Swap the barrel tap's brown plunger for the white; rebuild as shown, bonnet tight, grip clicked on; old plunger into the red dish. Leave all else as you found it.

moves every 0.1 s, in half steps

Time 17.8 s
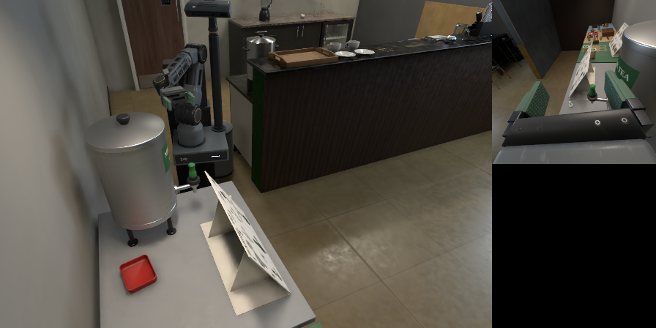C534 R434621535557507418418495442094e433603655

hold
R500496500
R500484500e500486500
R500470500e500468500
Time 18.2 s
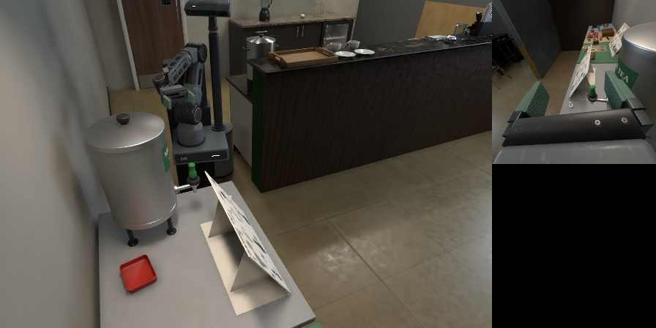C534 R434619535557507418418495442094e433603655

R500458500e500458500
R500448500e500458502
R500448500e500458502
R500454500e500458500
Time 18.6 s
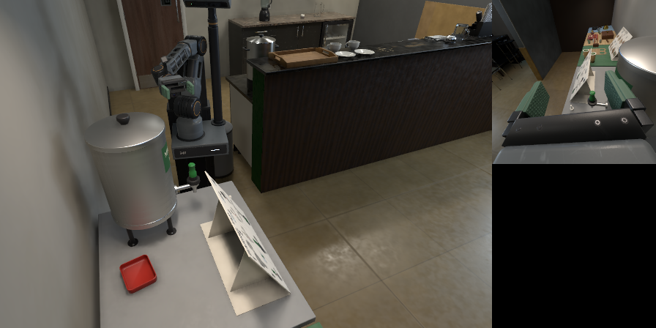C534 R434608535557507418418495442094e433594655

R500460500e500458500
R500458500e500458500
R500458500e500458500
R500458500e500458500
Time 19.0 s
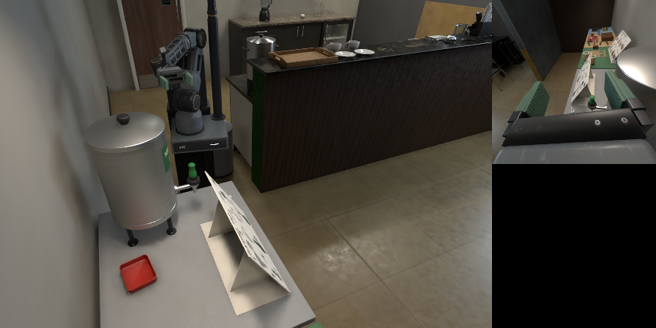C534 R434599535557507418418495443094e433585655

R500458500e500458500
R500460500e500458500
R500464500e500458498
R500474500e499458496
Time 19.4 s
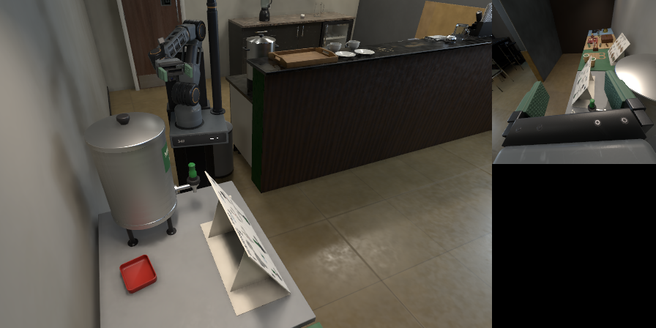C534 R434591535557507418418495442094e433576655

R500486500
hold
hold
hold
hold
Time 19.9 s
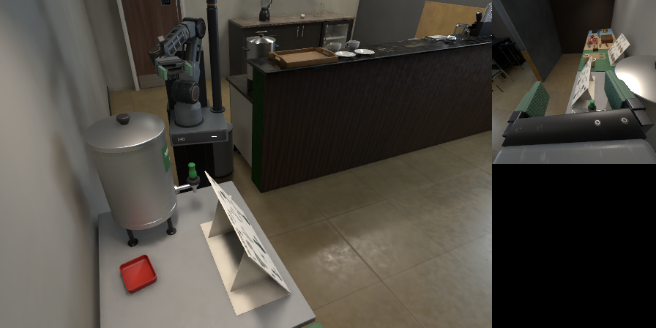C534 R434590535557507418418495442094e433573655

hold
B500500503
B500500510
B500500519
B500500528
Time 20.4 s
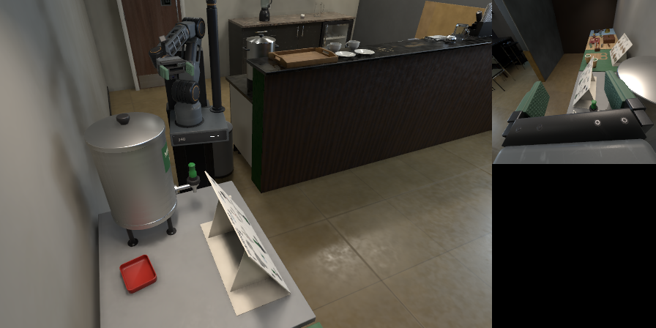C534 R436590535559507419419495441094e433573655

B500500536
B500500543
B500500549
B500500555
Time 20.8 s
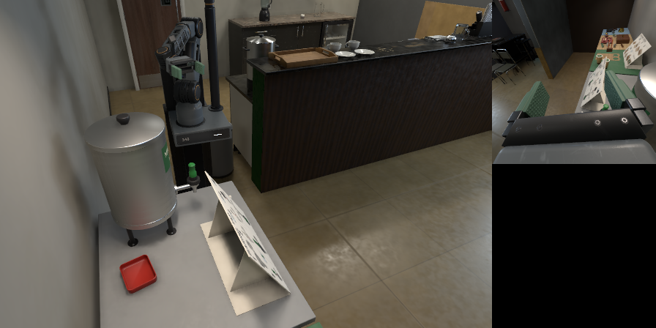C534 R449590538569507427428495431094e430573657

R502500500 B500500562
B500500567
B500500572
B500500576
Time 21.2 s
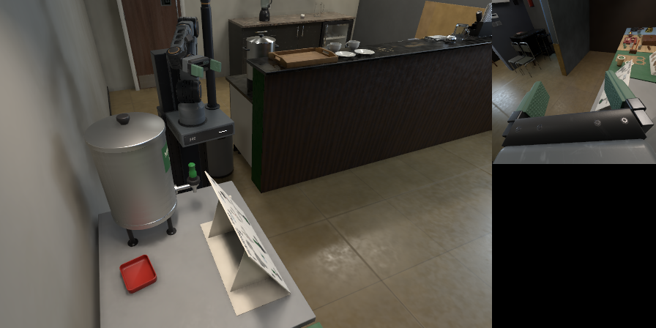C534 R465590545580507440440495420094e425573658

B500500580
B500500582
B500500584
B500500585
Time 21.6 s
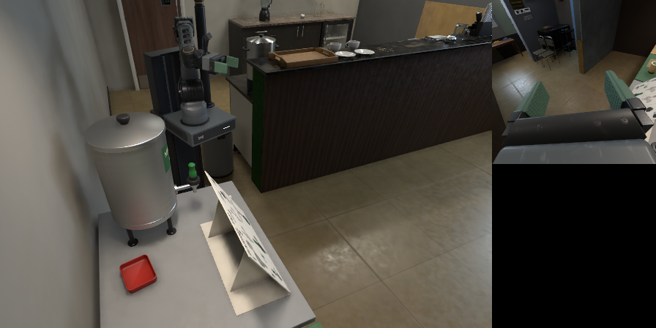C534 R487590560593507463463495407094e420573659

B500500586
B500500586
B500500584
B500500582
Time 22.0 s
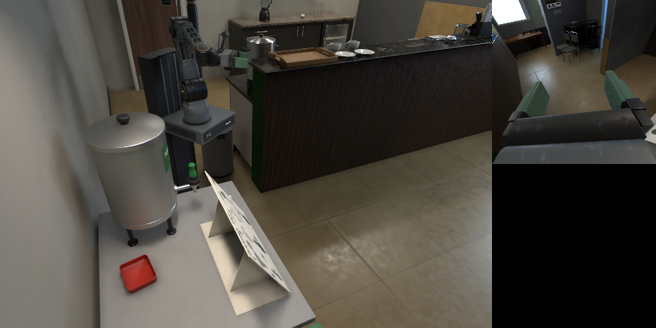C534 R504590580599507487488495401094e414573659

B500500578
B500500575
B500500571
B500500566
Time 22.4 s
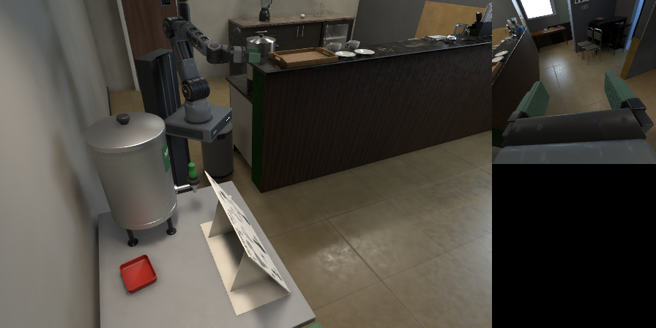C534 R514590600599507510510495401094e408573657

B500500560
B500500554
B500500547
B500500540
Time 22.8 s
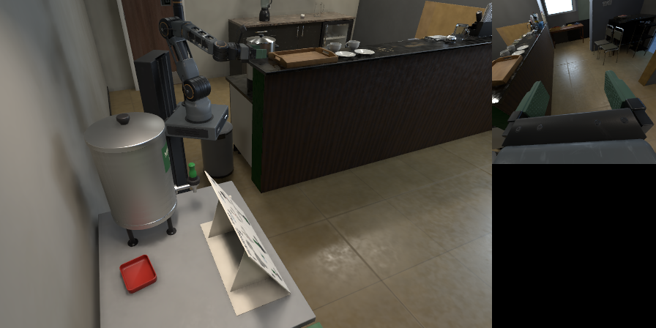C534 R518590616596507526526495404094e405573655

R499500498 B500500532
B500500525
B500500516
R501500497 B500500508
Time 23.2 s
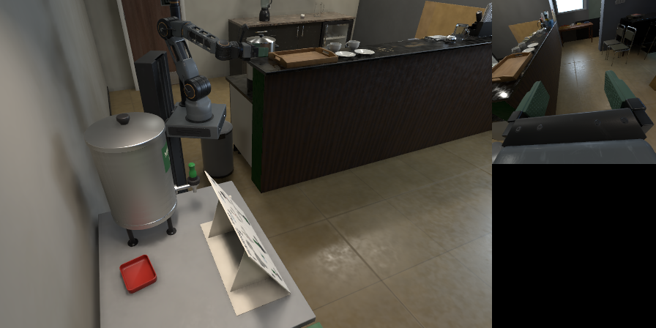C534 R519590624594507533534495406094e404573654

B502500501
B506500497
B513500493
B520500489
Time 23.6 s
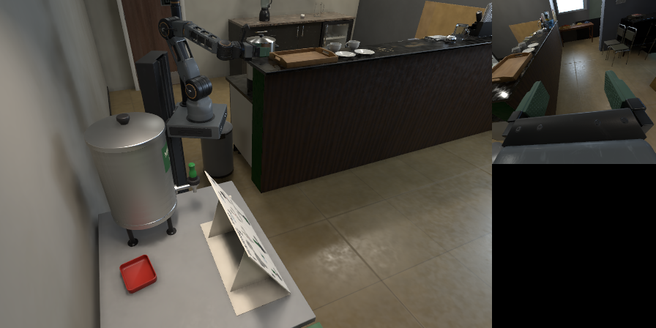C534 R522590623594507533533495406094e407573654

B527500486
B532499483
B538499480
B544499478
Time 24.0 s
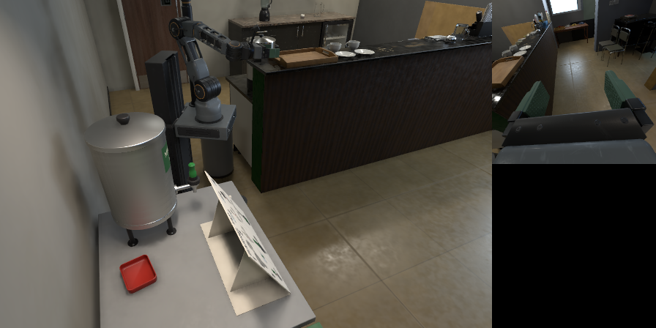C534 R532590617595507529529495404094e421573653

B550499477
B554499473
B559498471
B563498468
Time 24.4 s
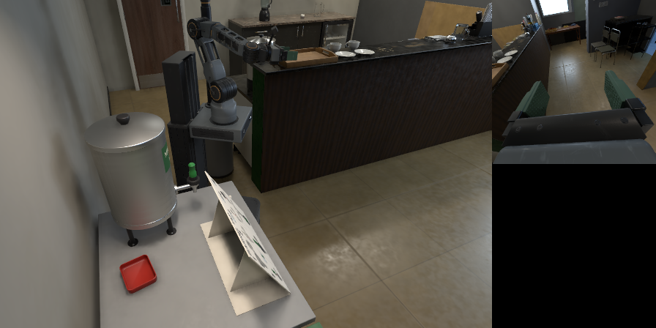C534 R552590607597507522522495403094e445573650

B566498468
B569498467
B572498465
B573497464
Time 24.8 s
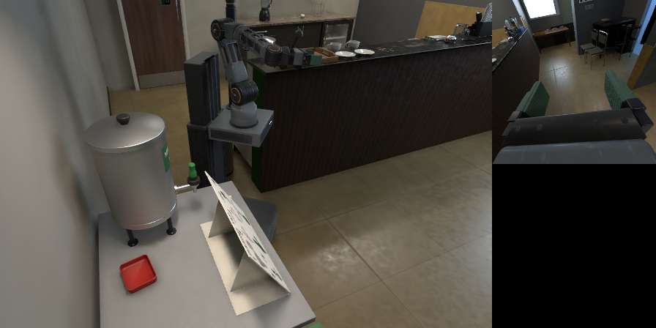C534 R581590587599507511511495401094e475573644

B574497463
B574497464
B574497465
B574497465
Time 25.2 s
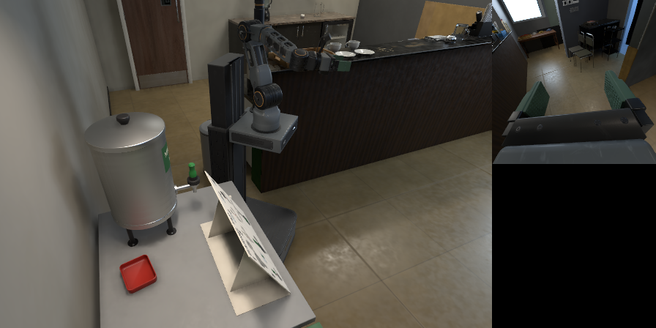C534 R603590568600507501501495400094e507573633

B573498466
B570498467
B568498466
B565498467
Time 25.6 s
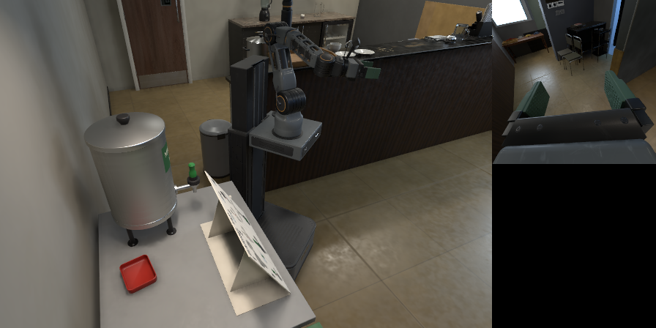C534 R627590542599507490490495401094e536573619

B561498470
B556498473
B552498475
B547499478
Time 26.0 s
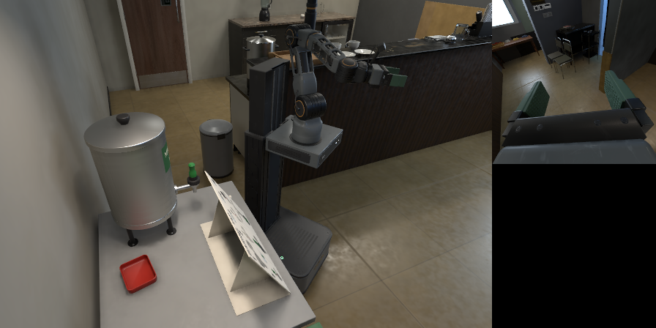C534 R643590521598507481481495402094e559573606

B542499481
B536499483
B530499485
B523499489
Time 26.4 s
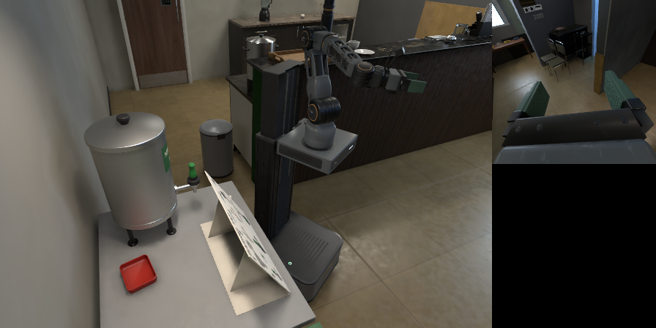C534 R652590507597507476476495403094e573573597

B517499493
B510500496
B505500497
B502500494
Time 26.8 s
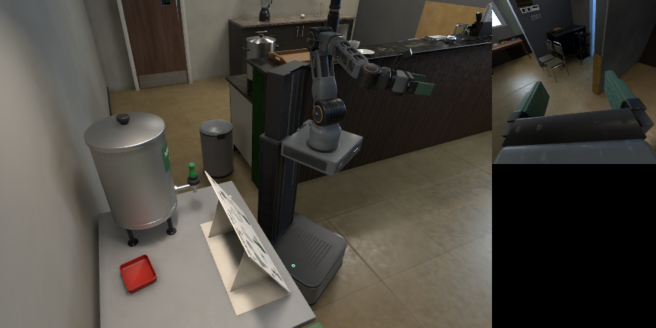C534 R656590503596507475475495403094e577573594

B504499488
B507499481
B510499476
B513499471
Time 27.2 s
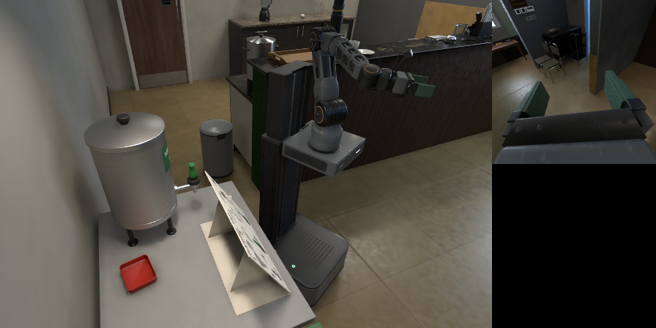C534 R654590497595507470470495405094e580573592

B516499465
B519499460
B522499455
B525498449
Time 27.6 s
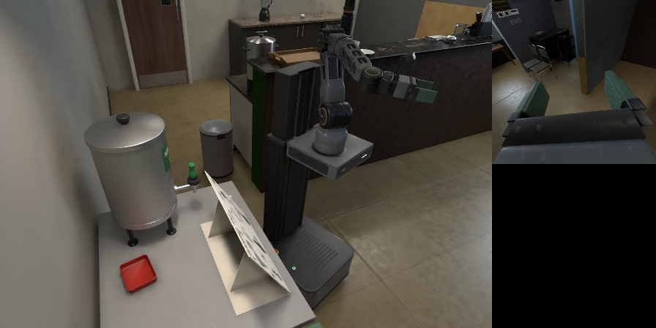C534 R650590483591507458459495409094e589573586

B527498444
R499500498 B529498440
B530498437
B532498431
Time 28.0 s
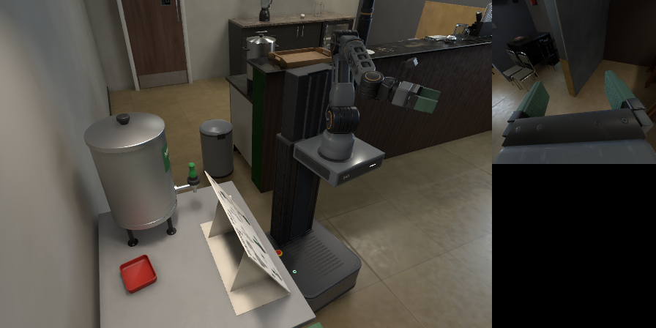C534 R642590463582507443443495418094e601573575

B534497426
B536497423
B537497421
B538497420
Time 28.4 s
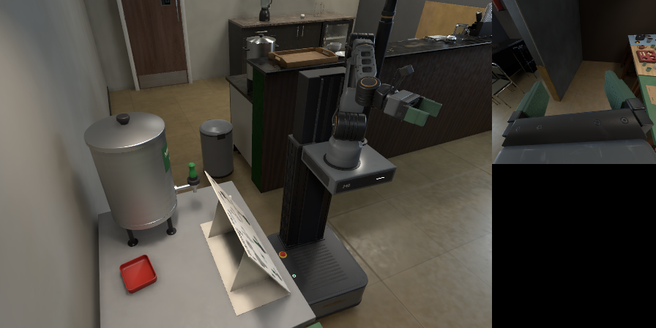C534 R627590440566507425426495433094e612573559

B538497416
B538496416
R498500500 B539496414
B540496416
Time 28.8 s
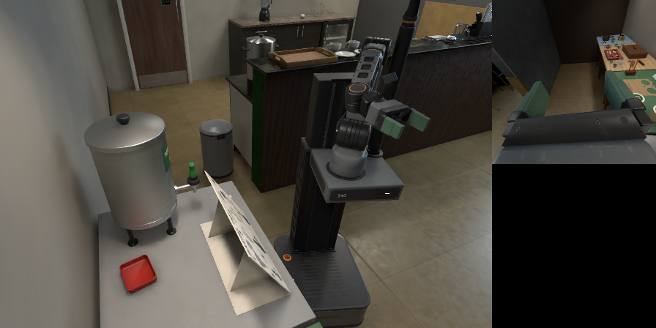C534 R603590420545507411411495455094e620573538

B539496418
B539496418
B538496419
B537497422
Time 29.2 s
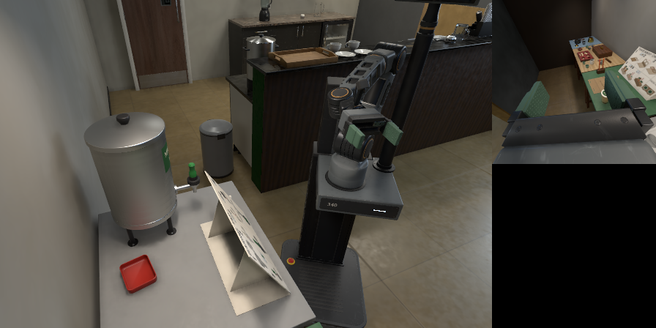C534 R576590406521507402402495479094e622573516

B536497425
B535497428
B533497430
B531497435
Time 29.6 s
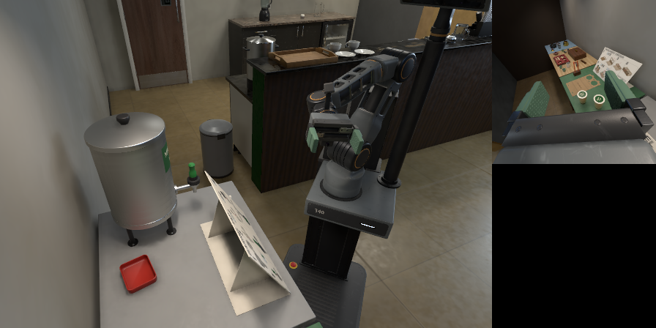C534 R552590400500507400400495499094e619573497

B530498440
B528498445
B525498449
R502500501 B523498453
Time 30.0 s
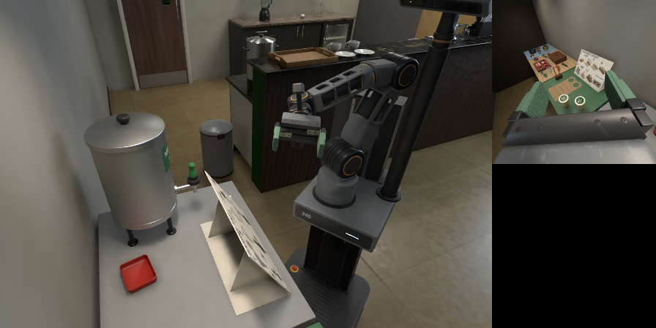C534 R526590400479507402402495521094e613573482

B520499460
B518499466
B515499471
B512499475
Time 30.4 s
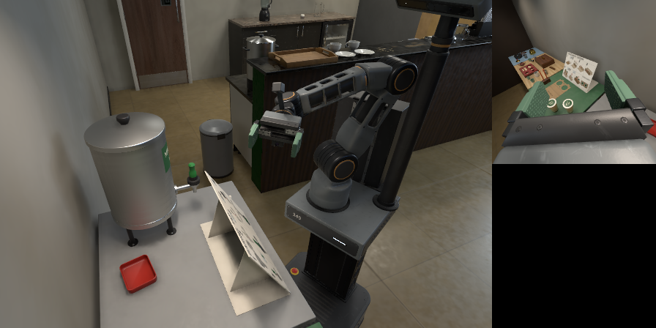C534 R512590401468507406405495532094e608573473

B509499481
R502498501 B507499485
B504499491
R501500498
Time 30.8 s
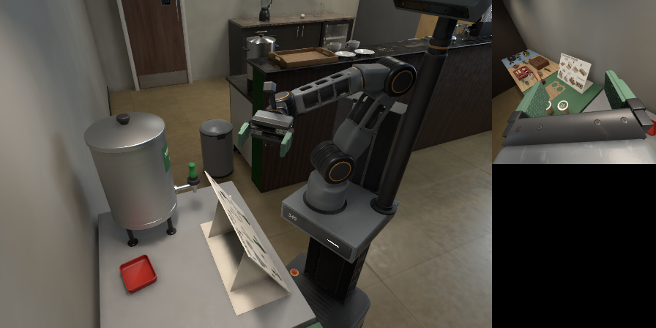C534 R507590402464507407407496536094e606573470

hold
hold
hold
hold
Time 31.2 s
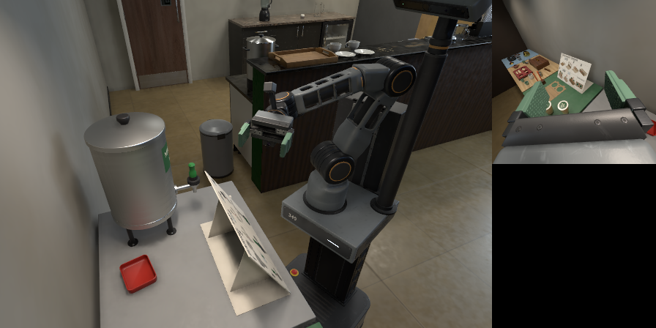C534 R507590402464507407407495536094e606573470

hold
hold
hold
hold
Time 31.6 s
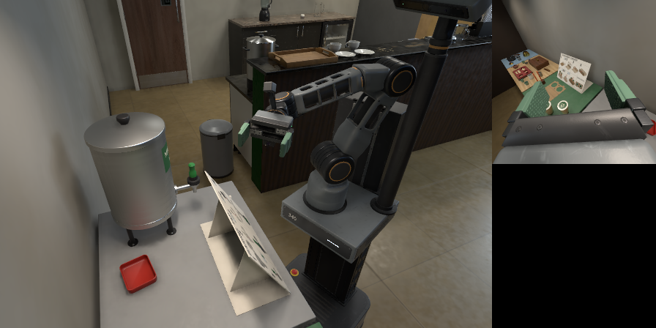C534 R507590402464507407407495536094e606573470

R490510513505504498460 B500500500
R484518524508506497460
R488514519505504498460
hold
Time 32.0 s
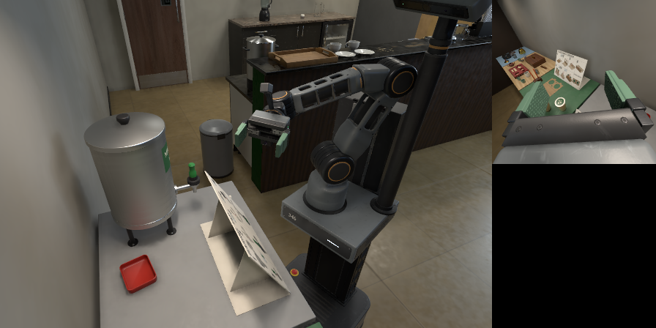C534 R505593406461510408408496538091e606572468

R500500500501500498461
hold
R500500500500500500500
hold
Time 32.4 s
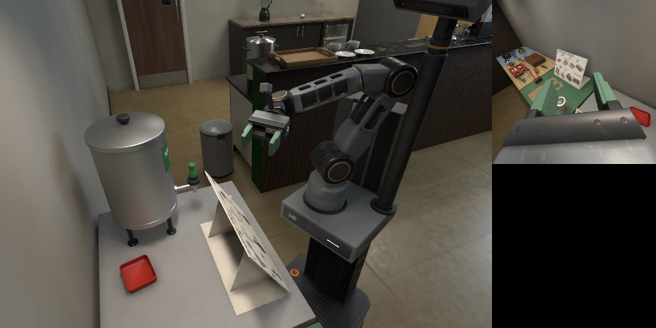C534 R505593406461511408408496538055e606572468

hold
hold
R482512502505504498500
R462526504510506495500
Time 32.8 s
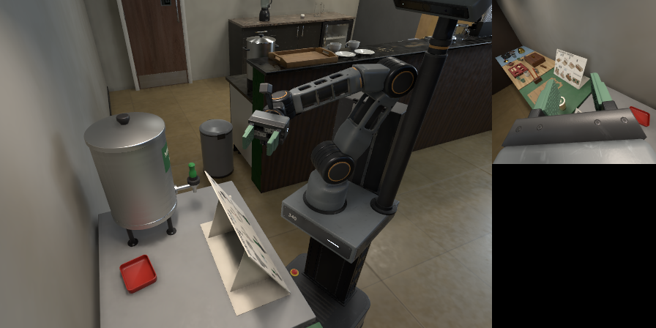C534 R504594406460512409408496539052e605572467

R440542511516510491500
R425554520521514489500
R425562537522518487500
R429564554522520487500
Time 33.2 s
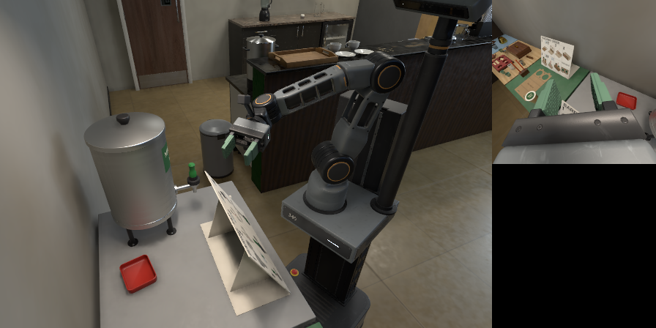C534 R489605410454528416412497547052e593567464

R442560572520520488500
R451558582515520489500
R457556586513522490500
R460556590513522490500
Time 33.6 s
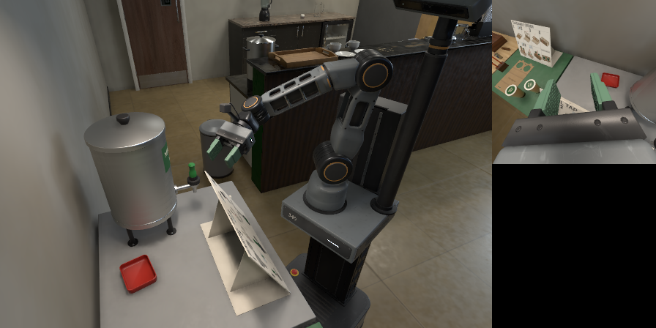C534 R478617426445541427419497559052e584565460

R462556590513522488500
R464556591513520488500
R464554591511520489500
R462554590509522488500
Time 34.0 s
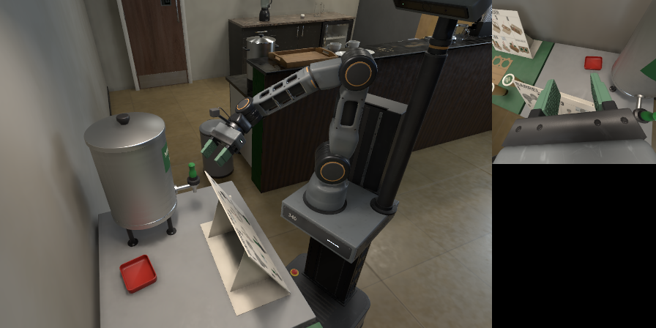C534 R470629446439552440429498570052e574564460

R462554590511522487500
R464554591511522487500
R464554591510522487500
R463556593508522486500
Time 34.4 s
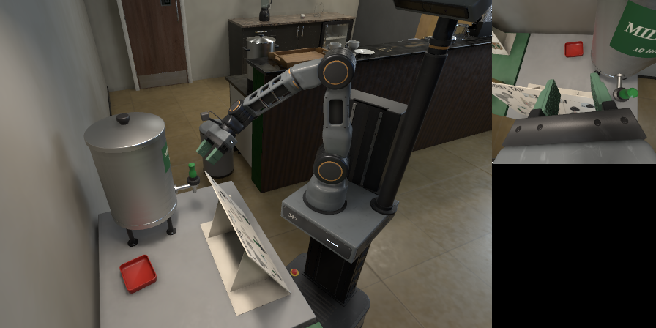C534 R462641465436562453440499580052e561565464

R463556593508522486500
R464554591510520487500
R466552587508520486500
R467550584508520486500
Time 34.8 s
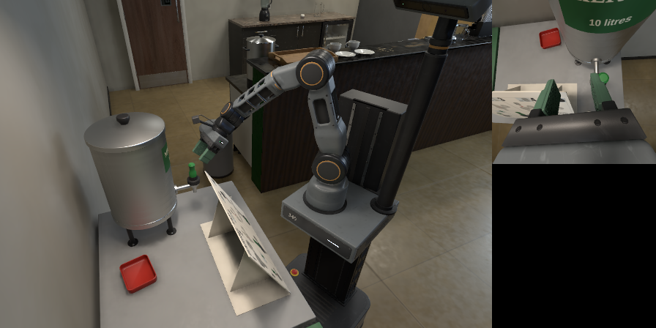C534 R454653484437570466453500588052e548568472

R472540571506518490500
R481528555506514491500
R491516529
hold
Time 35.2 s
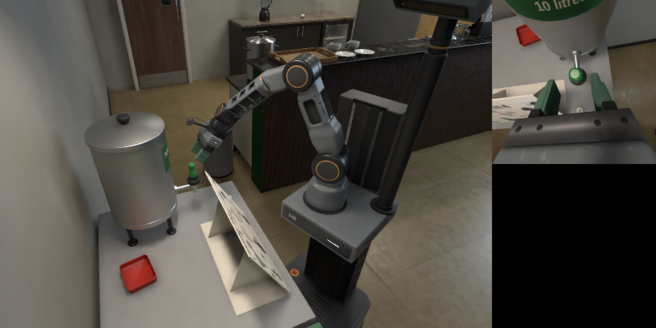C534 R450659496440575474461500592052e541572477

R500500500
hold
hold
hold
R493514497
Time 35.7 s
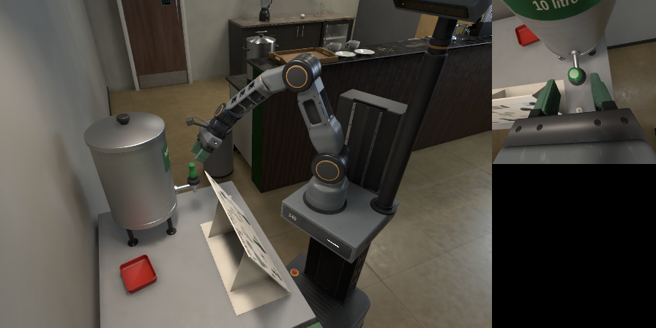C534 R450659496439575475461500592052e541572477

R483528493
R478540491
R476544490
R477546489
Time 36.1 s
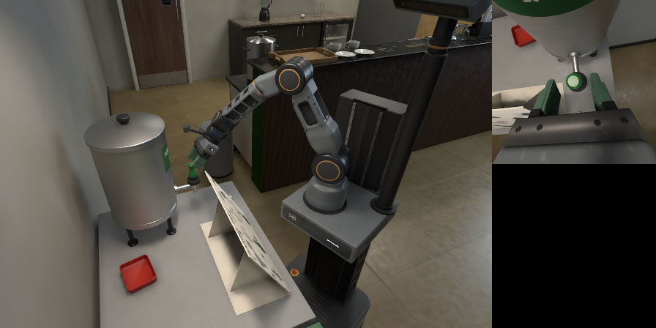C534 R446667494439575475461500592052e535575478

R478544491
R481536493
R487526495500502500467
R493516497
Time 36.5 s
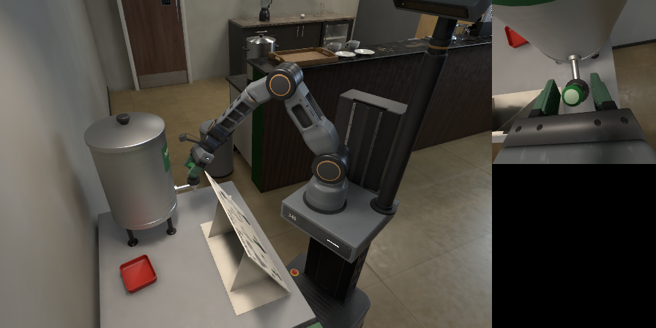C534 R442675493439576475462500592052e529579480

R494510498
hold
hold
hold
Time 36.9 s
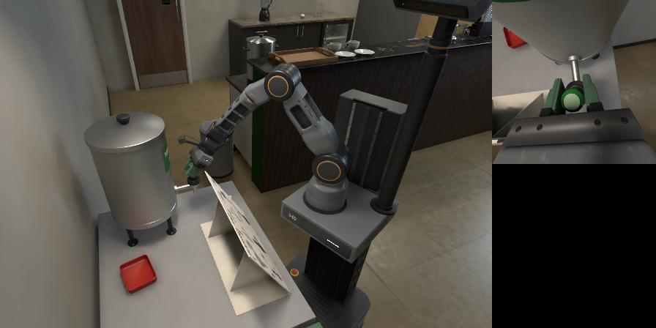C534 R441676492439576475462500592029e527580480

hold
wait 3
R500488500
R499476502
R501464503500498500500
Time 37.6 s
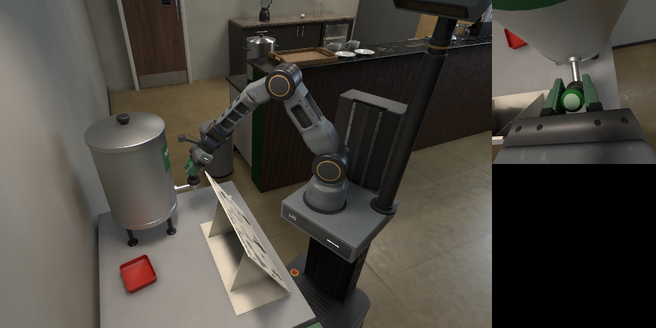C534 R441675492439575475462500592029e529579479

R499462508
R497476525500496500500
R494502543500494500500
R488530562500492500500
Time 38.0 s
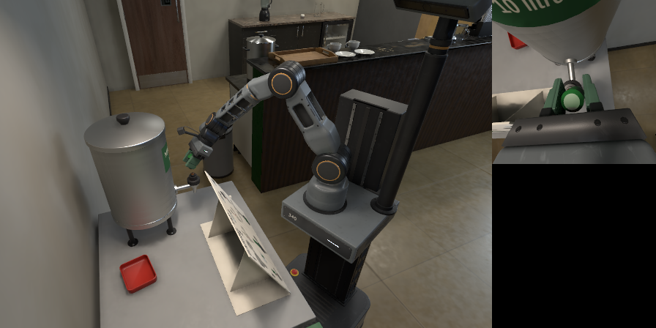C534 R441669496440575474460500592030e530579481

R487548572500492500500
R490570563
R493588545
R495600524499504502500
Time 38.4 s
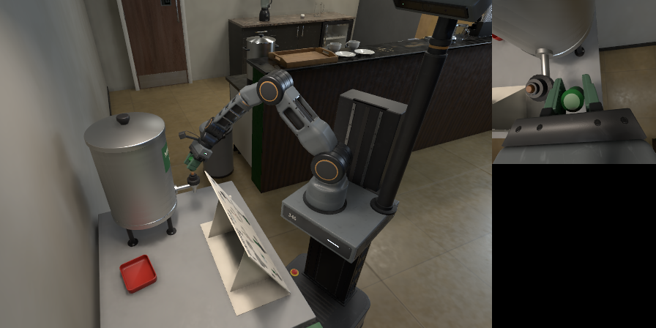C534 R438684510441576471456500590029e522590491

R496604509500506500500
R499606502500506500500
R498604499502506501500
R499596502502506501500
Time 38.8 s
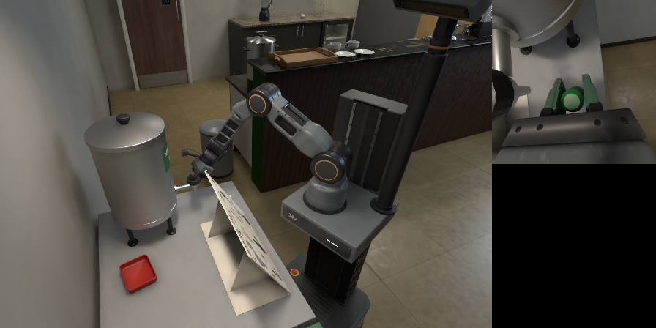C534 R437703512440575472459501591029e513603497

R500586500500504500500
R500570500
R500558500
R500540500
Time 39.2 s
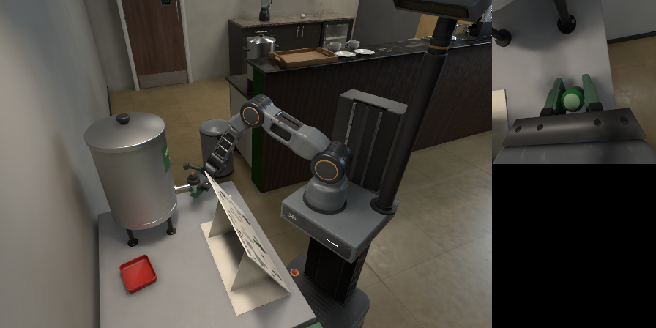C534 R437722512440575474461500592029e509615499

R500526500
R500512500
hold
hold
R501500498
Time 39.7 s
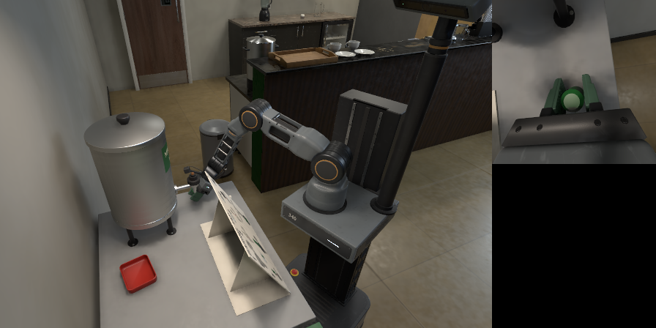C534 R437726512440575474461500592029e508618500

R501504498
R500506500
R500500500
hold
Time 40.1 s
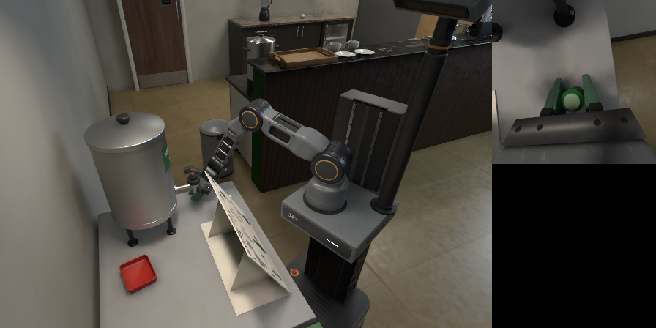C534 R437726512440575474461500592029e508618500

hold
hold
hold
hold
R500500500500500500518
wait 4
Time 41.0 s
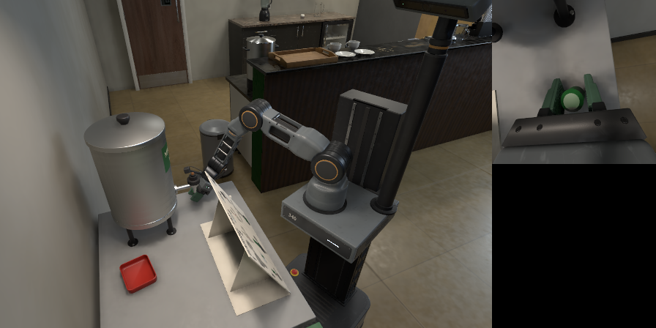C534 R437726512440575474461500592039e508618500

hold
R502496501
R511482504
R520464508
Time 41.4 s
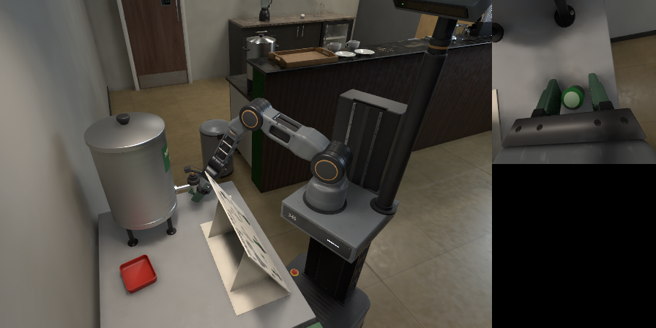C534 R438724512440575474461500592047e508616500

R530448512502498501500
R532440512504494500516
R523450507509488499500
R511464500513480499500
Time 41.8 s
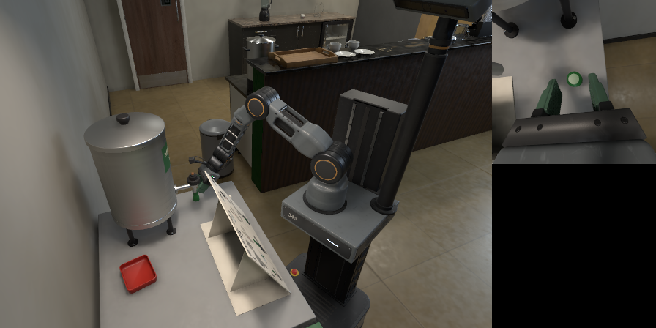C534 R444713515440576474457497590047e514605500

R502470494517474500500
R498470493519470501500
R497470492520468499500
R496470494522466500500
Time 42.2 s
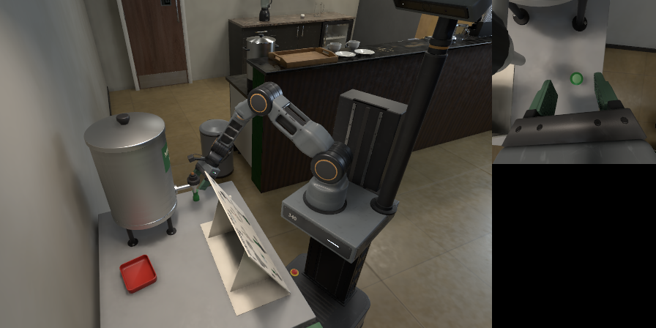C534 R444706513446580473439485578063e516601497

R496470494521466502500
R498470493519466501500
R498470493517468500500
R498470493519468501500
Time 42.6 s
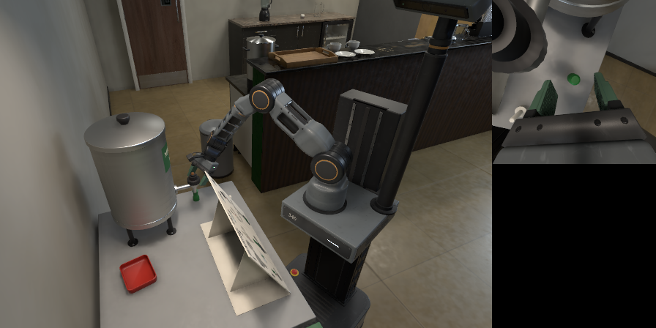C534 R443700512452583473422474558063e517597495

R496470494519466501500
R496470494517466500500
R498470495517466500500
R498470493517466500500
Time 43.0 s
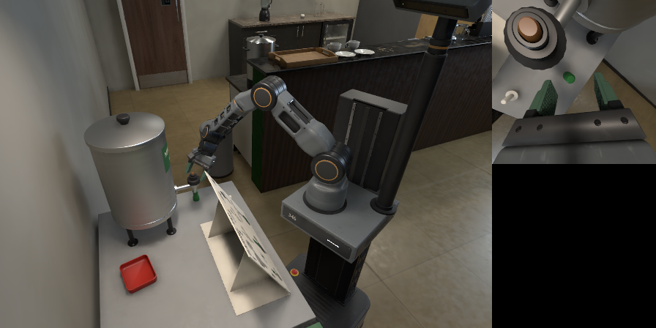C534 R443694511458587473411468532063e518594492

R497470492517466500500
R497472492517466500500
R498476493517464500500
R498476493516466502500
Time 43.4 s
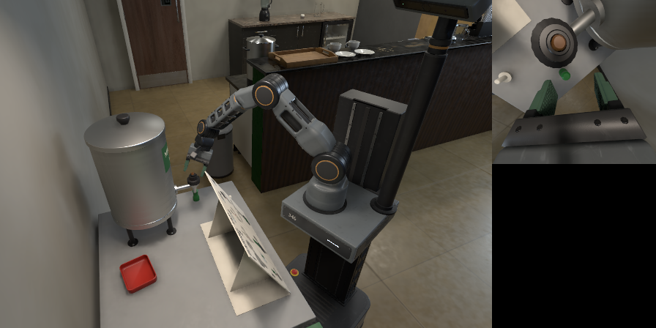C534 R442688509465590475407465504063e519591489

R499476491516466502500
R500478489517466500500
R500478489518466498500
R500480489518466498500
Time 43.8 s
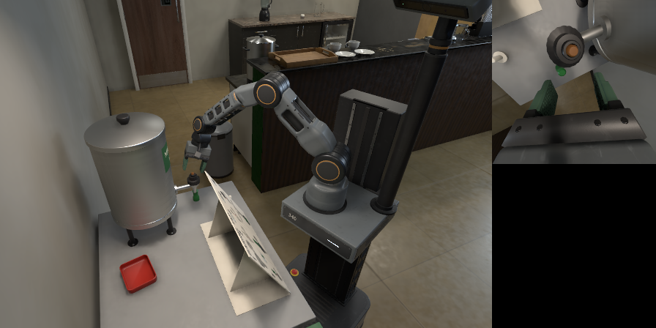C534 R442683507470593478409465480063e520589486

R500482489515464500500
R500484489515464500500
R500486489516466498500
R501486487516466498500
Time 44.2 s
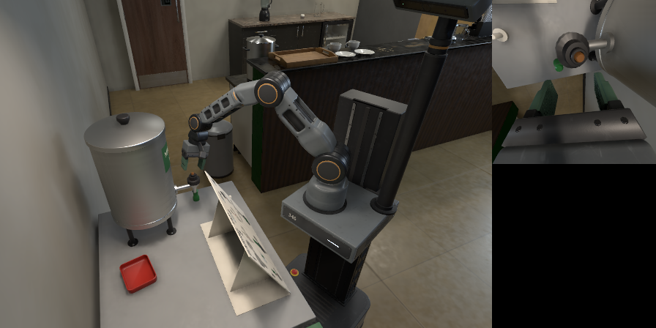C534 R442679505476596483419471449063e520587483

R501488486516464498500
R503490486515464495500
R504490484515466495500
R504490484515466495500
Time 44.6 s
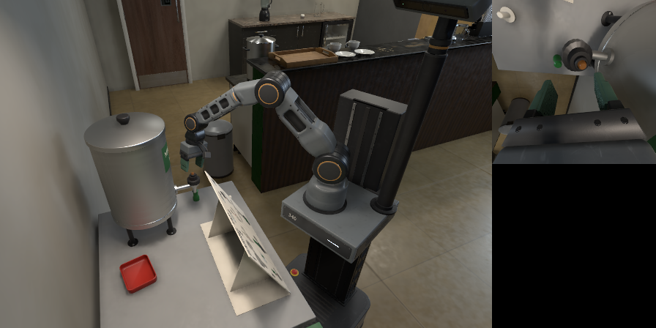C534 R443677502483598489434480427063e520586480

R505492483514464493500
R503496482512464492500
R503496482510464491500
R505496483510464491500
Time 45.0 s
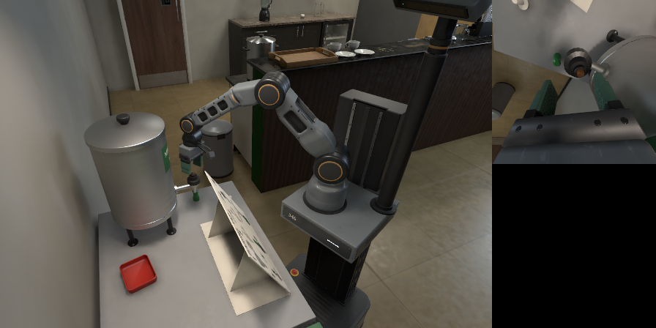C534 R443675498490599494455491411063e520586477

R504496484510466491500
R502496484508466490500
R503496486506472490500
R503496488503480493500
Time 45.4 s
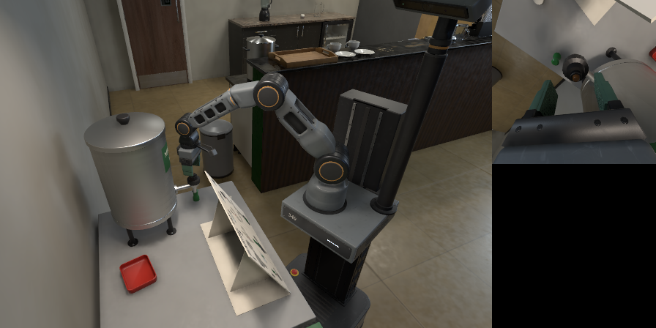C534 R444675494498600499478499403063e518586475

R502498494501490496500
hold
R500500500
R500500500500500500500
R500502500
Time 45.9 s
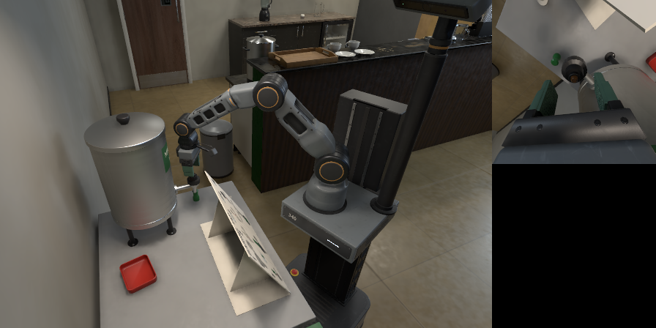C534 R444674494500600500482500402063e518586474

R500516500
R500532500
R501544498
R501548498
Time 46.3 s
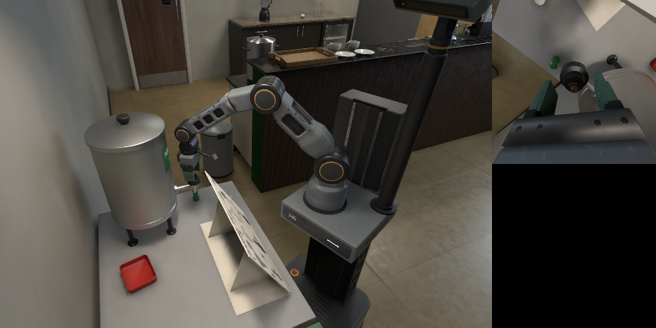C534 R445682493500600500482500402063e516588475

R501540498
R500530500500500500476
R498518499
R500510500
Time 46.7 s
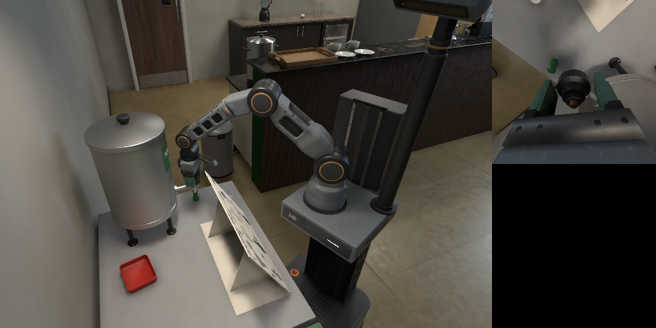C534 R444687493500600500482500402063e514591475

R500504500
hold
hold
hold
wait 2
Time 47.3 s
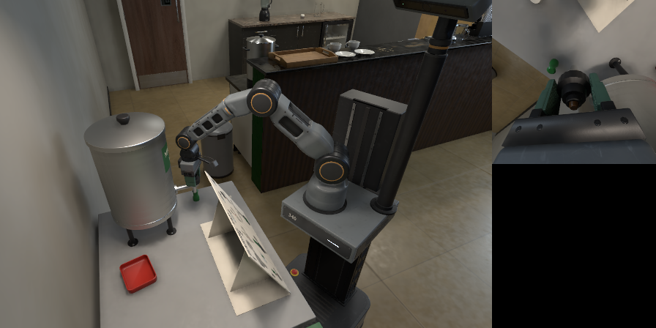C534 R444688493500600500482500402050e513591476

R500500500500456500500
R500500500498410499500
R500500500498390499500
R500500500497390501500
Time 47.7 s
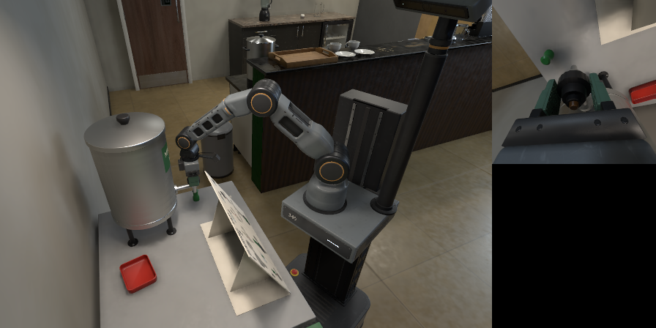C534 R444688493500600500533500406050e513591475

R500500500497392501500
R500500500498392499500
R500500500498390499500
R500500500498392499500
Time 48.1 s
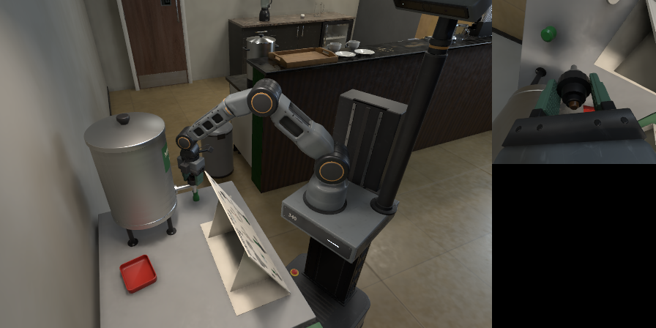C534 R444687493499600501591501458050e514591475

R500500500496392499500
R500500500496392499500
R500500500498392499500
R498500499500390500500
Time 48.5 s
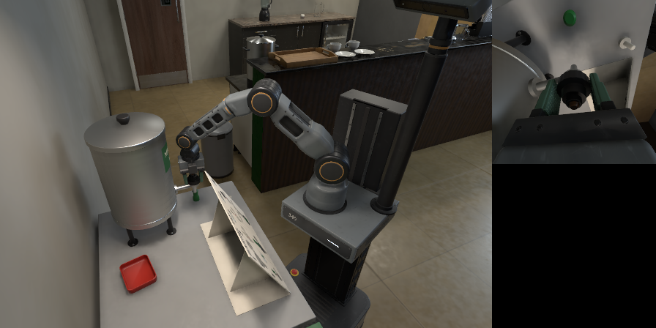C534 R445687493499600500596501526050e514591476

R498500499500392500500
R498500499498398499510
R498500499500430500507
R498500499500468500500
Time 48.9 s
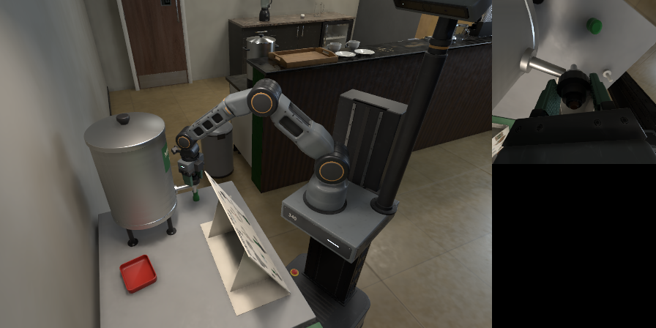C534 R445687493500600500549500587050e514591475

hold
R500500500500506500500
R500500500500544500500
R500500500500584500500
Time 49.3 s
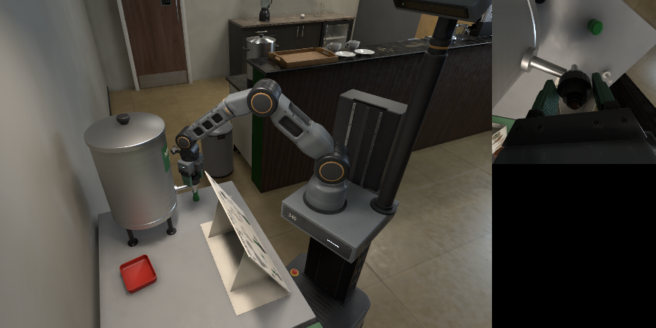C534 R444687493500600500557500582057e513591476

R500500500501604498500
R500498500503608499500
R500500500503610499500
R500500500502610501500
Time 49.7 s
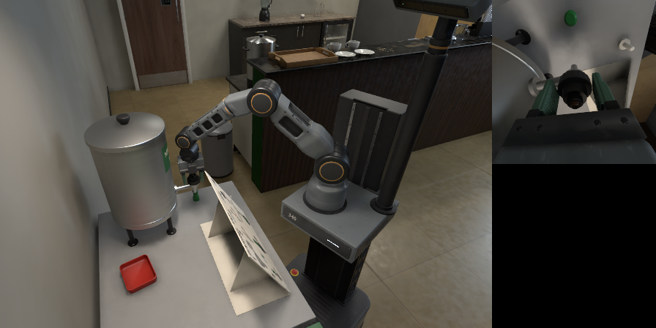C534 R444687493500600500598500518057e513591475

R500500500500608500500
R500500500500606500500
R500500500501608498500
R500500500503608499500
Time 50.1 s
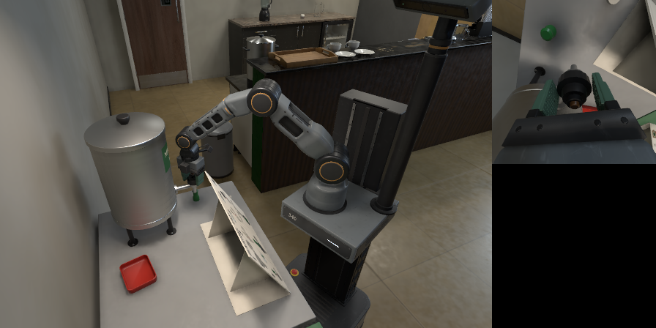C534 R444687493500600500582500442057e513591476

R500500500502608501500
R500500500500608500500
R500500500500608500500
R500500500501602498483
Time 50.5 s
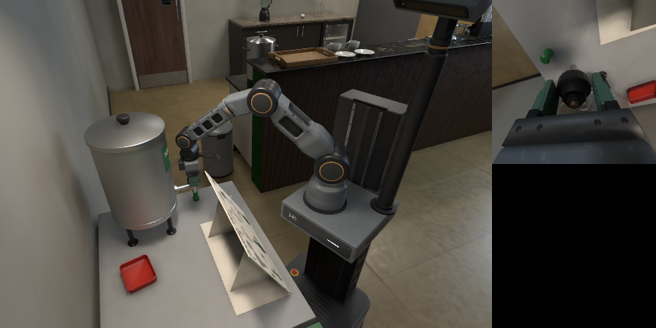C534 R444687493500600500516500401057e513591476

R500500500501568498500
R500500500500532500500
R500500500500510500500
R501498498500496500500
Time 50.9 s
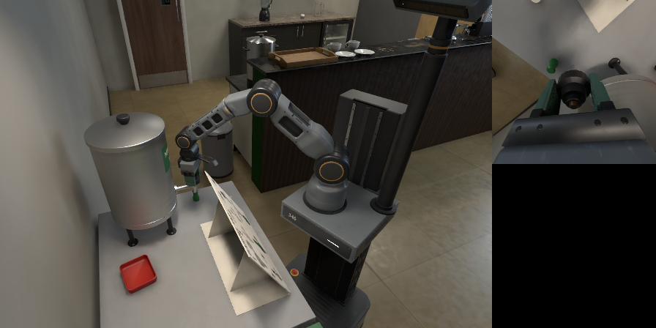C534 R444687493500600500483500401049e513591476

R501498498500456500500
R501498498499414502500
R500498500499394502500
R500498500498392499500
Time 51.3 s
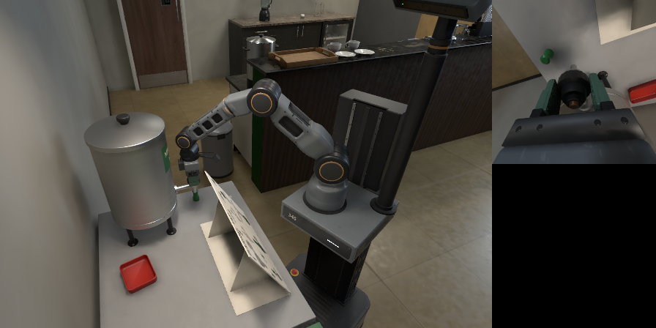C534 R444687493500600500533500406049e513591475

R502498501498392499500
R500498500497392501500
R500498500498392499500
R500498500498392499500
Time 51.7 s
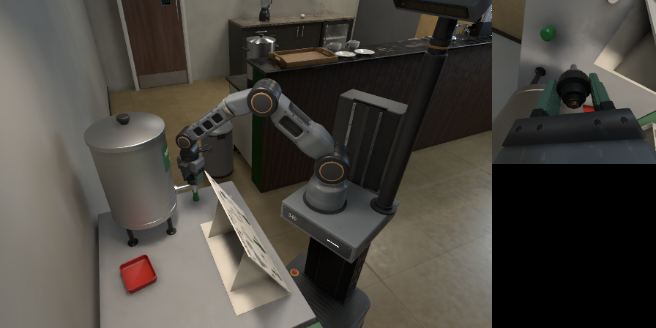C534 R444687493500600500591500458049e514591475

R500498500498392499500
R499498502498392499500
R499498502500390500500
R499498502500392500500
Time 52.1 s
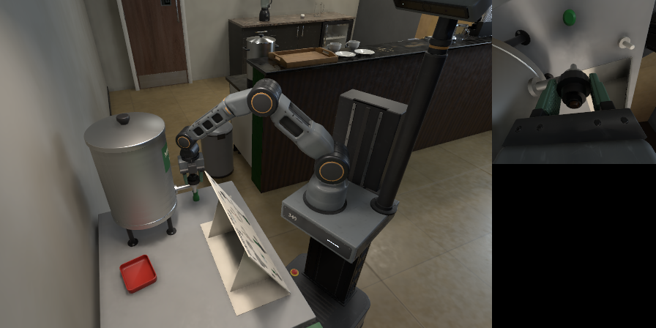C534 R445687493500600500593500536049e514591475

R497498501497392501500
R497498501497398501510
R497498501499432502508
R497498501499468502500
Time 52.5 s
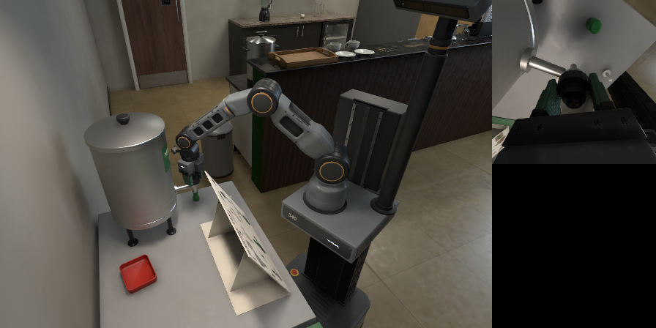C534 R445687493500600500553499585049e514591475

R497498501497488501500
hold
hold
hold
hold
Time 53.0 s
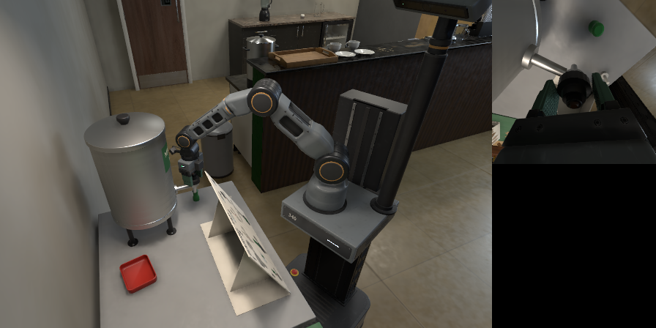C534 R444687493500600499545501589057e514591476

R501500498501546498500
R499500497503590499500
R498500499502608501500
R500500500502608501500
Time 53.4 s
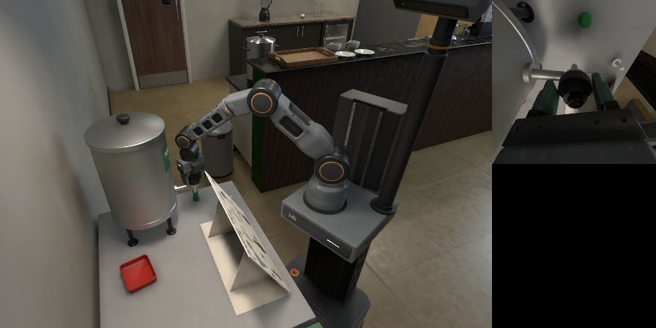C534 R444687493500600500583500555057e514591475

R502500501500608500500
R501500498501608498500
R500500500501608498500
R500500500503608499500
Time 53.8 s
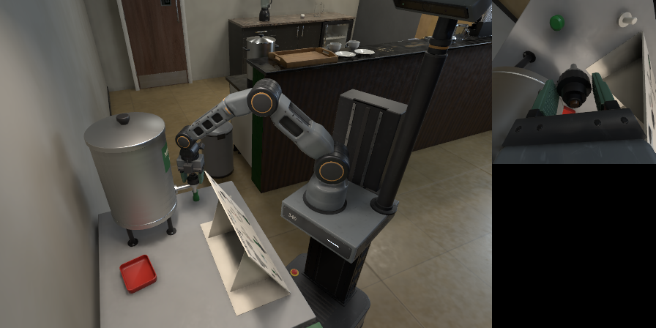C534 R444687493500600500598500479057e514591475

R500500500502608501500
R500500500500608500500
R500500500500608500500
R500500500501608498500
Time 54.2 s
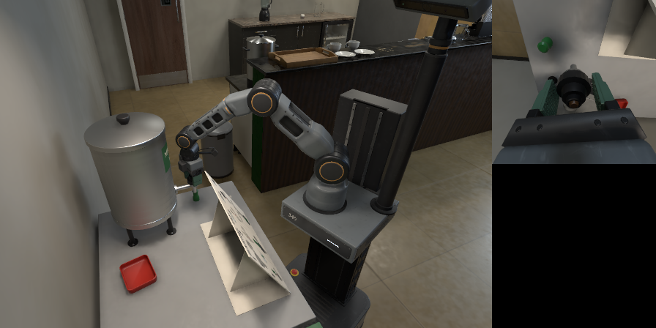C534 R444687493500600500553500415057e514591476

R500500500503608499500
R500500500502602501483
R500500500500570500500
R500500500500532500500
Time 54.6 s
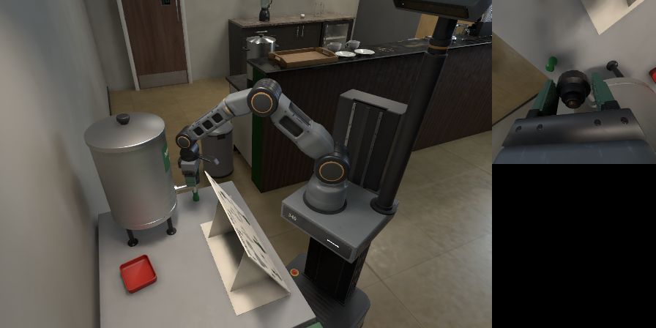C534 R444687493500600500491500400057e514591475

R500500500500510500500
R499500497500494500500
R501500498500456500500
R501500498500416500500
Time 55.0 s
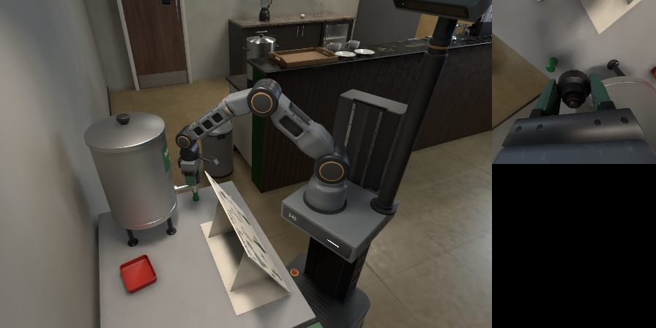C534 R444687493500600500488500401050e514591475

R501500498498394499500
R501500498498390499500
R500500500497392501500
R500500500497392501500
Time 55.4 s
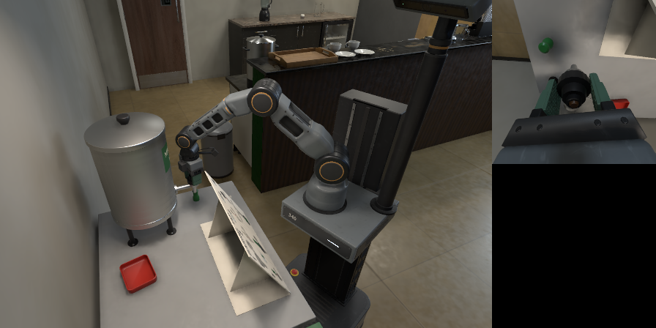C534 R444687493500600501568501426050e514591475

R500500500498392499500
R498500499498392499500
R498500499498392499500
R498500499498392499500
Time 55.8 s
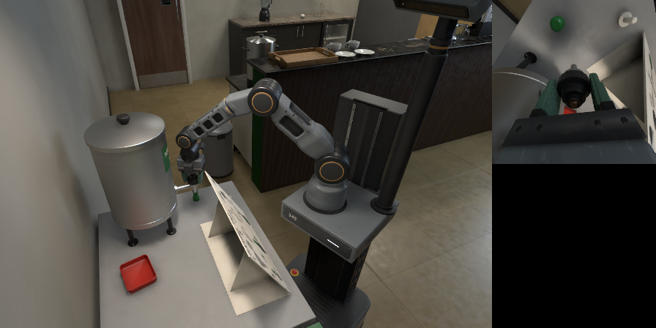C534 R445687493499600501600501497050e514591475

R498500499498392499500
R498500499498392499500
R498500499498392499500
R498500499498398499510
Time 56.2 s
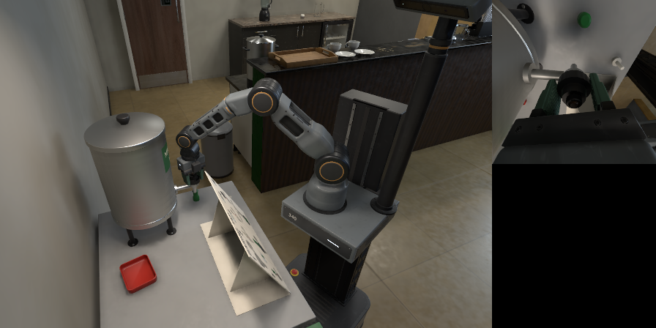C534 R445687493499600500572500570050e514591475

R498500499498432499507
R498500499500468500500
R498500499500490500500
R498500499500504500500
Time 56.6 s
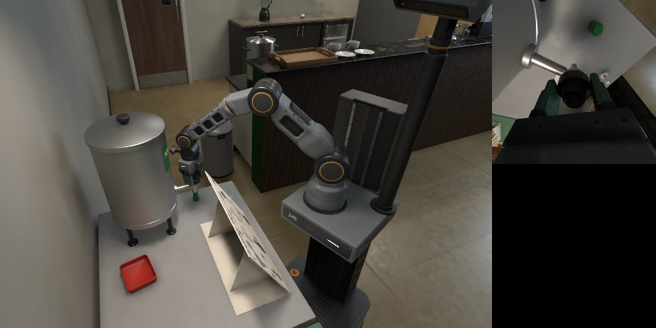C534 R445686493499600500545500589056e514591475

R498500499501544498500
R500500500501586498500
R500500500500606500500
R500500500500608500500
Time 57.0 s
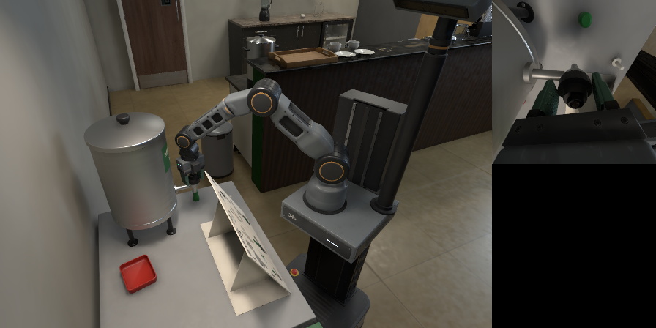C534 R444687493500600500578500563057e514591475

R500500500502608501500
R500500500503608499500
R500500500501608498500
R500500500500608500500
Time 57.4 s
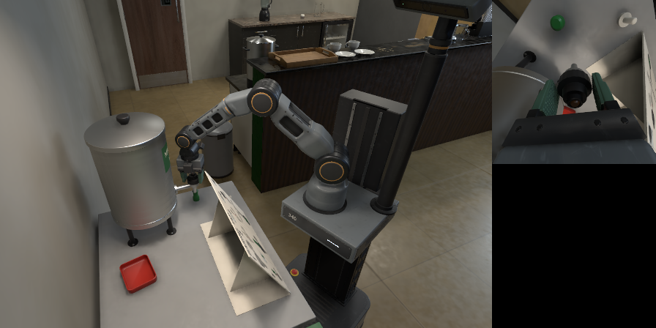C534 R444687493500600500598500478057e514591475

R500500500500608500500
R500498500503608499500
R500500500503608499500
R501500498500608500500
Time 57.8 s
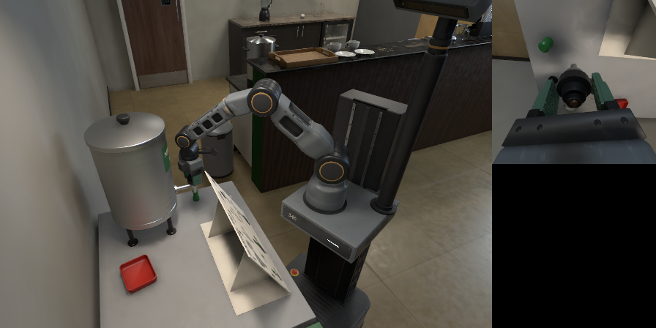C534 R444687493500600500553500415057e514591475

R502500501500608500500
R502500501500602500483
R500500500500568500500
R500500500500532500500
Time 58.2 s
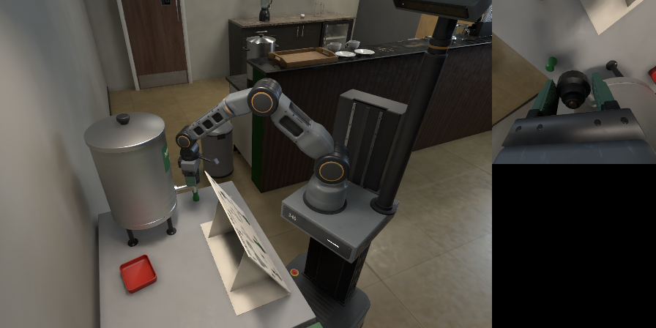C534 R444687493500600500487499401057e514591475

R500500500501510498500
hold
hold
hold
hold
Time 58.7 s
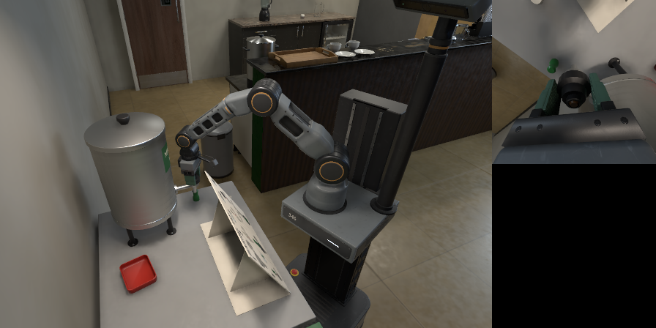C534 R445687493500600500483500402050e514591476

R501500498500456500500
R501500498499410502500
R501500498499392502500
R501500498497392501500
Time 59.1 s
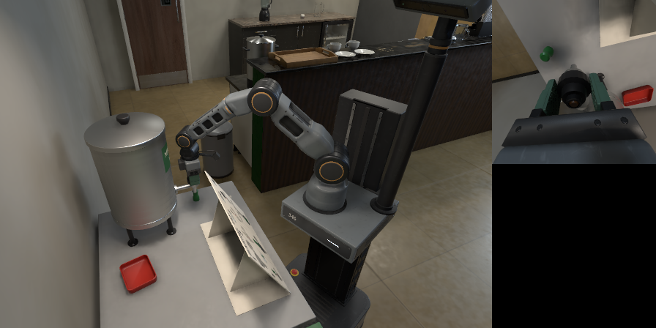C534 R445686493500600500533500406050e514591475

R500500500498390499500
R500500500498390499500
R500500500498392499500
R498500499498392499500
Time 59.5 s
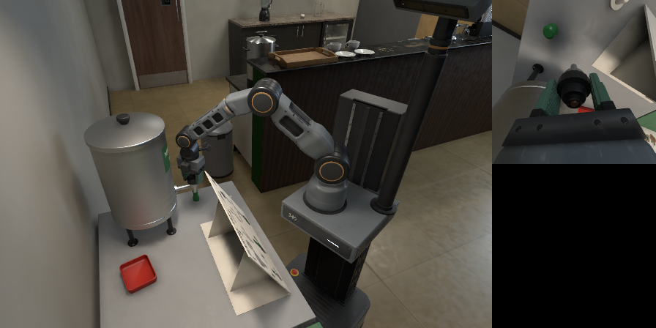C534 R445686493500600501595500468050e514591475

R498500499498392499500
R498500499498392499500
R498500499498392499500
R498500499498392499500
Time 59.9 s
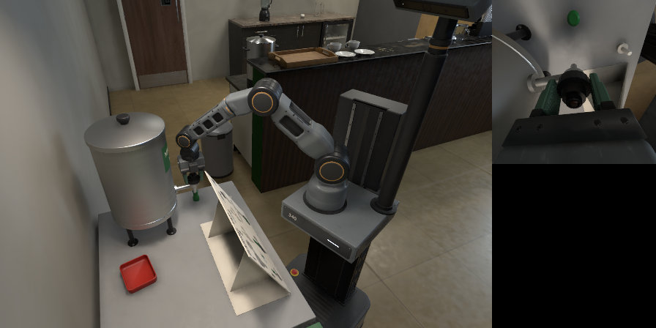C534 R445686493500600500589500545050e514591475

R498500499498392499500
R498500499498398499510
R498500499498430499507
R498500499498466499500
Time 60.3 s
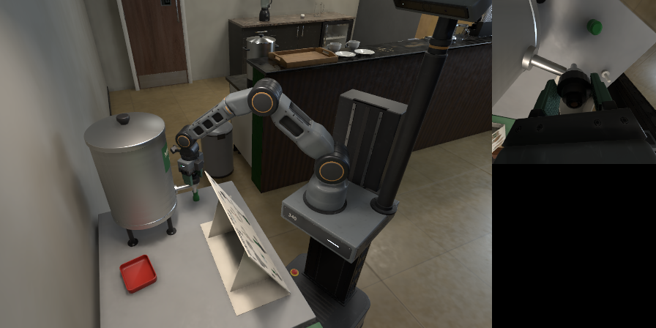C534 R445686493500600500549500587052e514591475

hold
R500500500500506500500
R500500500500544500500
R500500500500584500500
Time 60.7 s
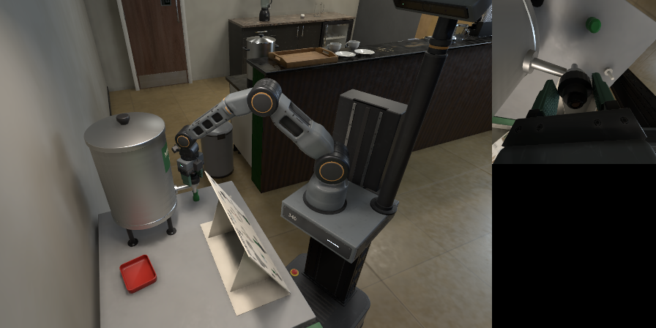C534 R444686493500600500556500583057e514591475

R500500500502606501500
R500500500503608499500
R500500500501608498500
R500500500500608500500
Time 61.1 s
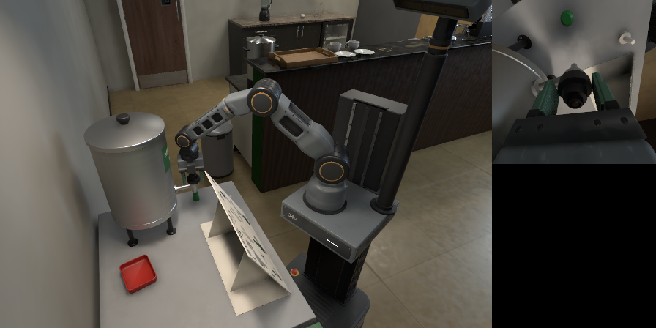C534 R444686493500600500600500509057e514591475

R502498501502608501500
R502498501503608499500
R500500500501608498500
R498502499500608500500
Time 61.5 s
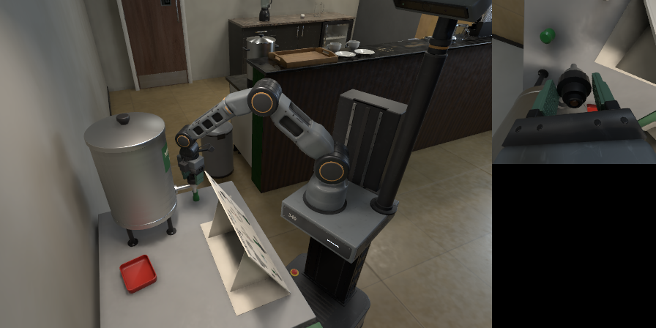C534 R444686493500600500576500435057e514591475

R500500500502608501500
R501500498502608501500
R501500498500608500500
R500500500500602500483
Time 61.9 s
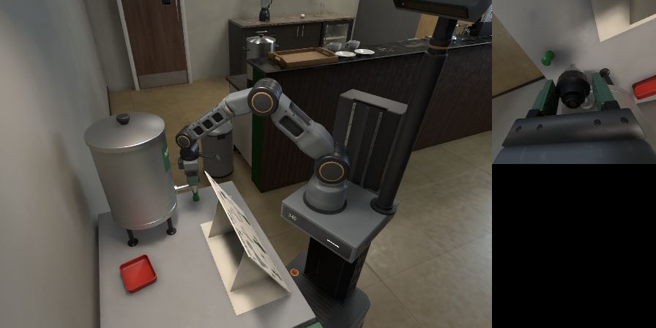C534 R444686493500600500507500400057e514591475

R500500500501570498500
R500500500500532500500
R500500500500510500500
R500498500500496500500
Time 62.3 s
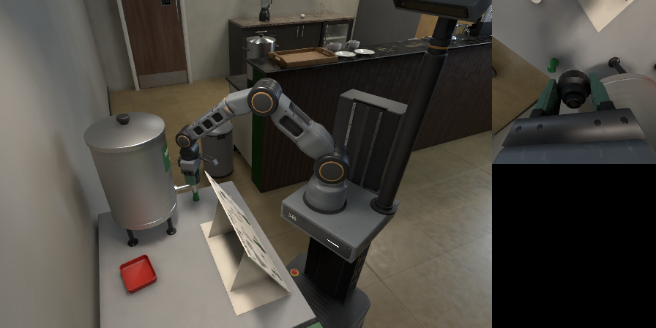C534 R444686493500600500483500401049e514591475

R501498498500456500500
R501498498498414499500
R501498498498394499500
R500498500498392499500
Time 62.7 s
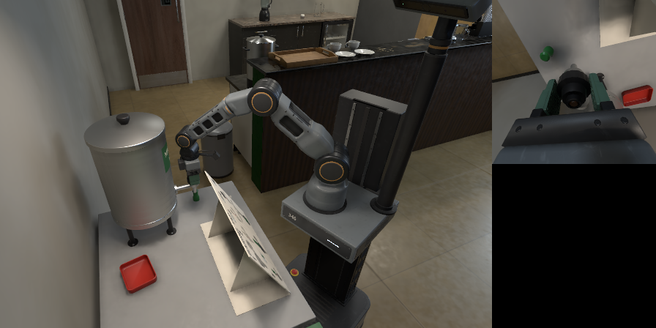C534 R444686493500600500543500410049e514591475

R500498500498392499500
R500498500498392499500
R500498500498392499500
R500498500496392499500
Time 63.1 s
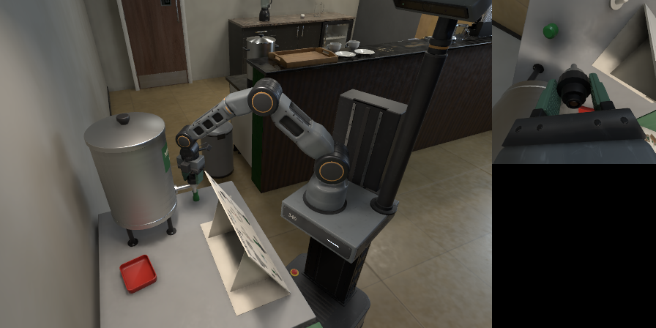C534 R445686493500600501594501467049e514591475

R500498500496392499500
R500498500498390499500
R498498499498390499500
R498498499498392499500
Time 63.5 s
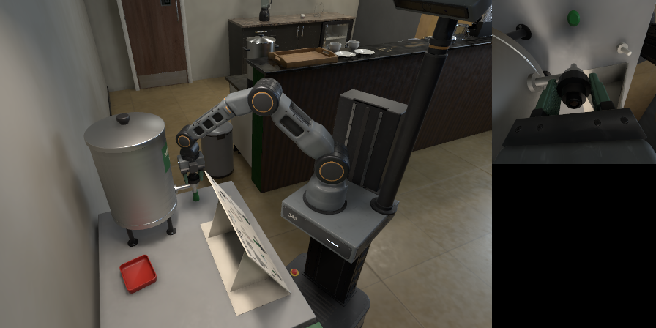C534 R445686493499600501589500545049e514590475

R498498499498392499500
R498498499498398499510
R498498499498432499508
R498498499498468499500
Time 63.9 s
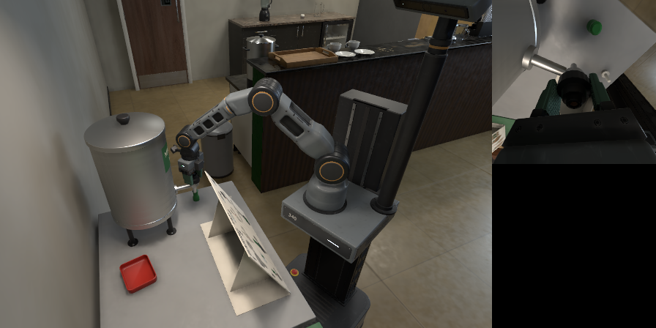C534 R445686493499600501548500588050e514590475

R498498499498490499500
hold
hold
hold
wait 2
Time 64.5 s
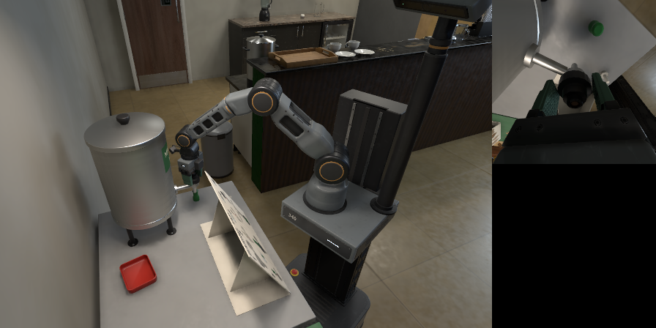C534 R444686493500600500546500589057e514590475

R500500500501544498500
R500500500501588498500
R500500500500608500500
R500500500502608501500
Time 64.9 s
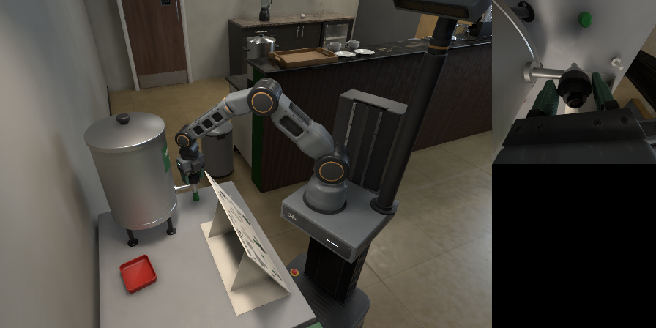C534 R444686493500600500583500555057e514591475

R500500500503608499500
R500500500501608498500
R500500500500608500500
R500500500502608501500
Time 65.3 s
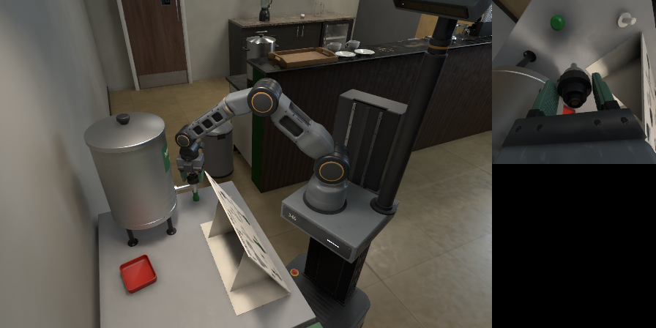C534 R444686493500600500598500479057e514591475

R500500500503608499500
R500500500501608498500
R500500500500608500500
R500500500502608501500
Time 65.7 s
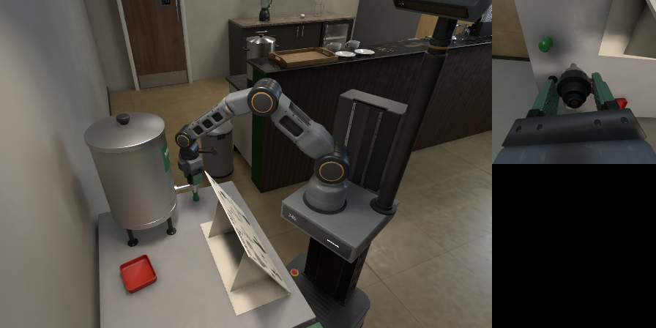C534 R444686493500600500561500421057e514591475

R501500498502608501500
R501500498500602500483
R500500500500570500500
R499500502501532498500
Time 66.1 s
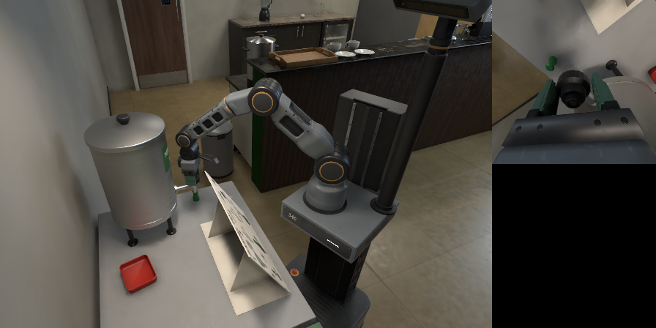C534 R444686493500600500491500400057e514590475

R500500500
R500500500500494500500
R501500498499456502500
R501500498497416501500
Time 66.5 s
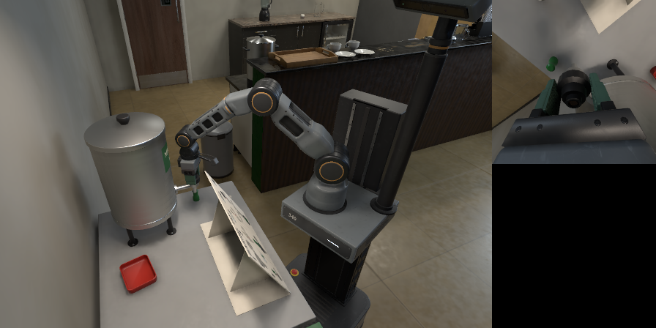C534 R444686493500600500496500400050e514591475

R501500498498396499500
R500500500498392499500
R500500500498392499500
R500500500498392499500
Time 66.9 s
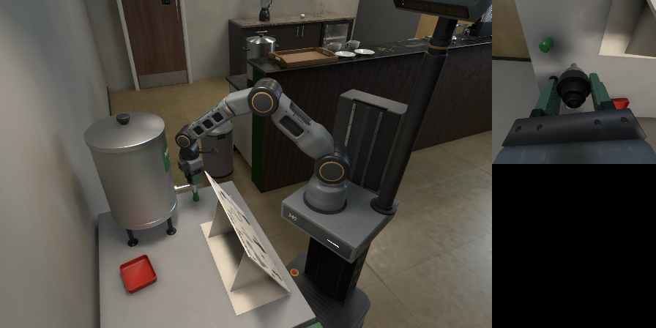C534 R444686493500600501567501426050e514590475

R500500500496392499500
R500500500496390499500
R500500500496390499500
R499500502498392499500
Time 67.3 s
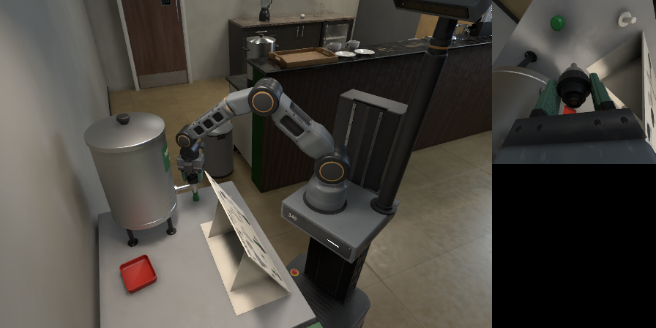C534 R445686493499600500599501487050e514590475

R499500502498392499500
R497500501498392499500
R497500501498392499500
R497500501500398500510
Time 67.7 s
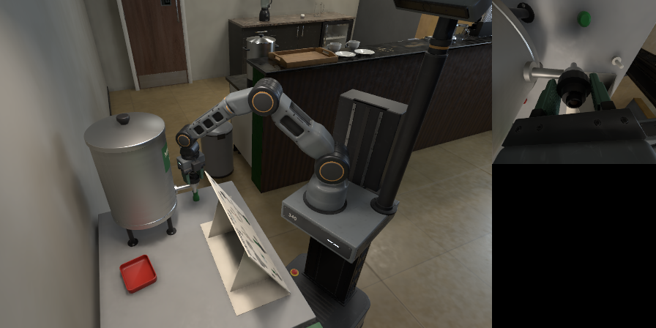C534 R445686493500600500579501562050e514590475

R497500501500430500507
R497500501500468500500
R497500501500490500500
R498500499500506500500
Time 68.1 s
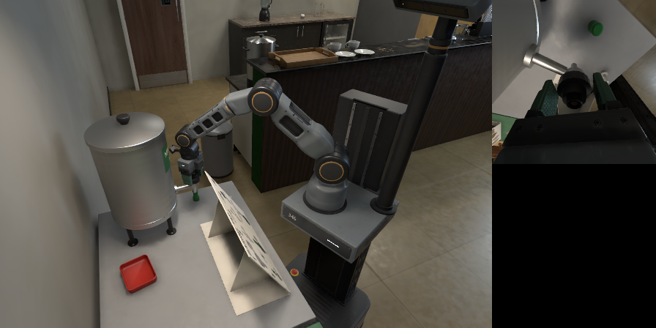C534 R444686493500600500545500589060e514591475

R500500500500544500500
R500500500500584500500
R500500500503604499500
R500498500503608499500
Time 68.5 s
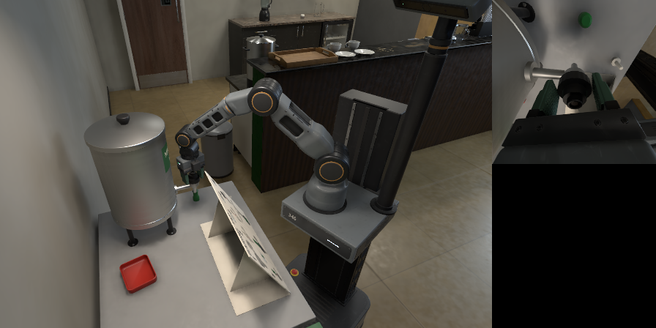C534 R444686493500600500583500556057e514591475

R500500500500610500500
R500500500500608500500
R502500501503608499500
R501500498503608499500
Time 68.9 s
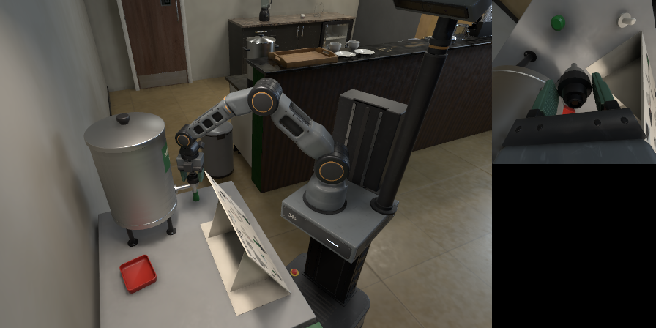C534 R444686494500600500598500479057e514591475

R501500498500608500500
R500500500500608500500
R500500500501608498500
R500500500501608498500
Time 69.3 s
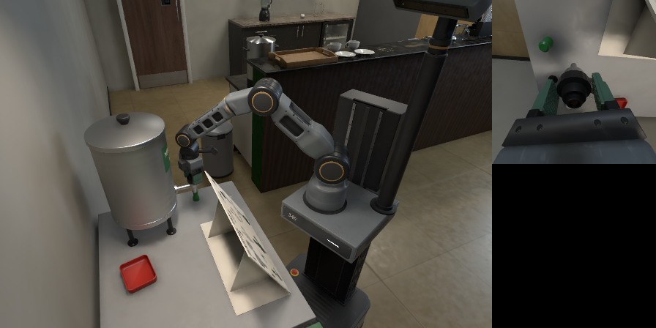C534 R444686493500600500553500415057e514591475

R500500500502608501500
R500500500502602501483
R500500500500568500500
R500500500500532500500
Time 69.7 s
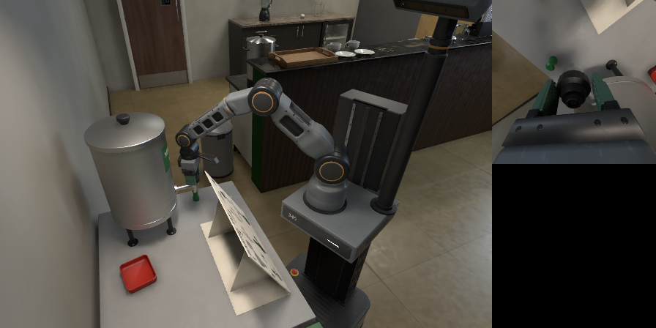C534 R444686493500600500488500401057e514590475

R500500500500510500500
hold
hold
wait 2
R500498500500454500500
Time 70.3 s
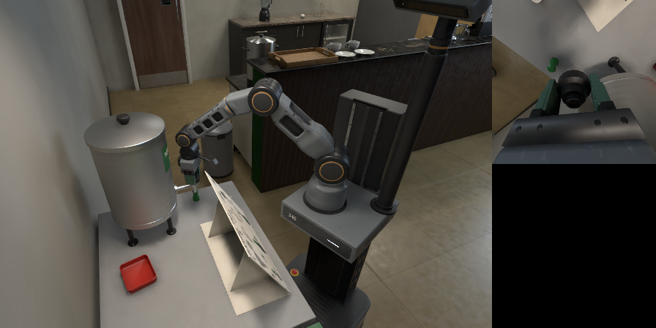C534 R444686493500600500483500401050e514590475

R500498500500410500500
R500498500500392500500
R500498500498390499500
R500498500498388499500
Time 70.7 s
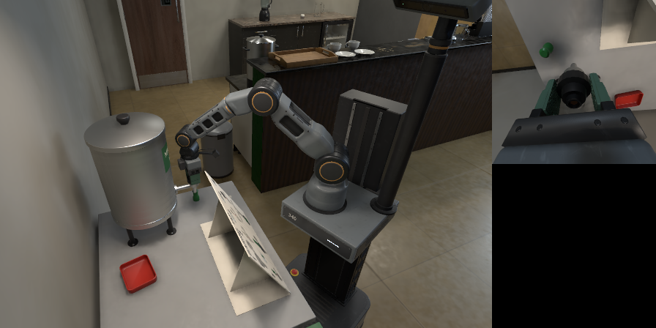C534 R444686493500600500553500415050e514590475

R500496500498388499500
R500496500498390499500
R500496500498388499500
R500496500498388499500
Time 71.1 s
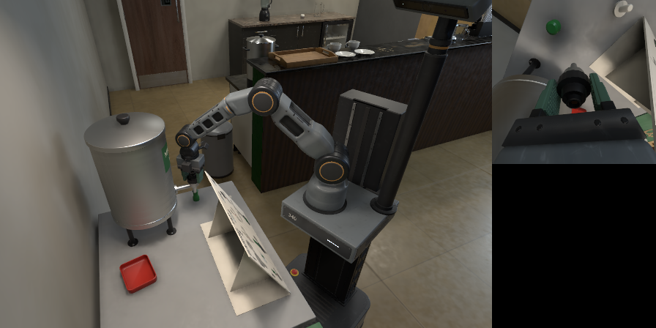C534 R445685493500600501598501481050e514590475

R499496502498390499500
R499496502498390499500
R499496502498396499500
R500498500498430499500
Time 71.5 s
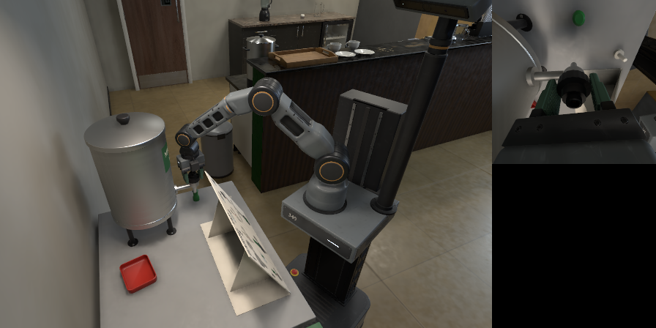C534 R445685493500600500582500557050e514590475

R500500500500466500500
hold
R500500500500498500500
hold
hold
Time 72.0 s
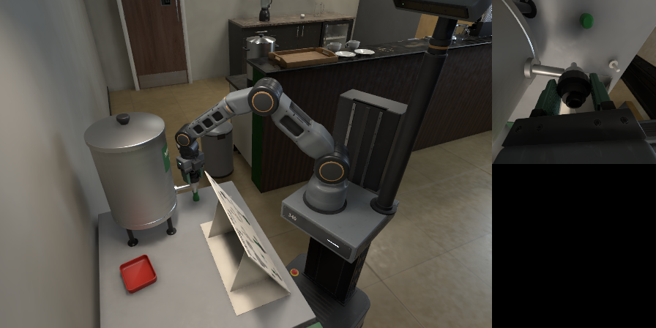C534 R444685493500600500573500569050e514590475

R500480500
R500458500
R500440500
R502440501500502500500
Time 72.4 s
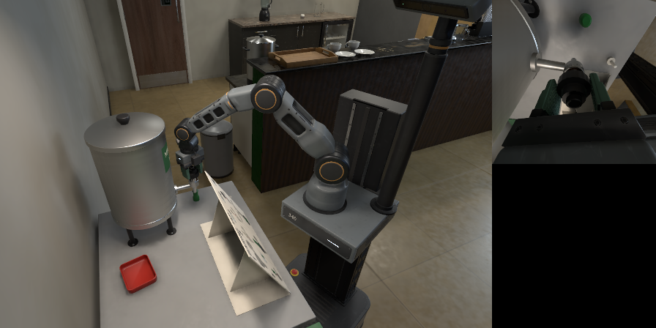C534 R445677493500600500573500569050e517587475

R502460505500510500500
R505484509500518500500
R508504512500526500500
R511514515500532500500
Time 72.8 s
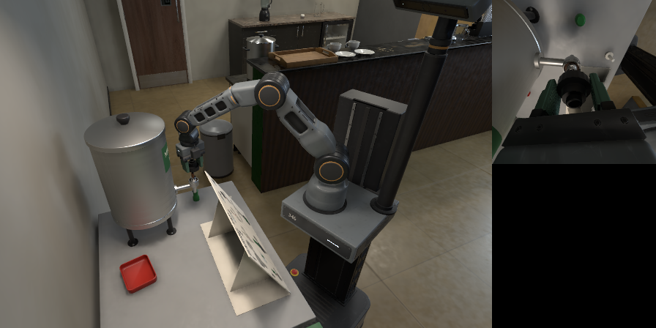C534 R446672495500600500580500559050e519585475

R510518517500536500500
R510518517500536500500
R512518518501536498500
R512518518501538498500
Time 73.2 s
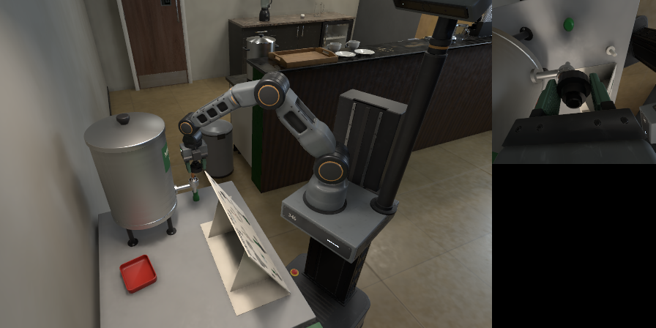C534 R448676499500600500593500536050e519586477

R512518518500538500500
R514526519501538498500
R513530520501538496500
R510520517503538499500
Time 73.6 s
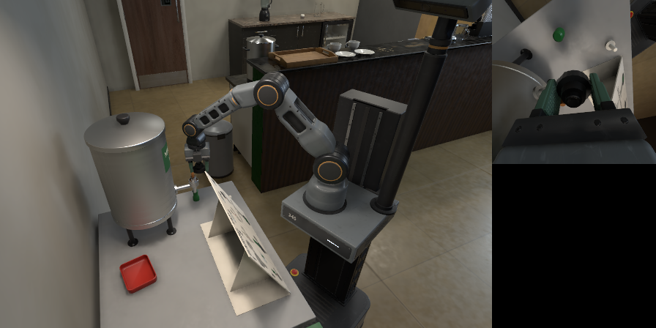C534 R450680503500600499600500508050e519587479

R511518515502536501500
R512520513500536500500
R512522513500538500500
R511522511500538500500
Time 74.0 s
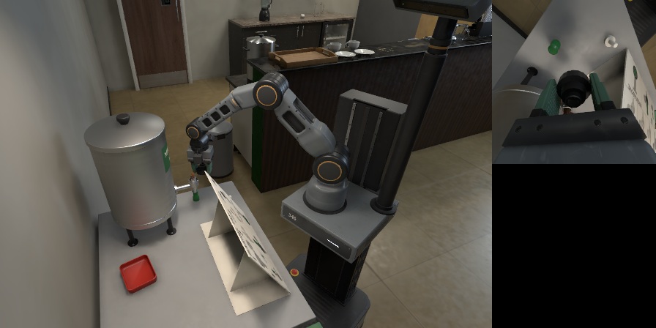C534 R453685506500600500598500480050e519588481

R509522510500538500500
R510524508500536500500
R510526508502536501500
R510526506502538501500
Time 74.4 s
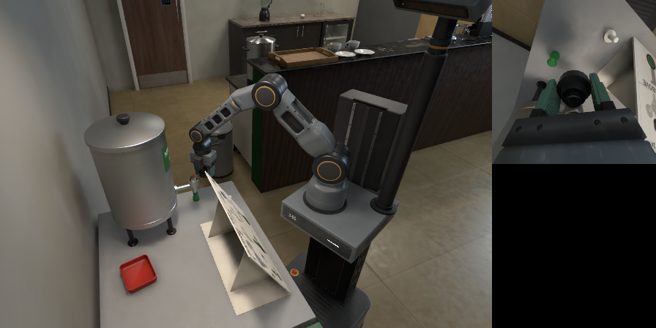C534 R455689508500600500591500457050e518589482

R510526506500538500500
R509528504500538500500
R510528502500538500500
R508530501501536498500
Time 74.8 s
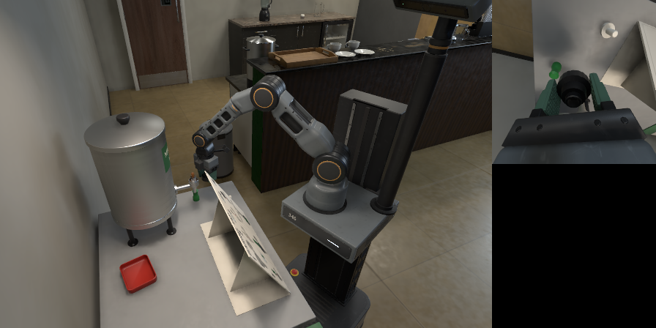C534 R457695509500600500575500434050e517591484

R508532501501536498500
R509532499500538500500
R510532497500538500500
R508532497500538500500
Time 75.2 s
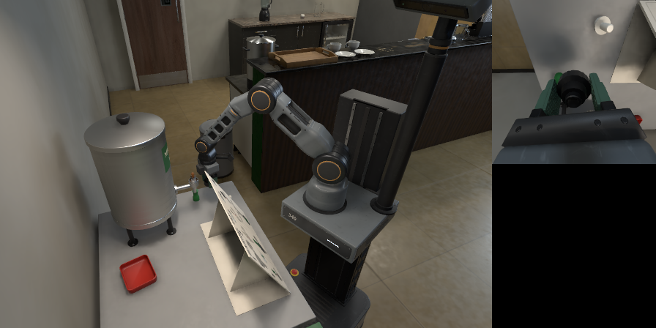C534 R459703509500600500550500414050e515594485

R508532497500536500500
R509534495500536500500
R508534497502538501500
R508532497502538501500
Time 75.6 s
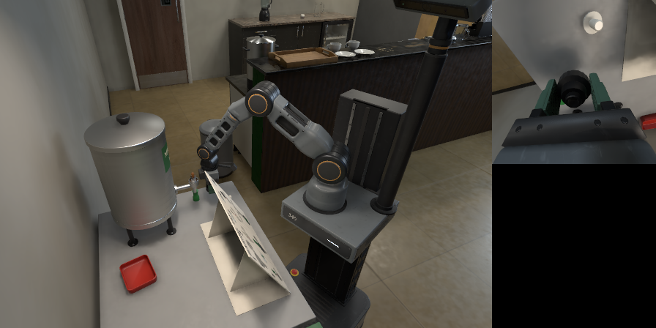C534 R460710508500600500525500403050e512597486

R508532497500536500500
R508532497500534500500
R507534498500528500500
R505538498500522500500
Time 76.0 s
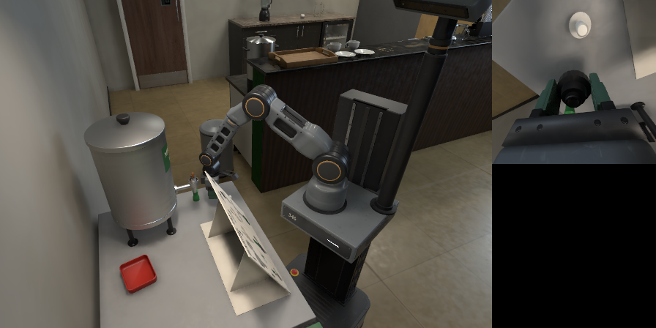C534 R462717508500600500500500400050e510601487

R503544499500512500500
R501548498500504500500
R500542500
R500528500
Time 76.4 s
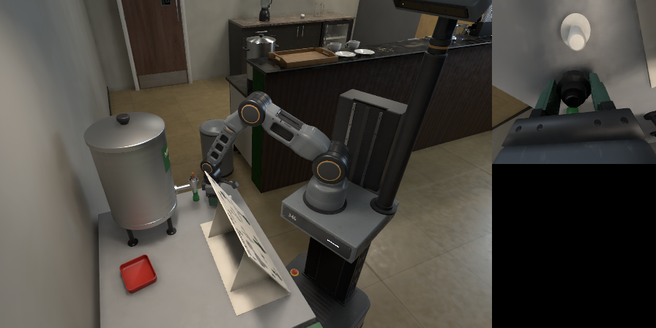C534 R462727507500600500494500400050e507607488

R500512500
hold
hold
R500500500
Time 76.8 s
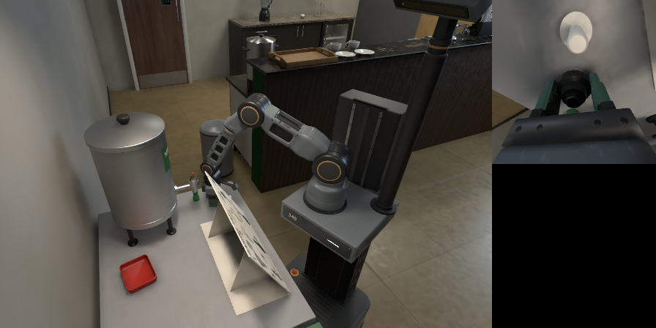C534 R462728507500600500495500400050e506608488

hold
hold
hold
R500500500500500500515
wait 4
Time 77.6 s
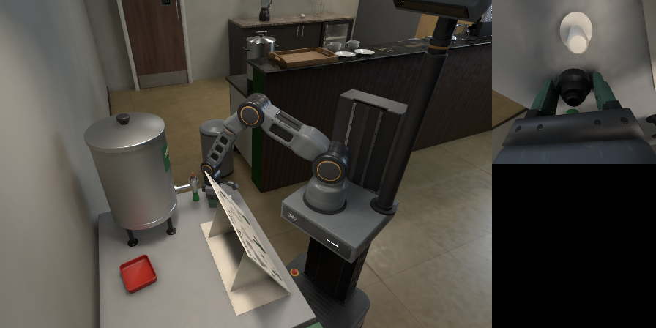C534 R462728507500600500495500400064e506608488

hold
R500492500
R500476500
R501456498500502500500
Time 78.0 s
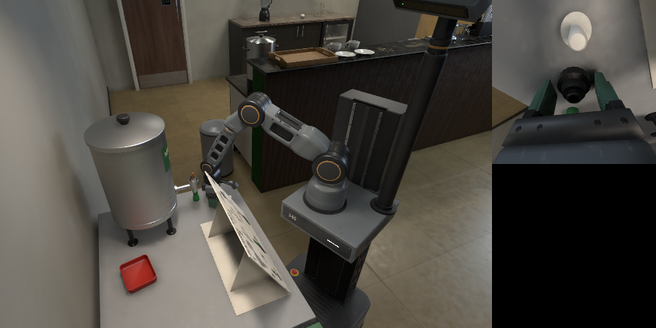C534 R462726507500600500495500400065e507606488

R501436498499506502500
R499426497497512503473
R498434495495520507500
R495444491493526508500
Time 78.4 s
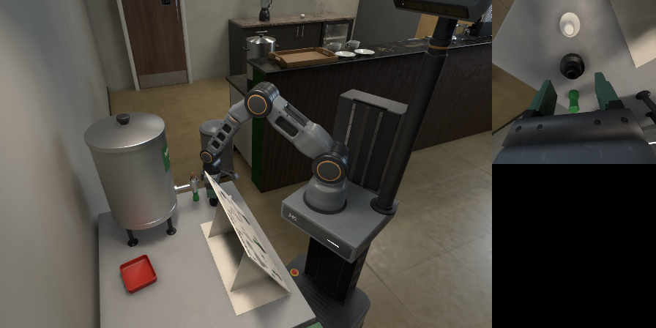C534 R462712507497600498486498401065e513596486

R495448491488532508500
R493444491486534509500
R495444491486534507500
R494446489485534505500
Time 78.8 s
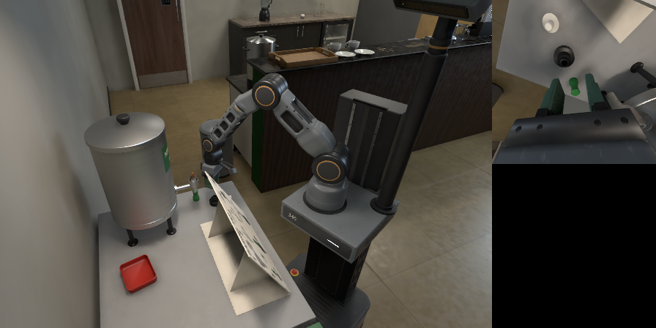C534 R461700505489599491463487408038e519589485

R494448489483534504500
R493452491483534504500
R494456493484534502500
R495462491483534500500
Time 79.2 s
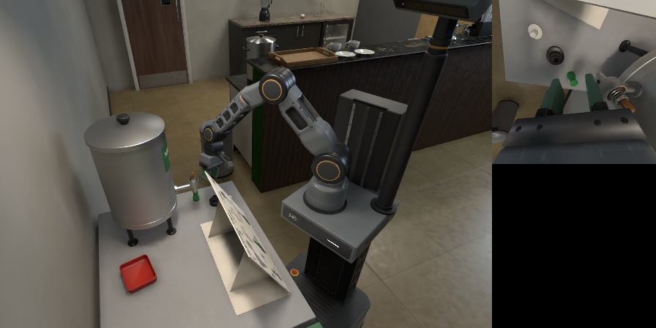C534 R460690503483597482442476423038e524584484

R493466491483534500500
R492470493484534498500
R492474493484534498500
R491478494484534498500
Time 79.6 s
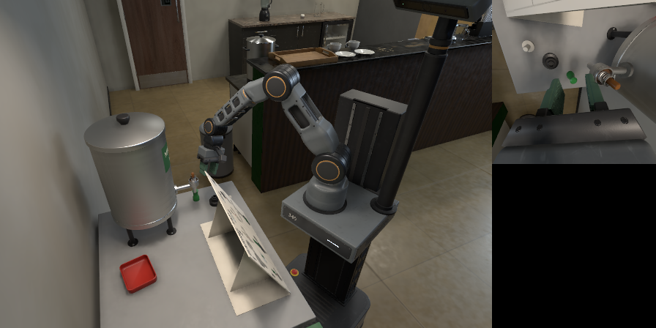C534 R458683501479595475424468443038e527582483

R493484495486534499500
R493488495486534497500
R491490494486534497500
R491492496486536497500
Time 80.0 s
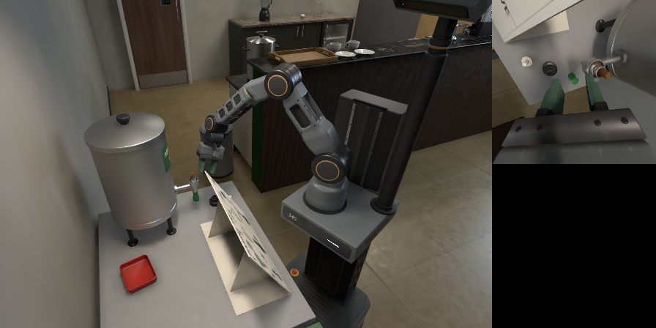C534 R456680500474592471412465468038e528581483

R491492494486536497500
R491492494484534496500
R491492494484534498500
R491494496486534499500
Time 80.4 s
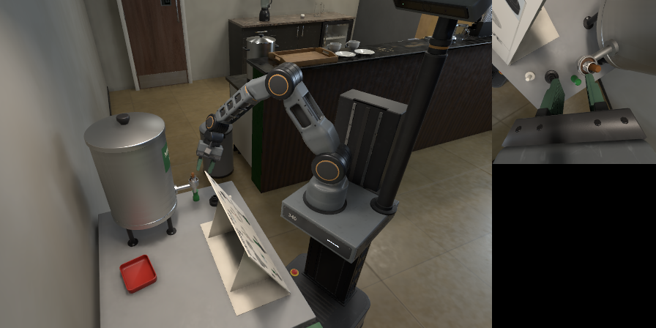C534 R455678499468589468406465496038e529580483

R493494497486534497500
R491492494484534496500
R491492494483534495500
R491492494482534497500
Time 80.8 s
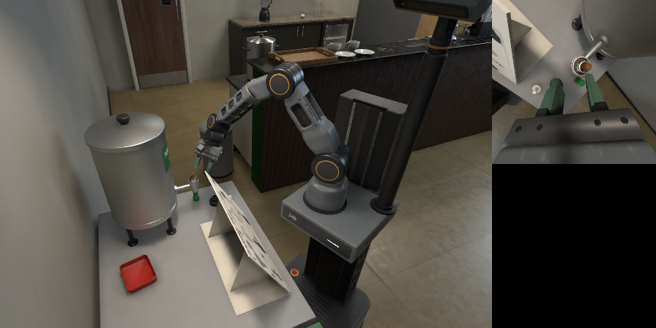C534 R453677498462587467408469524038e530580483

R491492496484534498500
R491492496484532498500
R493492495483532495500
R493492497483532495500
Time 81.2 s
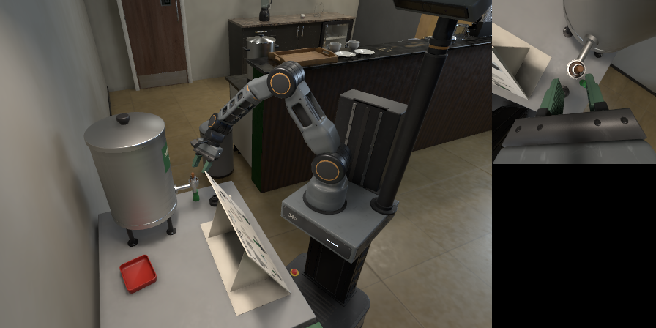C534 R451675497456583466415474546038e530579483

R491492496482532497500
R491492496480534496500
R491492496480532496500
R491492496482532497500
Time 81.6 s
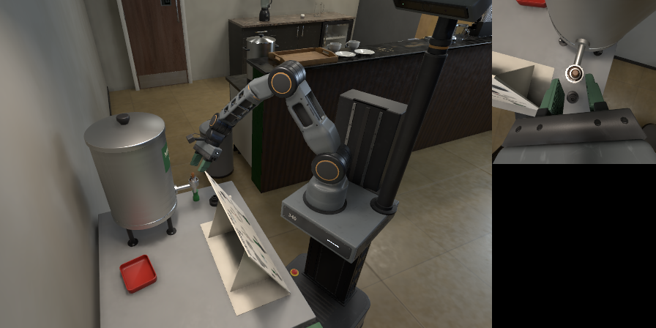C534 R449673496450580466431487571038e531579482

R491492494481532499500
R493492495481528499500
R494494498486522499500
R496496499490514498500
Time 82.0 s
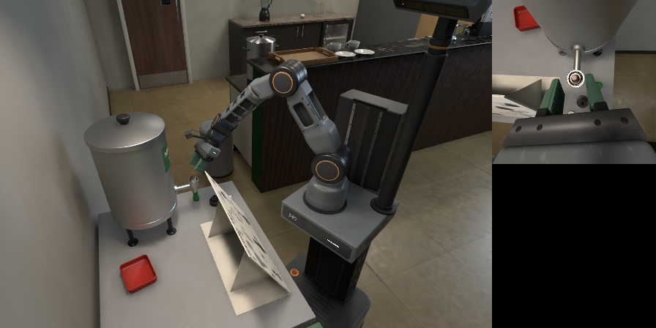C534 R448672496444576467446497584038e532578482

hold
R500500500498502499500
hold
hold
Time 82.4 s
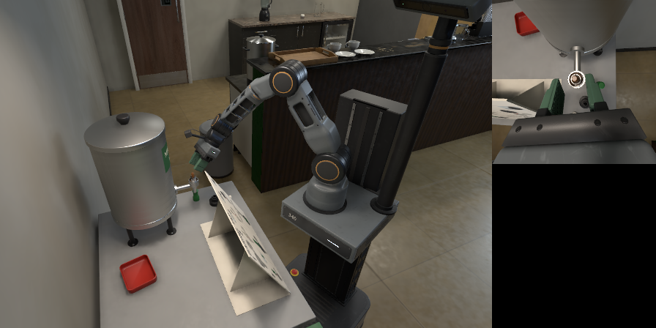C534 R447672495443575467450500586038e532578482

R491512494
R484526492
R479536487
R479536487
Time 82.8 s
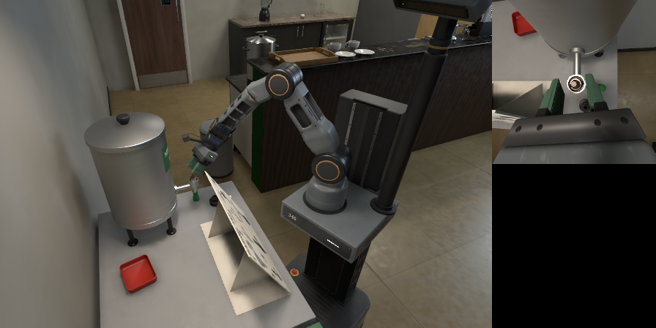C534 R445676494444576467450500586038e528581482

R483530489
R488522493500500500477
R491514496
R494508498
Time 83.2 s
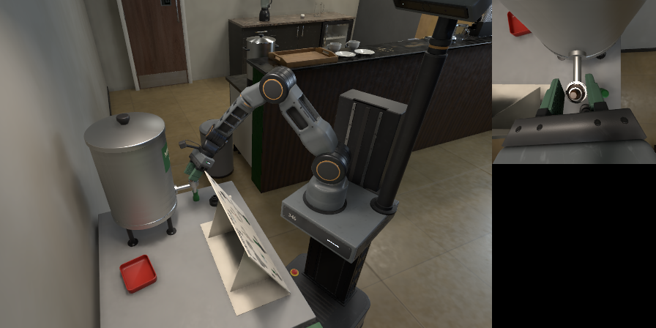C534 R442682492444576467449500586033e524584483

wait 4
R500500500500500500492
hold
hold
R500480500
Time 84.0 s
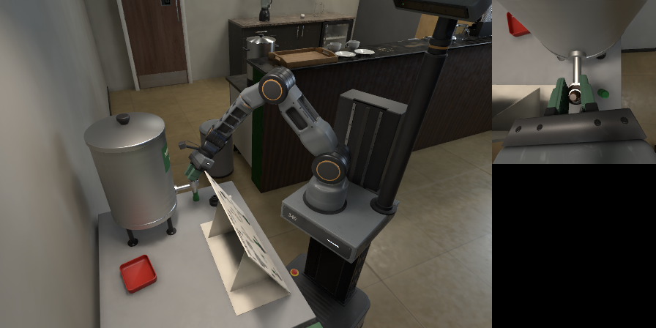C534 R441682492444576467449500586021e524584483

R500460500
R500444500
R502440501500502500500
R507458509500506500500
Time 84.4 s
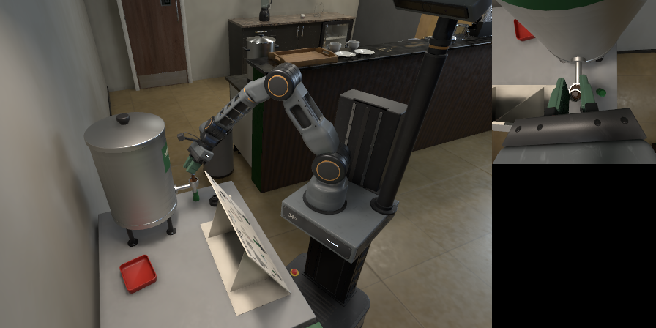C534 R441672492443576467450500587021e529579481

R514488519500510500500
R524524533500516500500
R530548544500524500500
R539566554500530500500
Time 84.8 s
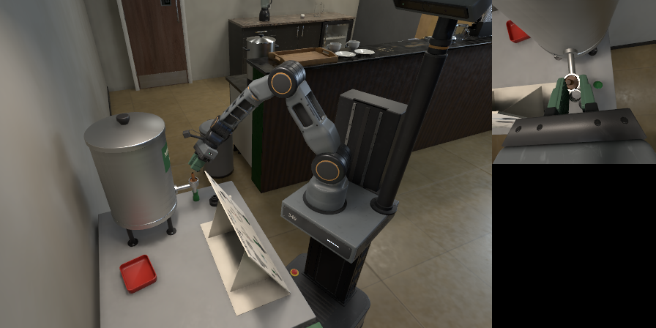C534 R446675498440575474461501592021e531579482

R543574560502534501500
R547578561502534501500
R547576561500534500500
R547576561500534500500
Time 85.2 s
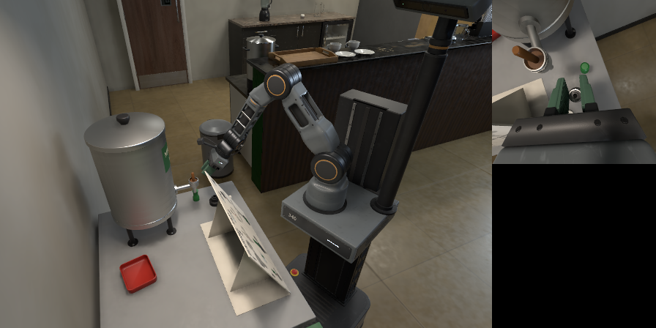C534 R456691512435575489484501599021e528584490

R546576563501534498500
R546576563503534499500
R545574561502534501500
R540572552500530500500
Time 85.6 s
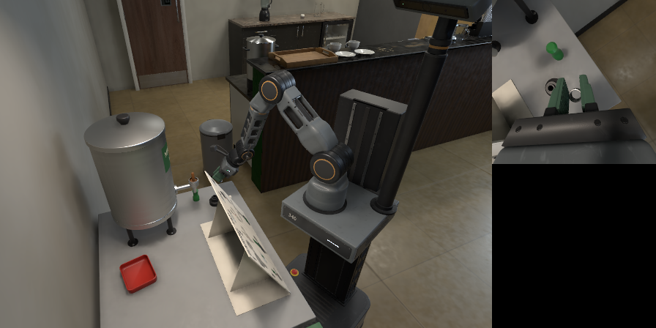C534 R466707525435575506509500600021e525592500

R530568540500522500500
R516562524502512501500
R507556509
R499540502500502500500
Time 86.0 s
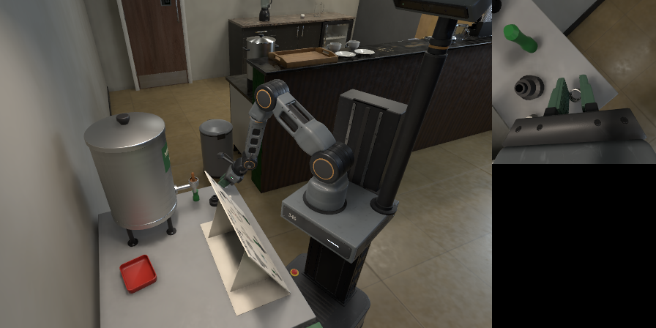C534 R470721531435575513519500598021e521603507

R498526499
hold
R501504498
hold
hold
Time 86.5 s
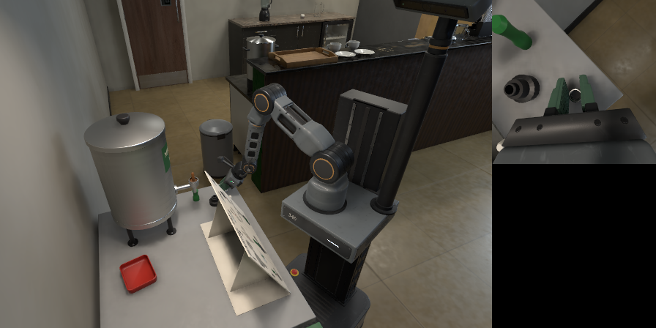C534 R470725530435575513520500598021e520606508

R500500500500500500518
hold
hold
hold
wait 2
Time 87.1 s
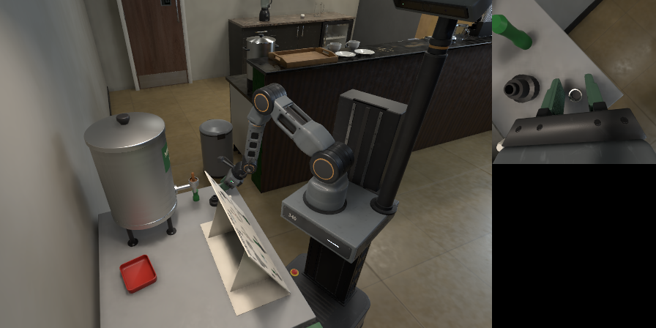C534 R470725530435575513520500598039e520606508

R502496501
R512482498
R522464494
R529446488500498500500
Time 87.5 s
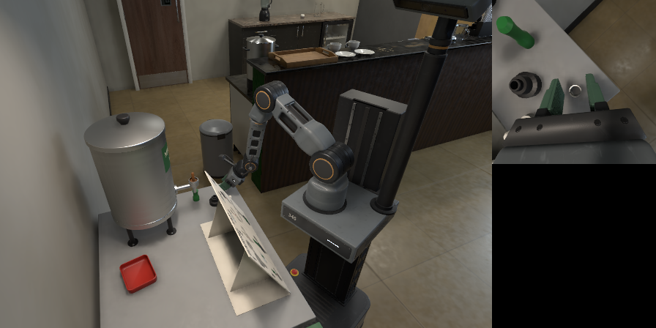C534 R472721530435575513520500598039e522602507

R524434482500492500493
R499430470500482500500
R471432454500474500500
R452432442500466500500
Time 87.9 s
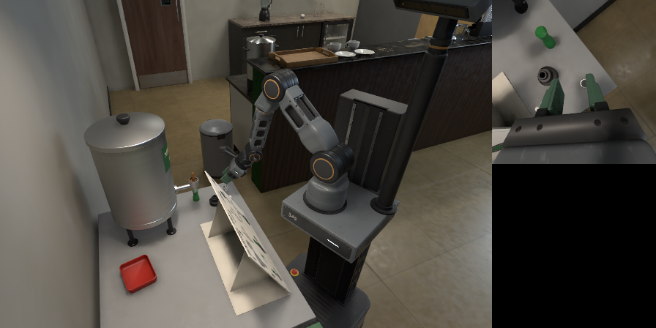C534 R473708525434575507511500599039e528590500

R444430439499462502500
R443430439499462502500
R443430437499462502500
R443430437499460502500
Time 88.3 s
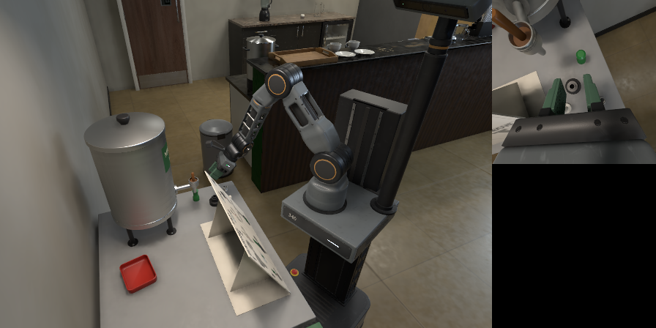C534 R460691510435575488481500598032e530582490

R444430439497460501500
R445436442497464501500
R450448446499468502500
R455474456499476502500
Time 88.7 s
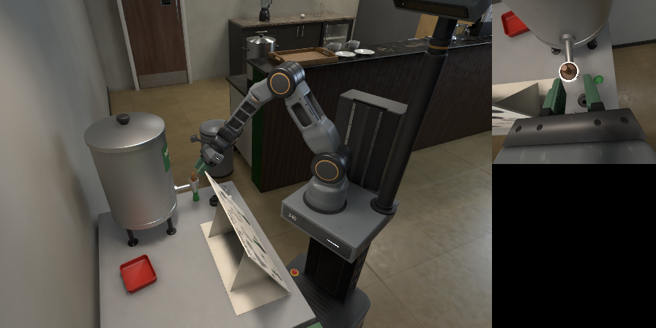C534 R450679499439574472459500591032e530579484

R459502467499484502500
R468520477
R480524486500498500475
R488518493
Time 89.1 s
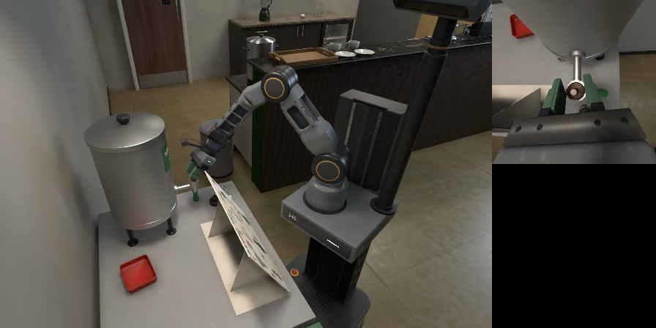C534 R442680492442574466450500586032e525583483

R493510497
hold
R500502500
hold
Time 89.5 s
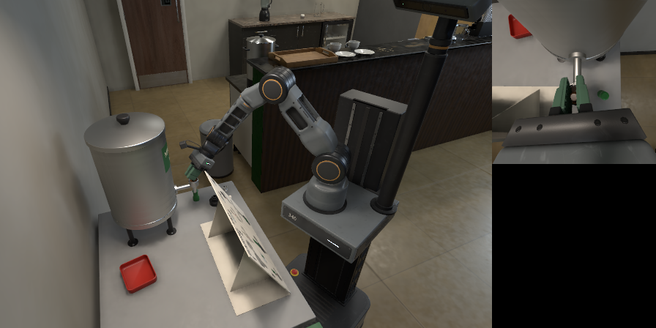C534 R441682492442574466450500586011e524584483

hold
hold
hold
R500480500
R501458498
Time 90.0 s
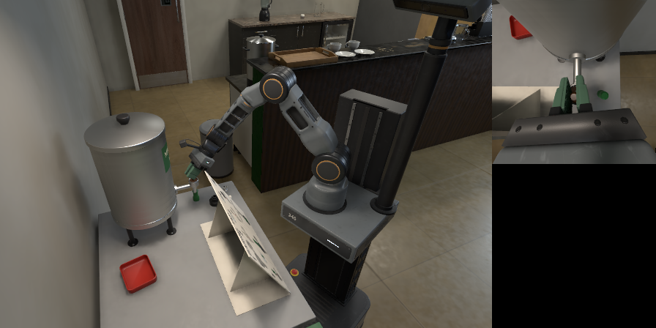C534 R441679492442574466450500586011e524583483

R503438493
R506428485
R511418468501502498500
R518414449
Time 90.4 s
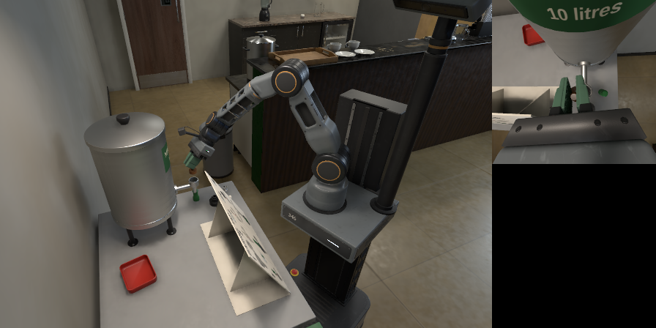C534 R443663487442574467451500587011e533576478

R522414440501504498500
R522416440
R522414440499502497500
R520416437501502498500
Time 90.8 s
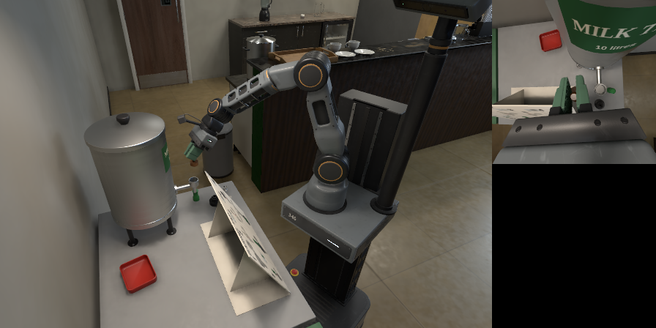C534 R448644474441575469453500588011e547568468

R515422429501504498500
R507432423501502498500
R492456417501500498500
R477486416501500498500
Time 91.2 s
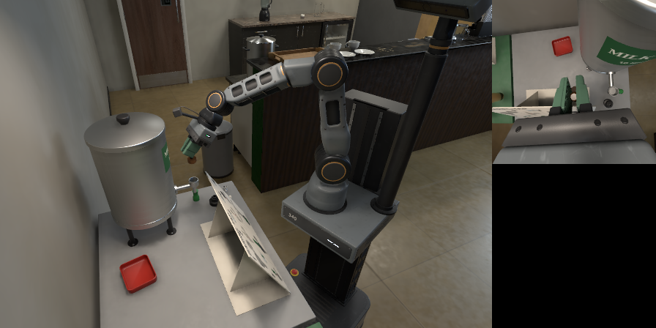C534 R448633457442576470454499589011e557565463

R461520418499498497500
R452548425
R446568436501496498500
R446578446
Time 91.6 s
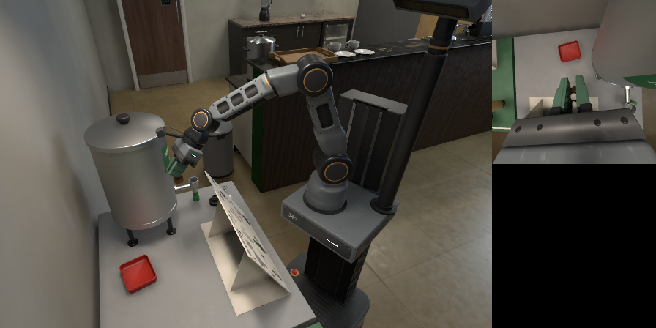C534 R440641443444577469452500588011e545568460

R446582453500496500500
R445582455500496500500
R445582455500496500500
R444584452500496500500
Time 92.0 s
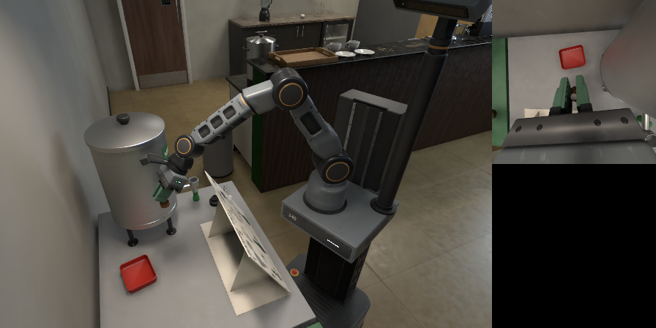C534 R427661431446577468449500586011e528577456

R446584453500496500500
R445582455500496500500
R445582455500496500500
R445582455500496500500
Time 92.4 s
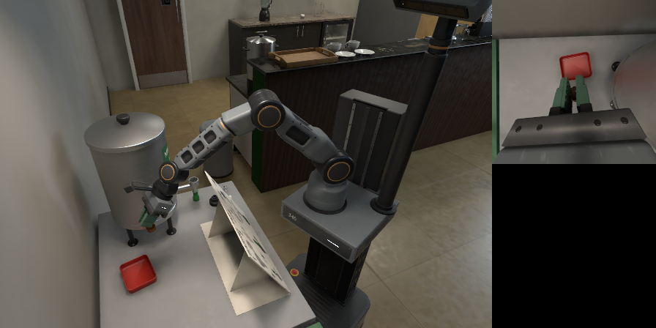C534 R415678421447578466447500585011e513591451

R443584454500496500500
R444584456500496500500
R453582462500496500500
R462580470
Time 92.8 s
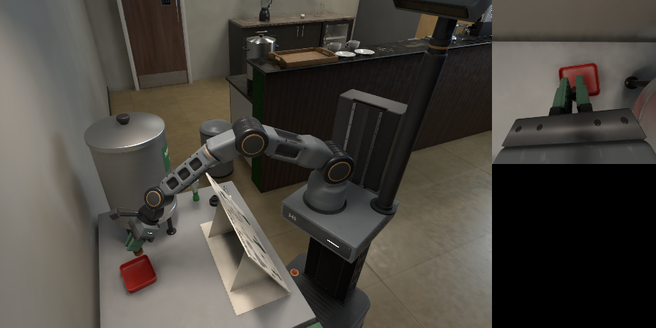C534 R405695411449578465444500583011e502609445

R477572482499498502500
R490558494
R496532500
R499512502
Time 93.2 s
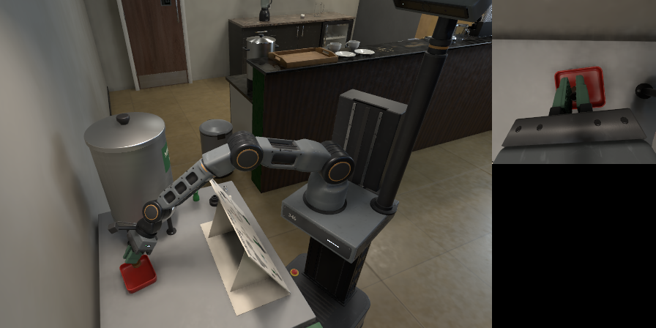C534 R402705409448578464443500582011e498621443

R499502502
hold
R499504502
R502520501
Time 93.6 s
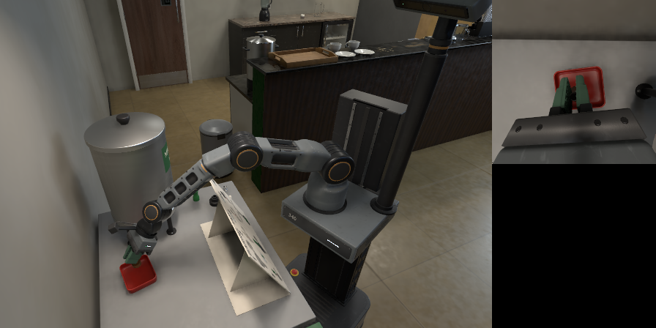C534 R402706410448578464443500582011e498621444

R502538501
R500550500
R498552499
R500542500
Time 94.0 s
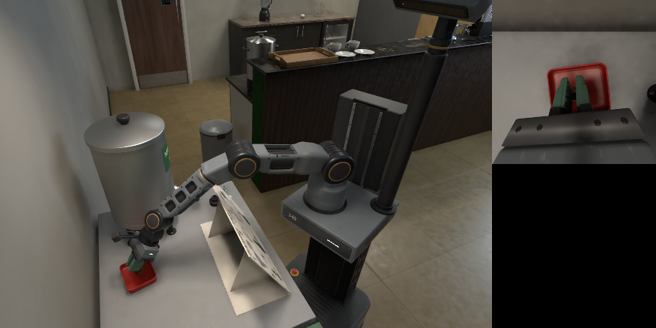C534 R402717410449578464443500582011e496628443

R500526500
R500512500
hold
hold
R500500500
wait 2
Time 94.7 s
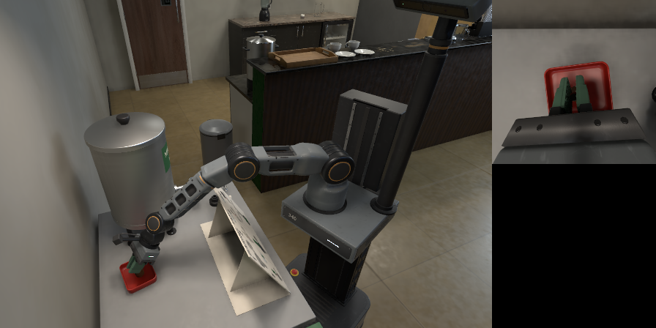C534 R402718410448578464443500582011e496631443

hold
R500500500500500500521
hold
hold
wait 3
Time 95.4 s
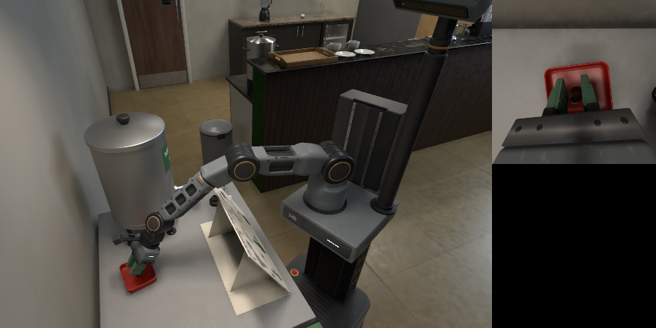C534 R402718410448578464443500582029e496631443

hold
hold
R500494500
R504476501
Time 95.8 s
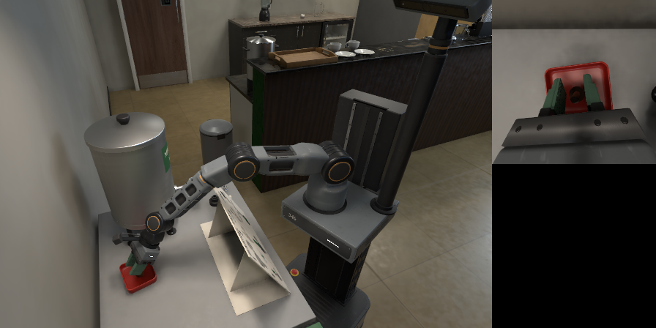C534 R402718410448578464443500583032e496630443

R510452506
R518426514500498500500
R530412523501496498500
R545408533500494500500
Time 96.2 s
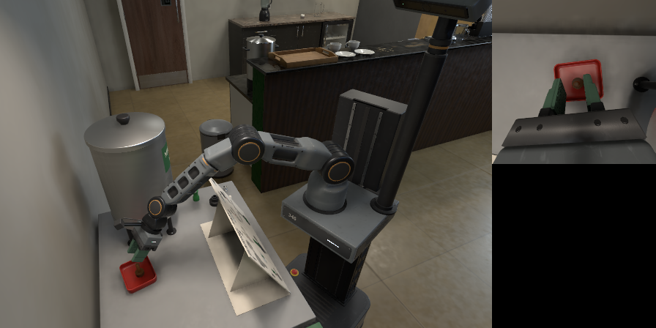C534 R407702413449578464442500581032e499616445

R555412541500492500500
R560416545500490500500
R560418545500490500500
R560418545500490500500
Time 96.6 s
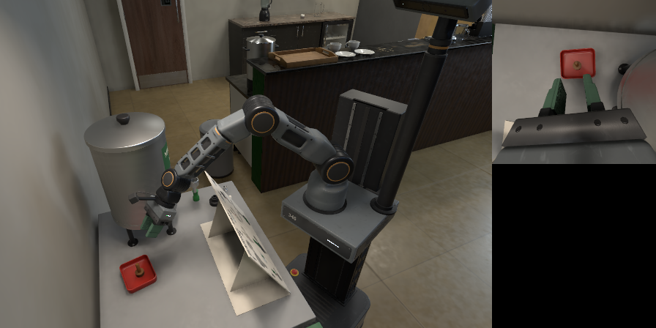C534 R420684423451577460437500578032e509595451

R560418545501490498500
R560418545501490498500
R561418548500490500500
R561422552498492499500
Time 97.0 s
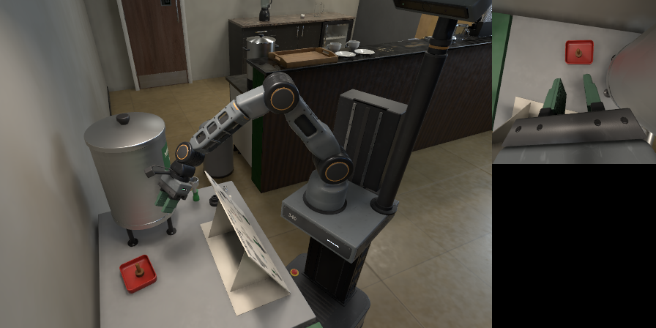C534 R431668431453577457432499573032e523580457

R561430558
R562440567501502498500
R565450575501508498500
R564464583500514500500
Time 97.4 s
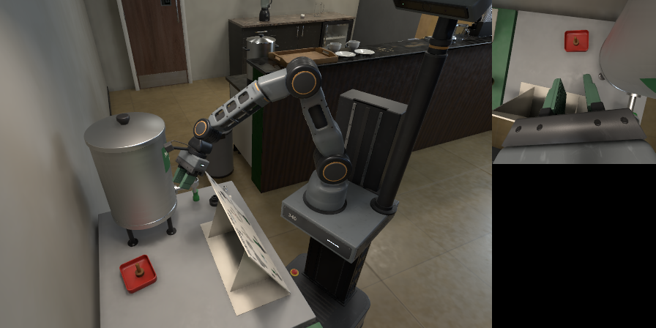C534 R446654447452577458434500575032e539571462

R562478589500520500500
R560492594501526498500
R556504597501530498500
R554518597500530500500
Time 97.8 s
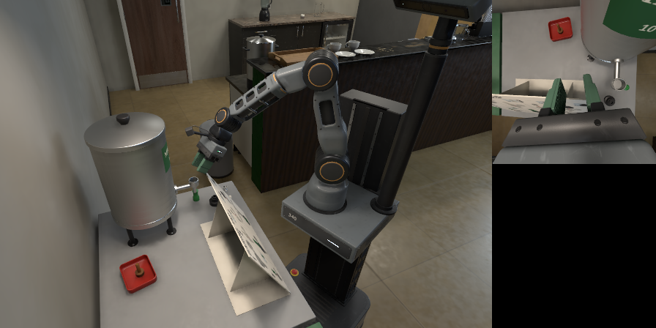C534 R458652467445577468450500586032e552566465

R552530596500530500500
R550542591500528500500
R548558586500524500500
R543572575501518498500
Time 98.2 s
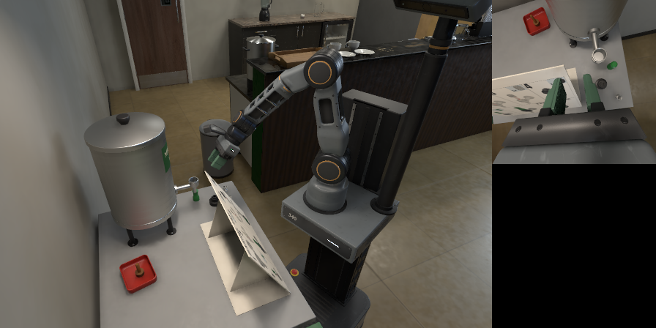C534 R467661484440577477465500594032e555566468

R538584562501512498500
R531594551
R527602541502502501500
R522604530502498501500
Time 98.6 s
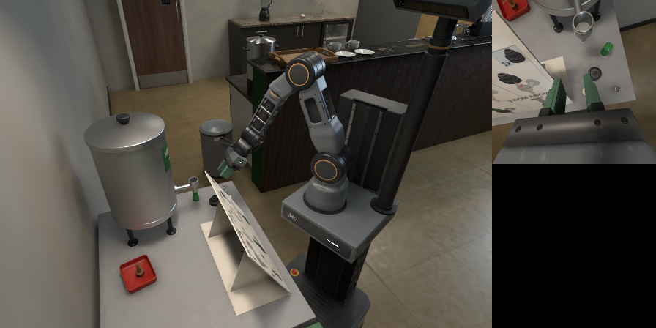C534 R475683496439577480470500595032e544571479

R522604526502496501500
R520602525500496500500
R517594522500496500500
R515576517502496501500
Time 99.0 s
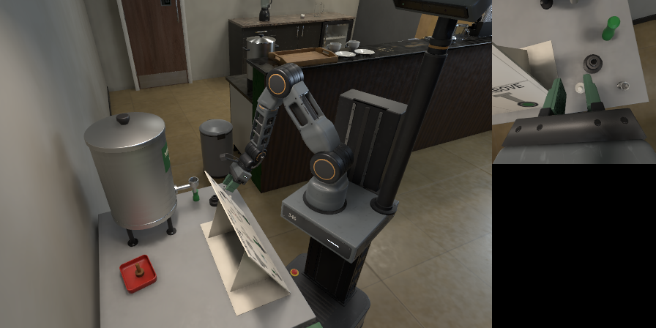C534 R478702501440577478467501594032e531584494

R511552511
R507524505
R502506501500500500500
hold
hold
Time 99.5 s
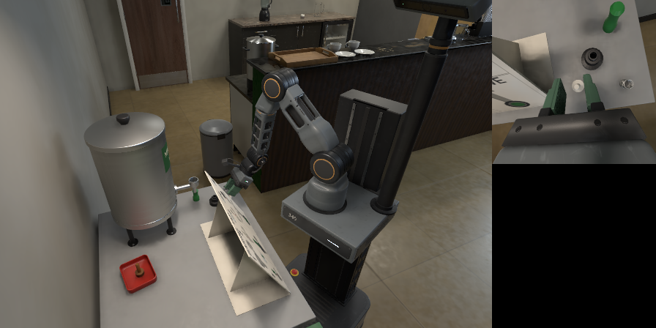C534 R480709502440577478466500594032e527589498

R496512500
R492524499
R491536496
R491538496
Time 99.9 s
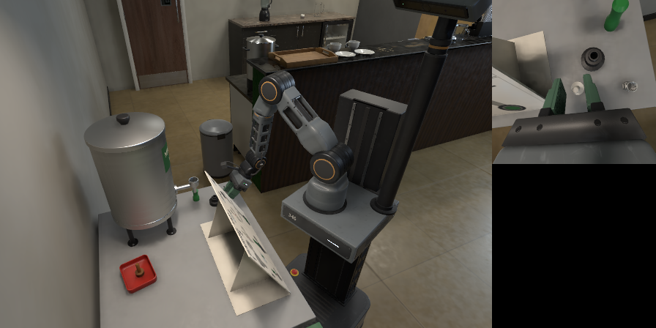C534 R479714502440577478466500594032e524593500

R493532497
R494524500500500500475
R497514501
R498508499
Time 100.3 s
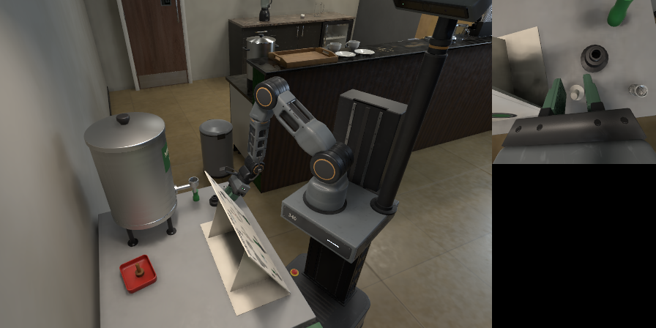C534 R477719502440577478466500594028e521598502

hold
hold
hold
hold
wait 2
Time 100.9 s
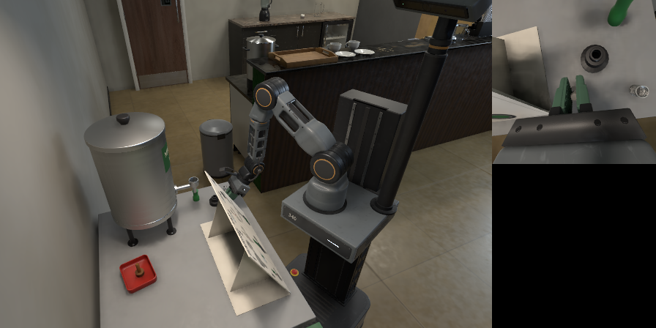C534 R477720502440577478466500594011e521598502

R500482500
R498460499
R491436496
R479422494
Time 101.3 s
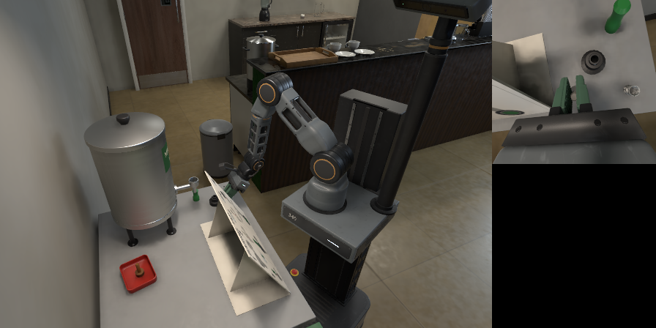C534 R476712501440577478466500594011e524592498

R461418489
R446420485500502500500
R438420484
R438422484500502500500
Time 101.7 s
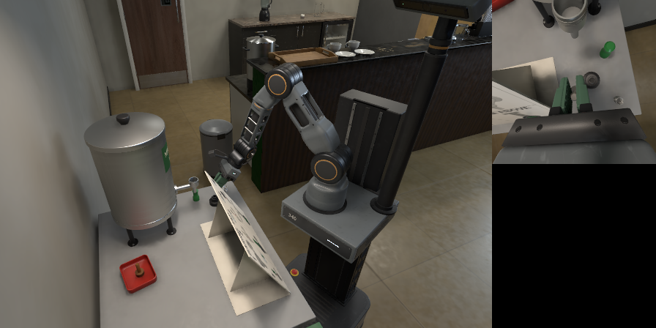C534 R466694498440577479467500594011e530581487

R438420484
R436422483
R431428484500498500500
R431438484498496499500
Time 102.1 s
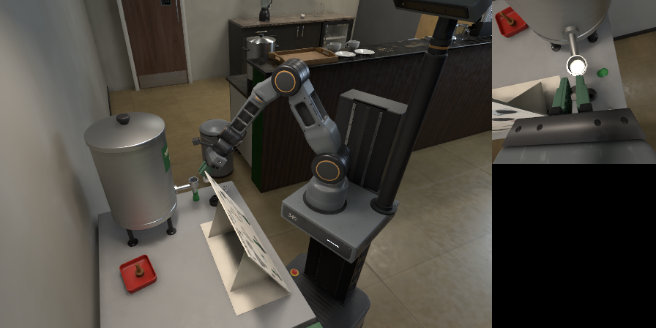C534 R454680495439577479467499594011e533576480

R441454487498494499500
R452474490500492500500
R470500495
R484520496499498502500
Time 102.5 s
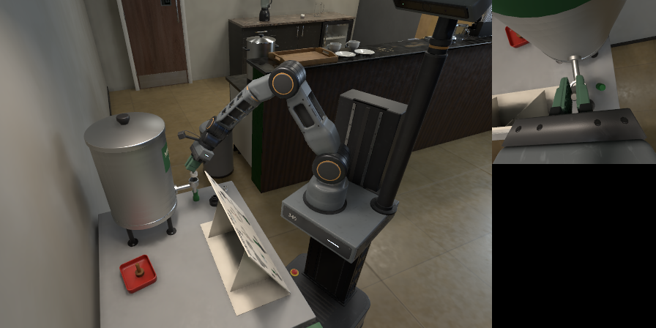C534 R442671492441577476462500593011e530578479

R494518498
hold
hold
R502512501
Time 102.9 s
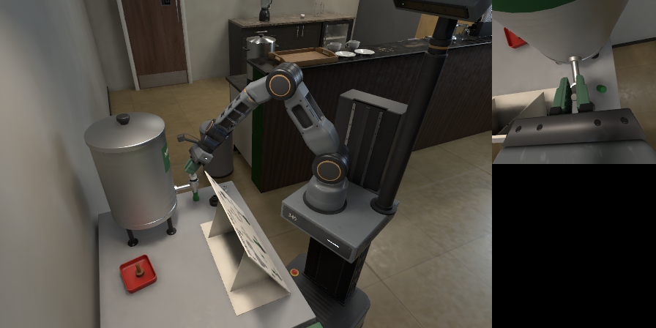C534 R441674492440577476462500593011e529579479

R502524501
R502528501
R502526501
R500524500
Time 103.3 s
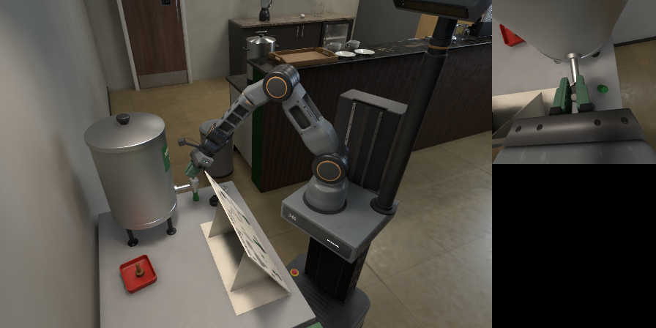C534 R441679492440577476462500593011e526581480

R500520500
R500510500
hold
hold
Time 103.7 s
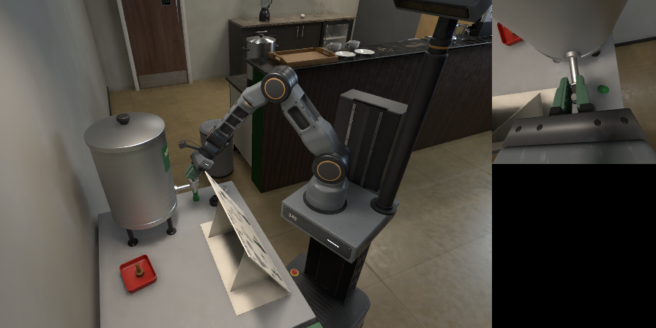C534 R441681492440576476462500593011e525582481

R500500500500500500500
hold
hold
hold
R500500500500500500523
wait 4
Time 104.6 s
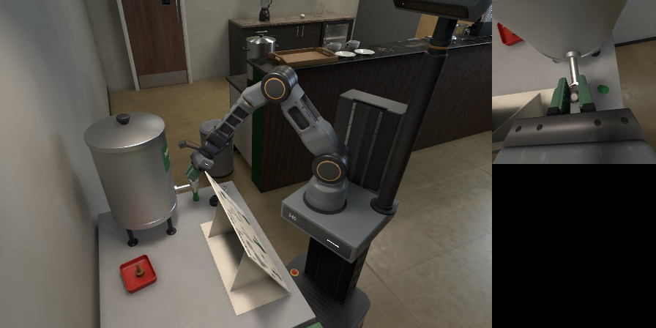C534 R441681492440576476462500593021e525582481

hold
hold
hold
R504494501
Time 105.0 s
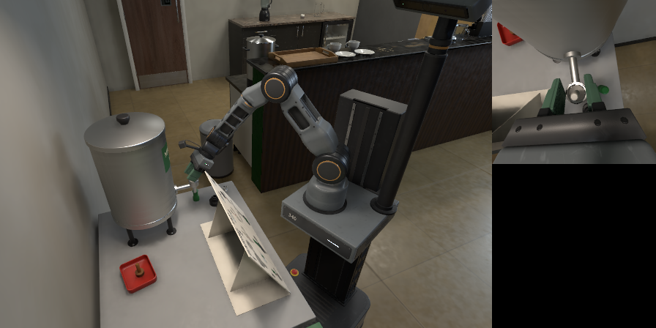C534 R441681492440576476462500593034e525582481

R513480505501500498500
R526466510
R535458516500502500500
R536468523500506500505
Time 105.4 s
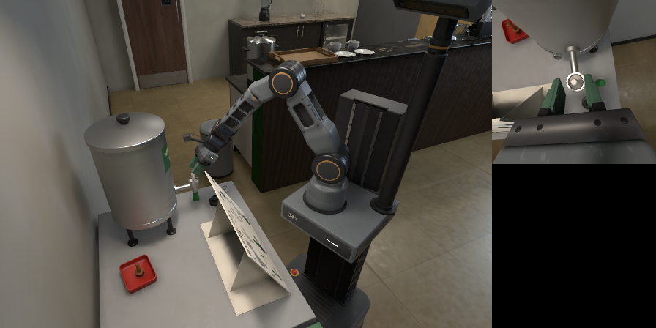C534 R447674495440577477463500593034e531578480

R537502532500512500500
R535538542500518500500
R537566553500524500500
R541578559500528500500
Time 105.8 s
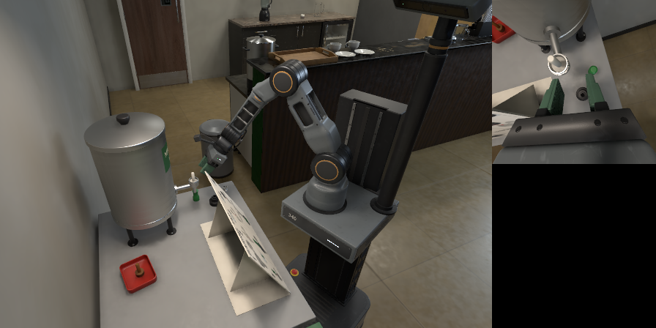C534 R454681503438576484475500597039e532578484

R545584561500530500500
R543584560499532502500
R543586560501532503500
R544584563502530501500
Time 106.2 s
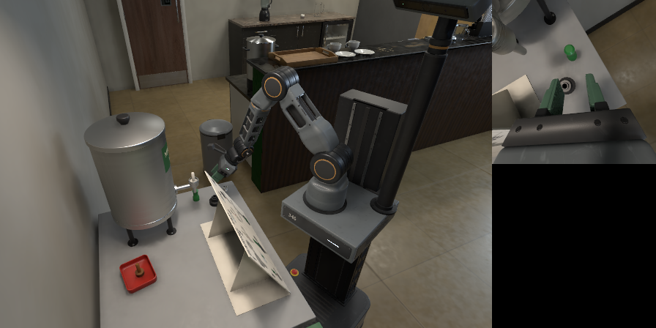C534 R463699516435576498497500600039e527586494

R545582561500530500500
R540576557500528500500
R532562545502522501500
R521542530502516501500
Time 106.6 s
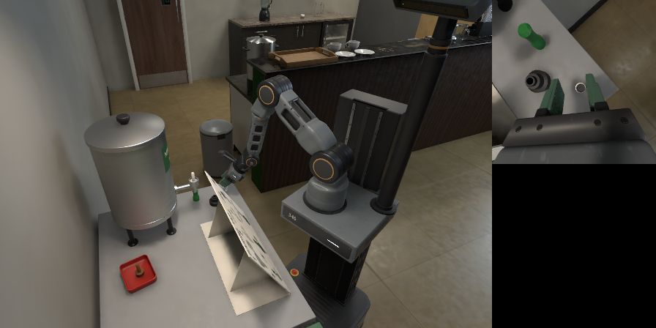C534 R472717529436576511518500598039e524597504

R509520514
hold
R500498500
hold
hold
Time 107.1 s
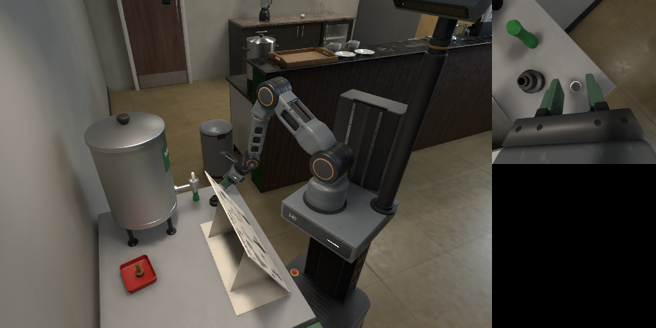C534 R473718530436576513520500598039e524599506

R493512502
R488526504
R488528504
R491522501500500500476
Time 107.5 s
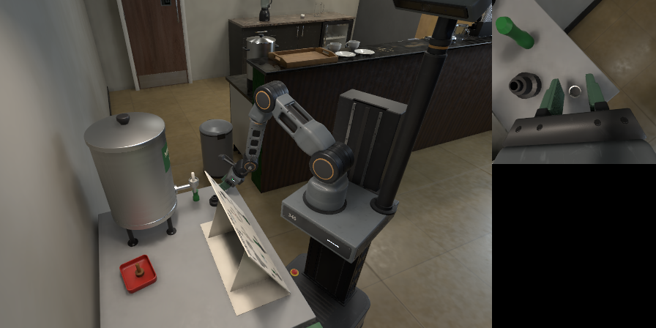C534 R471723531436576513520500598039e521603507

R494514500
R496508500
R497504501
hold
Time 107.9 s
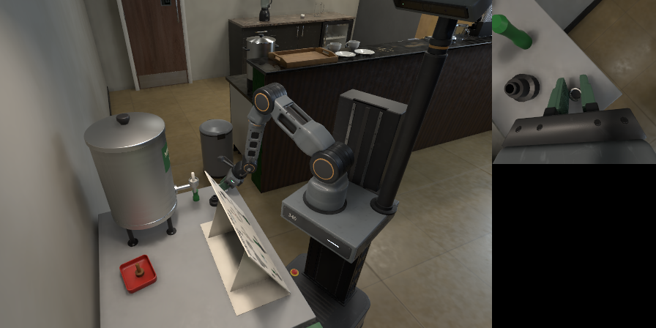C534 R470724531436576513520500598021e520605507

hold
hold
R500500500500500500492
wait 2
R500482500
R499460497500498500500
R492436488500494500500
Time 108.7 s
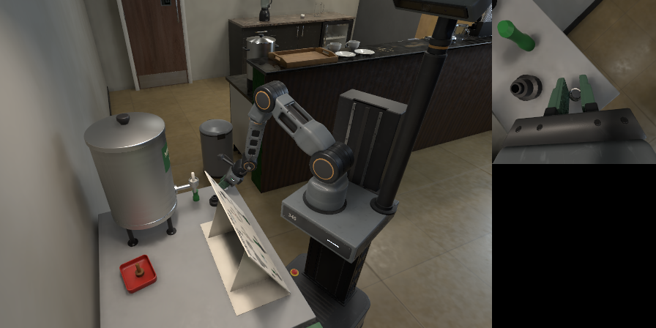C534 R470722531436576513520500598021e522602506

R482422476500488500500
R470418460500480500500
R460422448500472500500
R456426442500468500500
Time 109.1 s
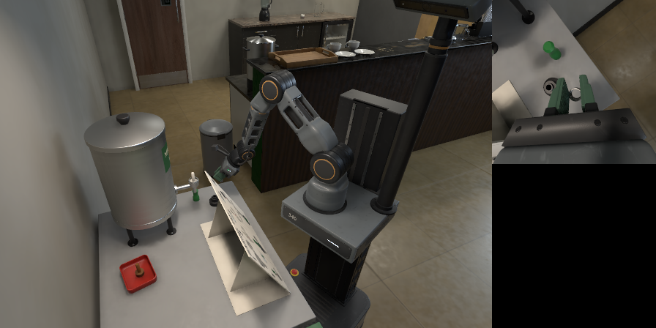C534 R464703523435576504506500600021e526590497

R455426439498466499500
R455426439498466499500
R455426439498466499500
R453426439500466500500
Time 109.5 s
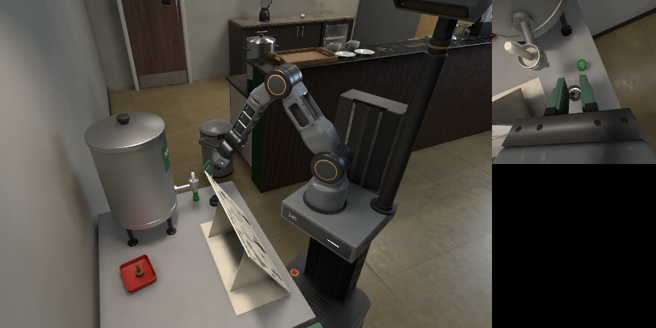C534 R455687510436576488481500598021e529582488

R455426439500466500500
R458428443497468501500
R461432446497470501500
R466448454500474500500
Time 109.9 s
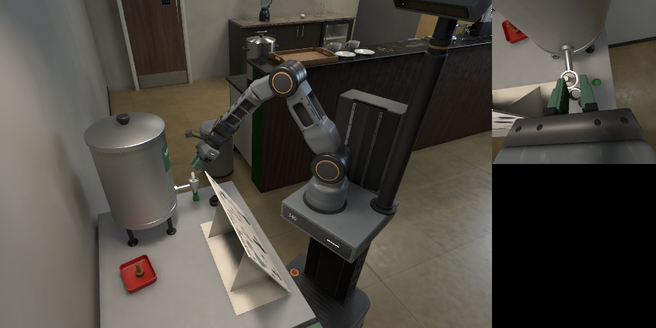C534 R446672497440575473459500591021e532578481

R473466466500480500500
R485494479500488500500
R493516491500494500500
R497518497
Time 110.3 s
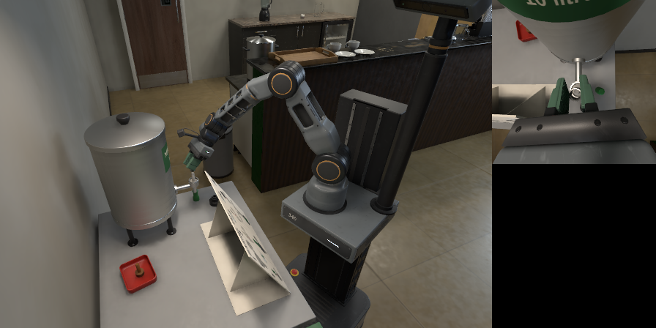C534 R442669492444576468450500587021e530579480

R498506499
hold
hold
R500512500
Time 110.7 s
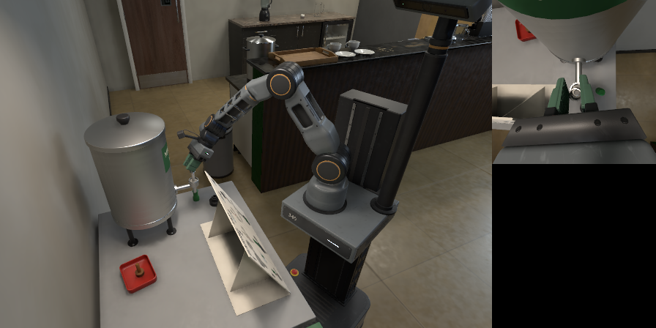C534 R442670492444576467450500586021e529579480

R500524500
R500530500
R500530500
R500532500
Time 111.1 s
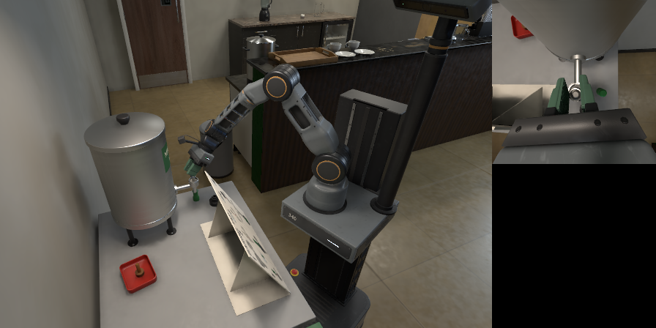C534 R442677492444576467450500586021e527581482

R500532500
R500526500
R503520499
R500510500
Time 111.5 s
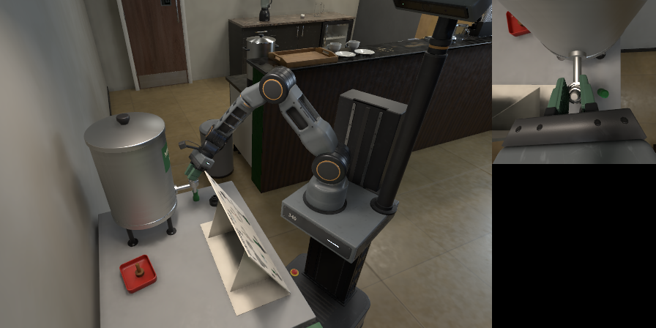C534 R442682492443576467450500586021e524584483

R500506500
hold
hold
R500500500
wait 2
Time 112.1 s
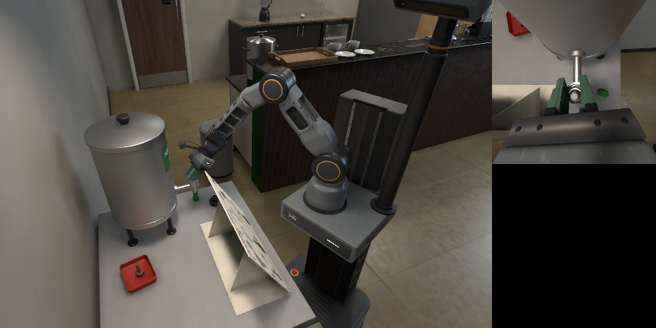C534 R442682492444576467450500586021e524584483

hold
R498500499500500500517
hold
R500500500
hold
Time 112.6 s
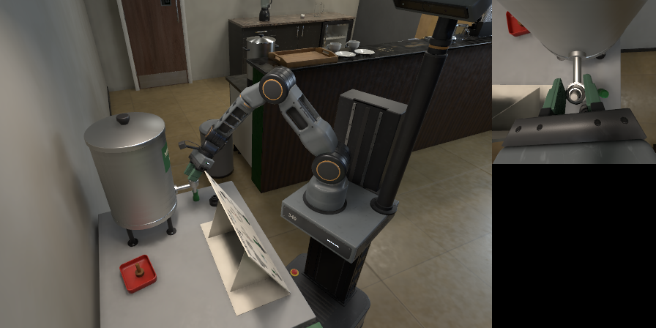C534 R441682492444576467450500586036e524584483

hold
hold
R504494501
R514480508
R525464514
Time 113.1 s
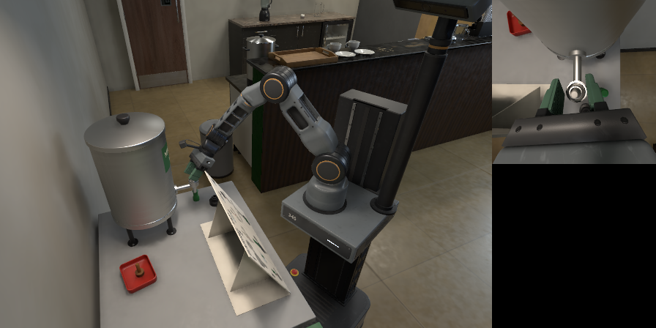C534 R443680492444576467450500586038e525582483

R531452519502498501500
R530454516504492501527
R523474513508486501500
R516496508513480501500
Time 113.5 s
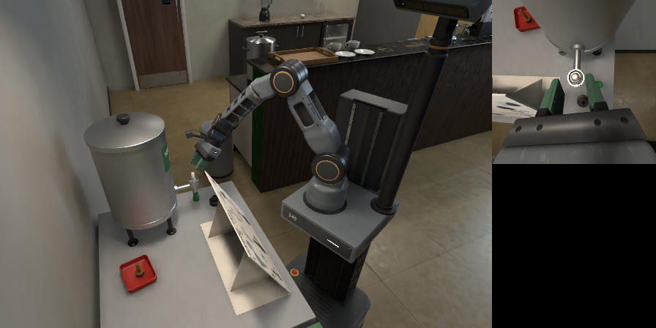C534 R449671496445576467445496584039e532578482

R511510504516472502500
R511516504520468504500
R512518507520468504500
R510516506520468504500
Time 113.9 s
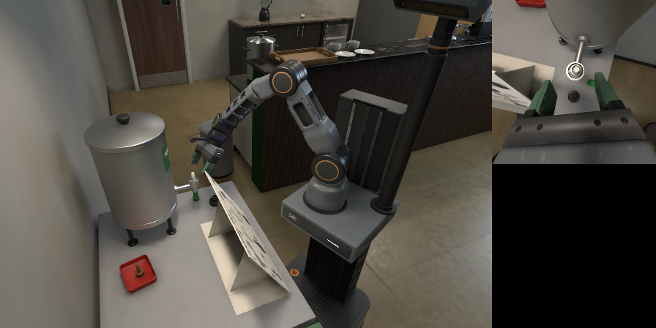C534 R451674497450580466429485569065e532578483

R510516506520466504500
R510516506518466503500
R512516507518466503500
R513516505518466503500
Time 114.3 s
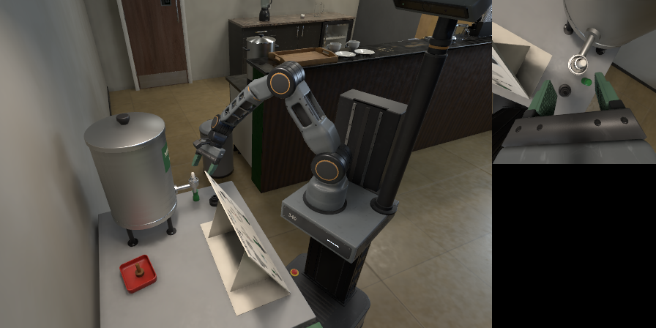C534 R454678499457584466415474546065e530580484

R513516505518466503500
R510516506518466503500
R510516506516466504500
R511516504516466504500
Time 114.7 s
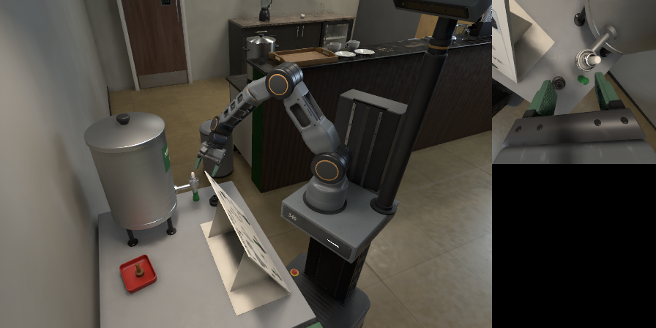C534 R456681500463587467407468519065e529581485

R513516505516466504500
R510514506516466502500
R510514506516466502500
R510516506516466504500
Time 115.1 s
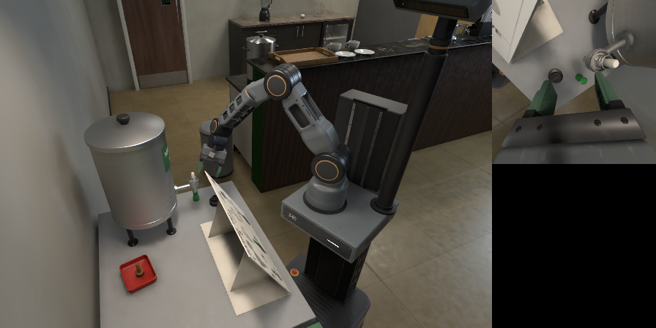C534 R458684501469590469407465491065e528582486

R512518507516466504500
R512518507516464504500
R509520506514464501500
R509520506516466502500
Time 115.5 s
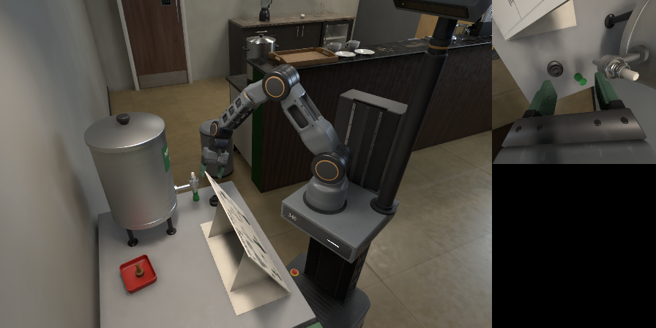C534 R461689503475593472414465463065e526583486

R507522505516466502500
R507524505516466502500
R506524507516466502500
R505524509516464502500
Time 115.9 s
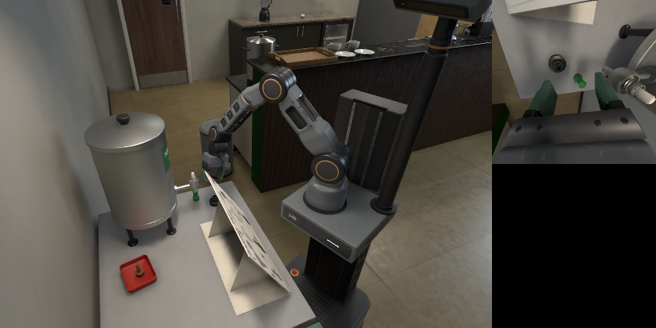C534 R462693504479595477425469441065e524585486

R504526506515464500500
R502530505516466498500
R502530505516466498500
R502532505516466498500
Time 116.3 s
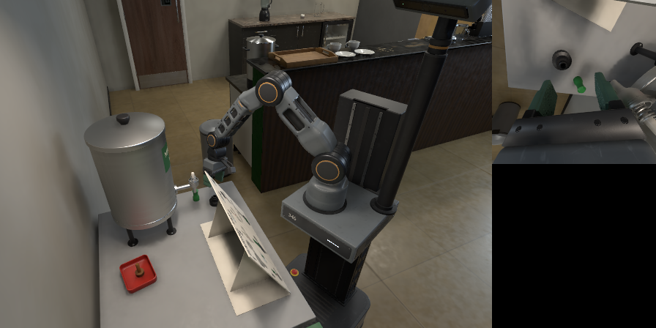C534 R463700505485598485446479418065e521588487

R502532505516466498500
R500534504515466495500
R499536504513464494500
R499536504514464493500
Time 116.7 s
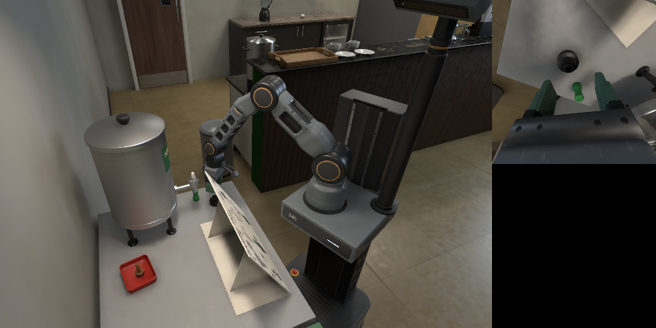C534 R463707506491599492469490406065e516592487

R500536504513466490500
R499534504510470491500
R499530504507476492500
R499520504505482493500
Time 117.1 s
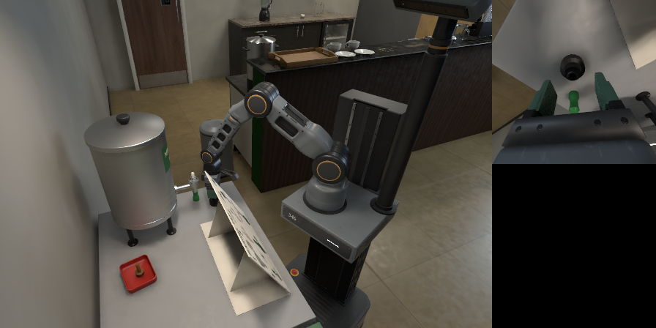C534 R462714507498600498489498401065e512598486

hold
hold
hold
R501516498
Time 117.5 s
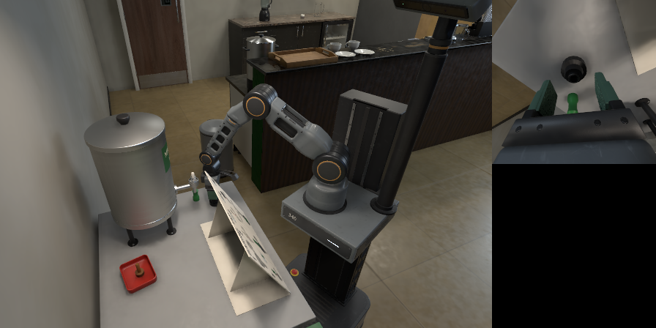C534 R462715507500600500494500400065e511599486

R501532498
R502544501
R502546501
R502538501
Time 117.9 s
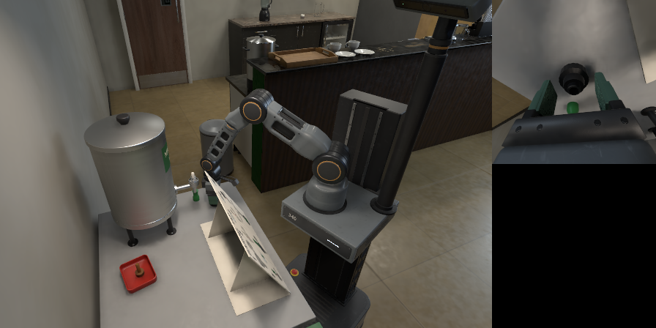C534 R463724507501600500494500400065e508605488

R501528498502500501474
R503518499
R502510501
R500504500
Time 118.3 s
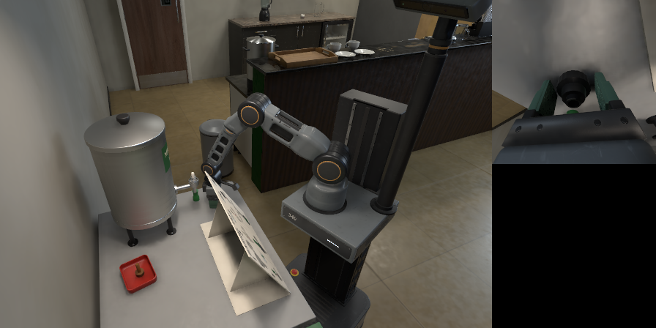C534 R463728507500600500494500400061e506608488

hold
hold
hold
hold
hold
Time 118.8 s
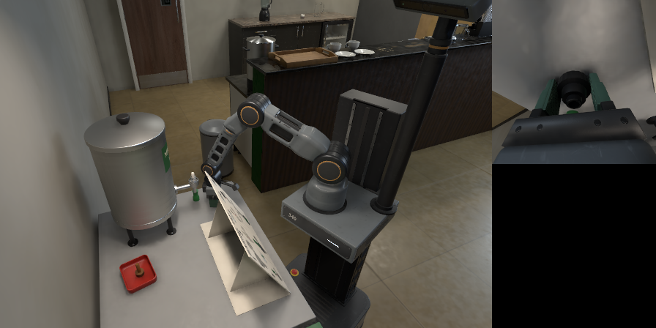C534 R463728507500600500494500400050e506608488

R500478500
R500456500499498502500
R500438500500490500500
R496432499498484499500
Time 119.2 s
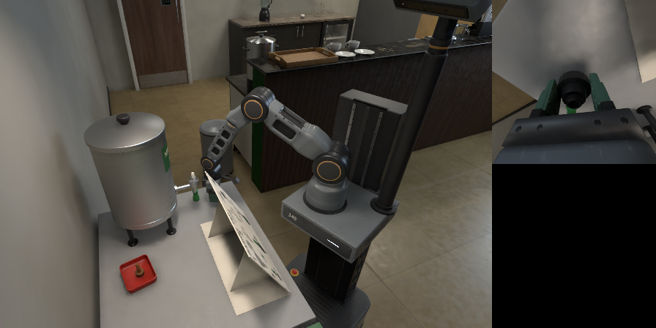C534 R463718507500600500499500400050e509602487

R493438497498474499500
R493448497500468500500
R491454496500464500500
R491456496500462500500
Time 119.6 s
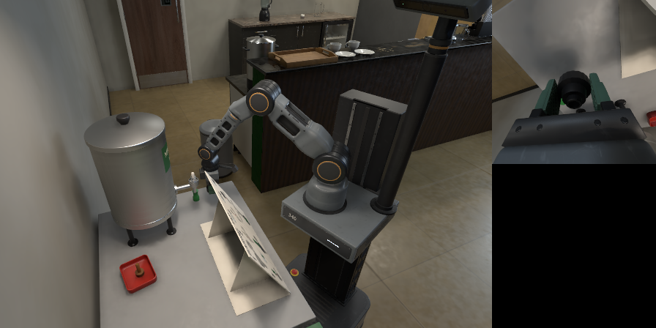C534 R461707506500600500523500403050e513595485

R490456498500462500500
R491456496500462500500
R491454496498462499500
R491454496500462500500
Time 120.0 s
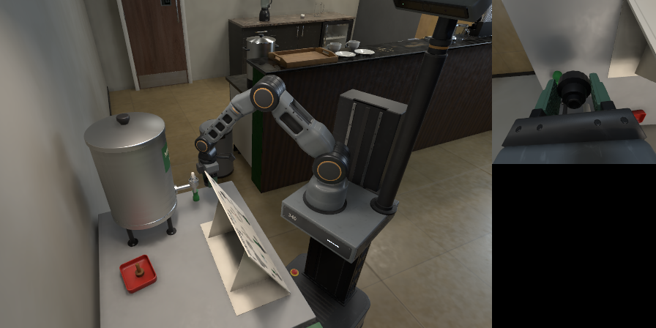C534 R459697506500600500549500413050e517590483

R490456498500462500500
R491458496500462500500
R491462496498462499500
R491462496500462500500
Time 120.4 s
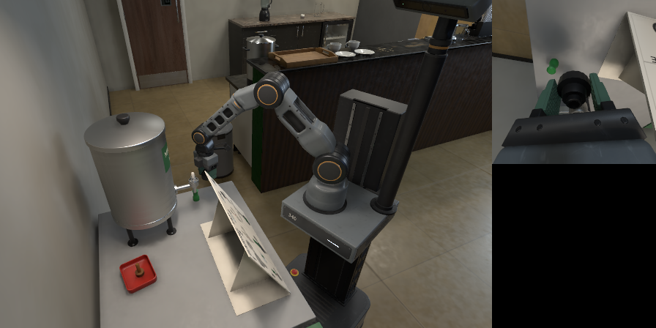C534 R457689505500600500572500430050e519587481

R491464494500462500500
R491466494500462500500
R491470494500464500500
R491472494500464500500
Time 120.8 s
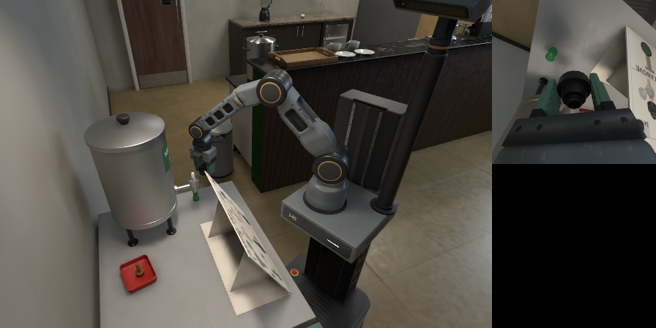C534 R455682504500600500588500453050e521585479

R490474494498462499500
R490476494498462499500
R491480494500462500500
R492480493499462502500
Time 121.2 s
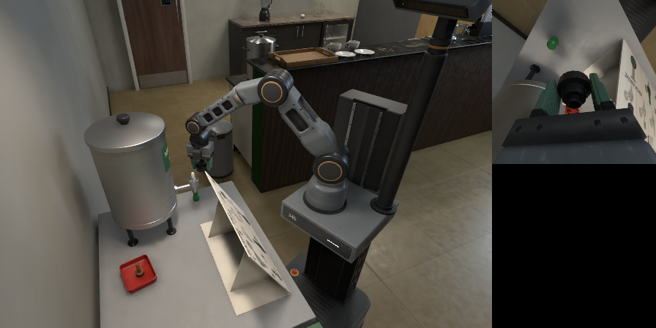C534 R453677502500600500598500480050e522584478

R491482490500462500500
R490486492500462500500
R490488492500462500500
R490490492500464500500
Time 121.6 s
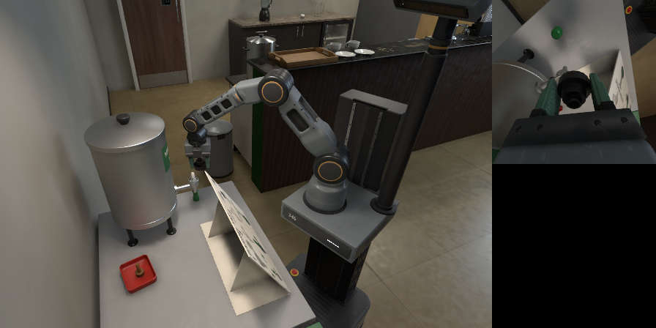C534 R451674500500600500600500508050e522583477

R490492492500464500500
R493494491498462499500
R491494490497462501500
R491494490499462502500
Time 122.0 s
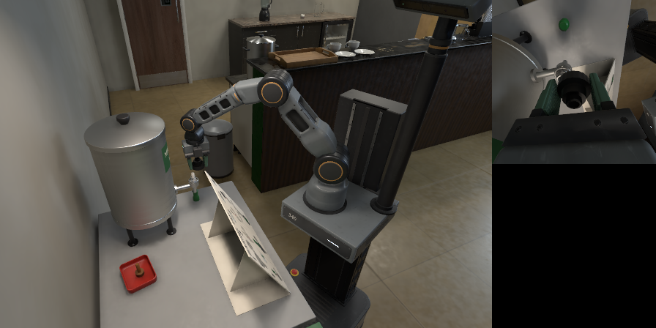C534 R449672499500600500594500535050e522583476

R491496490500462500500
R491494490500462500500
R490494492500462500500
R492494493500462500500
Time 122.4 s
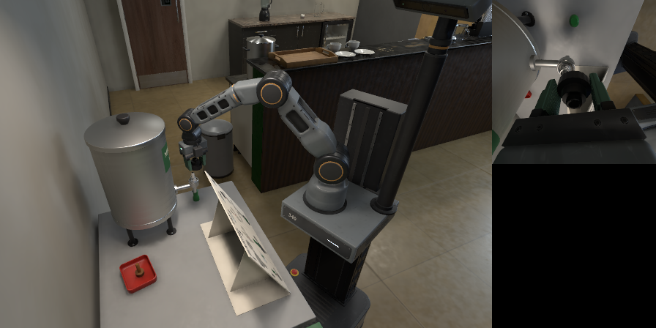C534 R448671497500600500580500560050e521584475

R491496490500462500500
R491496490500462500500
R491494490500464500500
R493494491499464502500
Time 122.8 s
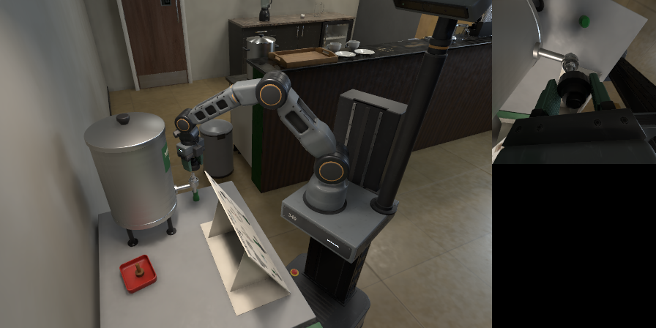C534 R446670494500600500560500580050e520584474

R492498493497468501500
R493502495498476499500
R497518497500486500500
R499530497500492500500
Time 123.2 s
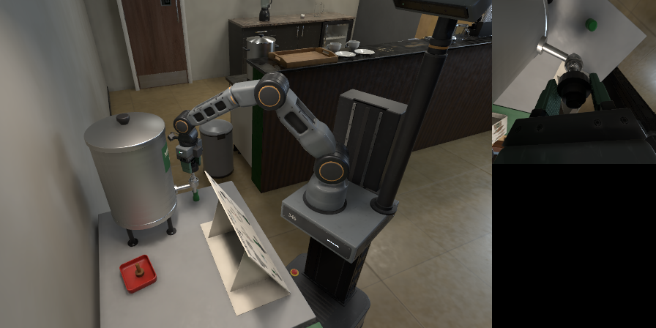C534 R445671493500600500547500588050e519585474

R501524498
hold
hold
hold
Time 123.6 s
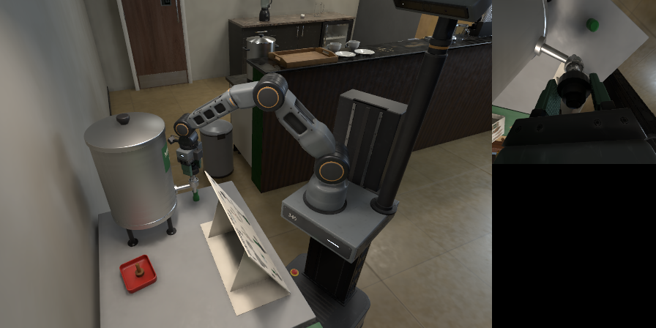C534 R445674493500600500546500589050e518586474

R499510502
R499522502
R500530500
R498530499502500501500
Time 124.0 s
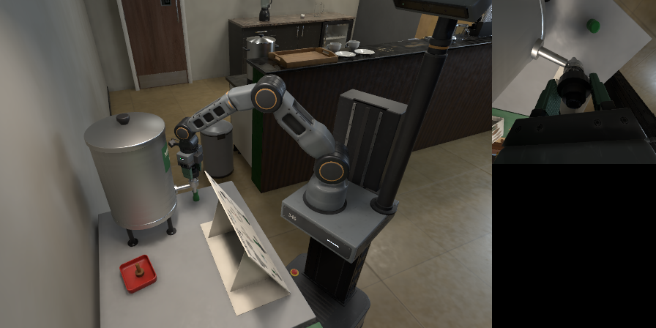C534 R445679493500600500546500589050e517588475

R500530500
R500528500
R500524500
R500520500
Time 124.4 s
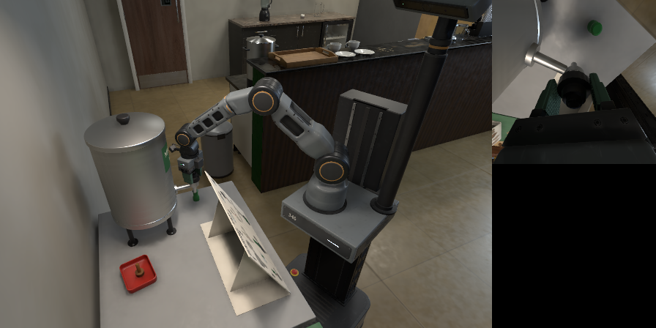C534 R444685493500600500546500589050e515590475

hold
hold
R501504498500544500500
R501504498500586500500
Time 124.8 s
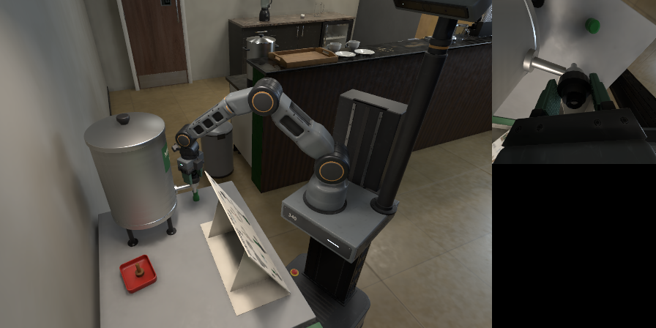C534 R444685494500600500556500583050e514590475

R501504498500606500500
R501504498501608498500
R501504498501608498500
R501504498501608498500
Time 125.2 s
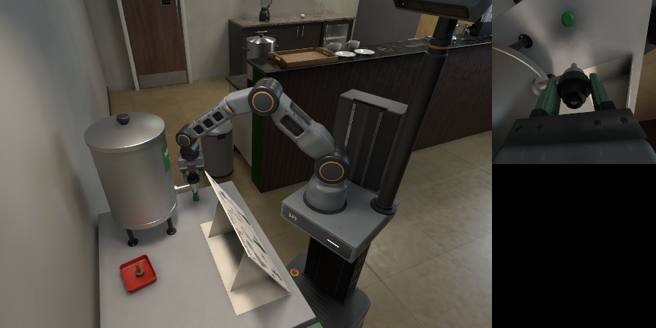C534 R445685494499600500599501511050e514590475

R501504498501608498500
R501504498501608498500
R501504498501608498500
R501504498501608498500
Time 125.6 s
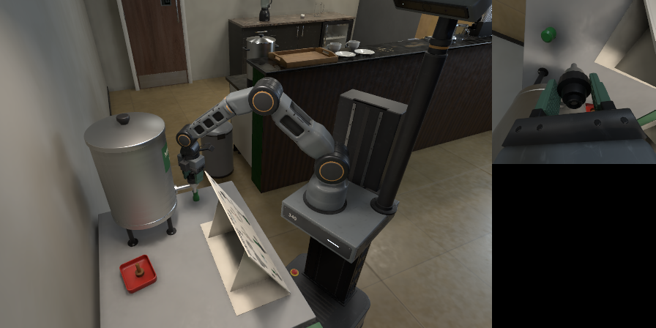C534 R445685494499600500578501437050e514590475

R501504498501608498500
R501504498501608498500
R501504498501608498500
R501504498501600498510
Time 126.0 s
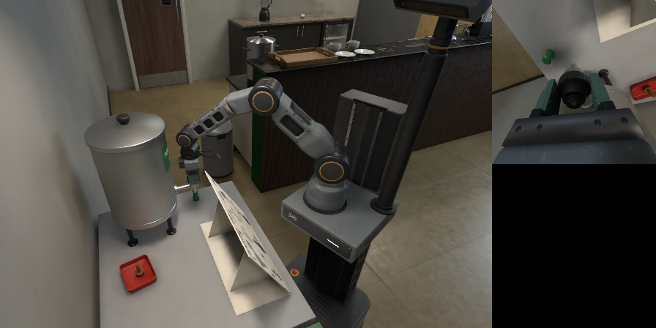C534 R445686493499600500511500401050e514590475

R501504498501568498507
R500504500501534498500
hold
R500500500500496500500
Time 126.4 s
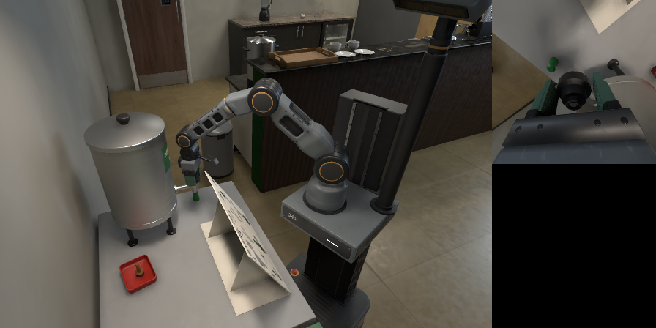C534 R445686493500600500487500401059e514590475

R500498500498456499500
R500498500498416499500
R500500500500398500500
R500500500500394500500
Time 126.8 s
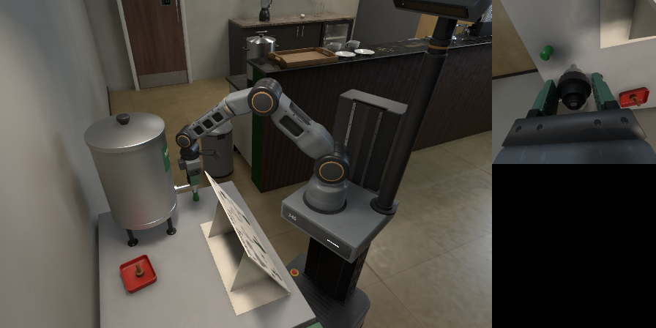C534 R445686493500600500537500407057e514590475

R500500500498394499500
R500500500498394499500
R500500500499394502500
R501498498499392502500
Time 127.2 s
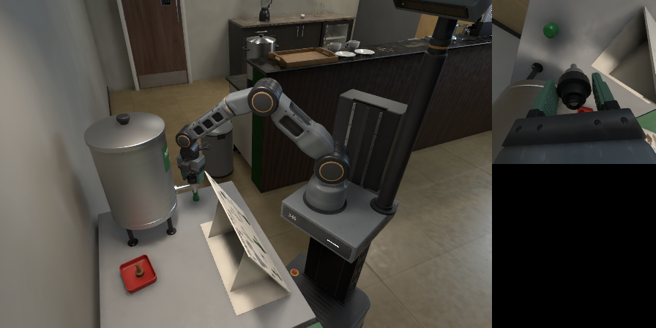C534 R445686493500600500595500470057e514591475

R501498498498394499500
R500500500498394499500
R500500500500394500500
R500500500499394502500
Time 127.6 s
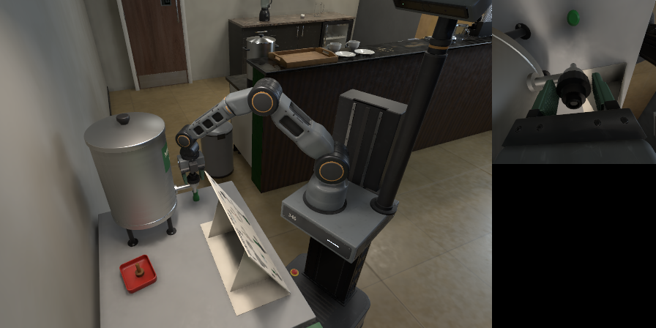C534 R445686493500600500589500546057e514590475

R500500500497394501500
R500500500498400499483
R500500500500432500500
R500500500500468500500
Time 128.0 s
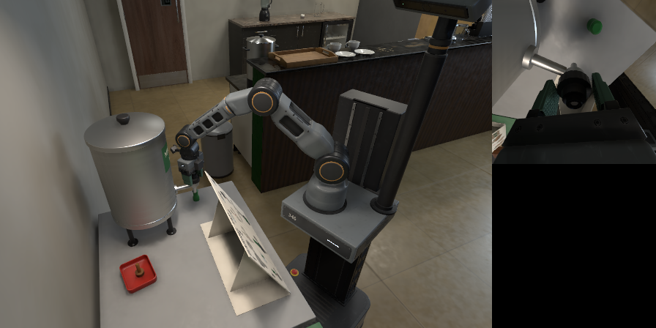C534 R445686493500600500548500588054e514590475

R500500500500490500500
R500500500500504500500
R500500500500544500500
R500500500500584500500
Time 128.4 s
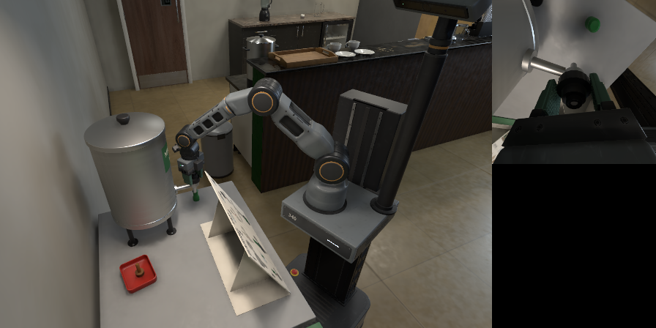C534 R445686493500600500564500577050e514590475

R500500500502604501500
R500500500503606499500
R500500500503606499500
R502500501503606499500
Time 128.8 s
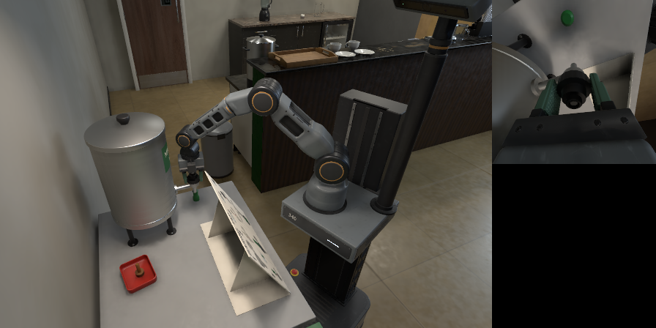C534 R445686493499600500600501510050e514590475

R502500501503606499500
R502500501501606498500
R502500501501606498500
R502500501501606498500
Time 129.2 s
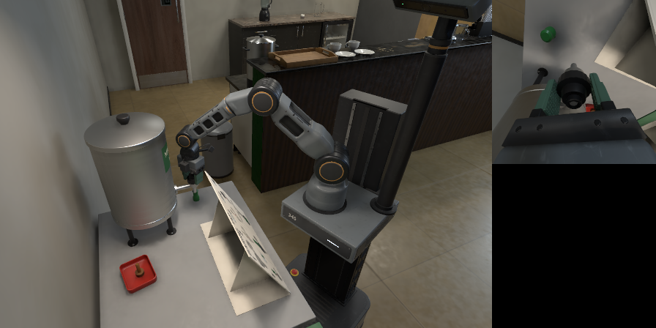C534 R444686493499600500578501437050e514590475

R502500501501608498500
R504500501501608498500
R504500500501606498500
R504500500501600498510
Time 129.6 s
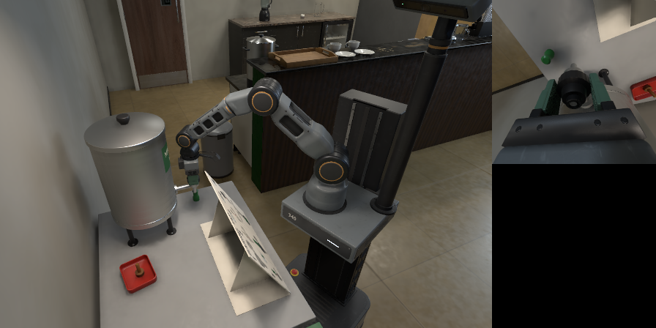C534 R444686493499600500510500401050e514590475

R504500500501568498507
R504500500501532498500
hold
hold
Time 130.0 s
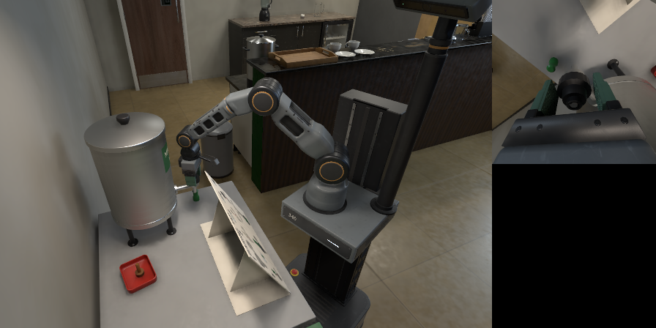C534 R445686493499600500487500401057e514590475

R498498499501500498500
hold
R500500500
hold
hold
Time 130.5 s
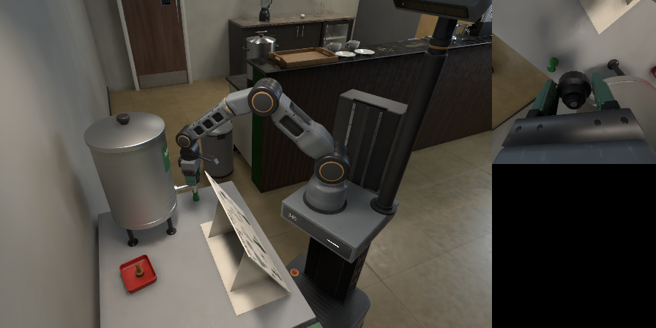C534 R445686493500600500487500401057e514590475

hold
R500500500498456499500
R500500500498412499500
R500500500499396502500
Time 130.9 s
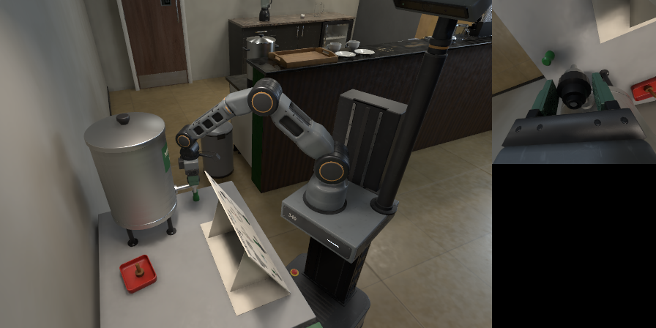C534 R445686493500600500528500404057e514591475

R500500500499394502500
R500500500498392499500
R500500500498394499500
R500500500500394500500
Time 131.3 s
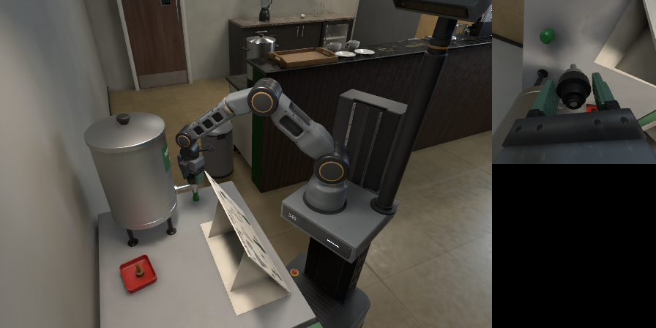C534 R445686493500600500582500443057e514591475

R500500500499394502500
R500500500500394500500
R500500500500394500500
R499500497498394499500
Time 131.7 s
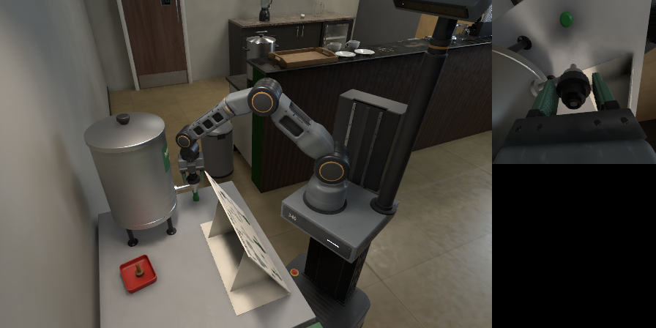C534 R445686493500600500596500528057e514591475

R501500498498394499500
R500500500497392501500
R500498500499400502483
R500498500500434500500
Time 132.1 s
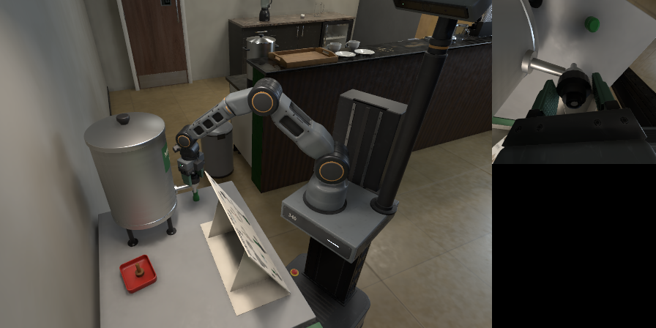C534 R445686493500600500553500585057e514590475

R500500500500468500500
R500500500500490500500
R500500500500504500500
R500502500500544500500
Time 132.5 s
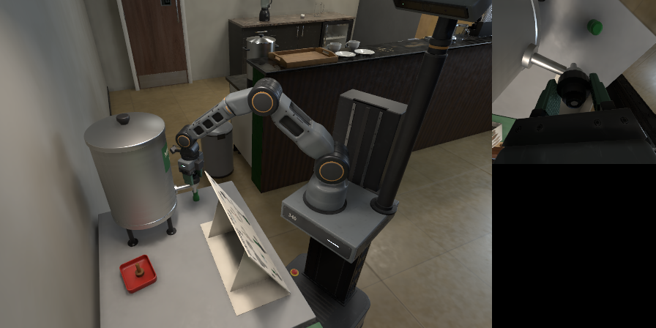C534 R445686493500600500550500587050e514590475

R500502500500584500500
R500502500500604500500
R500502500502606501500
R500502500503606499500
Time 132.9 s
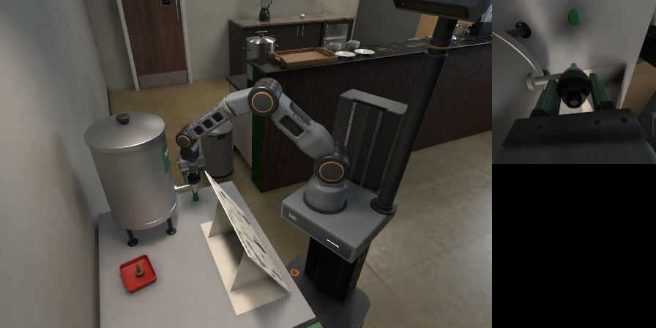C534 R445686493500600500596500529050e514590475

R500502500503606499500
R502502501500606500500
R502502501501606498500
R502502501501606498500
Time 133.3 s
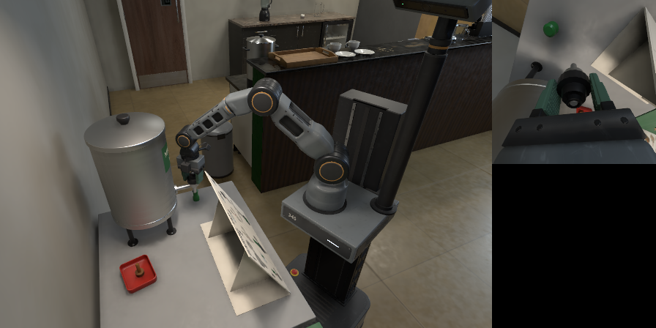C534 R444686493500600500593500462050e514591475

R502502501503606499500
R502502501501608498500
R503502499501606498500
R504502500503606499500
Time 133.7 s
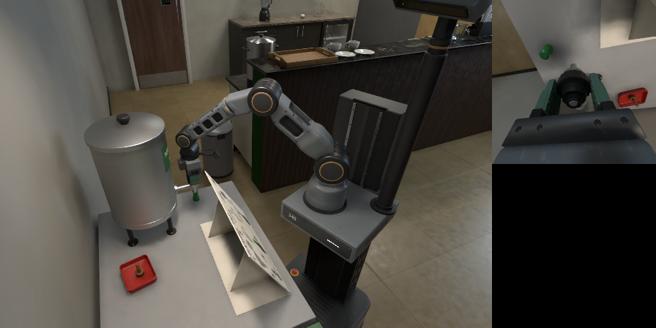C534 R444686493500600500530500404050e514591475

R504502500503600499510
R504502500501568498507
R504502500501532498500
R504502500503510499500
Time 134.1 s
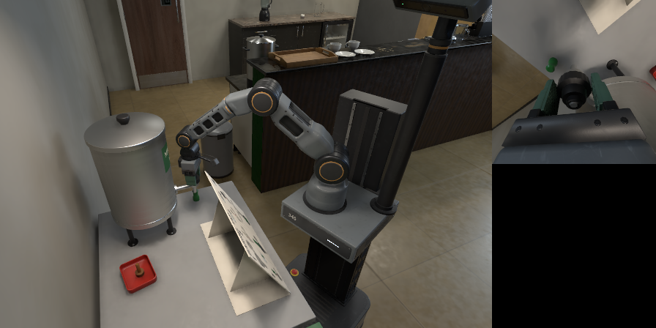C534 R445687493500600500487499401057e514591476

R501500498503494499500
R498498499500456500500
R497498501498418499500
R499500502498398499500
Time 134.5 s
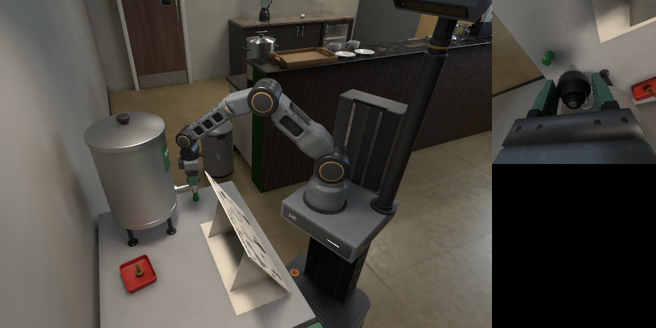C534 R445686493500600500527500404057e514591475

R500500500500394500500
R501500498499394502500
R500500500497392501500
R500500500498392499500
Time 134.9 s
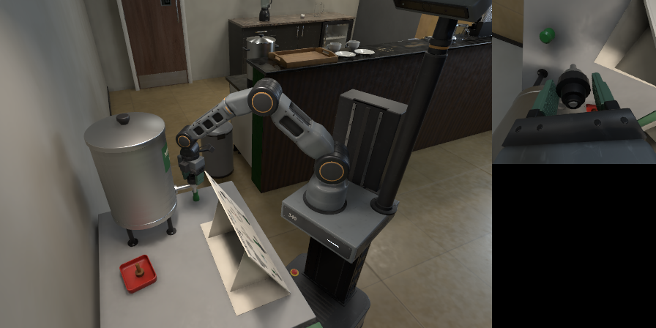C534 R445686493500600500588500452057e514591475

R500500500500394500500
R500500500500394500500
R500500500499394502500
R500500500497394501500
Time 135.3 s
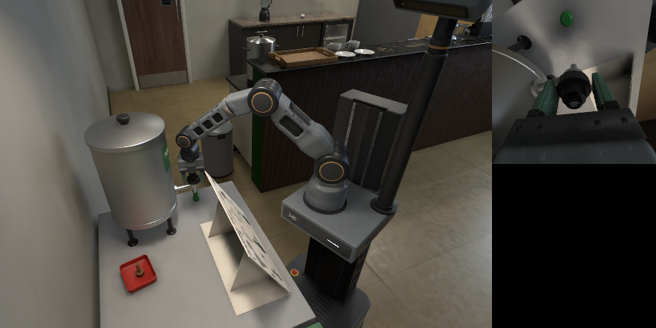C534 R445687493500600500596500528057e514591475

R500500500498394499500
R500500500500394500500
R500500500500400500483
R500498500500432500500
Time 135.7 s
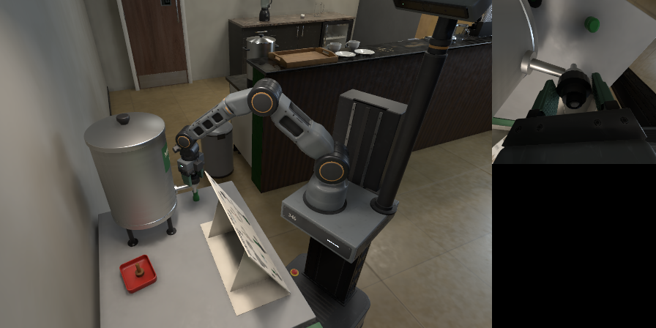C534 R445686493500600500553500585055e514591475

R500500500500468500500
hold
hold
hold
hold
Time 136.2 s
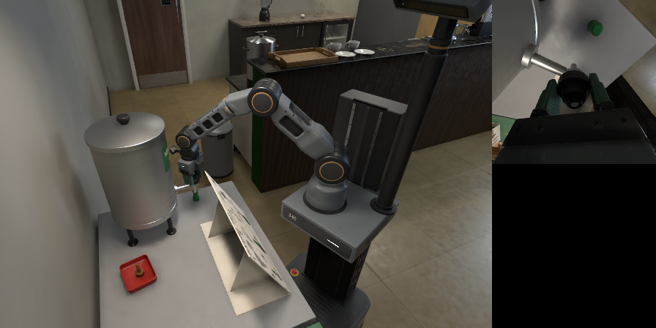C534 R445686493500600500546500589049e514591475

R500500500500544500500
R500500500500586500500
R500500500500604500500
R500500500502606501500
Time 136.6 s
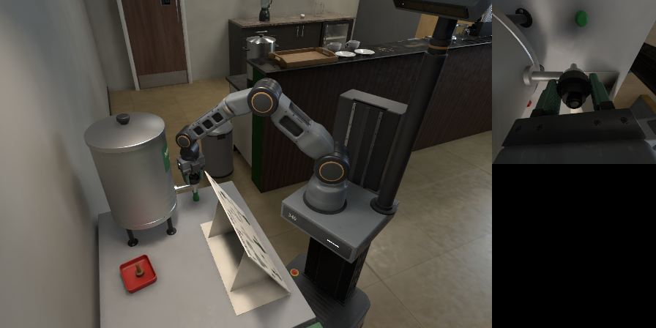C534 R445686493500600500588500548049e514591475

R500500500502606501500
R500500500503606499500
R500500500503608499500
R502500501503608499500
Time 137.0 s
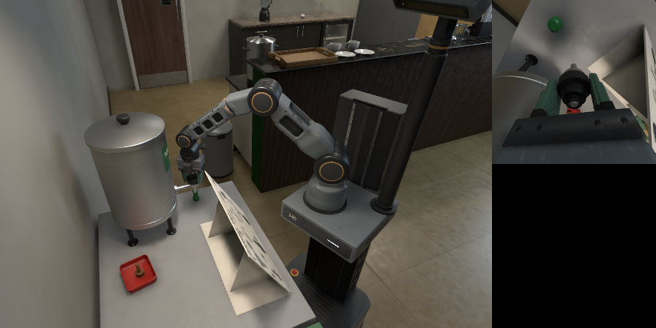C534 R445687493499600499596500471049e514591476

R502500501503606499500
R503500499503606499500
R503500499503606497500
R503500499501606496500
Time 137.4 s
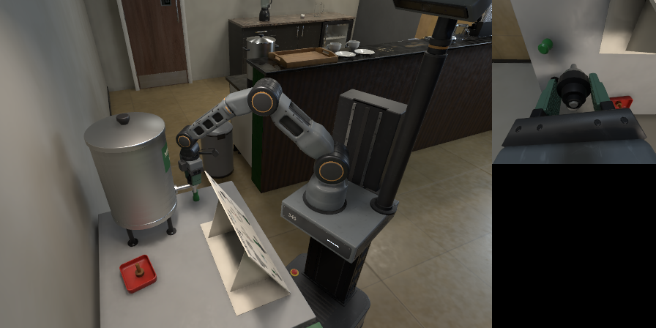C534 R444687493499600500547500412049e514591475

R503500499501606496500
R503500499501600496510
R503500499501568498508
R503500499501532498500
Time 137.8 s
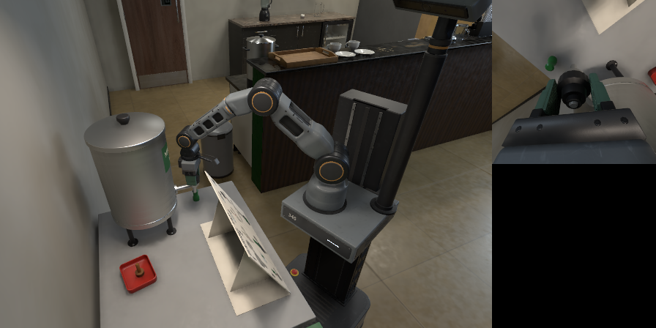C534 R444687493499600500492500400049e514591475

hold
R500500500501494498500
R500500500501456498500
R500500500500418500500
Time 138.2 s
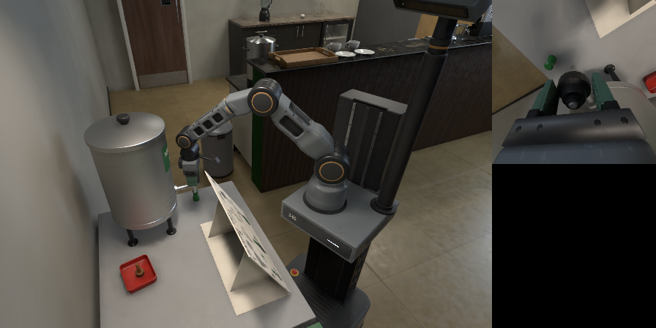C534 R445687493500600500509500400057e514591475

R500500500498398499500
R500500500498394499500
R498500499498394499500
R500500500499394502500
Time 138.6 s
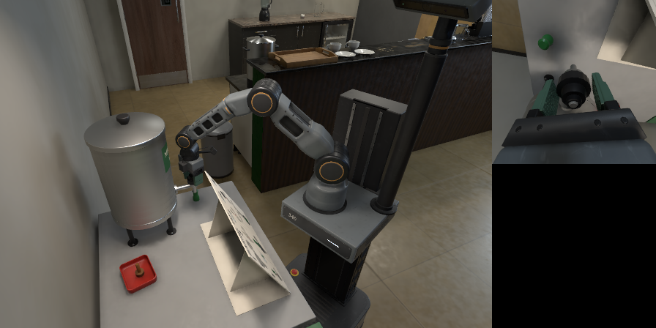C534 R445687493500600500576500435057e514591475

R500500500499392502500
R500500500500394500500
R498500499498394499500
R500500500498394499500
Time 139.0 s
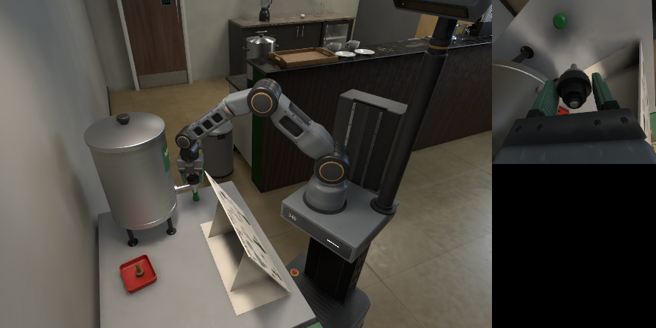C534 R444687493500600500600500499057e514591475

R502500501500394500500
R500500500499394502500
R499500497497394501500
R500500500498400499483
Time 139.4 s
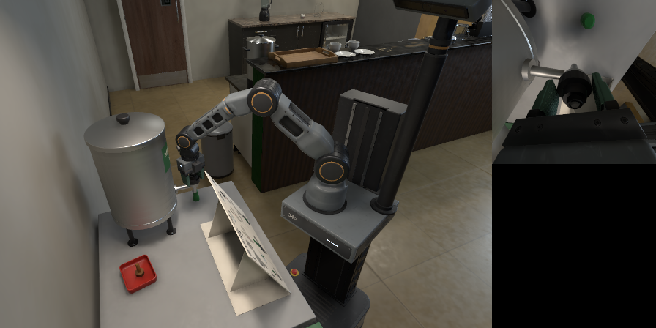C534 R445687493500600500572500570057e514591475

R500500500500432500500
R500500500500468500500
R500500500500490500500
R499500497500504500500
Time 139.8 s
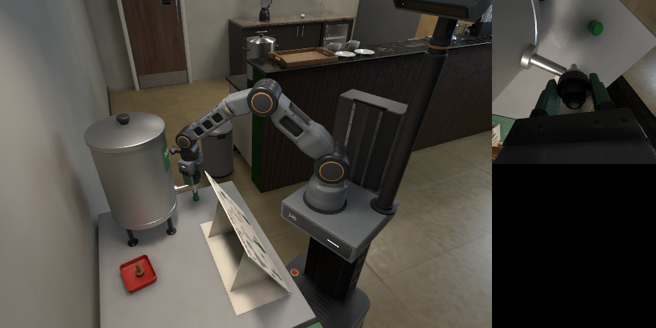C534 R445687493500600500546500589050e514591475

R501500498500544500500
R500500500500584500500
R500500500502604501500
R500500500502606501500
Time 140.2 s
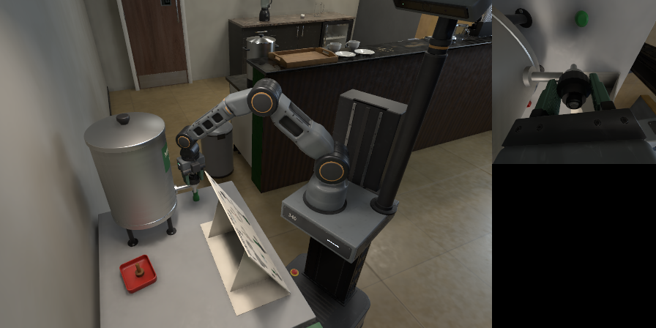C534 R445687493500600500588500547050e514591476

R500500500503606499500
R500500500503608499500
R501500498503608499500
R501500498501606498500
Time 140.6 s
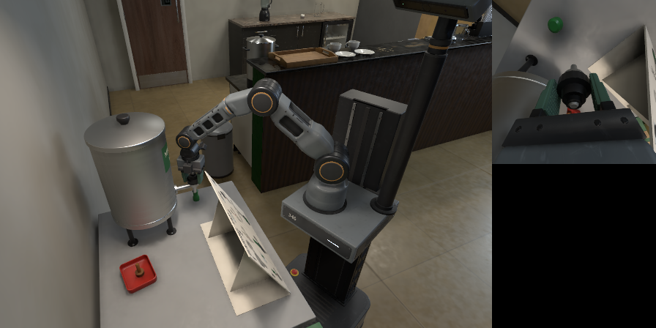C534 R445687493499600500596501471049e514591475

R501500498501606498500
R501500498501606498500
R503500499501606498500
R503500499501606498500
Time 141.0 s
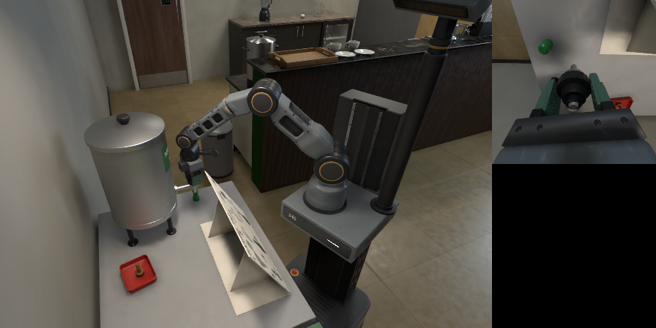C534 R444687493499600500556501417049e514591475

R503500499501608498500
R503500499501600498510
R503500499501568498507
R503500499501532498500
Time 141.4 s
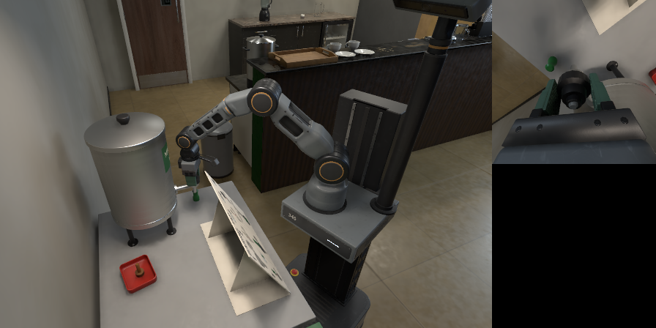C534 R444687493499600500490500401049e514591475

hold
hold
R501498498500500500500
hold
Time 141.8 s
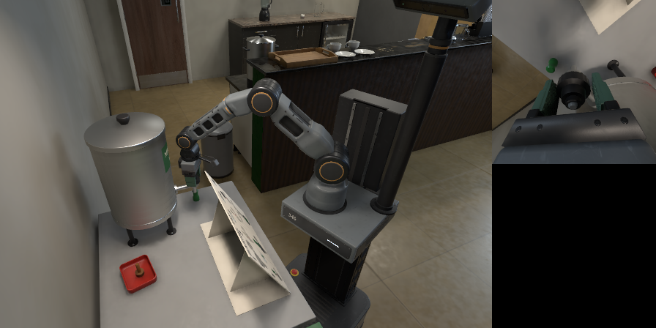C534 R445687493500600500487500401056e514591475

R500500500
hold
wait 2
R500500500500456500500
R500500500500412500500
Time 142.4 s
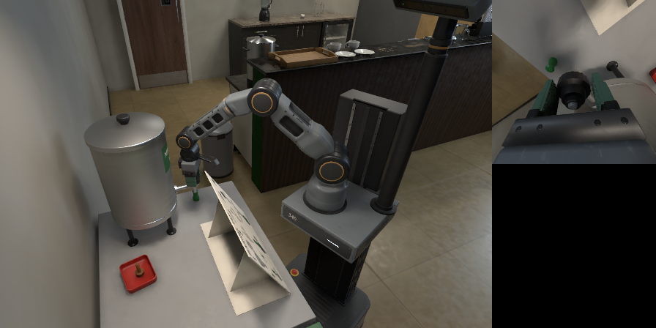C534 R445687493500600500499500400056e514591475

R500500500498394499500
R500500500498394499500
R500500500500394500500
R500500500499394502500
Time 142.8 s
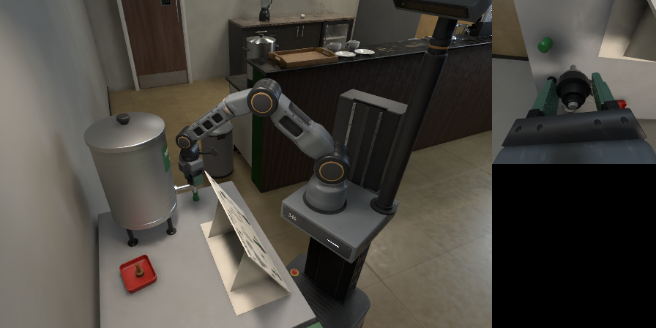C534 R445687493500600500570500428056e514591475

R500498500497394501500
R499500502498394499500
R498500499500394500500
R499500497500394500500
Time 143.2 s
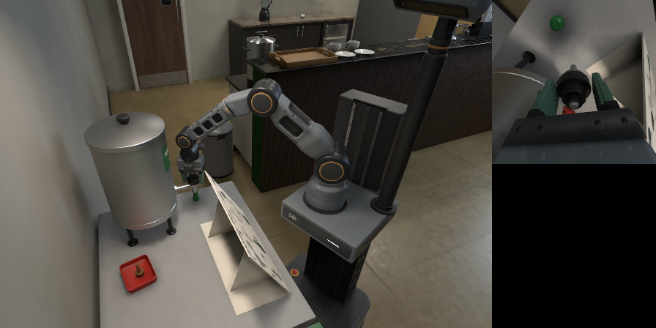C534 R445687493500600500600500499056e514591475

R500500500500394500500
R500500500498394499500
R500500500497394501500
R500500500497400501483
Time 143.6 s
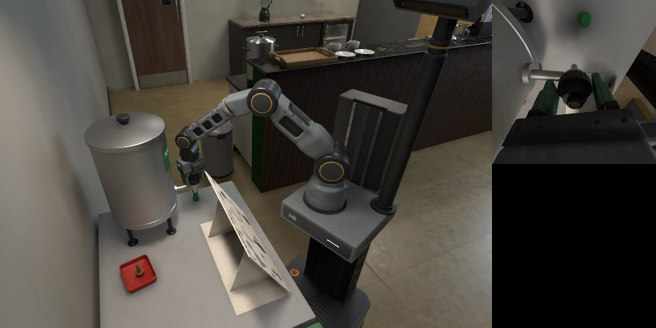C534 R444687493500600500571500570056e514591475

R502500501500432500500
R500500500500468500500
hold
R499498497500506500500
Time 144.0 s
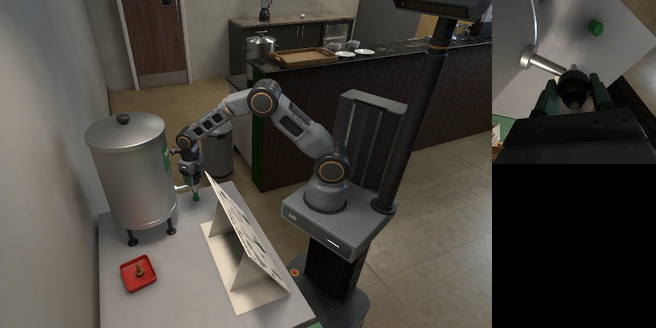C534 R445687493500600500546500589050e514591475

R498500499500544500500
R498500499500584500500
R498500499502604501500
R500500500502606501500
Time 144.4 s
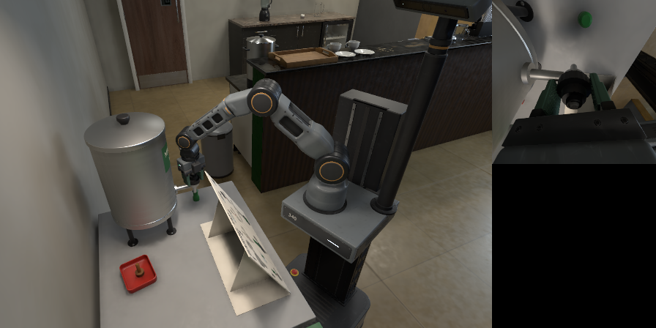C534 R445687493500600500583500556050e514591476

R500500500503608499500
R500500500503606499500
R500500500503606499500
R500500500501608498500
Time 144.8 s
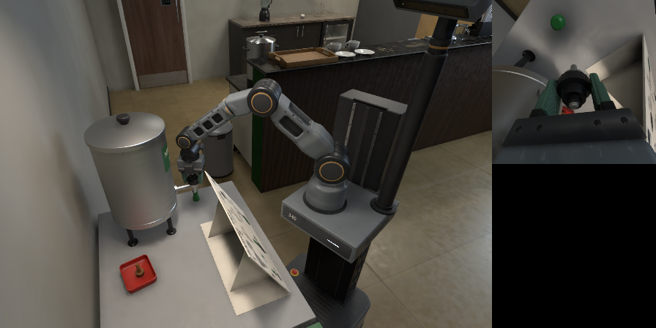C534 R445687493499600500598501481050e514591475

R501500498501608498500
R503500499501606498500
R503500499501606498500
R503500499501608498500
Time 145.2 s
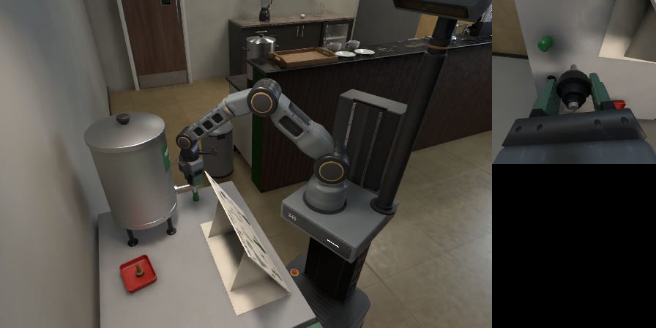C534 R444687493499600500556500417050e514591475

R503500499501608498500
R503500499501600498510
R503500499501568498507
R503500497501532498500
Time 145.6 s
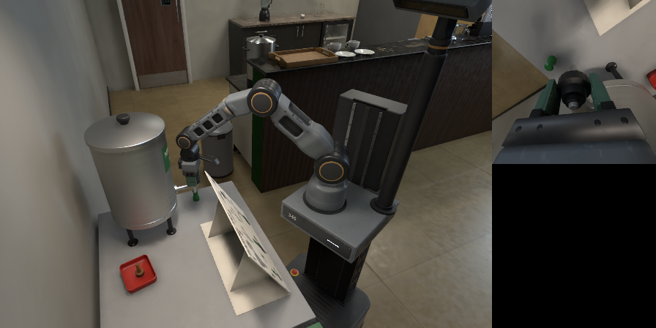C534 R444688493499600500492500400050e514591476

R503498497501510498500
R503498497501494498500
R500500500500456500500
R499502502498416499500
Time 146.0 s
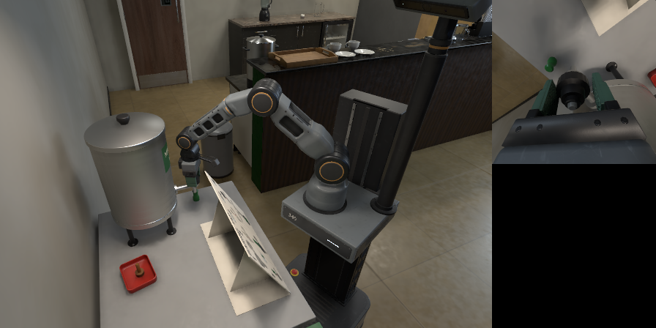C534 R445687493499600500500500400057e514591475

R499500502498398499500
R500500500500394500500
R500500500500394500500
R500500500500394500500
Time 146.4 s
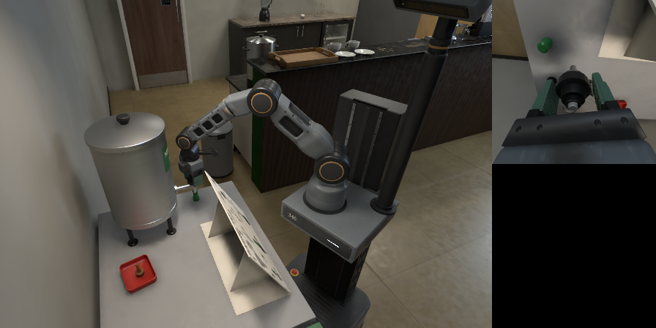C534 R445688493500600500570500428057e513591475

R500500500498394499500
R500500500497394501500
R498500499499394502500
R500498500500394500500
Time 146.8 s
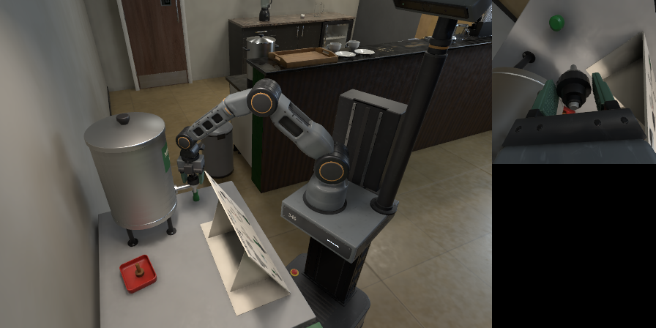C534 R445688493500600500600500498057e513591475

R501498498500394500500
R500500500498394499500
R500500500498394499500
R500500500497400501481
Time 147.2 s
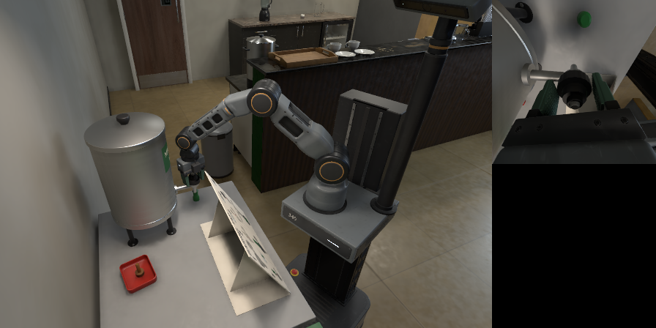C534 R445687493500600500572500570057e513591475

R500500500499432502500
R500500500500468500500
R500500500500490500500
hold
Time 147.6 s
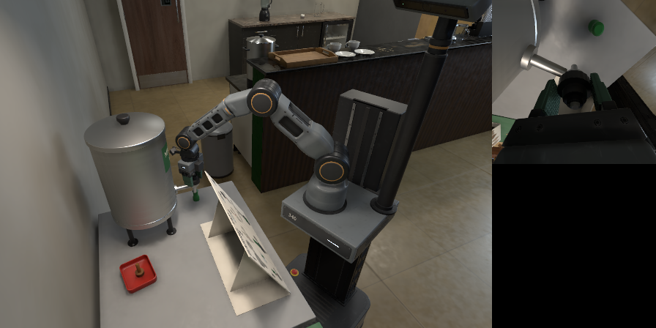C534 R445687493500600500546500589050e513591475

R499500497
hold
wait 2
R499500497500540500500
R499500497500582500500
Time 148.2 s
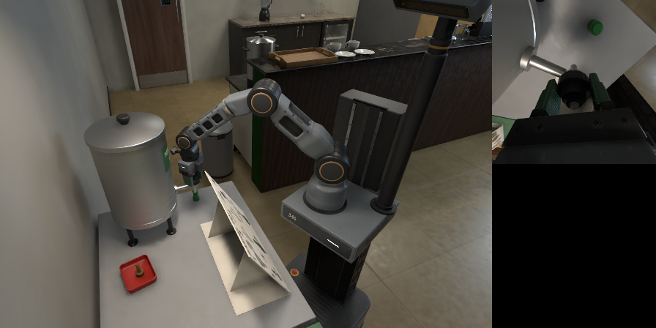C534 R445687493500600500555500584049e513591475

R499500497500598500500
R499500497502600501500
R500500500502600501500
R501500498503602499500
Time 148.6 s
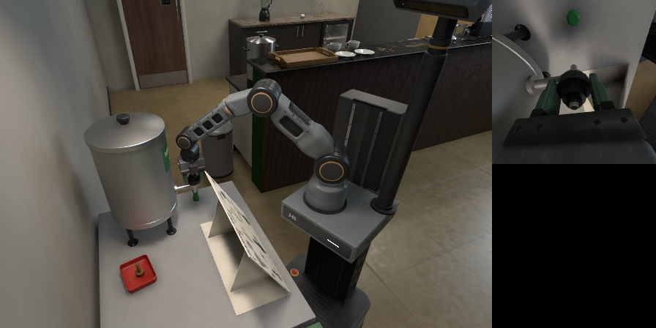C534 R445688493500600500596500527049e514591475

R501500498501600498500
R501500498500600500500
R501500498501600498500
R501500498501596498500
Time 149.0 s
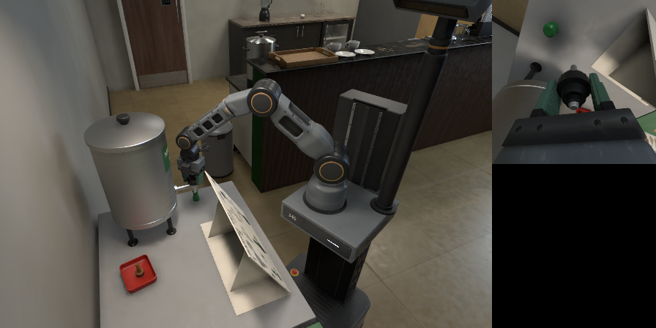C534 R445688493500600500589500455049e514591475

R501500498501586498500
R501500498500572500500
R501500498500558500500
R501500498501546498500
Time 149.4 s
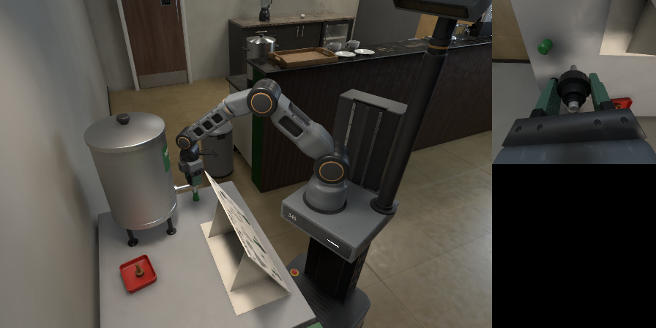C534 R444688493500600500553500415049e513591476

R501500498500538500500
R501500498500532500500
R501500498500526500500
R501500498500522500500
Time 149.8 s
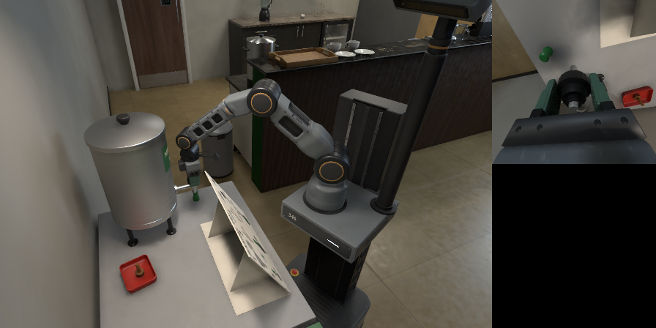C534 R444688493500600500532500405049e513591476

hold
R501500498500510500500
hold
hold
R503500499500508500514
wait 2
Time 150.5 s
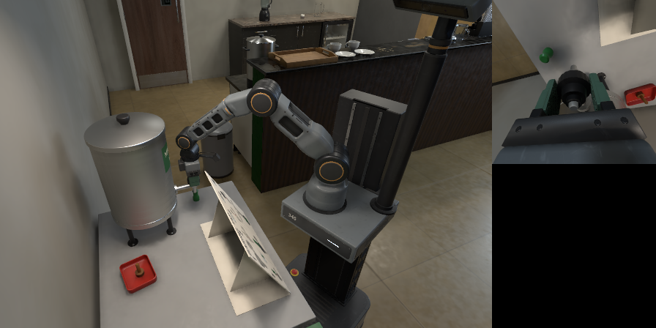C534 R444688493500600500530500405049e513591476

hold
R501500498
hold
R500488500
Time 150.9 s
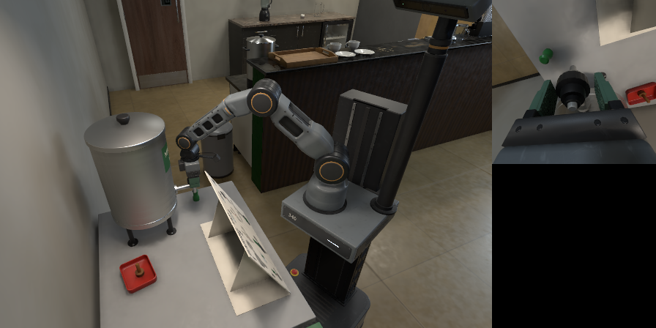C534 R445688493500600500527500404063e513591475

R500468500
R500450500500502500500
R501442503500504500500
R500450504499510502484
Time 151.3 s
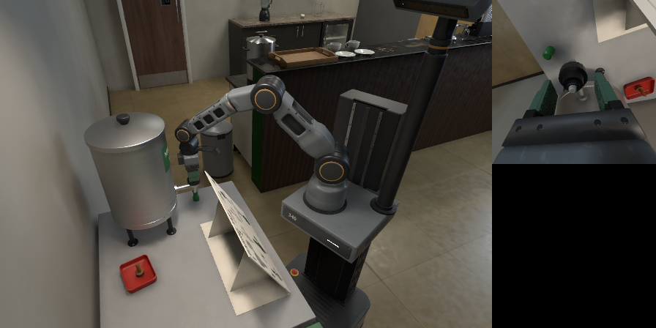C534 R445679493500600500525500403063e517587475

R501472509499518504500
R501490513496526505500
R500498515494532509500
R500500515494536509500
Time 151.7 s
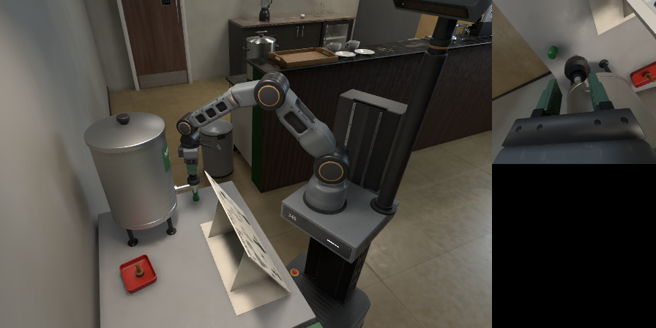C534 R445675496495600498508498400047e519585476

R502500516493538508500
R502500516491538507500
R502500516491536507500
R500500515491536507500
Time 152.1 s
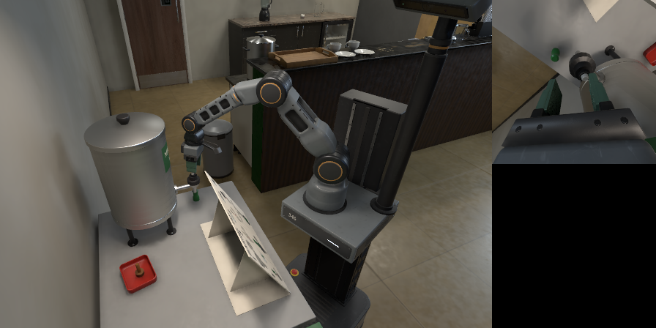C534 R445675499488599494480491402047e521584478

R500500517489536506500
R502500518487536506500
R502500516488536504500
R501500513486536503500
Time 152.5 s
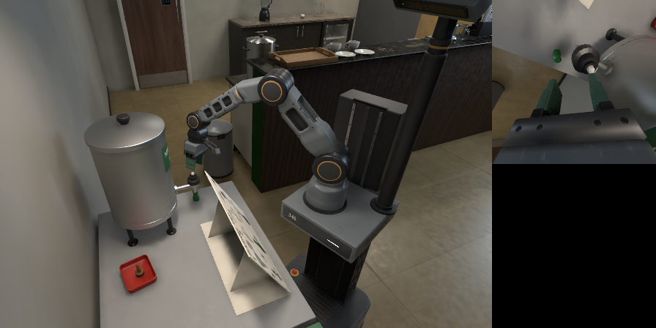C534 R445675503482598489456482412047e523584480

R500500515486536503500
R500502515486534503500
R501504513484534502500
R501506513484534502500
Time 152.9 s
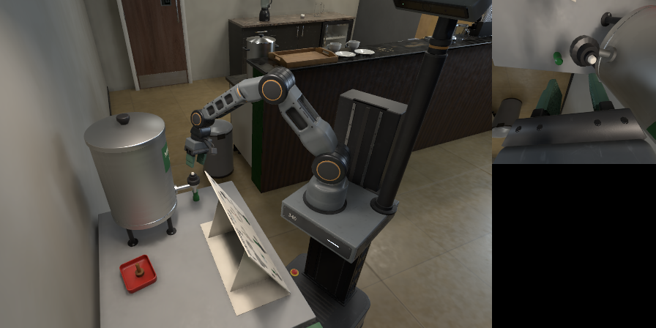C534 R446675505477596484438473427047e523584483

R499506513485536500500
R500508511485536500500
R499510508483534500500
R501512509484534498500
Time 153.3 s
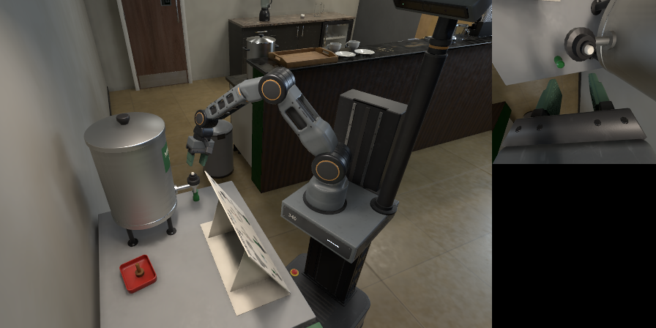C534 R446677508471593479420464452047e524585486

R498512510484534498500
R499514508484534498500
R497516507484534498500
R497518507484534498500
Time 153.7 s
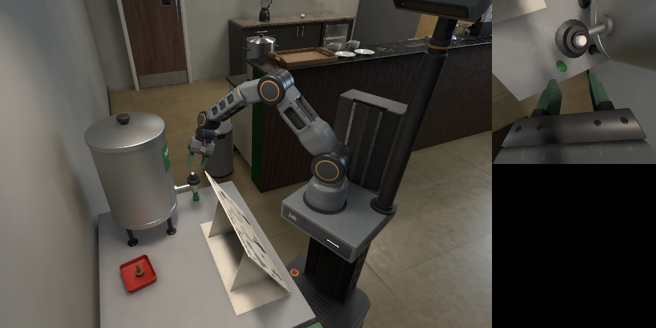C534 R445680510467591475410462479047e523587488

R498520506483534500500
R499522504483534500500
R497522503484534498500
R496524505482534497500
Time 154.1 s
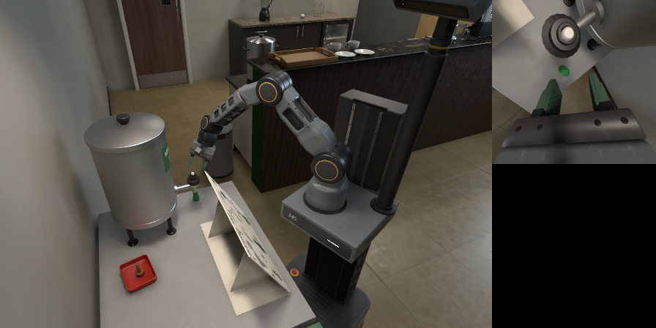C534 R445685511461588473408462507047e522589490

R496526505482534497500
R495526502484534498500
R496528500484534498500
R496530500482534497500
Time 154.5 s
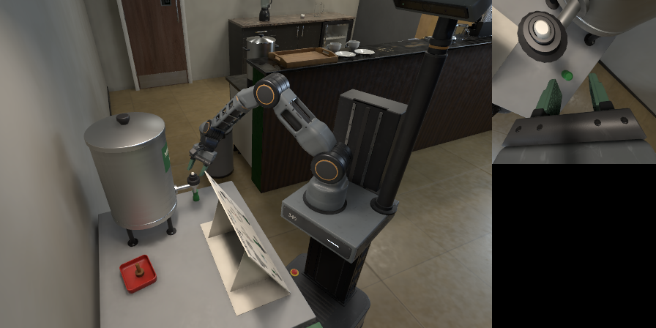C534 R444690512456585472413466535047e520592492

R496528500482534497500
R496528500482534497500
R494528500482534497500
R493530502482534497500
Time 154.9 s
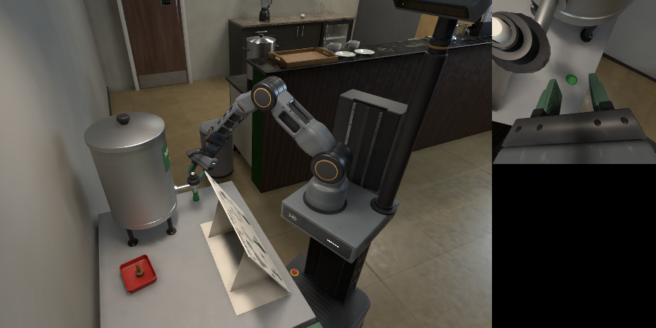C534 R443697512451582472424475560047e518595494

R495530502481534499500
R495528502481532499500
R495528502481532499500
R495528502479532498500
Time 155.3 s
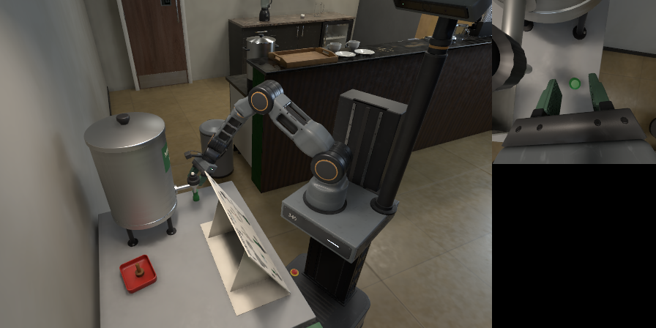C534 R441702512446579473439485578047e516599496

R496530500479532498500
R496526500483528500500
R497520501487522499500
R497512501492514499500
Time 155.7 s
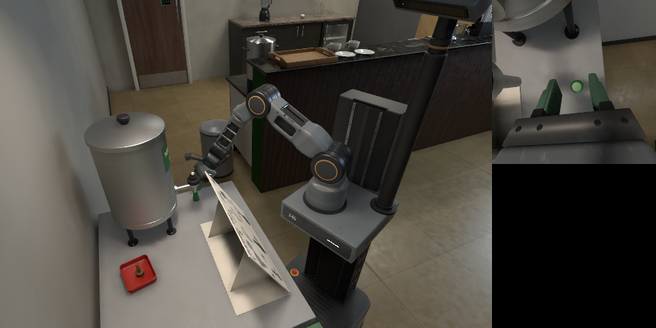C534 R440709513440576475459498591047e514603497

R499506502496506500500
R500500500
hold
hold
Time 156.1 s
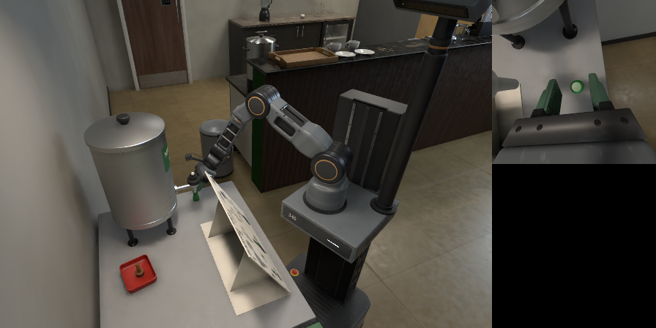C534 R440709513439575475461500592047e514604498

hold
R498514499
R494528500
R492540499
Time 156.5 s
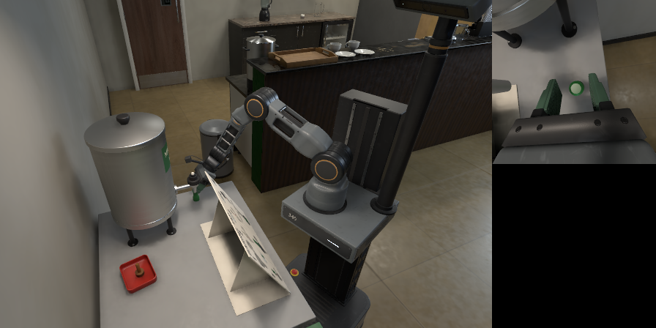C534 R439713513439575475461500592047e512606498

R493544497
R493546495
R493544497
R494534498
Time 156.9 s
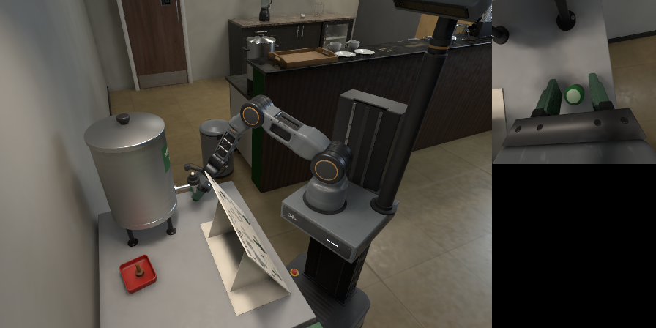C534 R438723512440576475461500592047e509614499

R496524499500500500472
R496514499
R498510499
hold
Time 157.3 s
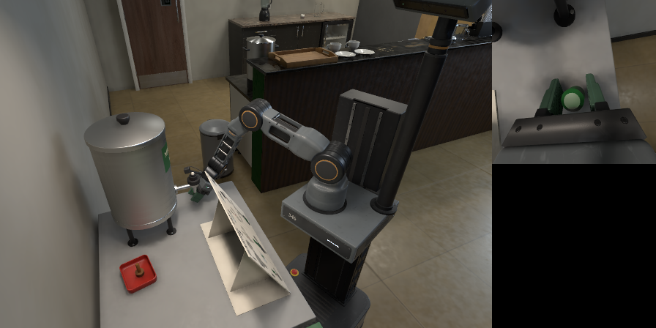C534 R437726512440576474461500592039e508617500

hold
hold
hold
hold
R500480500
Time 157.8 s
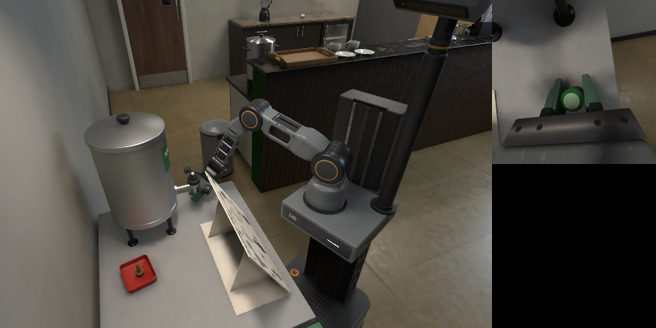C534 R437726512440575475461500592029e508617500

R501458498
R501430498500496500500
R500412496500492500500
R500400496500488500500
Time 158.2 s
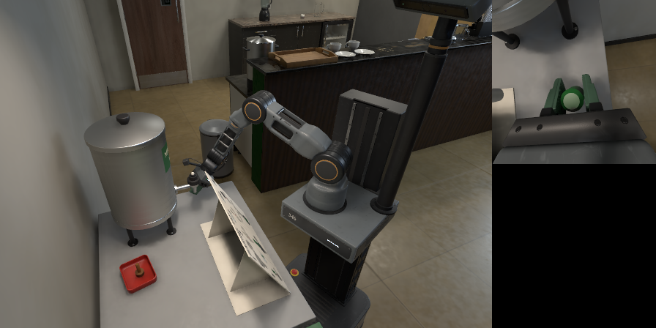C534 R437712511440575473459499591029e511607498

R501396492498484499500
R501396492498482499500
R502396490501482498500
R502396484501484498500
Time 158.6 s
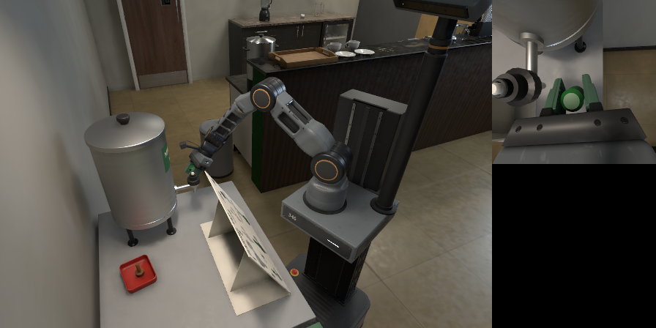C534 R438690510444576466448500586029e518594494

R505400472498488499500
R510416452498496499500
R513432434500504500500
R512454432500508500500
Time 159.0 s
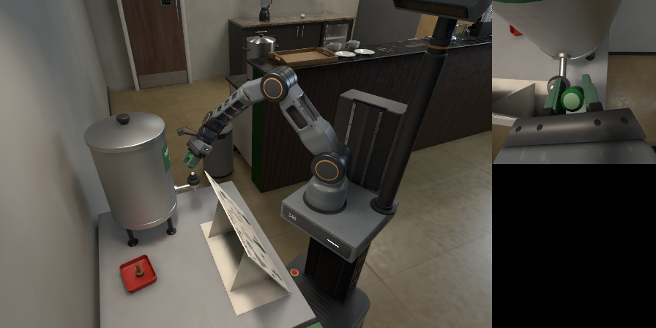C534 R440672500445576464445500584029e526583485

R512476442500508500500
R507504466500506500500
R503520482
R500520494
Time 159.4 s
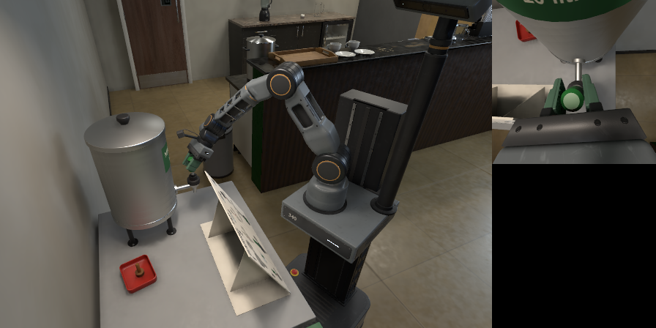C534 R441671492444576467449500586029e529579480

hold
hold
hold
R500510500
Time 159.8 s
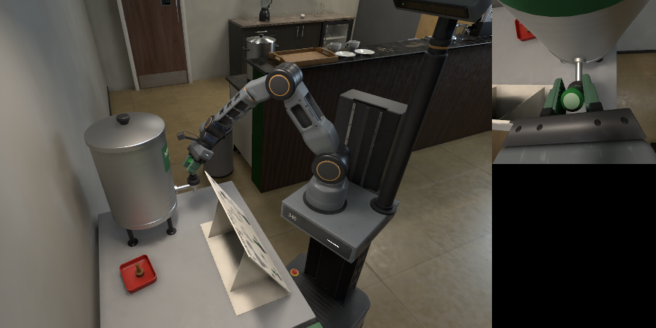C534 R441672492444576467449500586029e529579481

R500522500
R500526500
R500524500
R502520501
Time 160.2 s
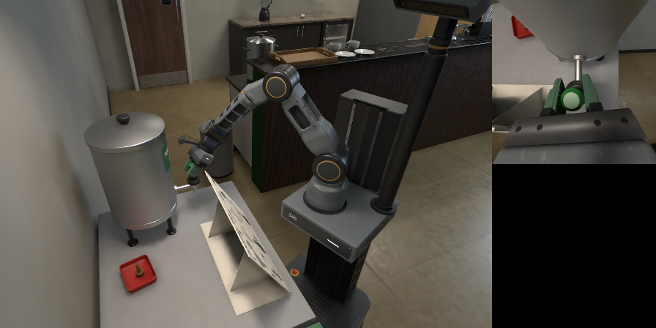C534 R441677492443576467449500586029e526581482

R500516500
R500514500
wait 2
R500510500
R500506500
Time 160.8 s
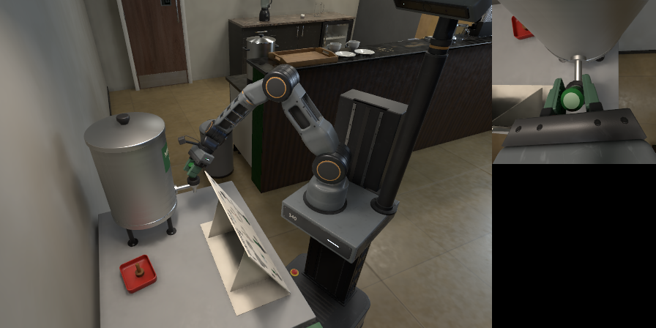C534 R441677492443575467449500586029e526582482

R500502500
R500498500
R500496500
hold
hold
R500500500500500500500
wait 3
R500500500500500500523
hold
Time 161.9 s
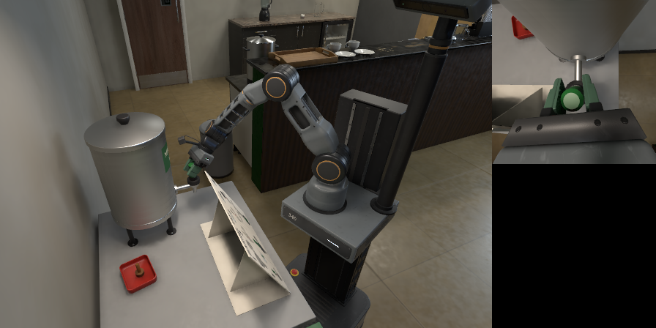C534 R441677492443575467449500586029e526582482

hold
hold
hold
hold
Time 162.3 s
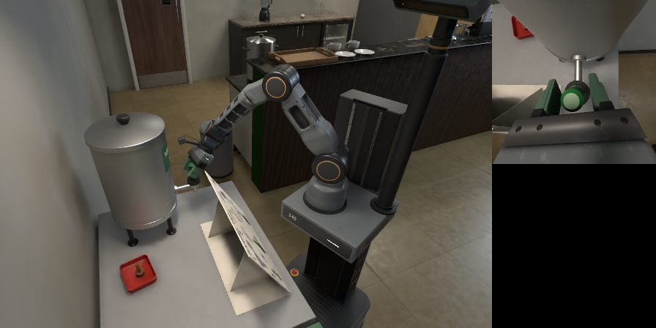C534 R441677492443575467449500586051e526582482

hold
hold
R504494501
R512480507
R523464513
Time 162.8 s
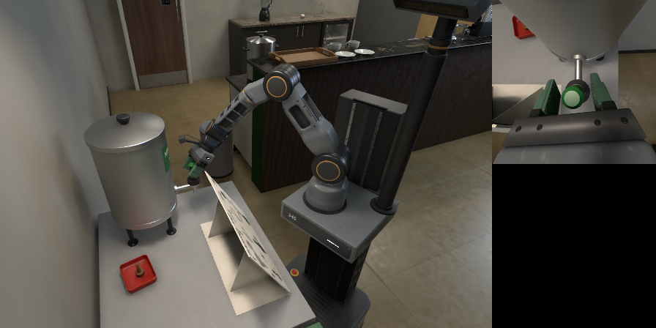C534 R442675492443575467449500586052e528580482

R533448520
R541434522500500500528
R544426524
R544422524
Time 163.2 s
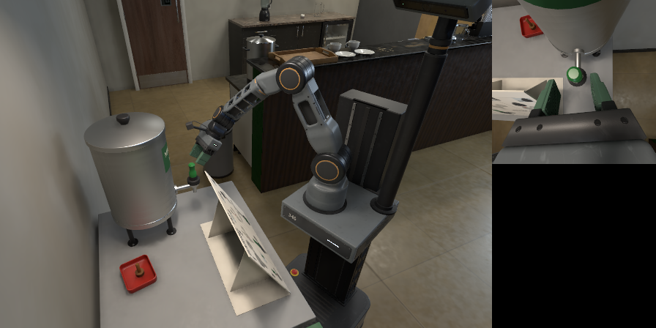C534 R450661497443575467449500586052e538574479

R542426525
R535438520
R525454514
R515470510
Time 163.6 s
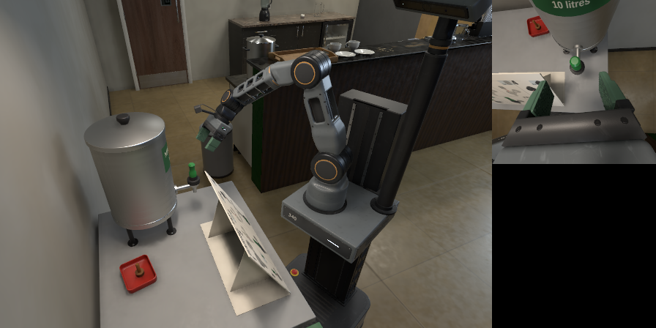C534 R458649501443575467449500586077e548569476

R507486505
hold
hold
hold
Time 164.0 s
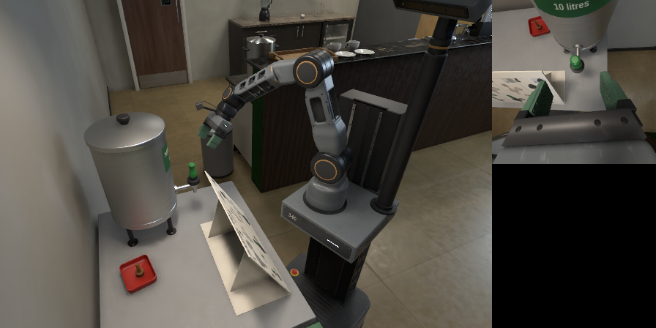C534 R459646502443575467449500586080e549569476

hold
hold
hold
hold
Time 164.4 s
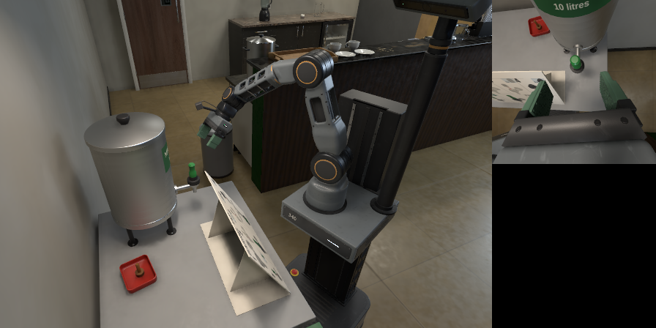C534 R459646502443575467449500586080e549569476

hold
hold
hold
hold
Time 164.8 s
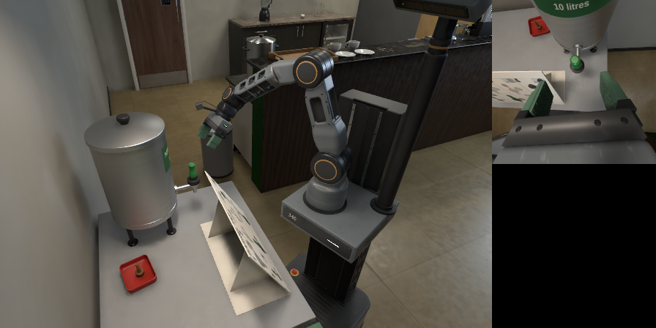C534 R459646502443575467449500586080e549569476

done
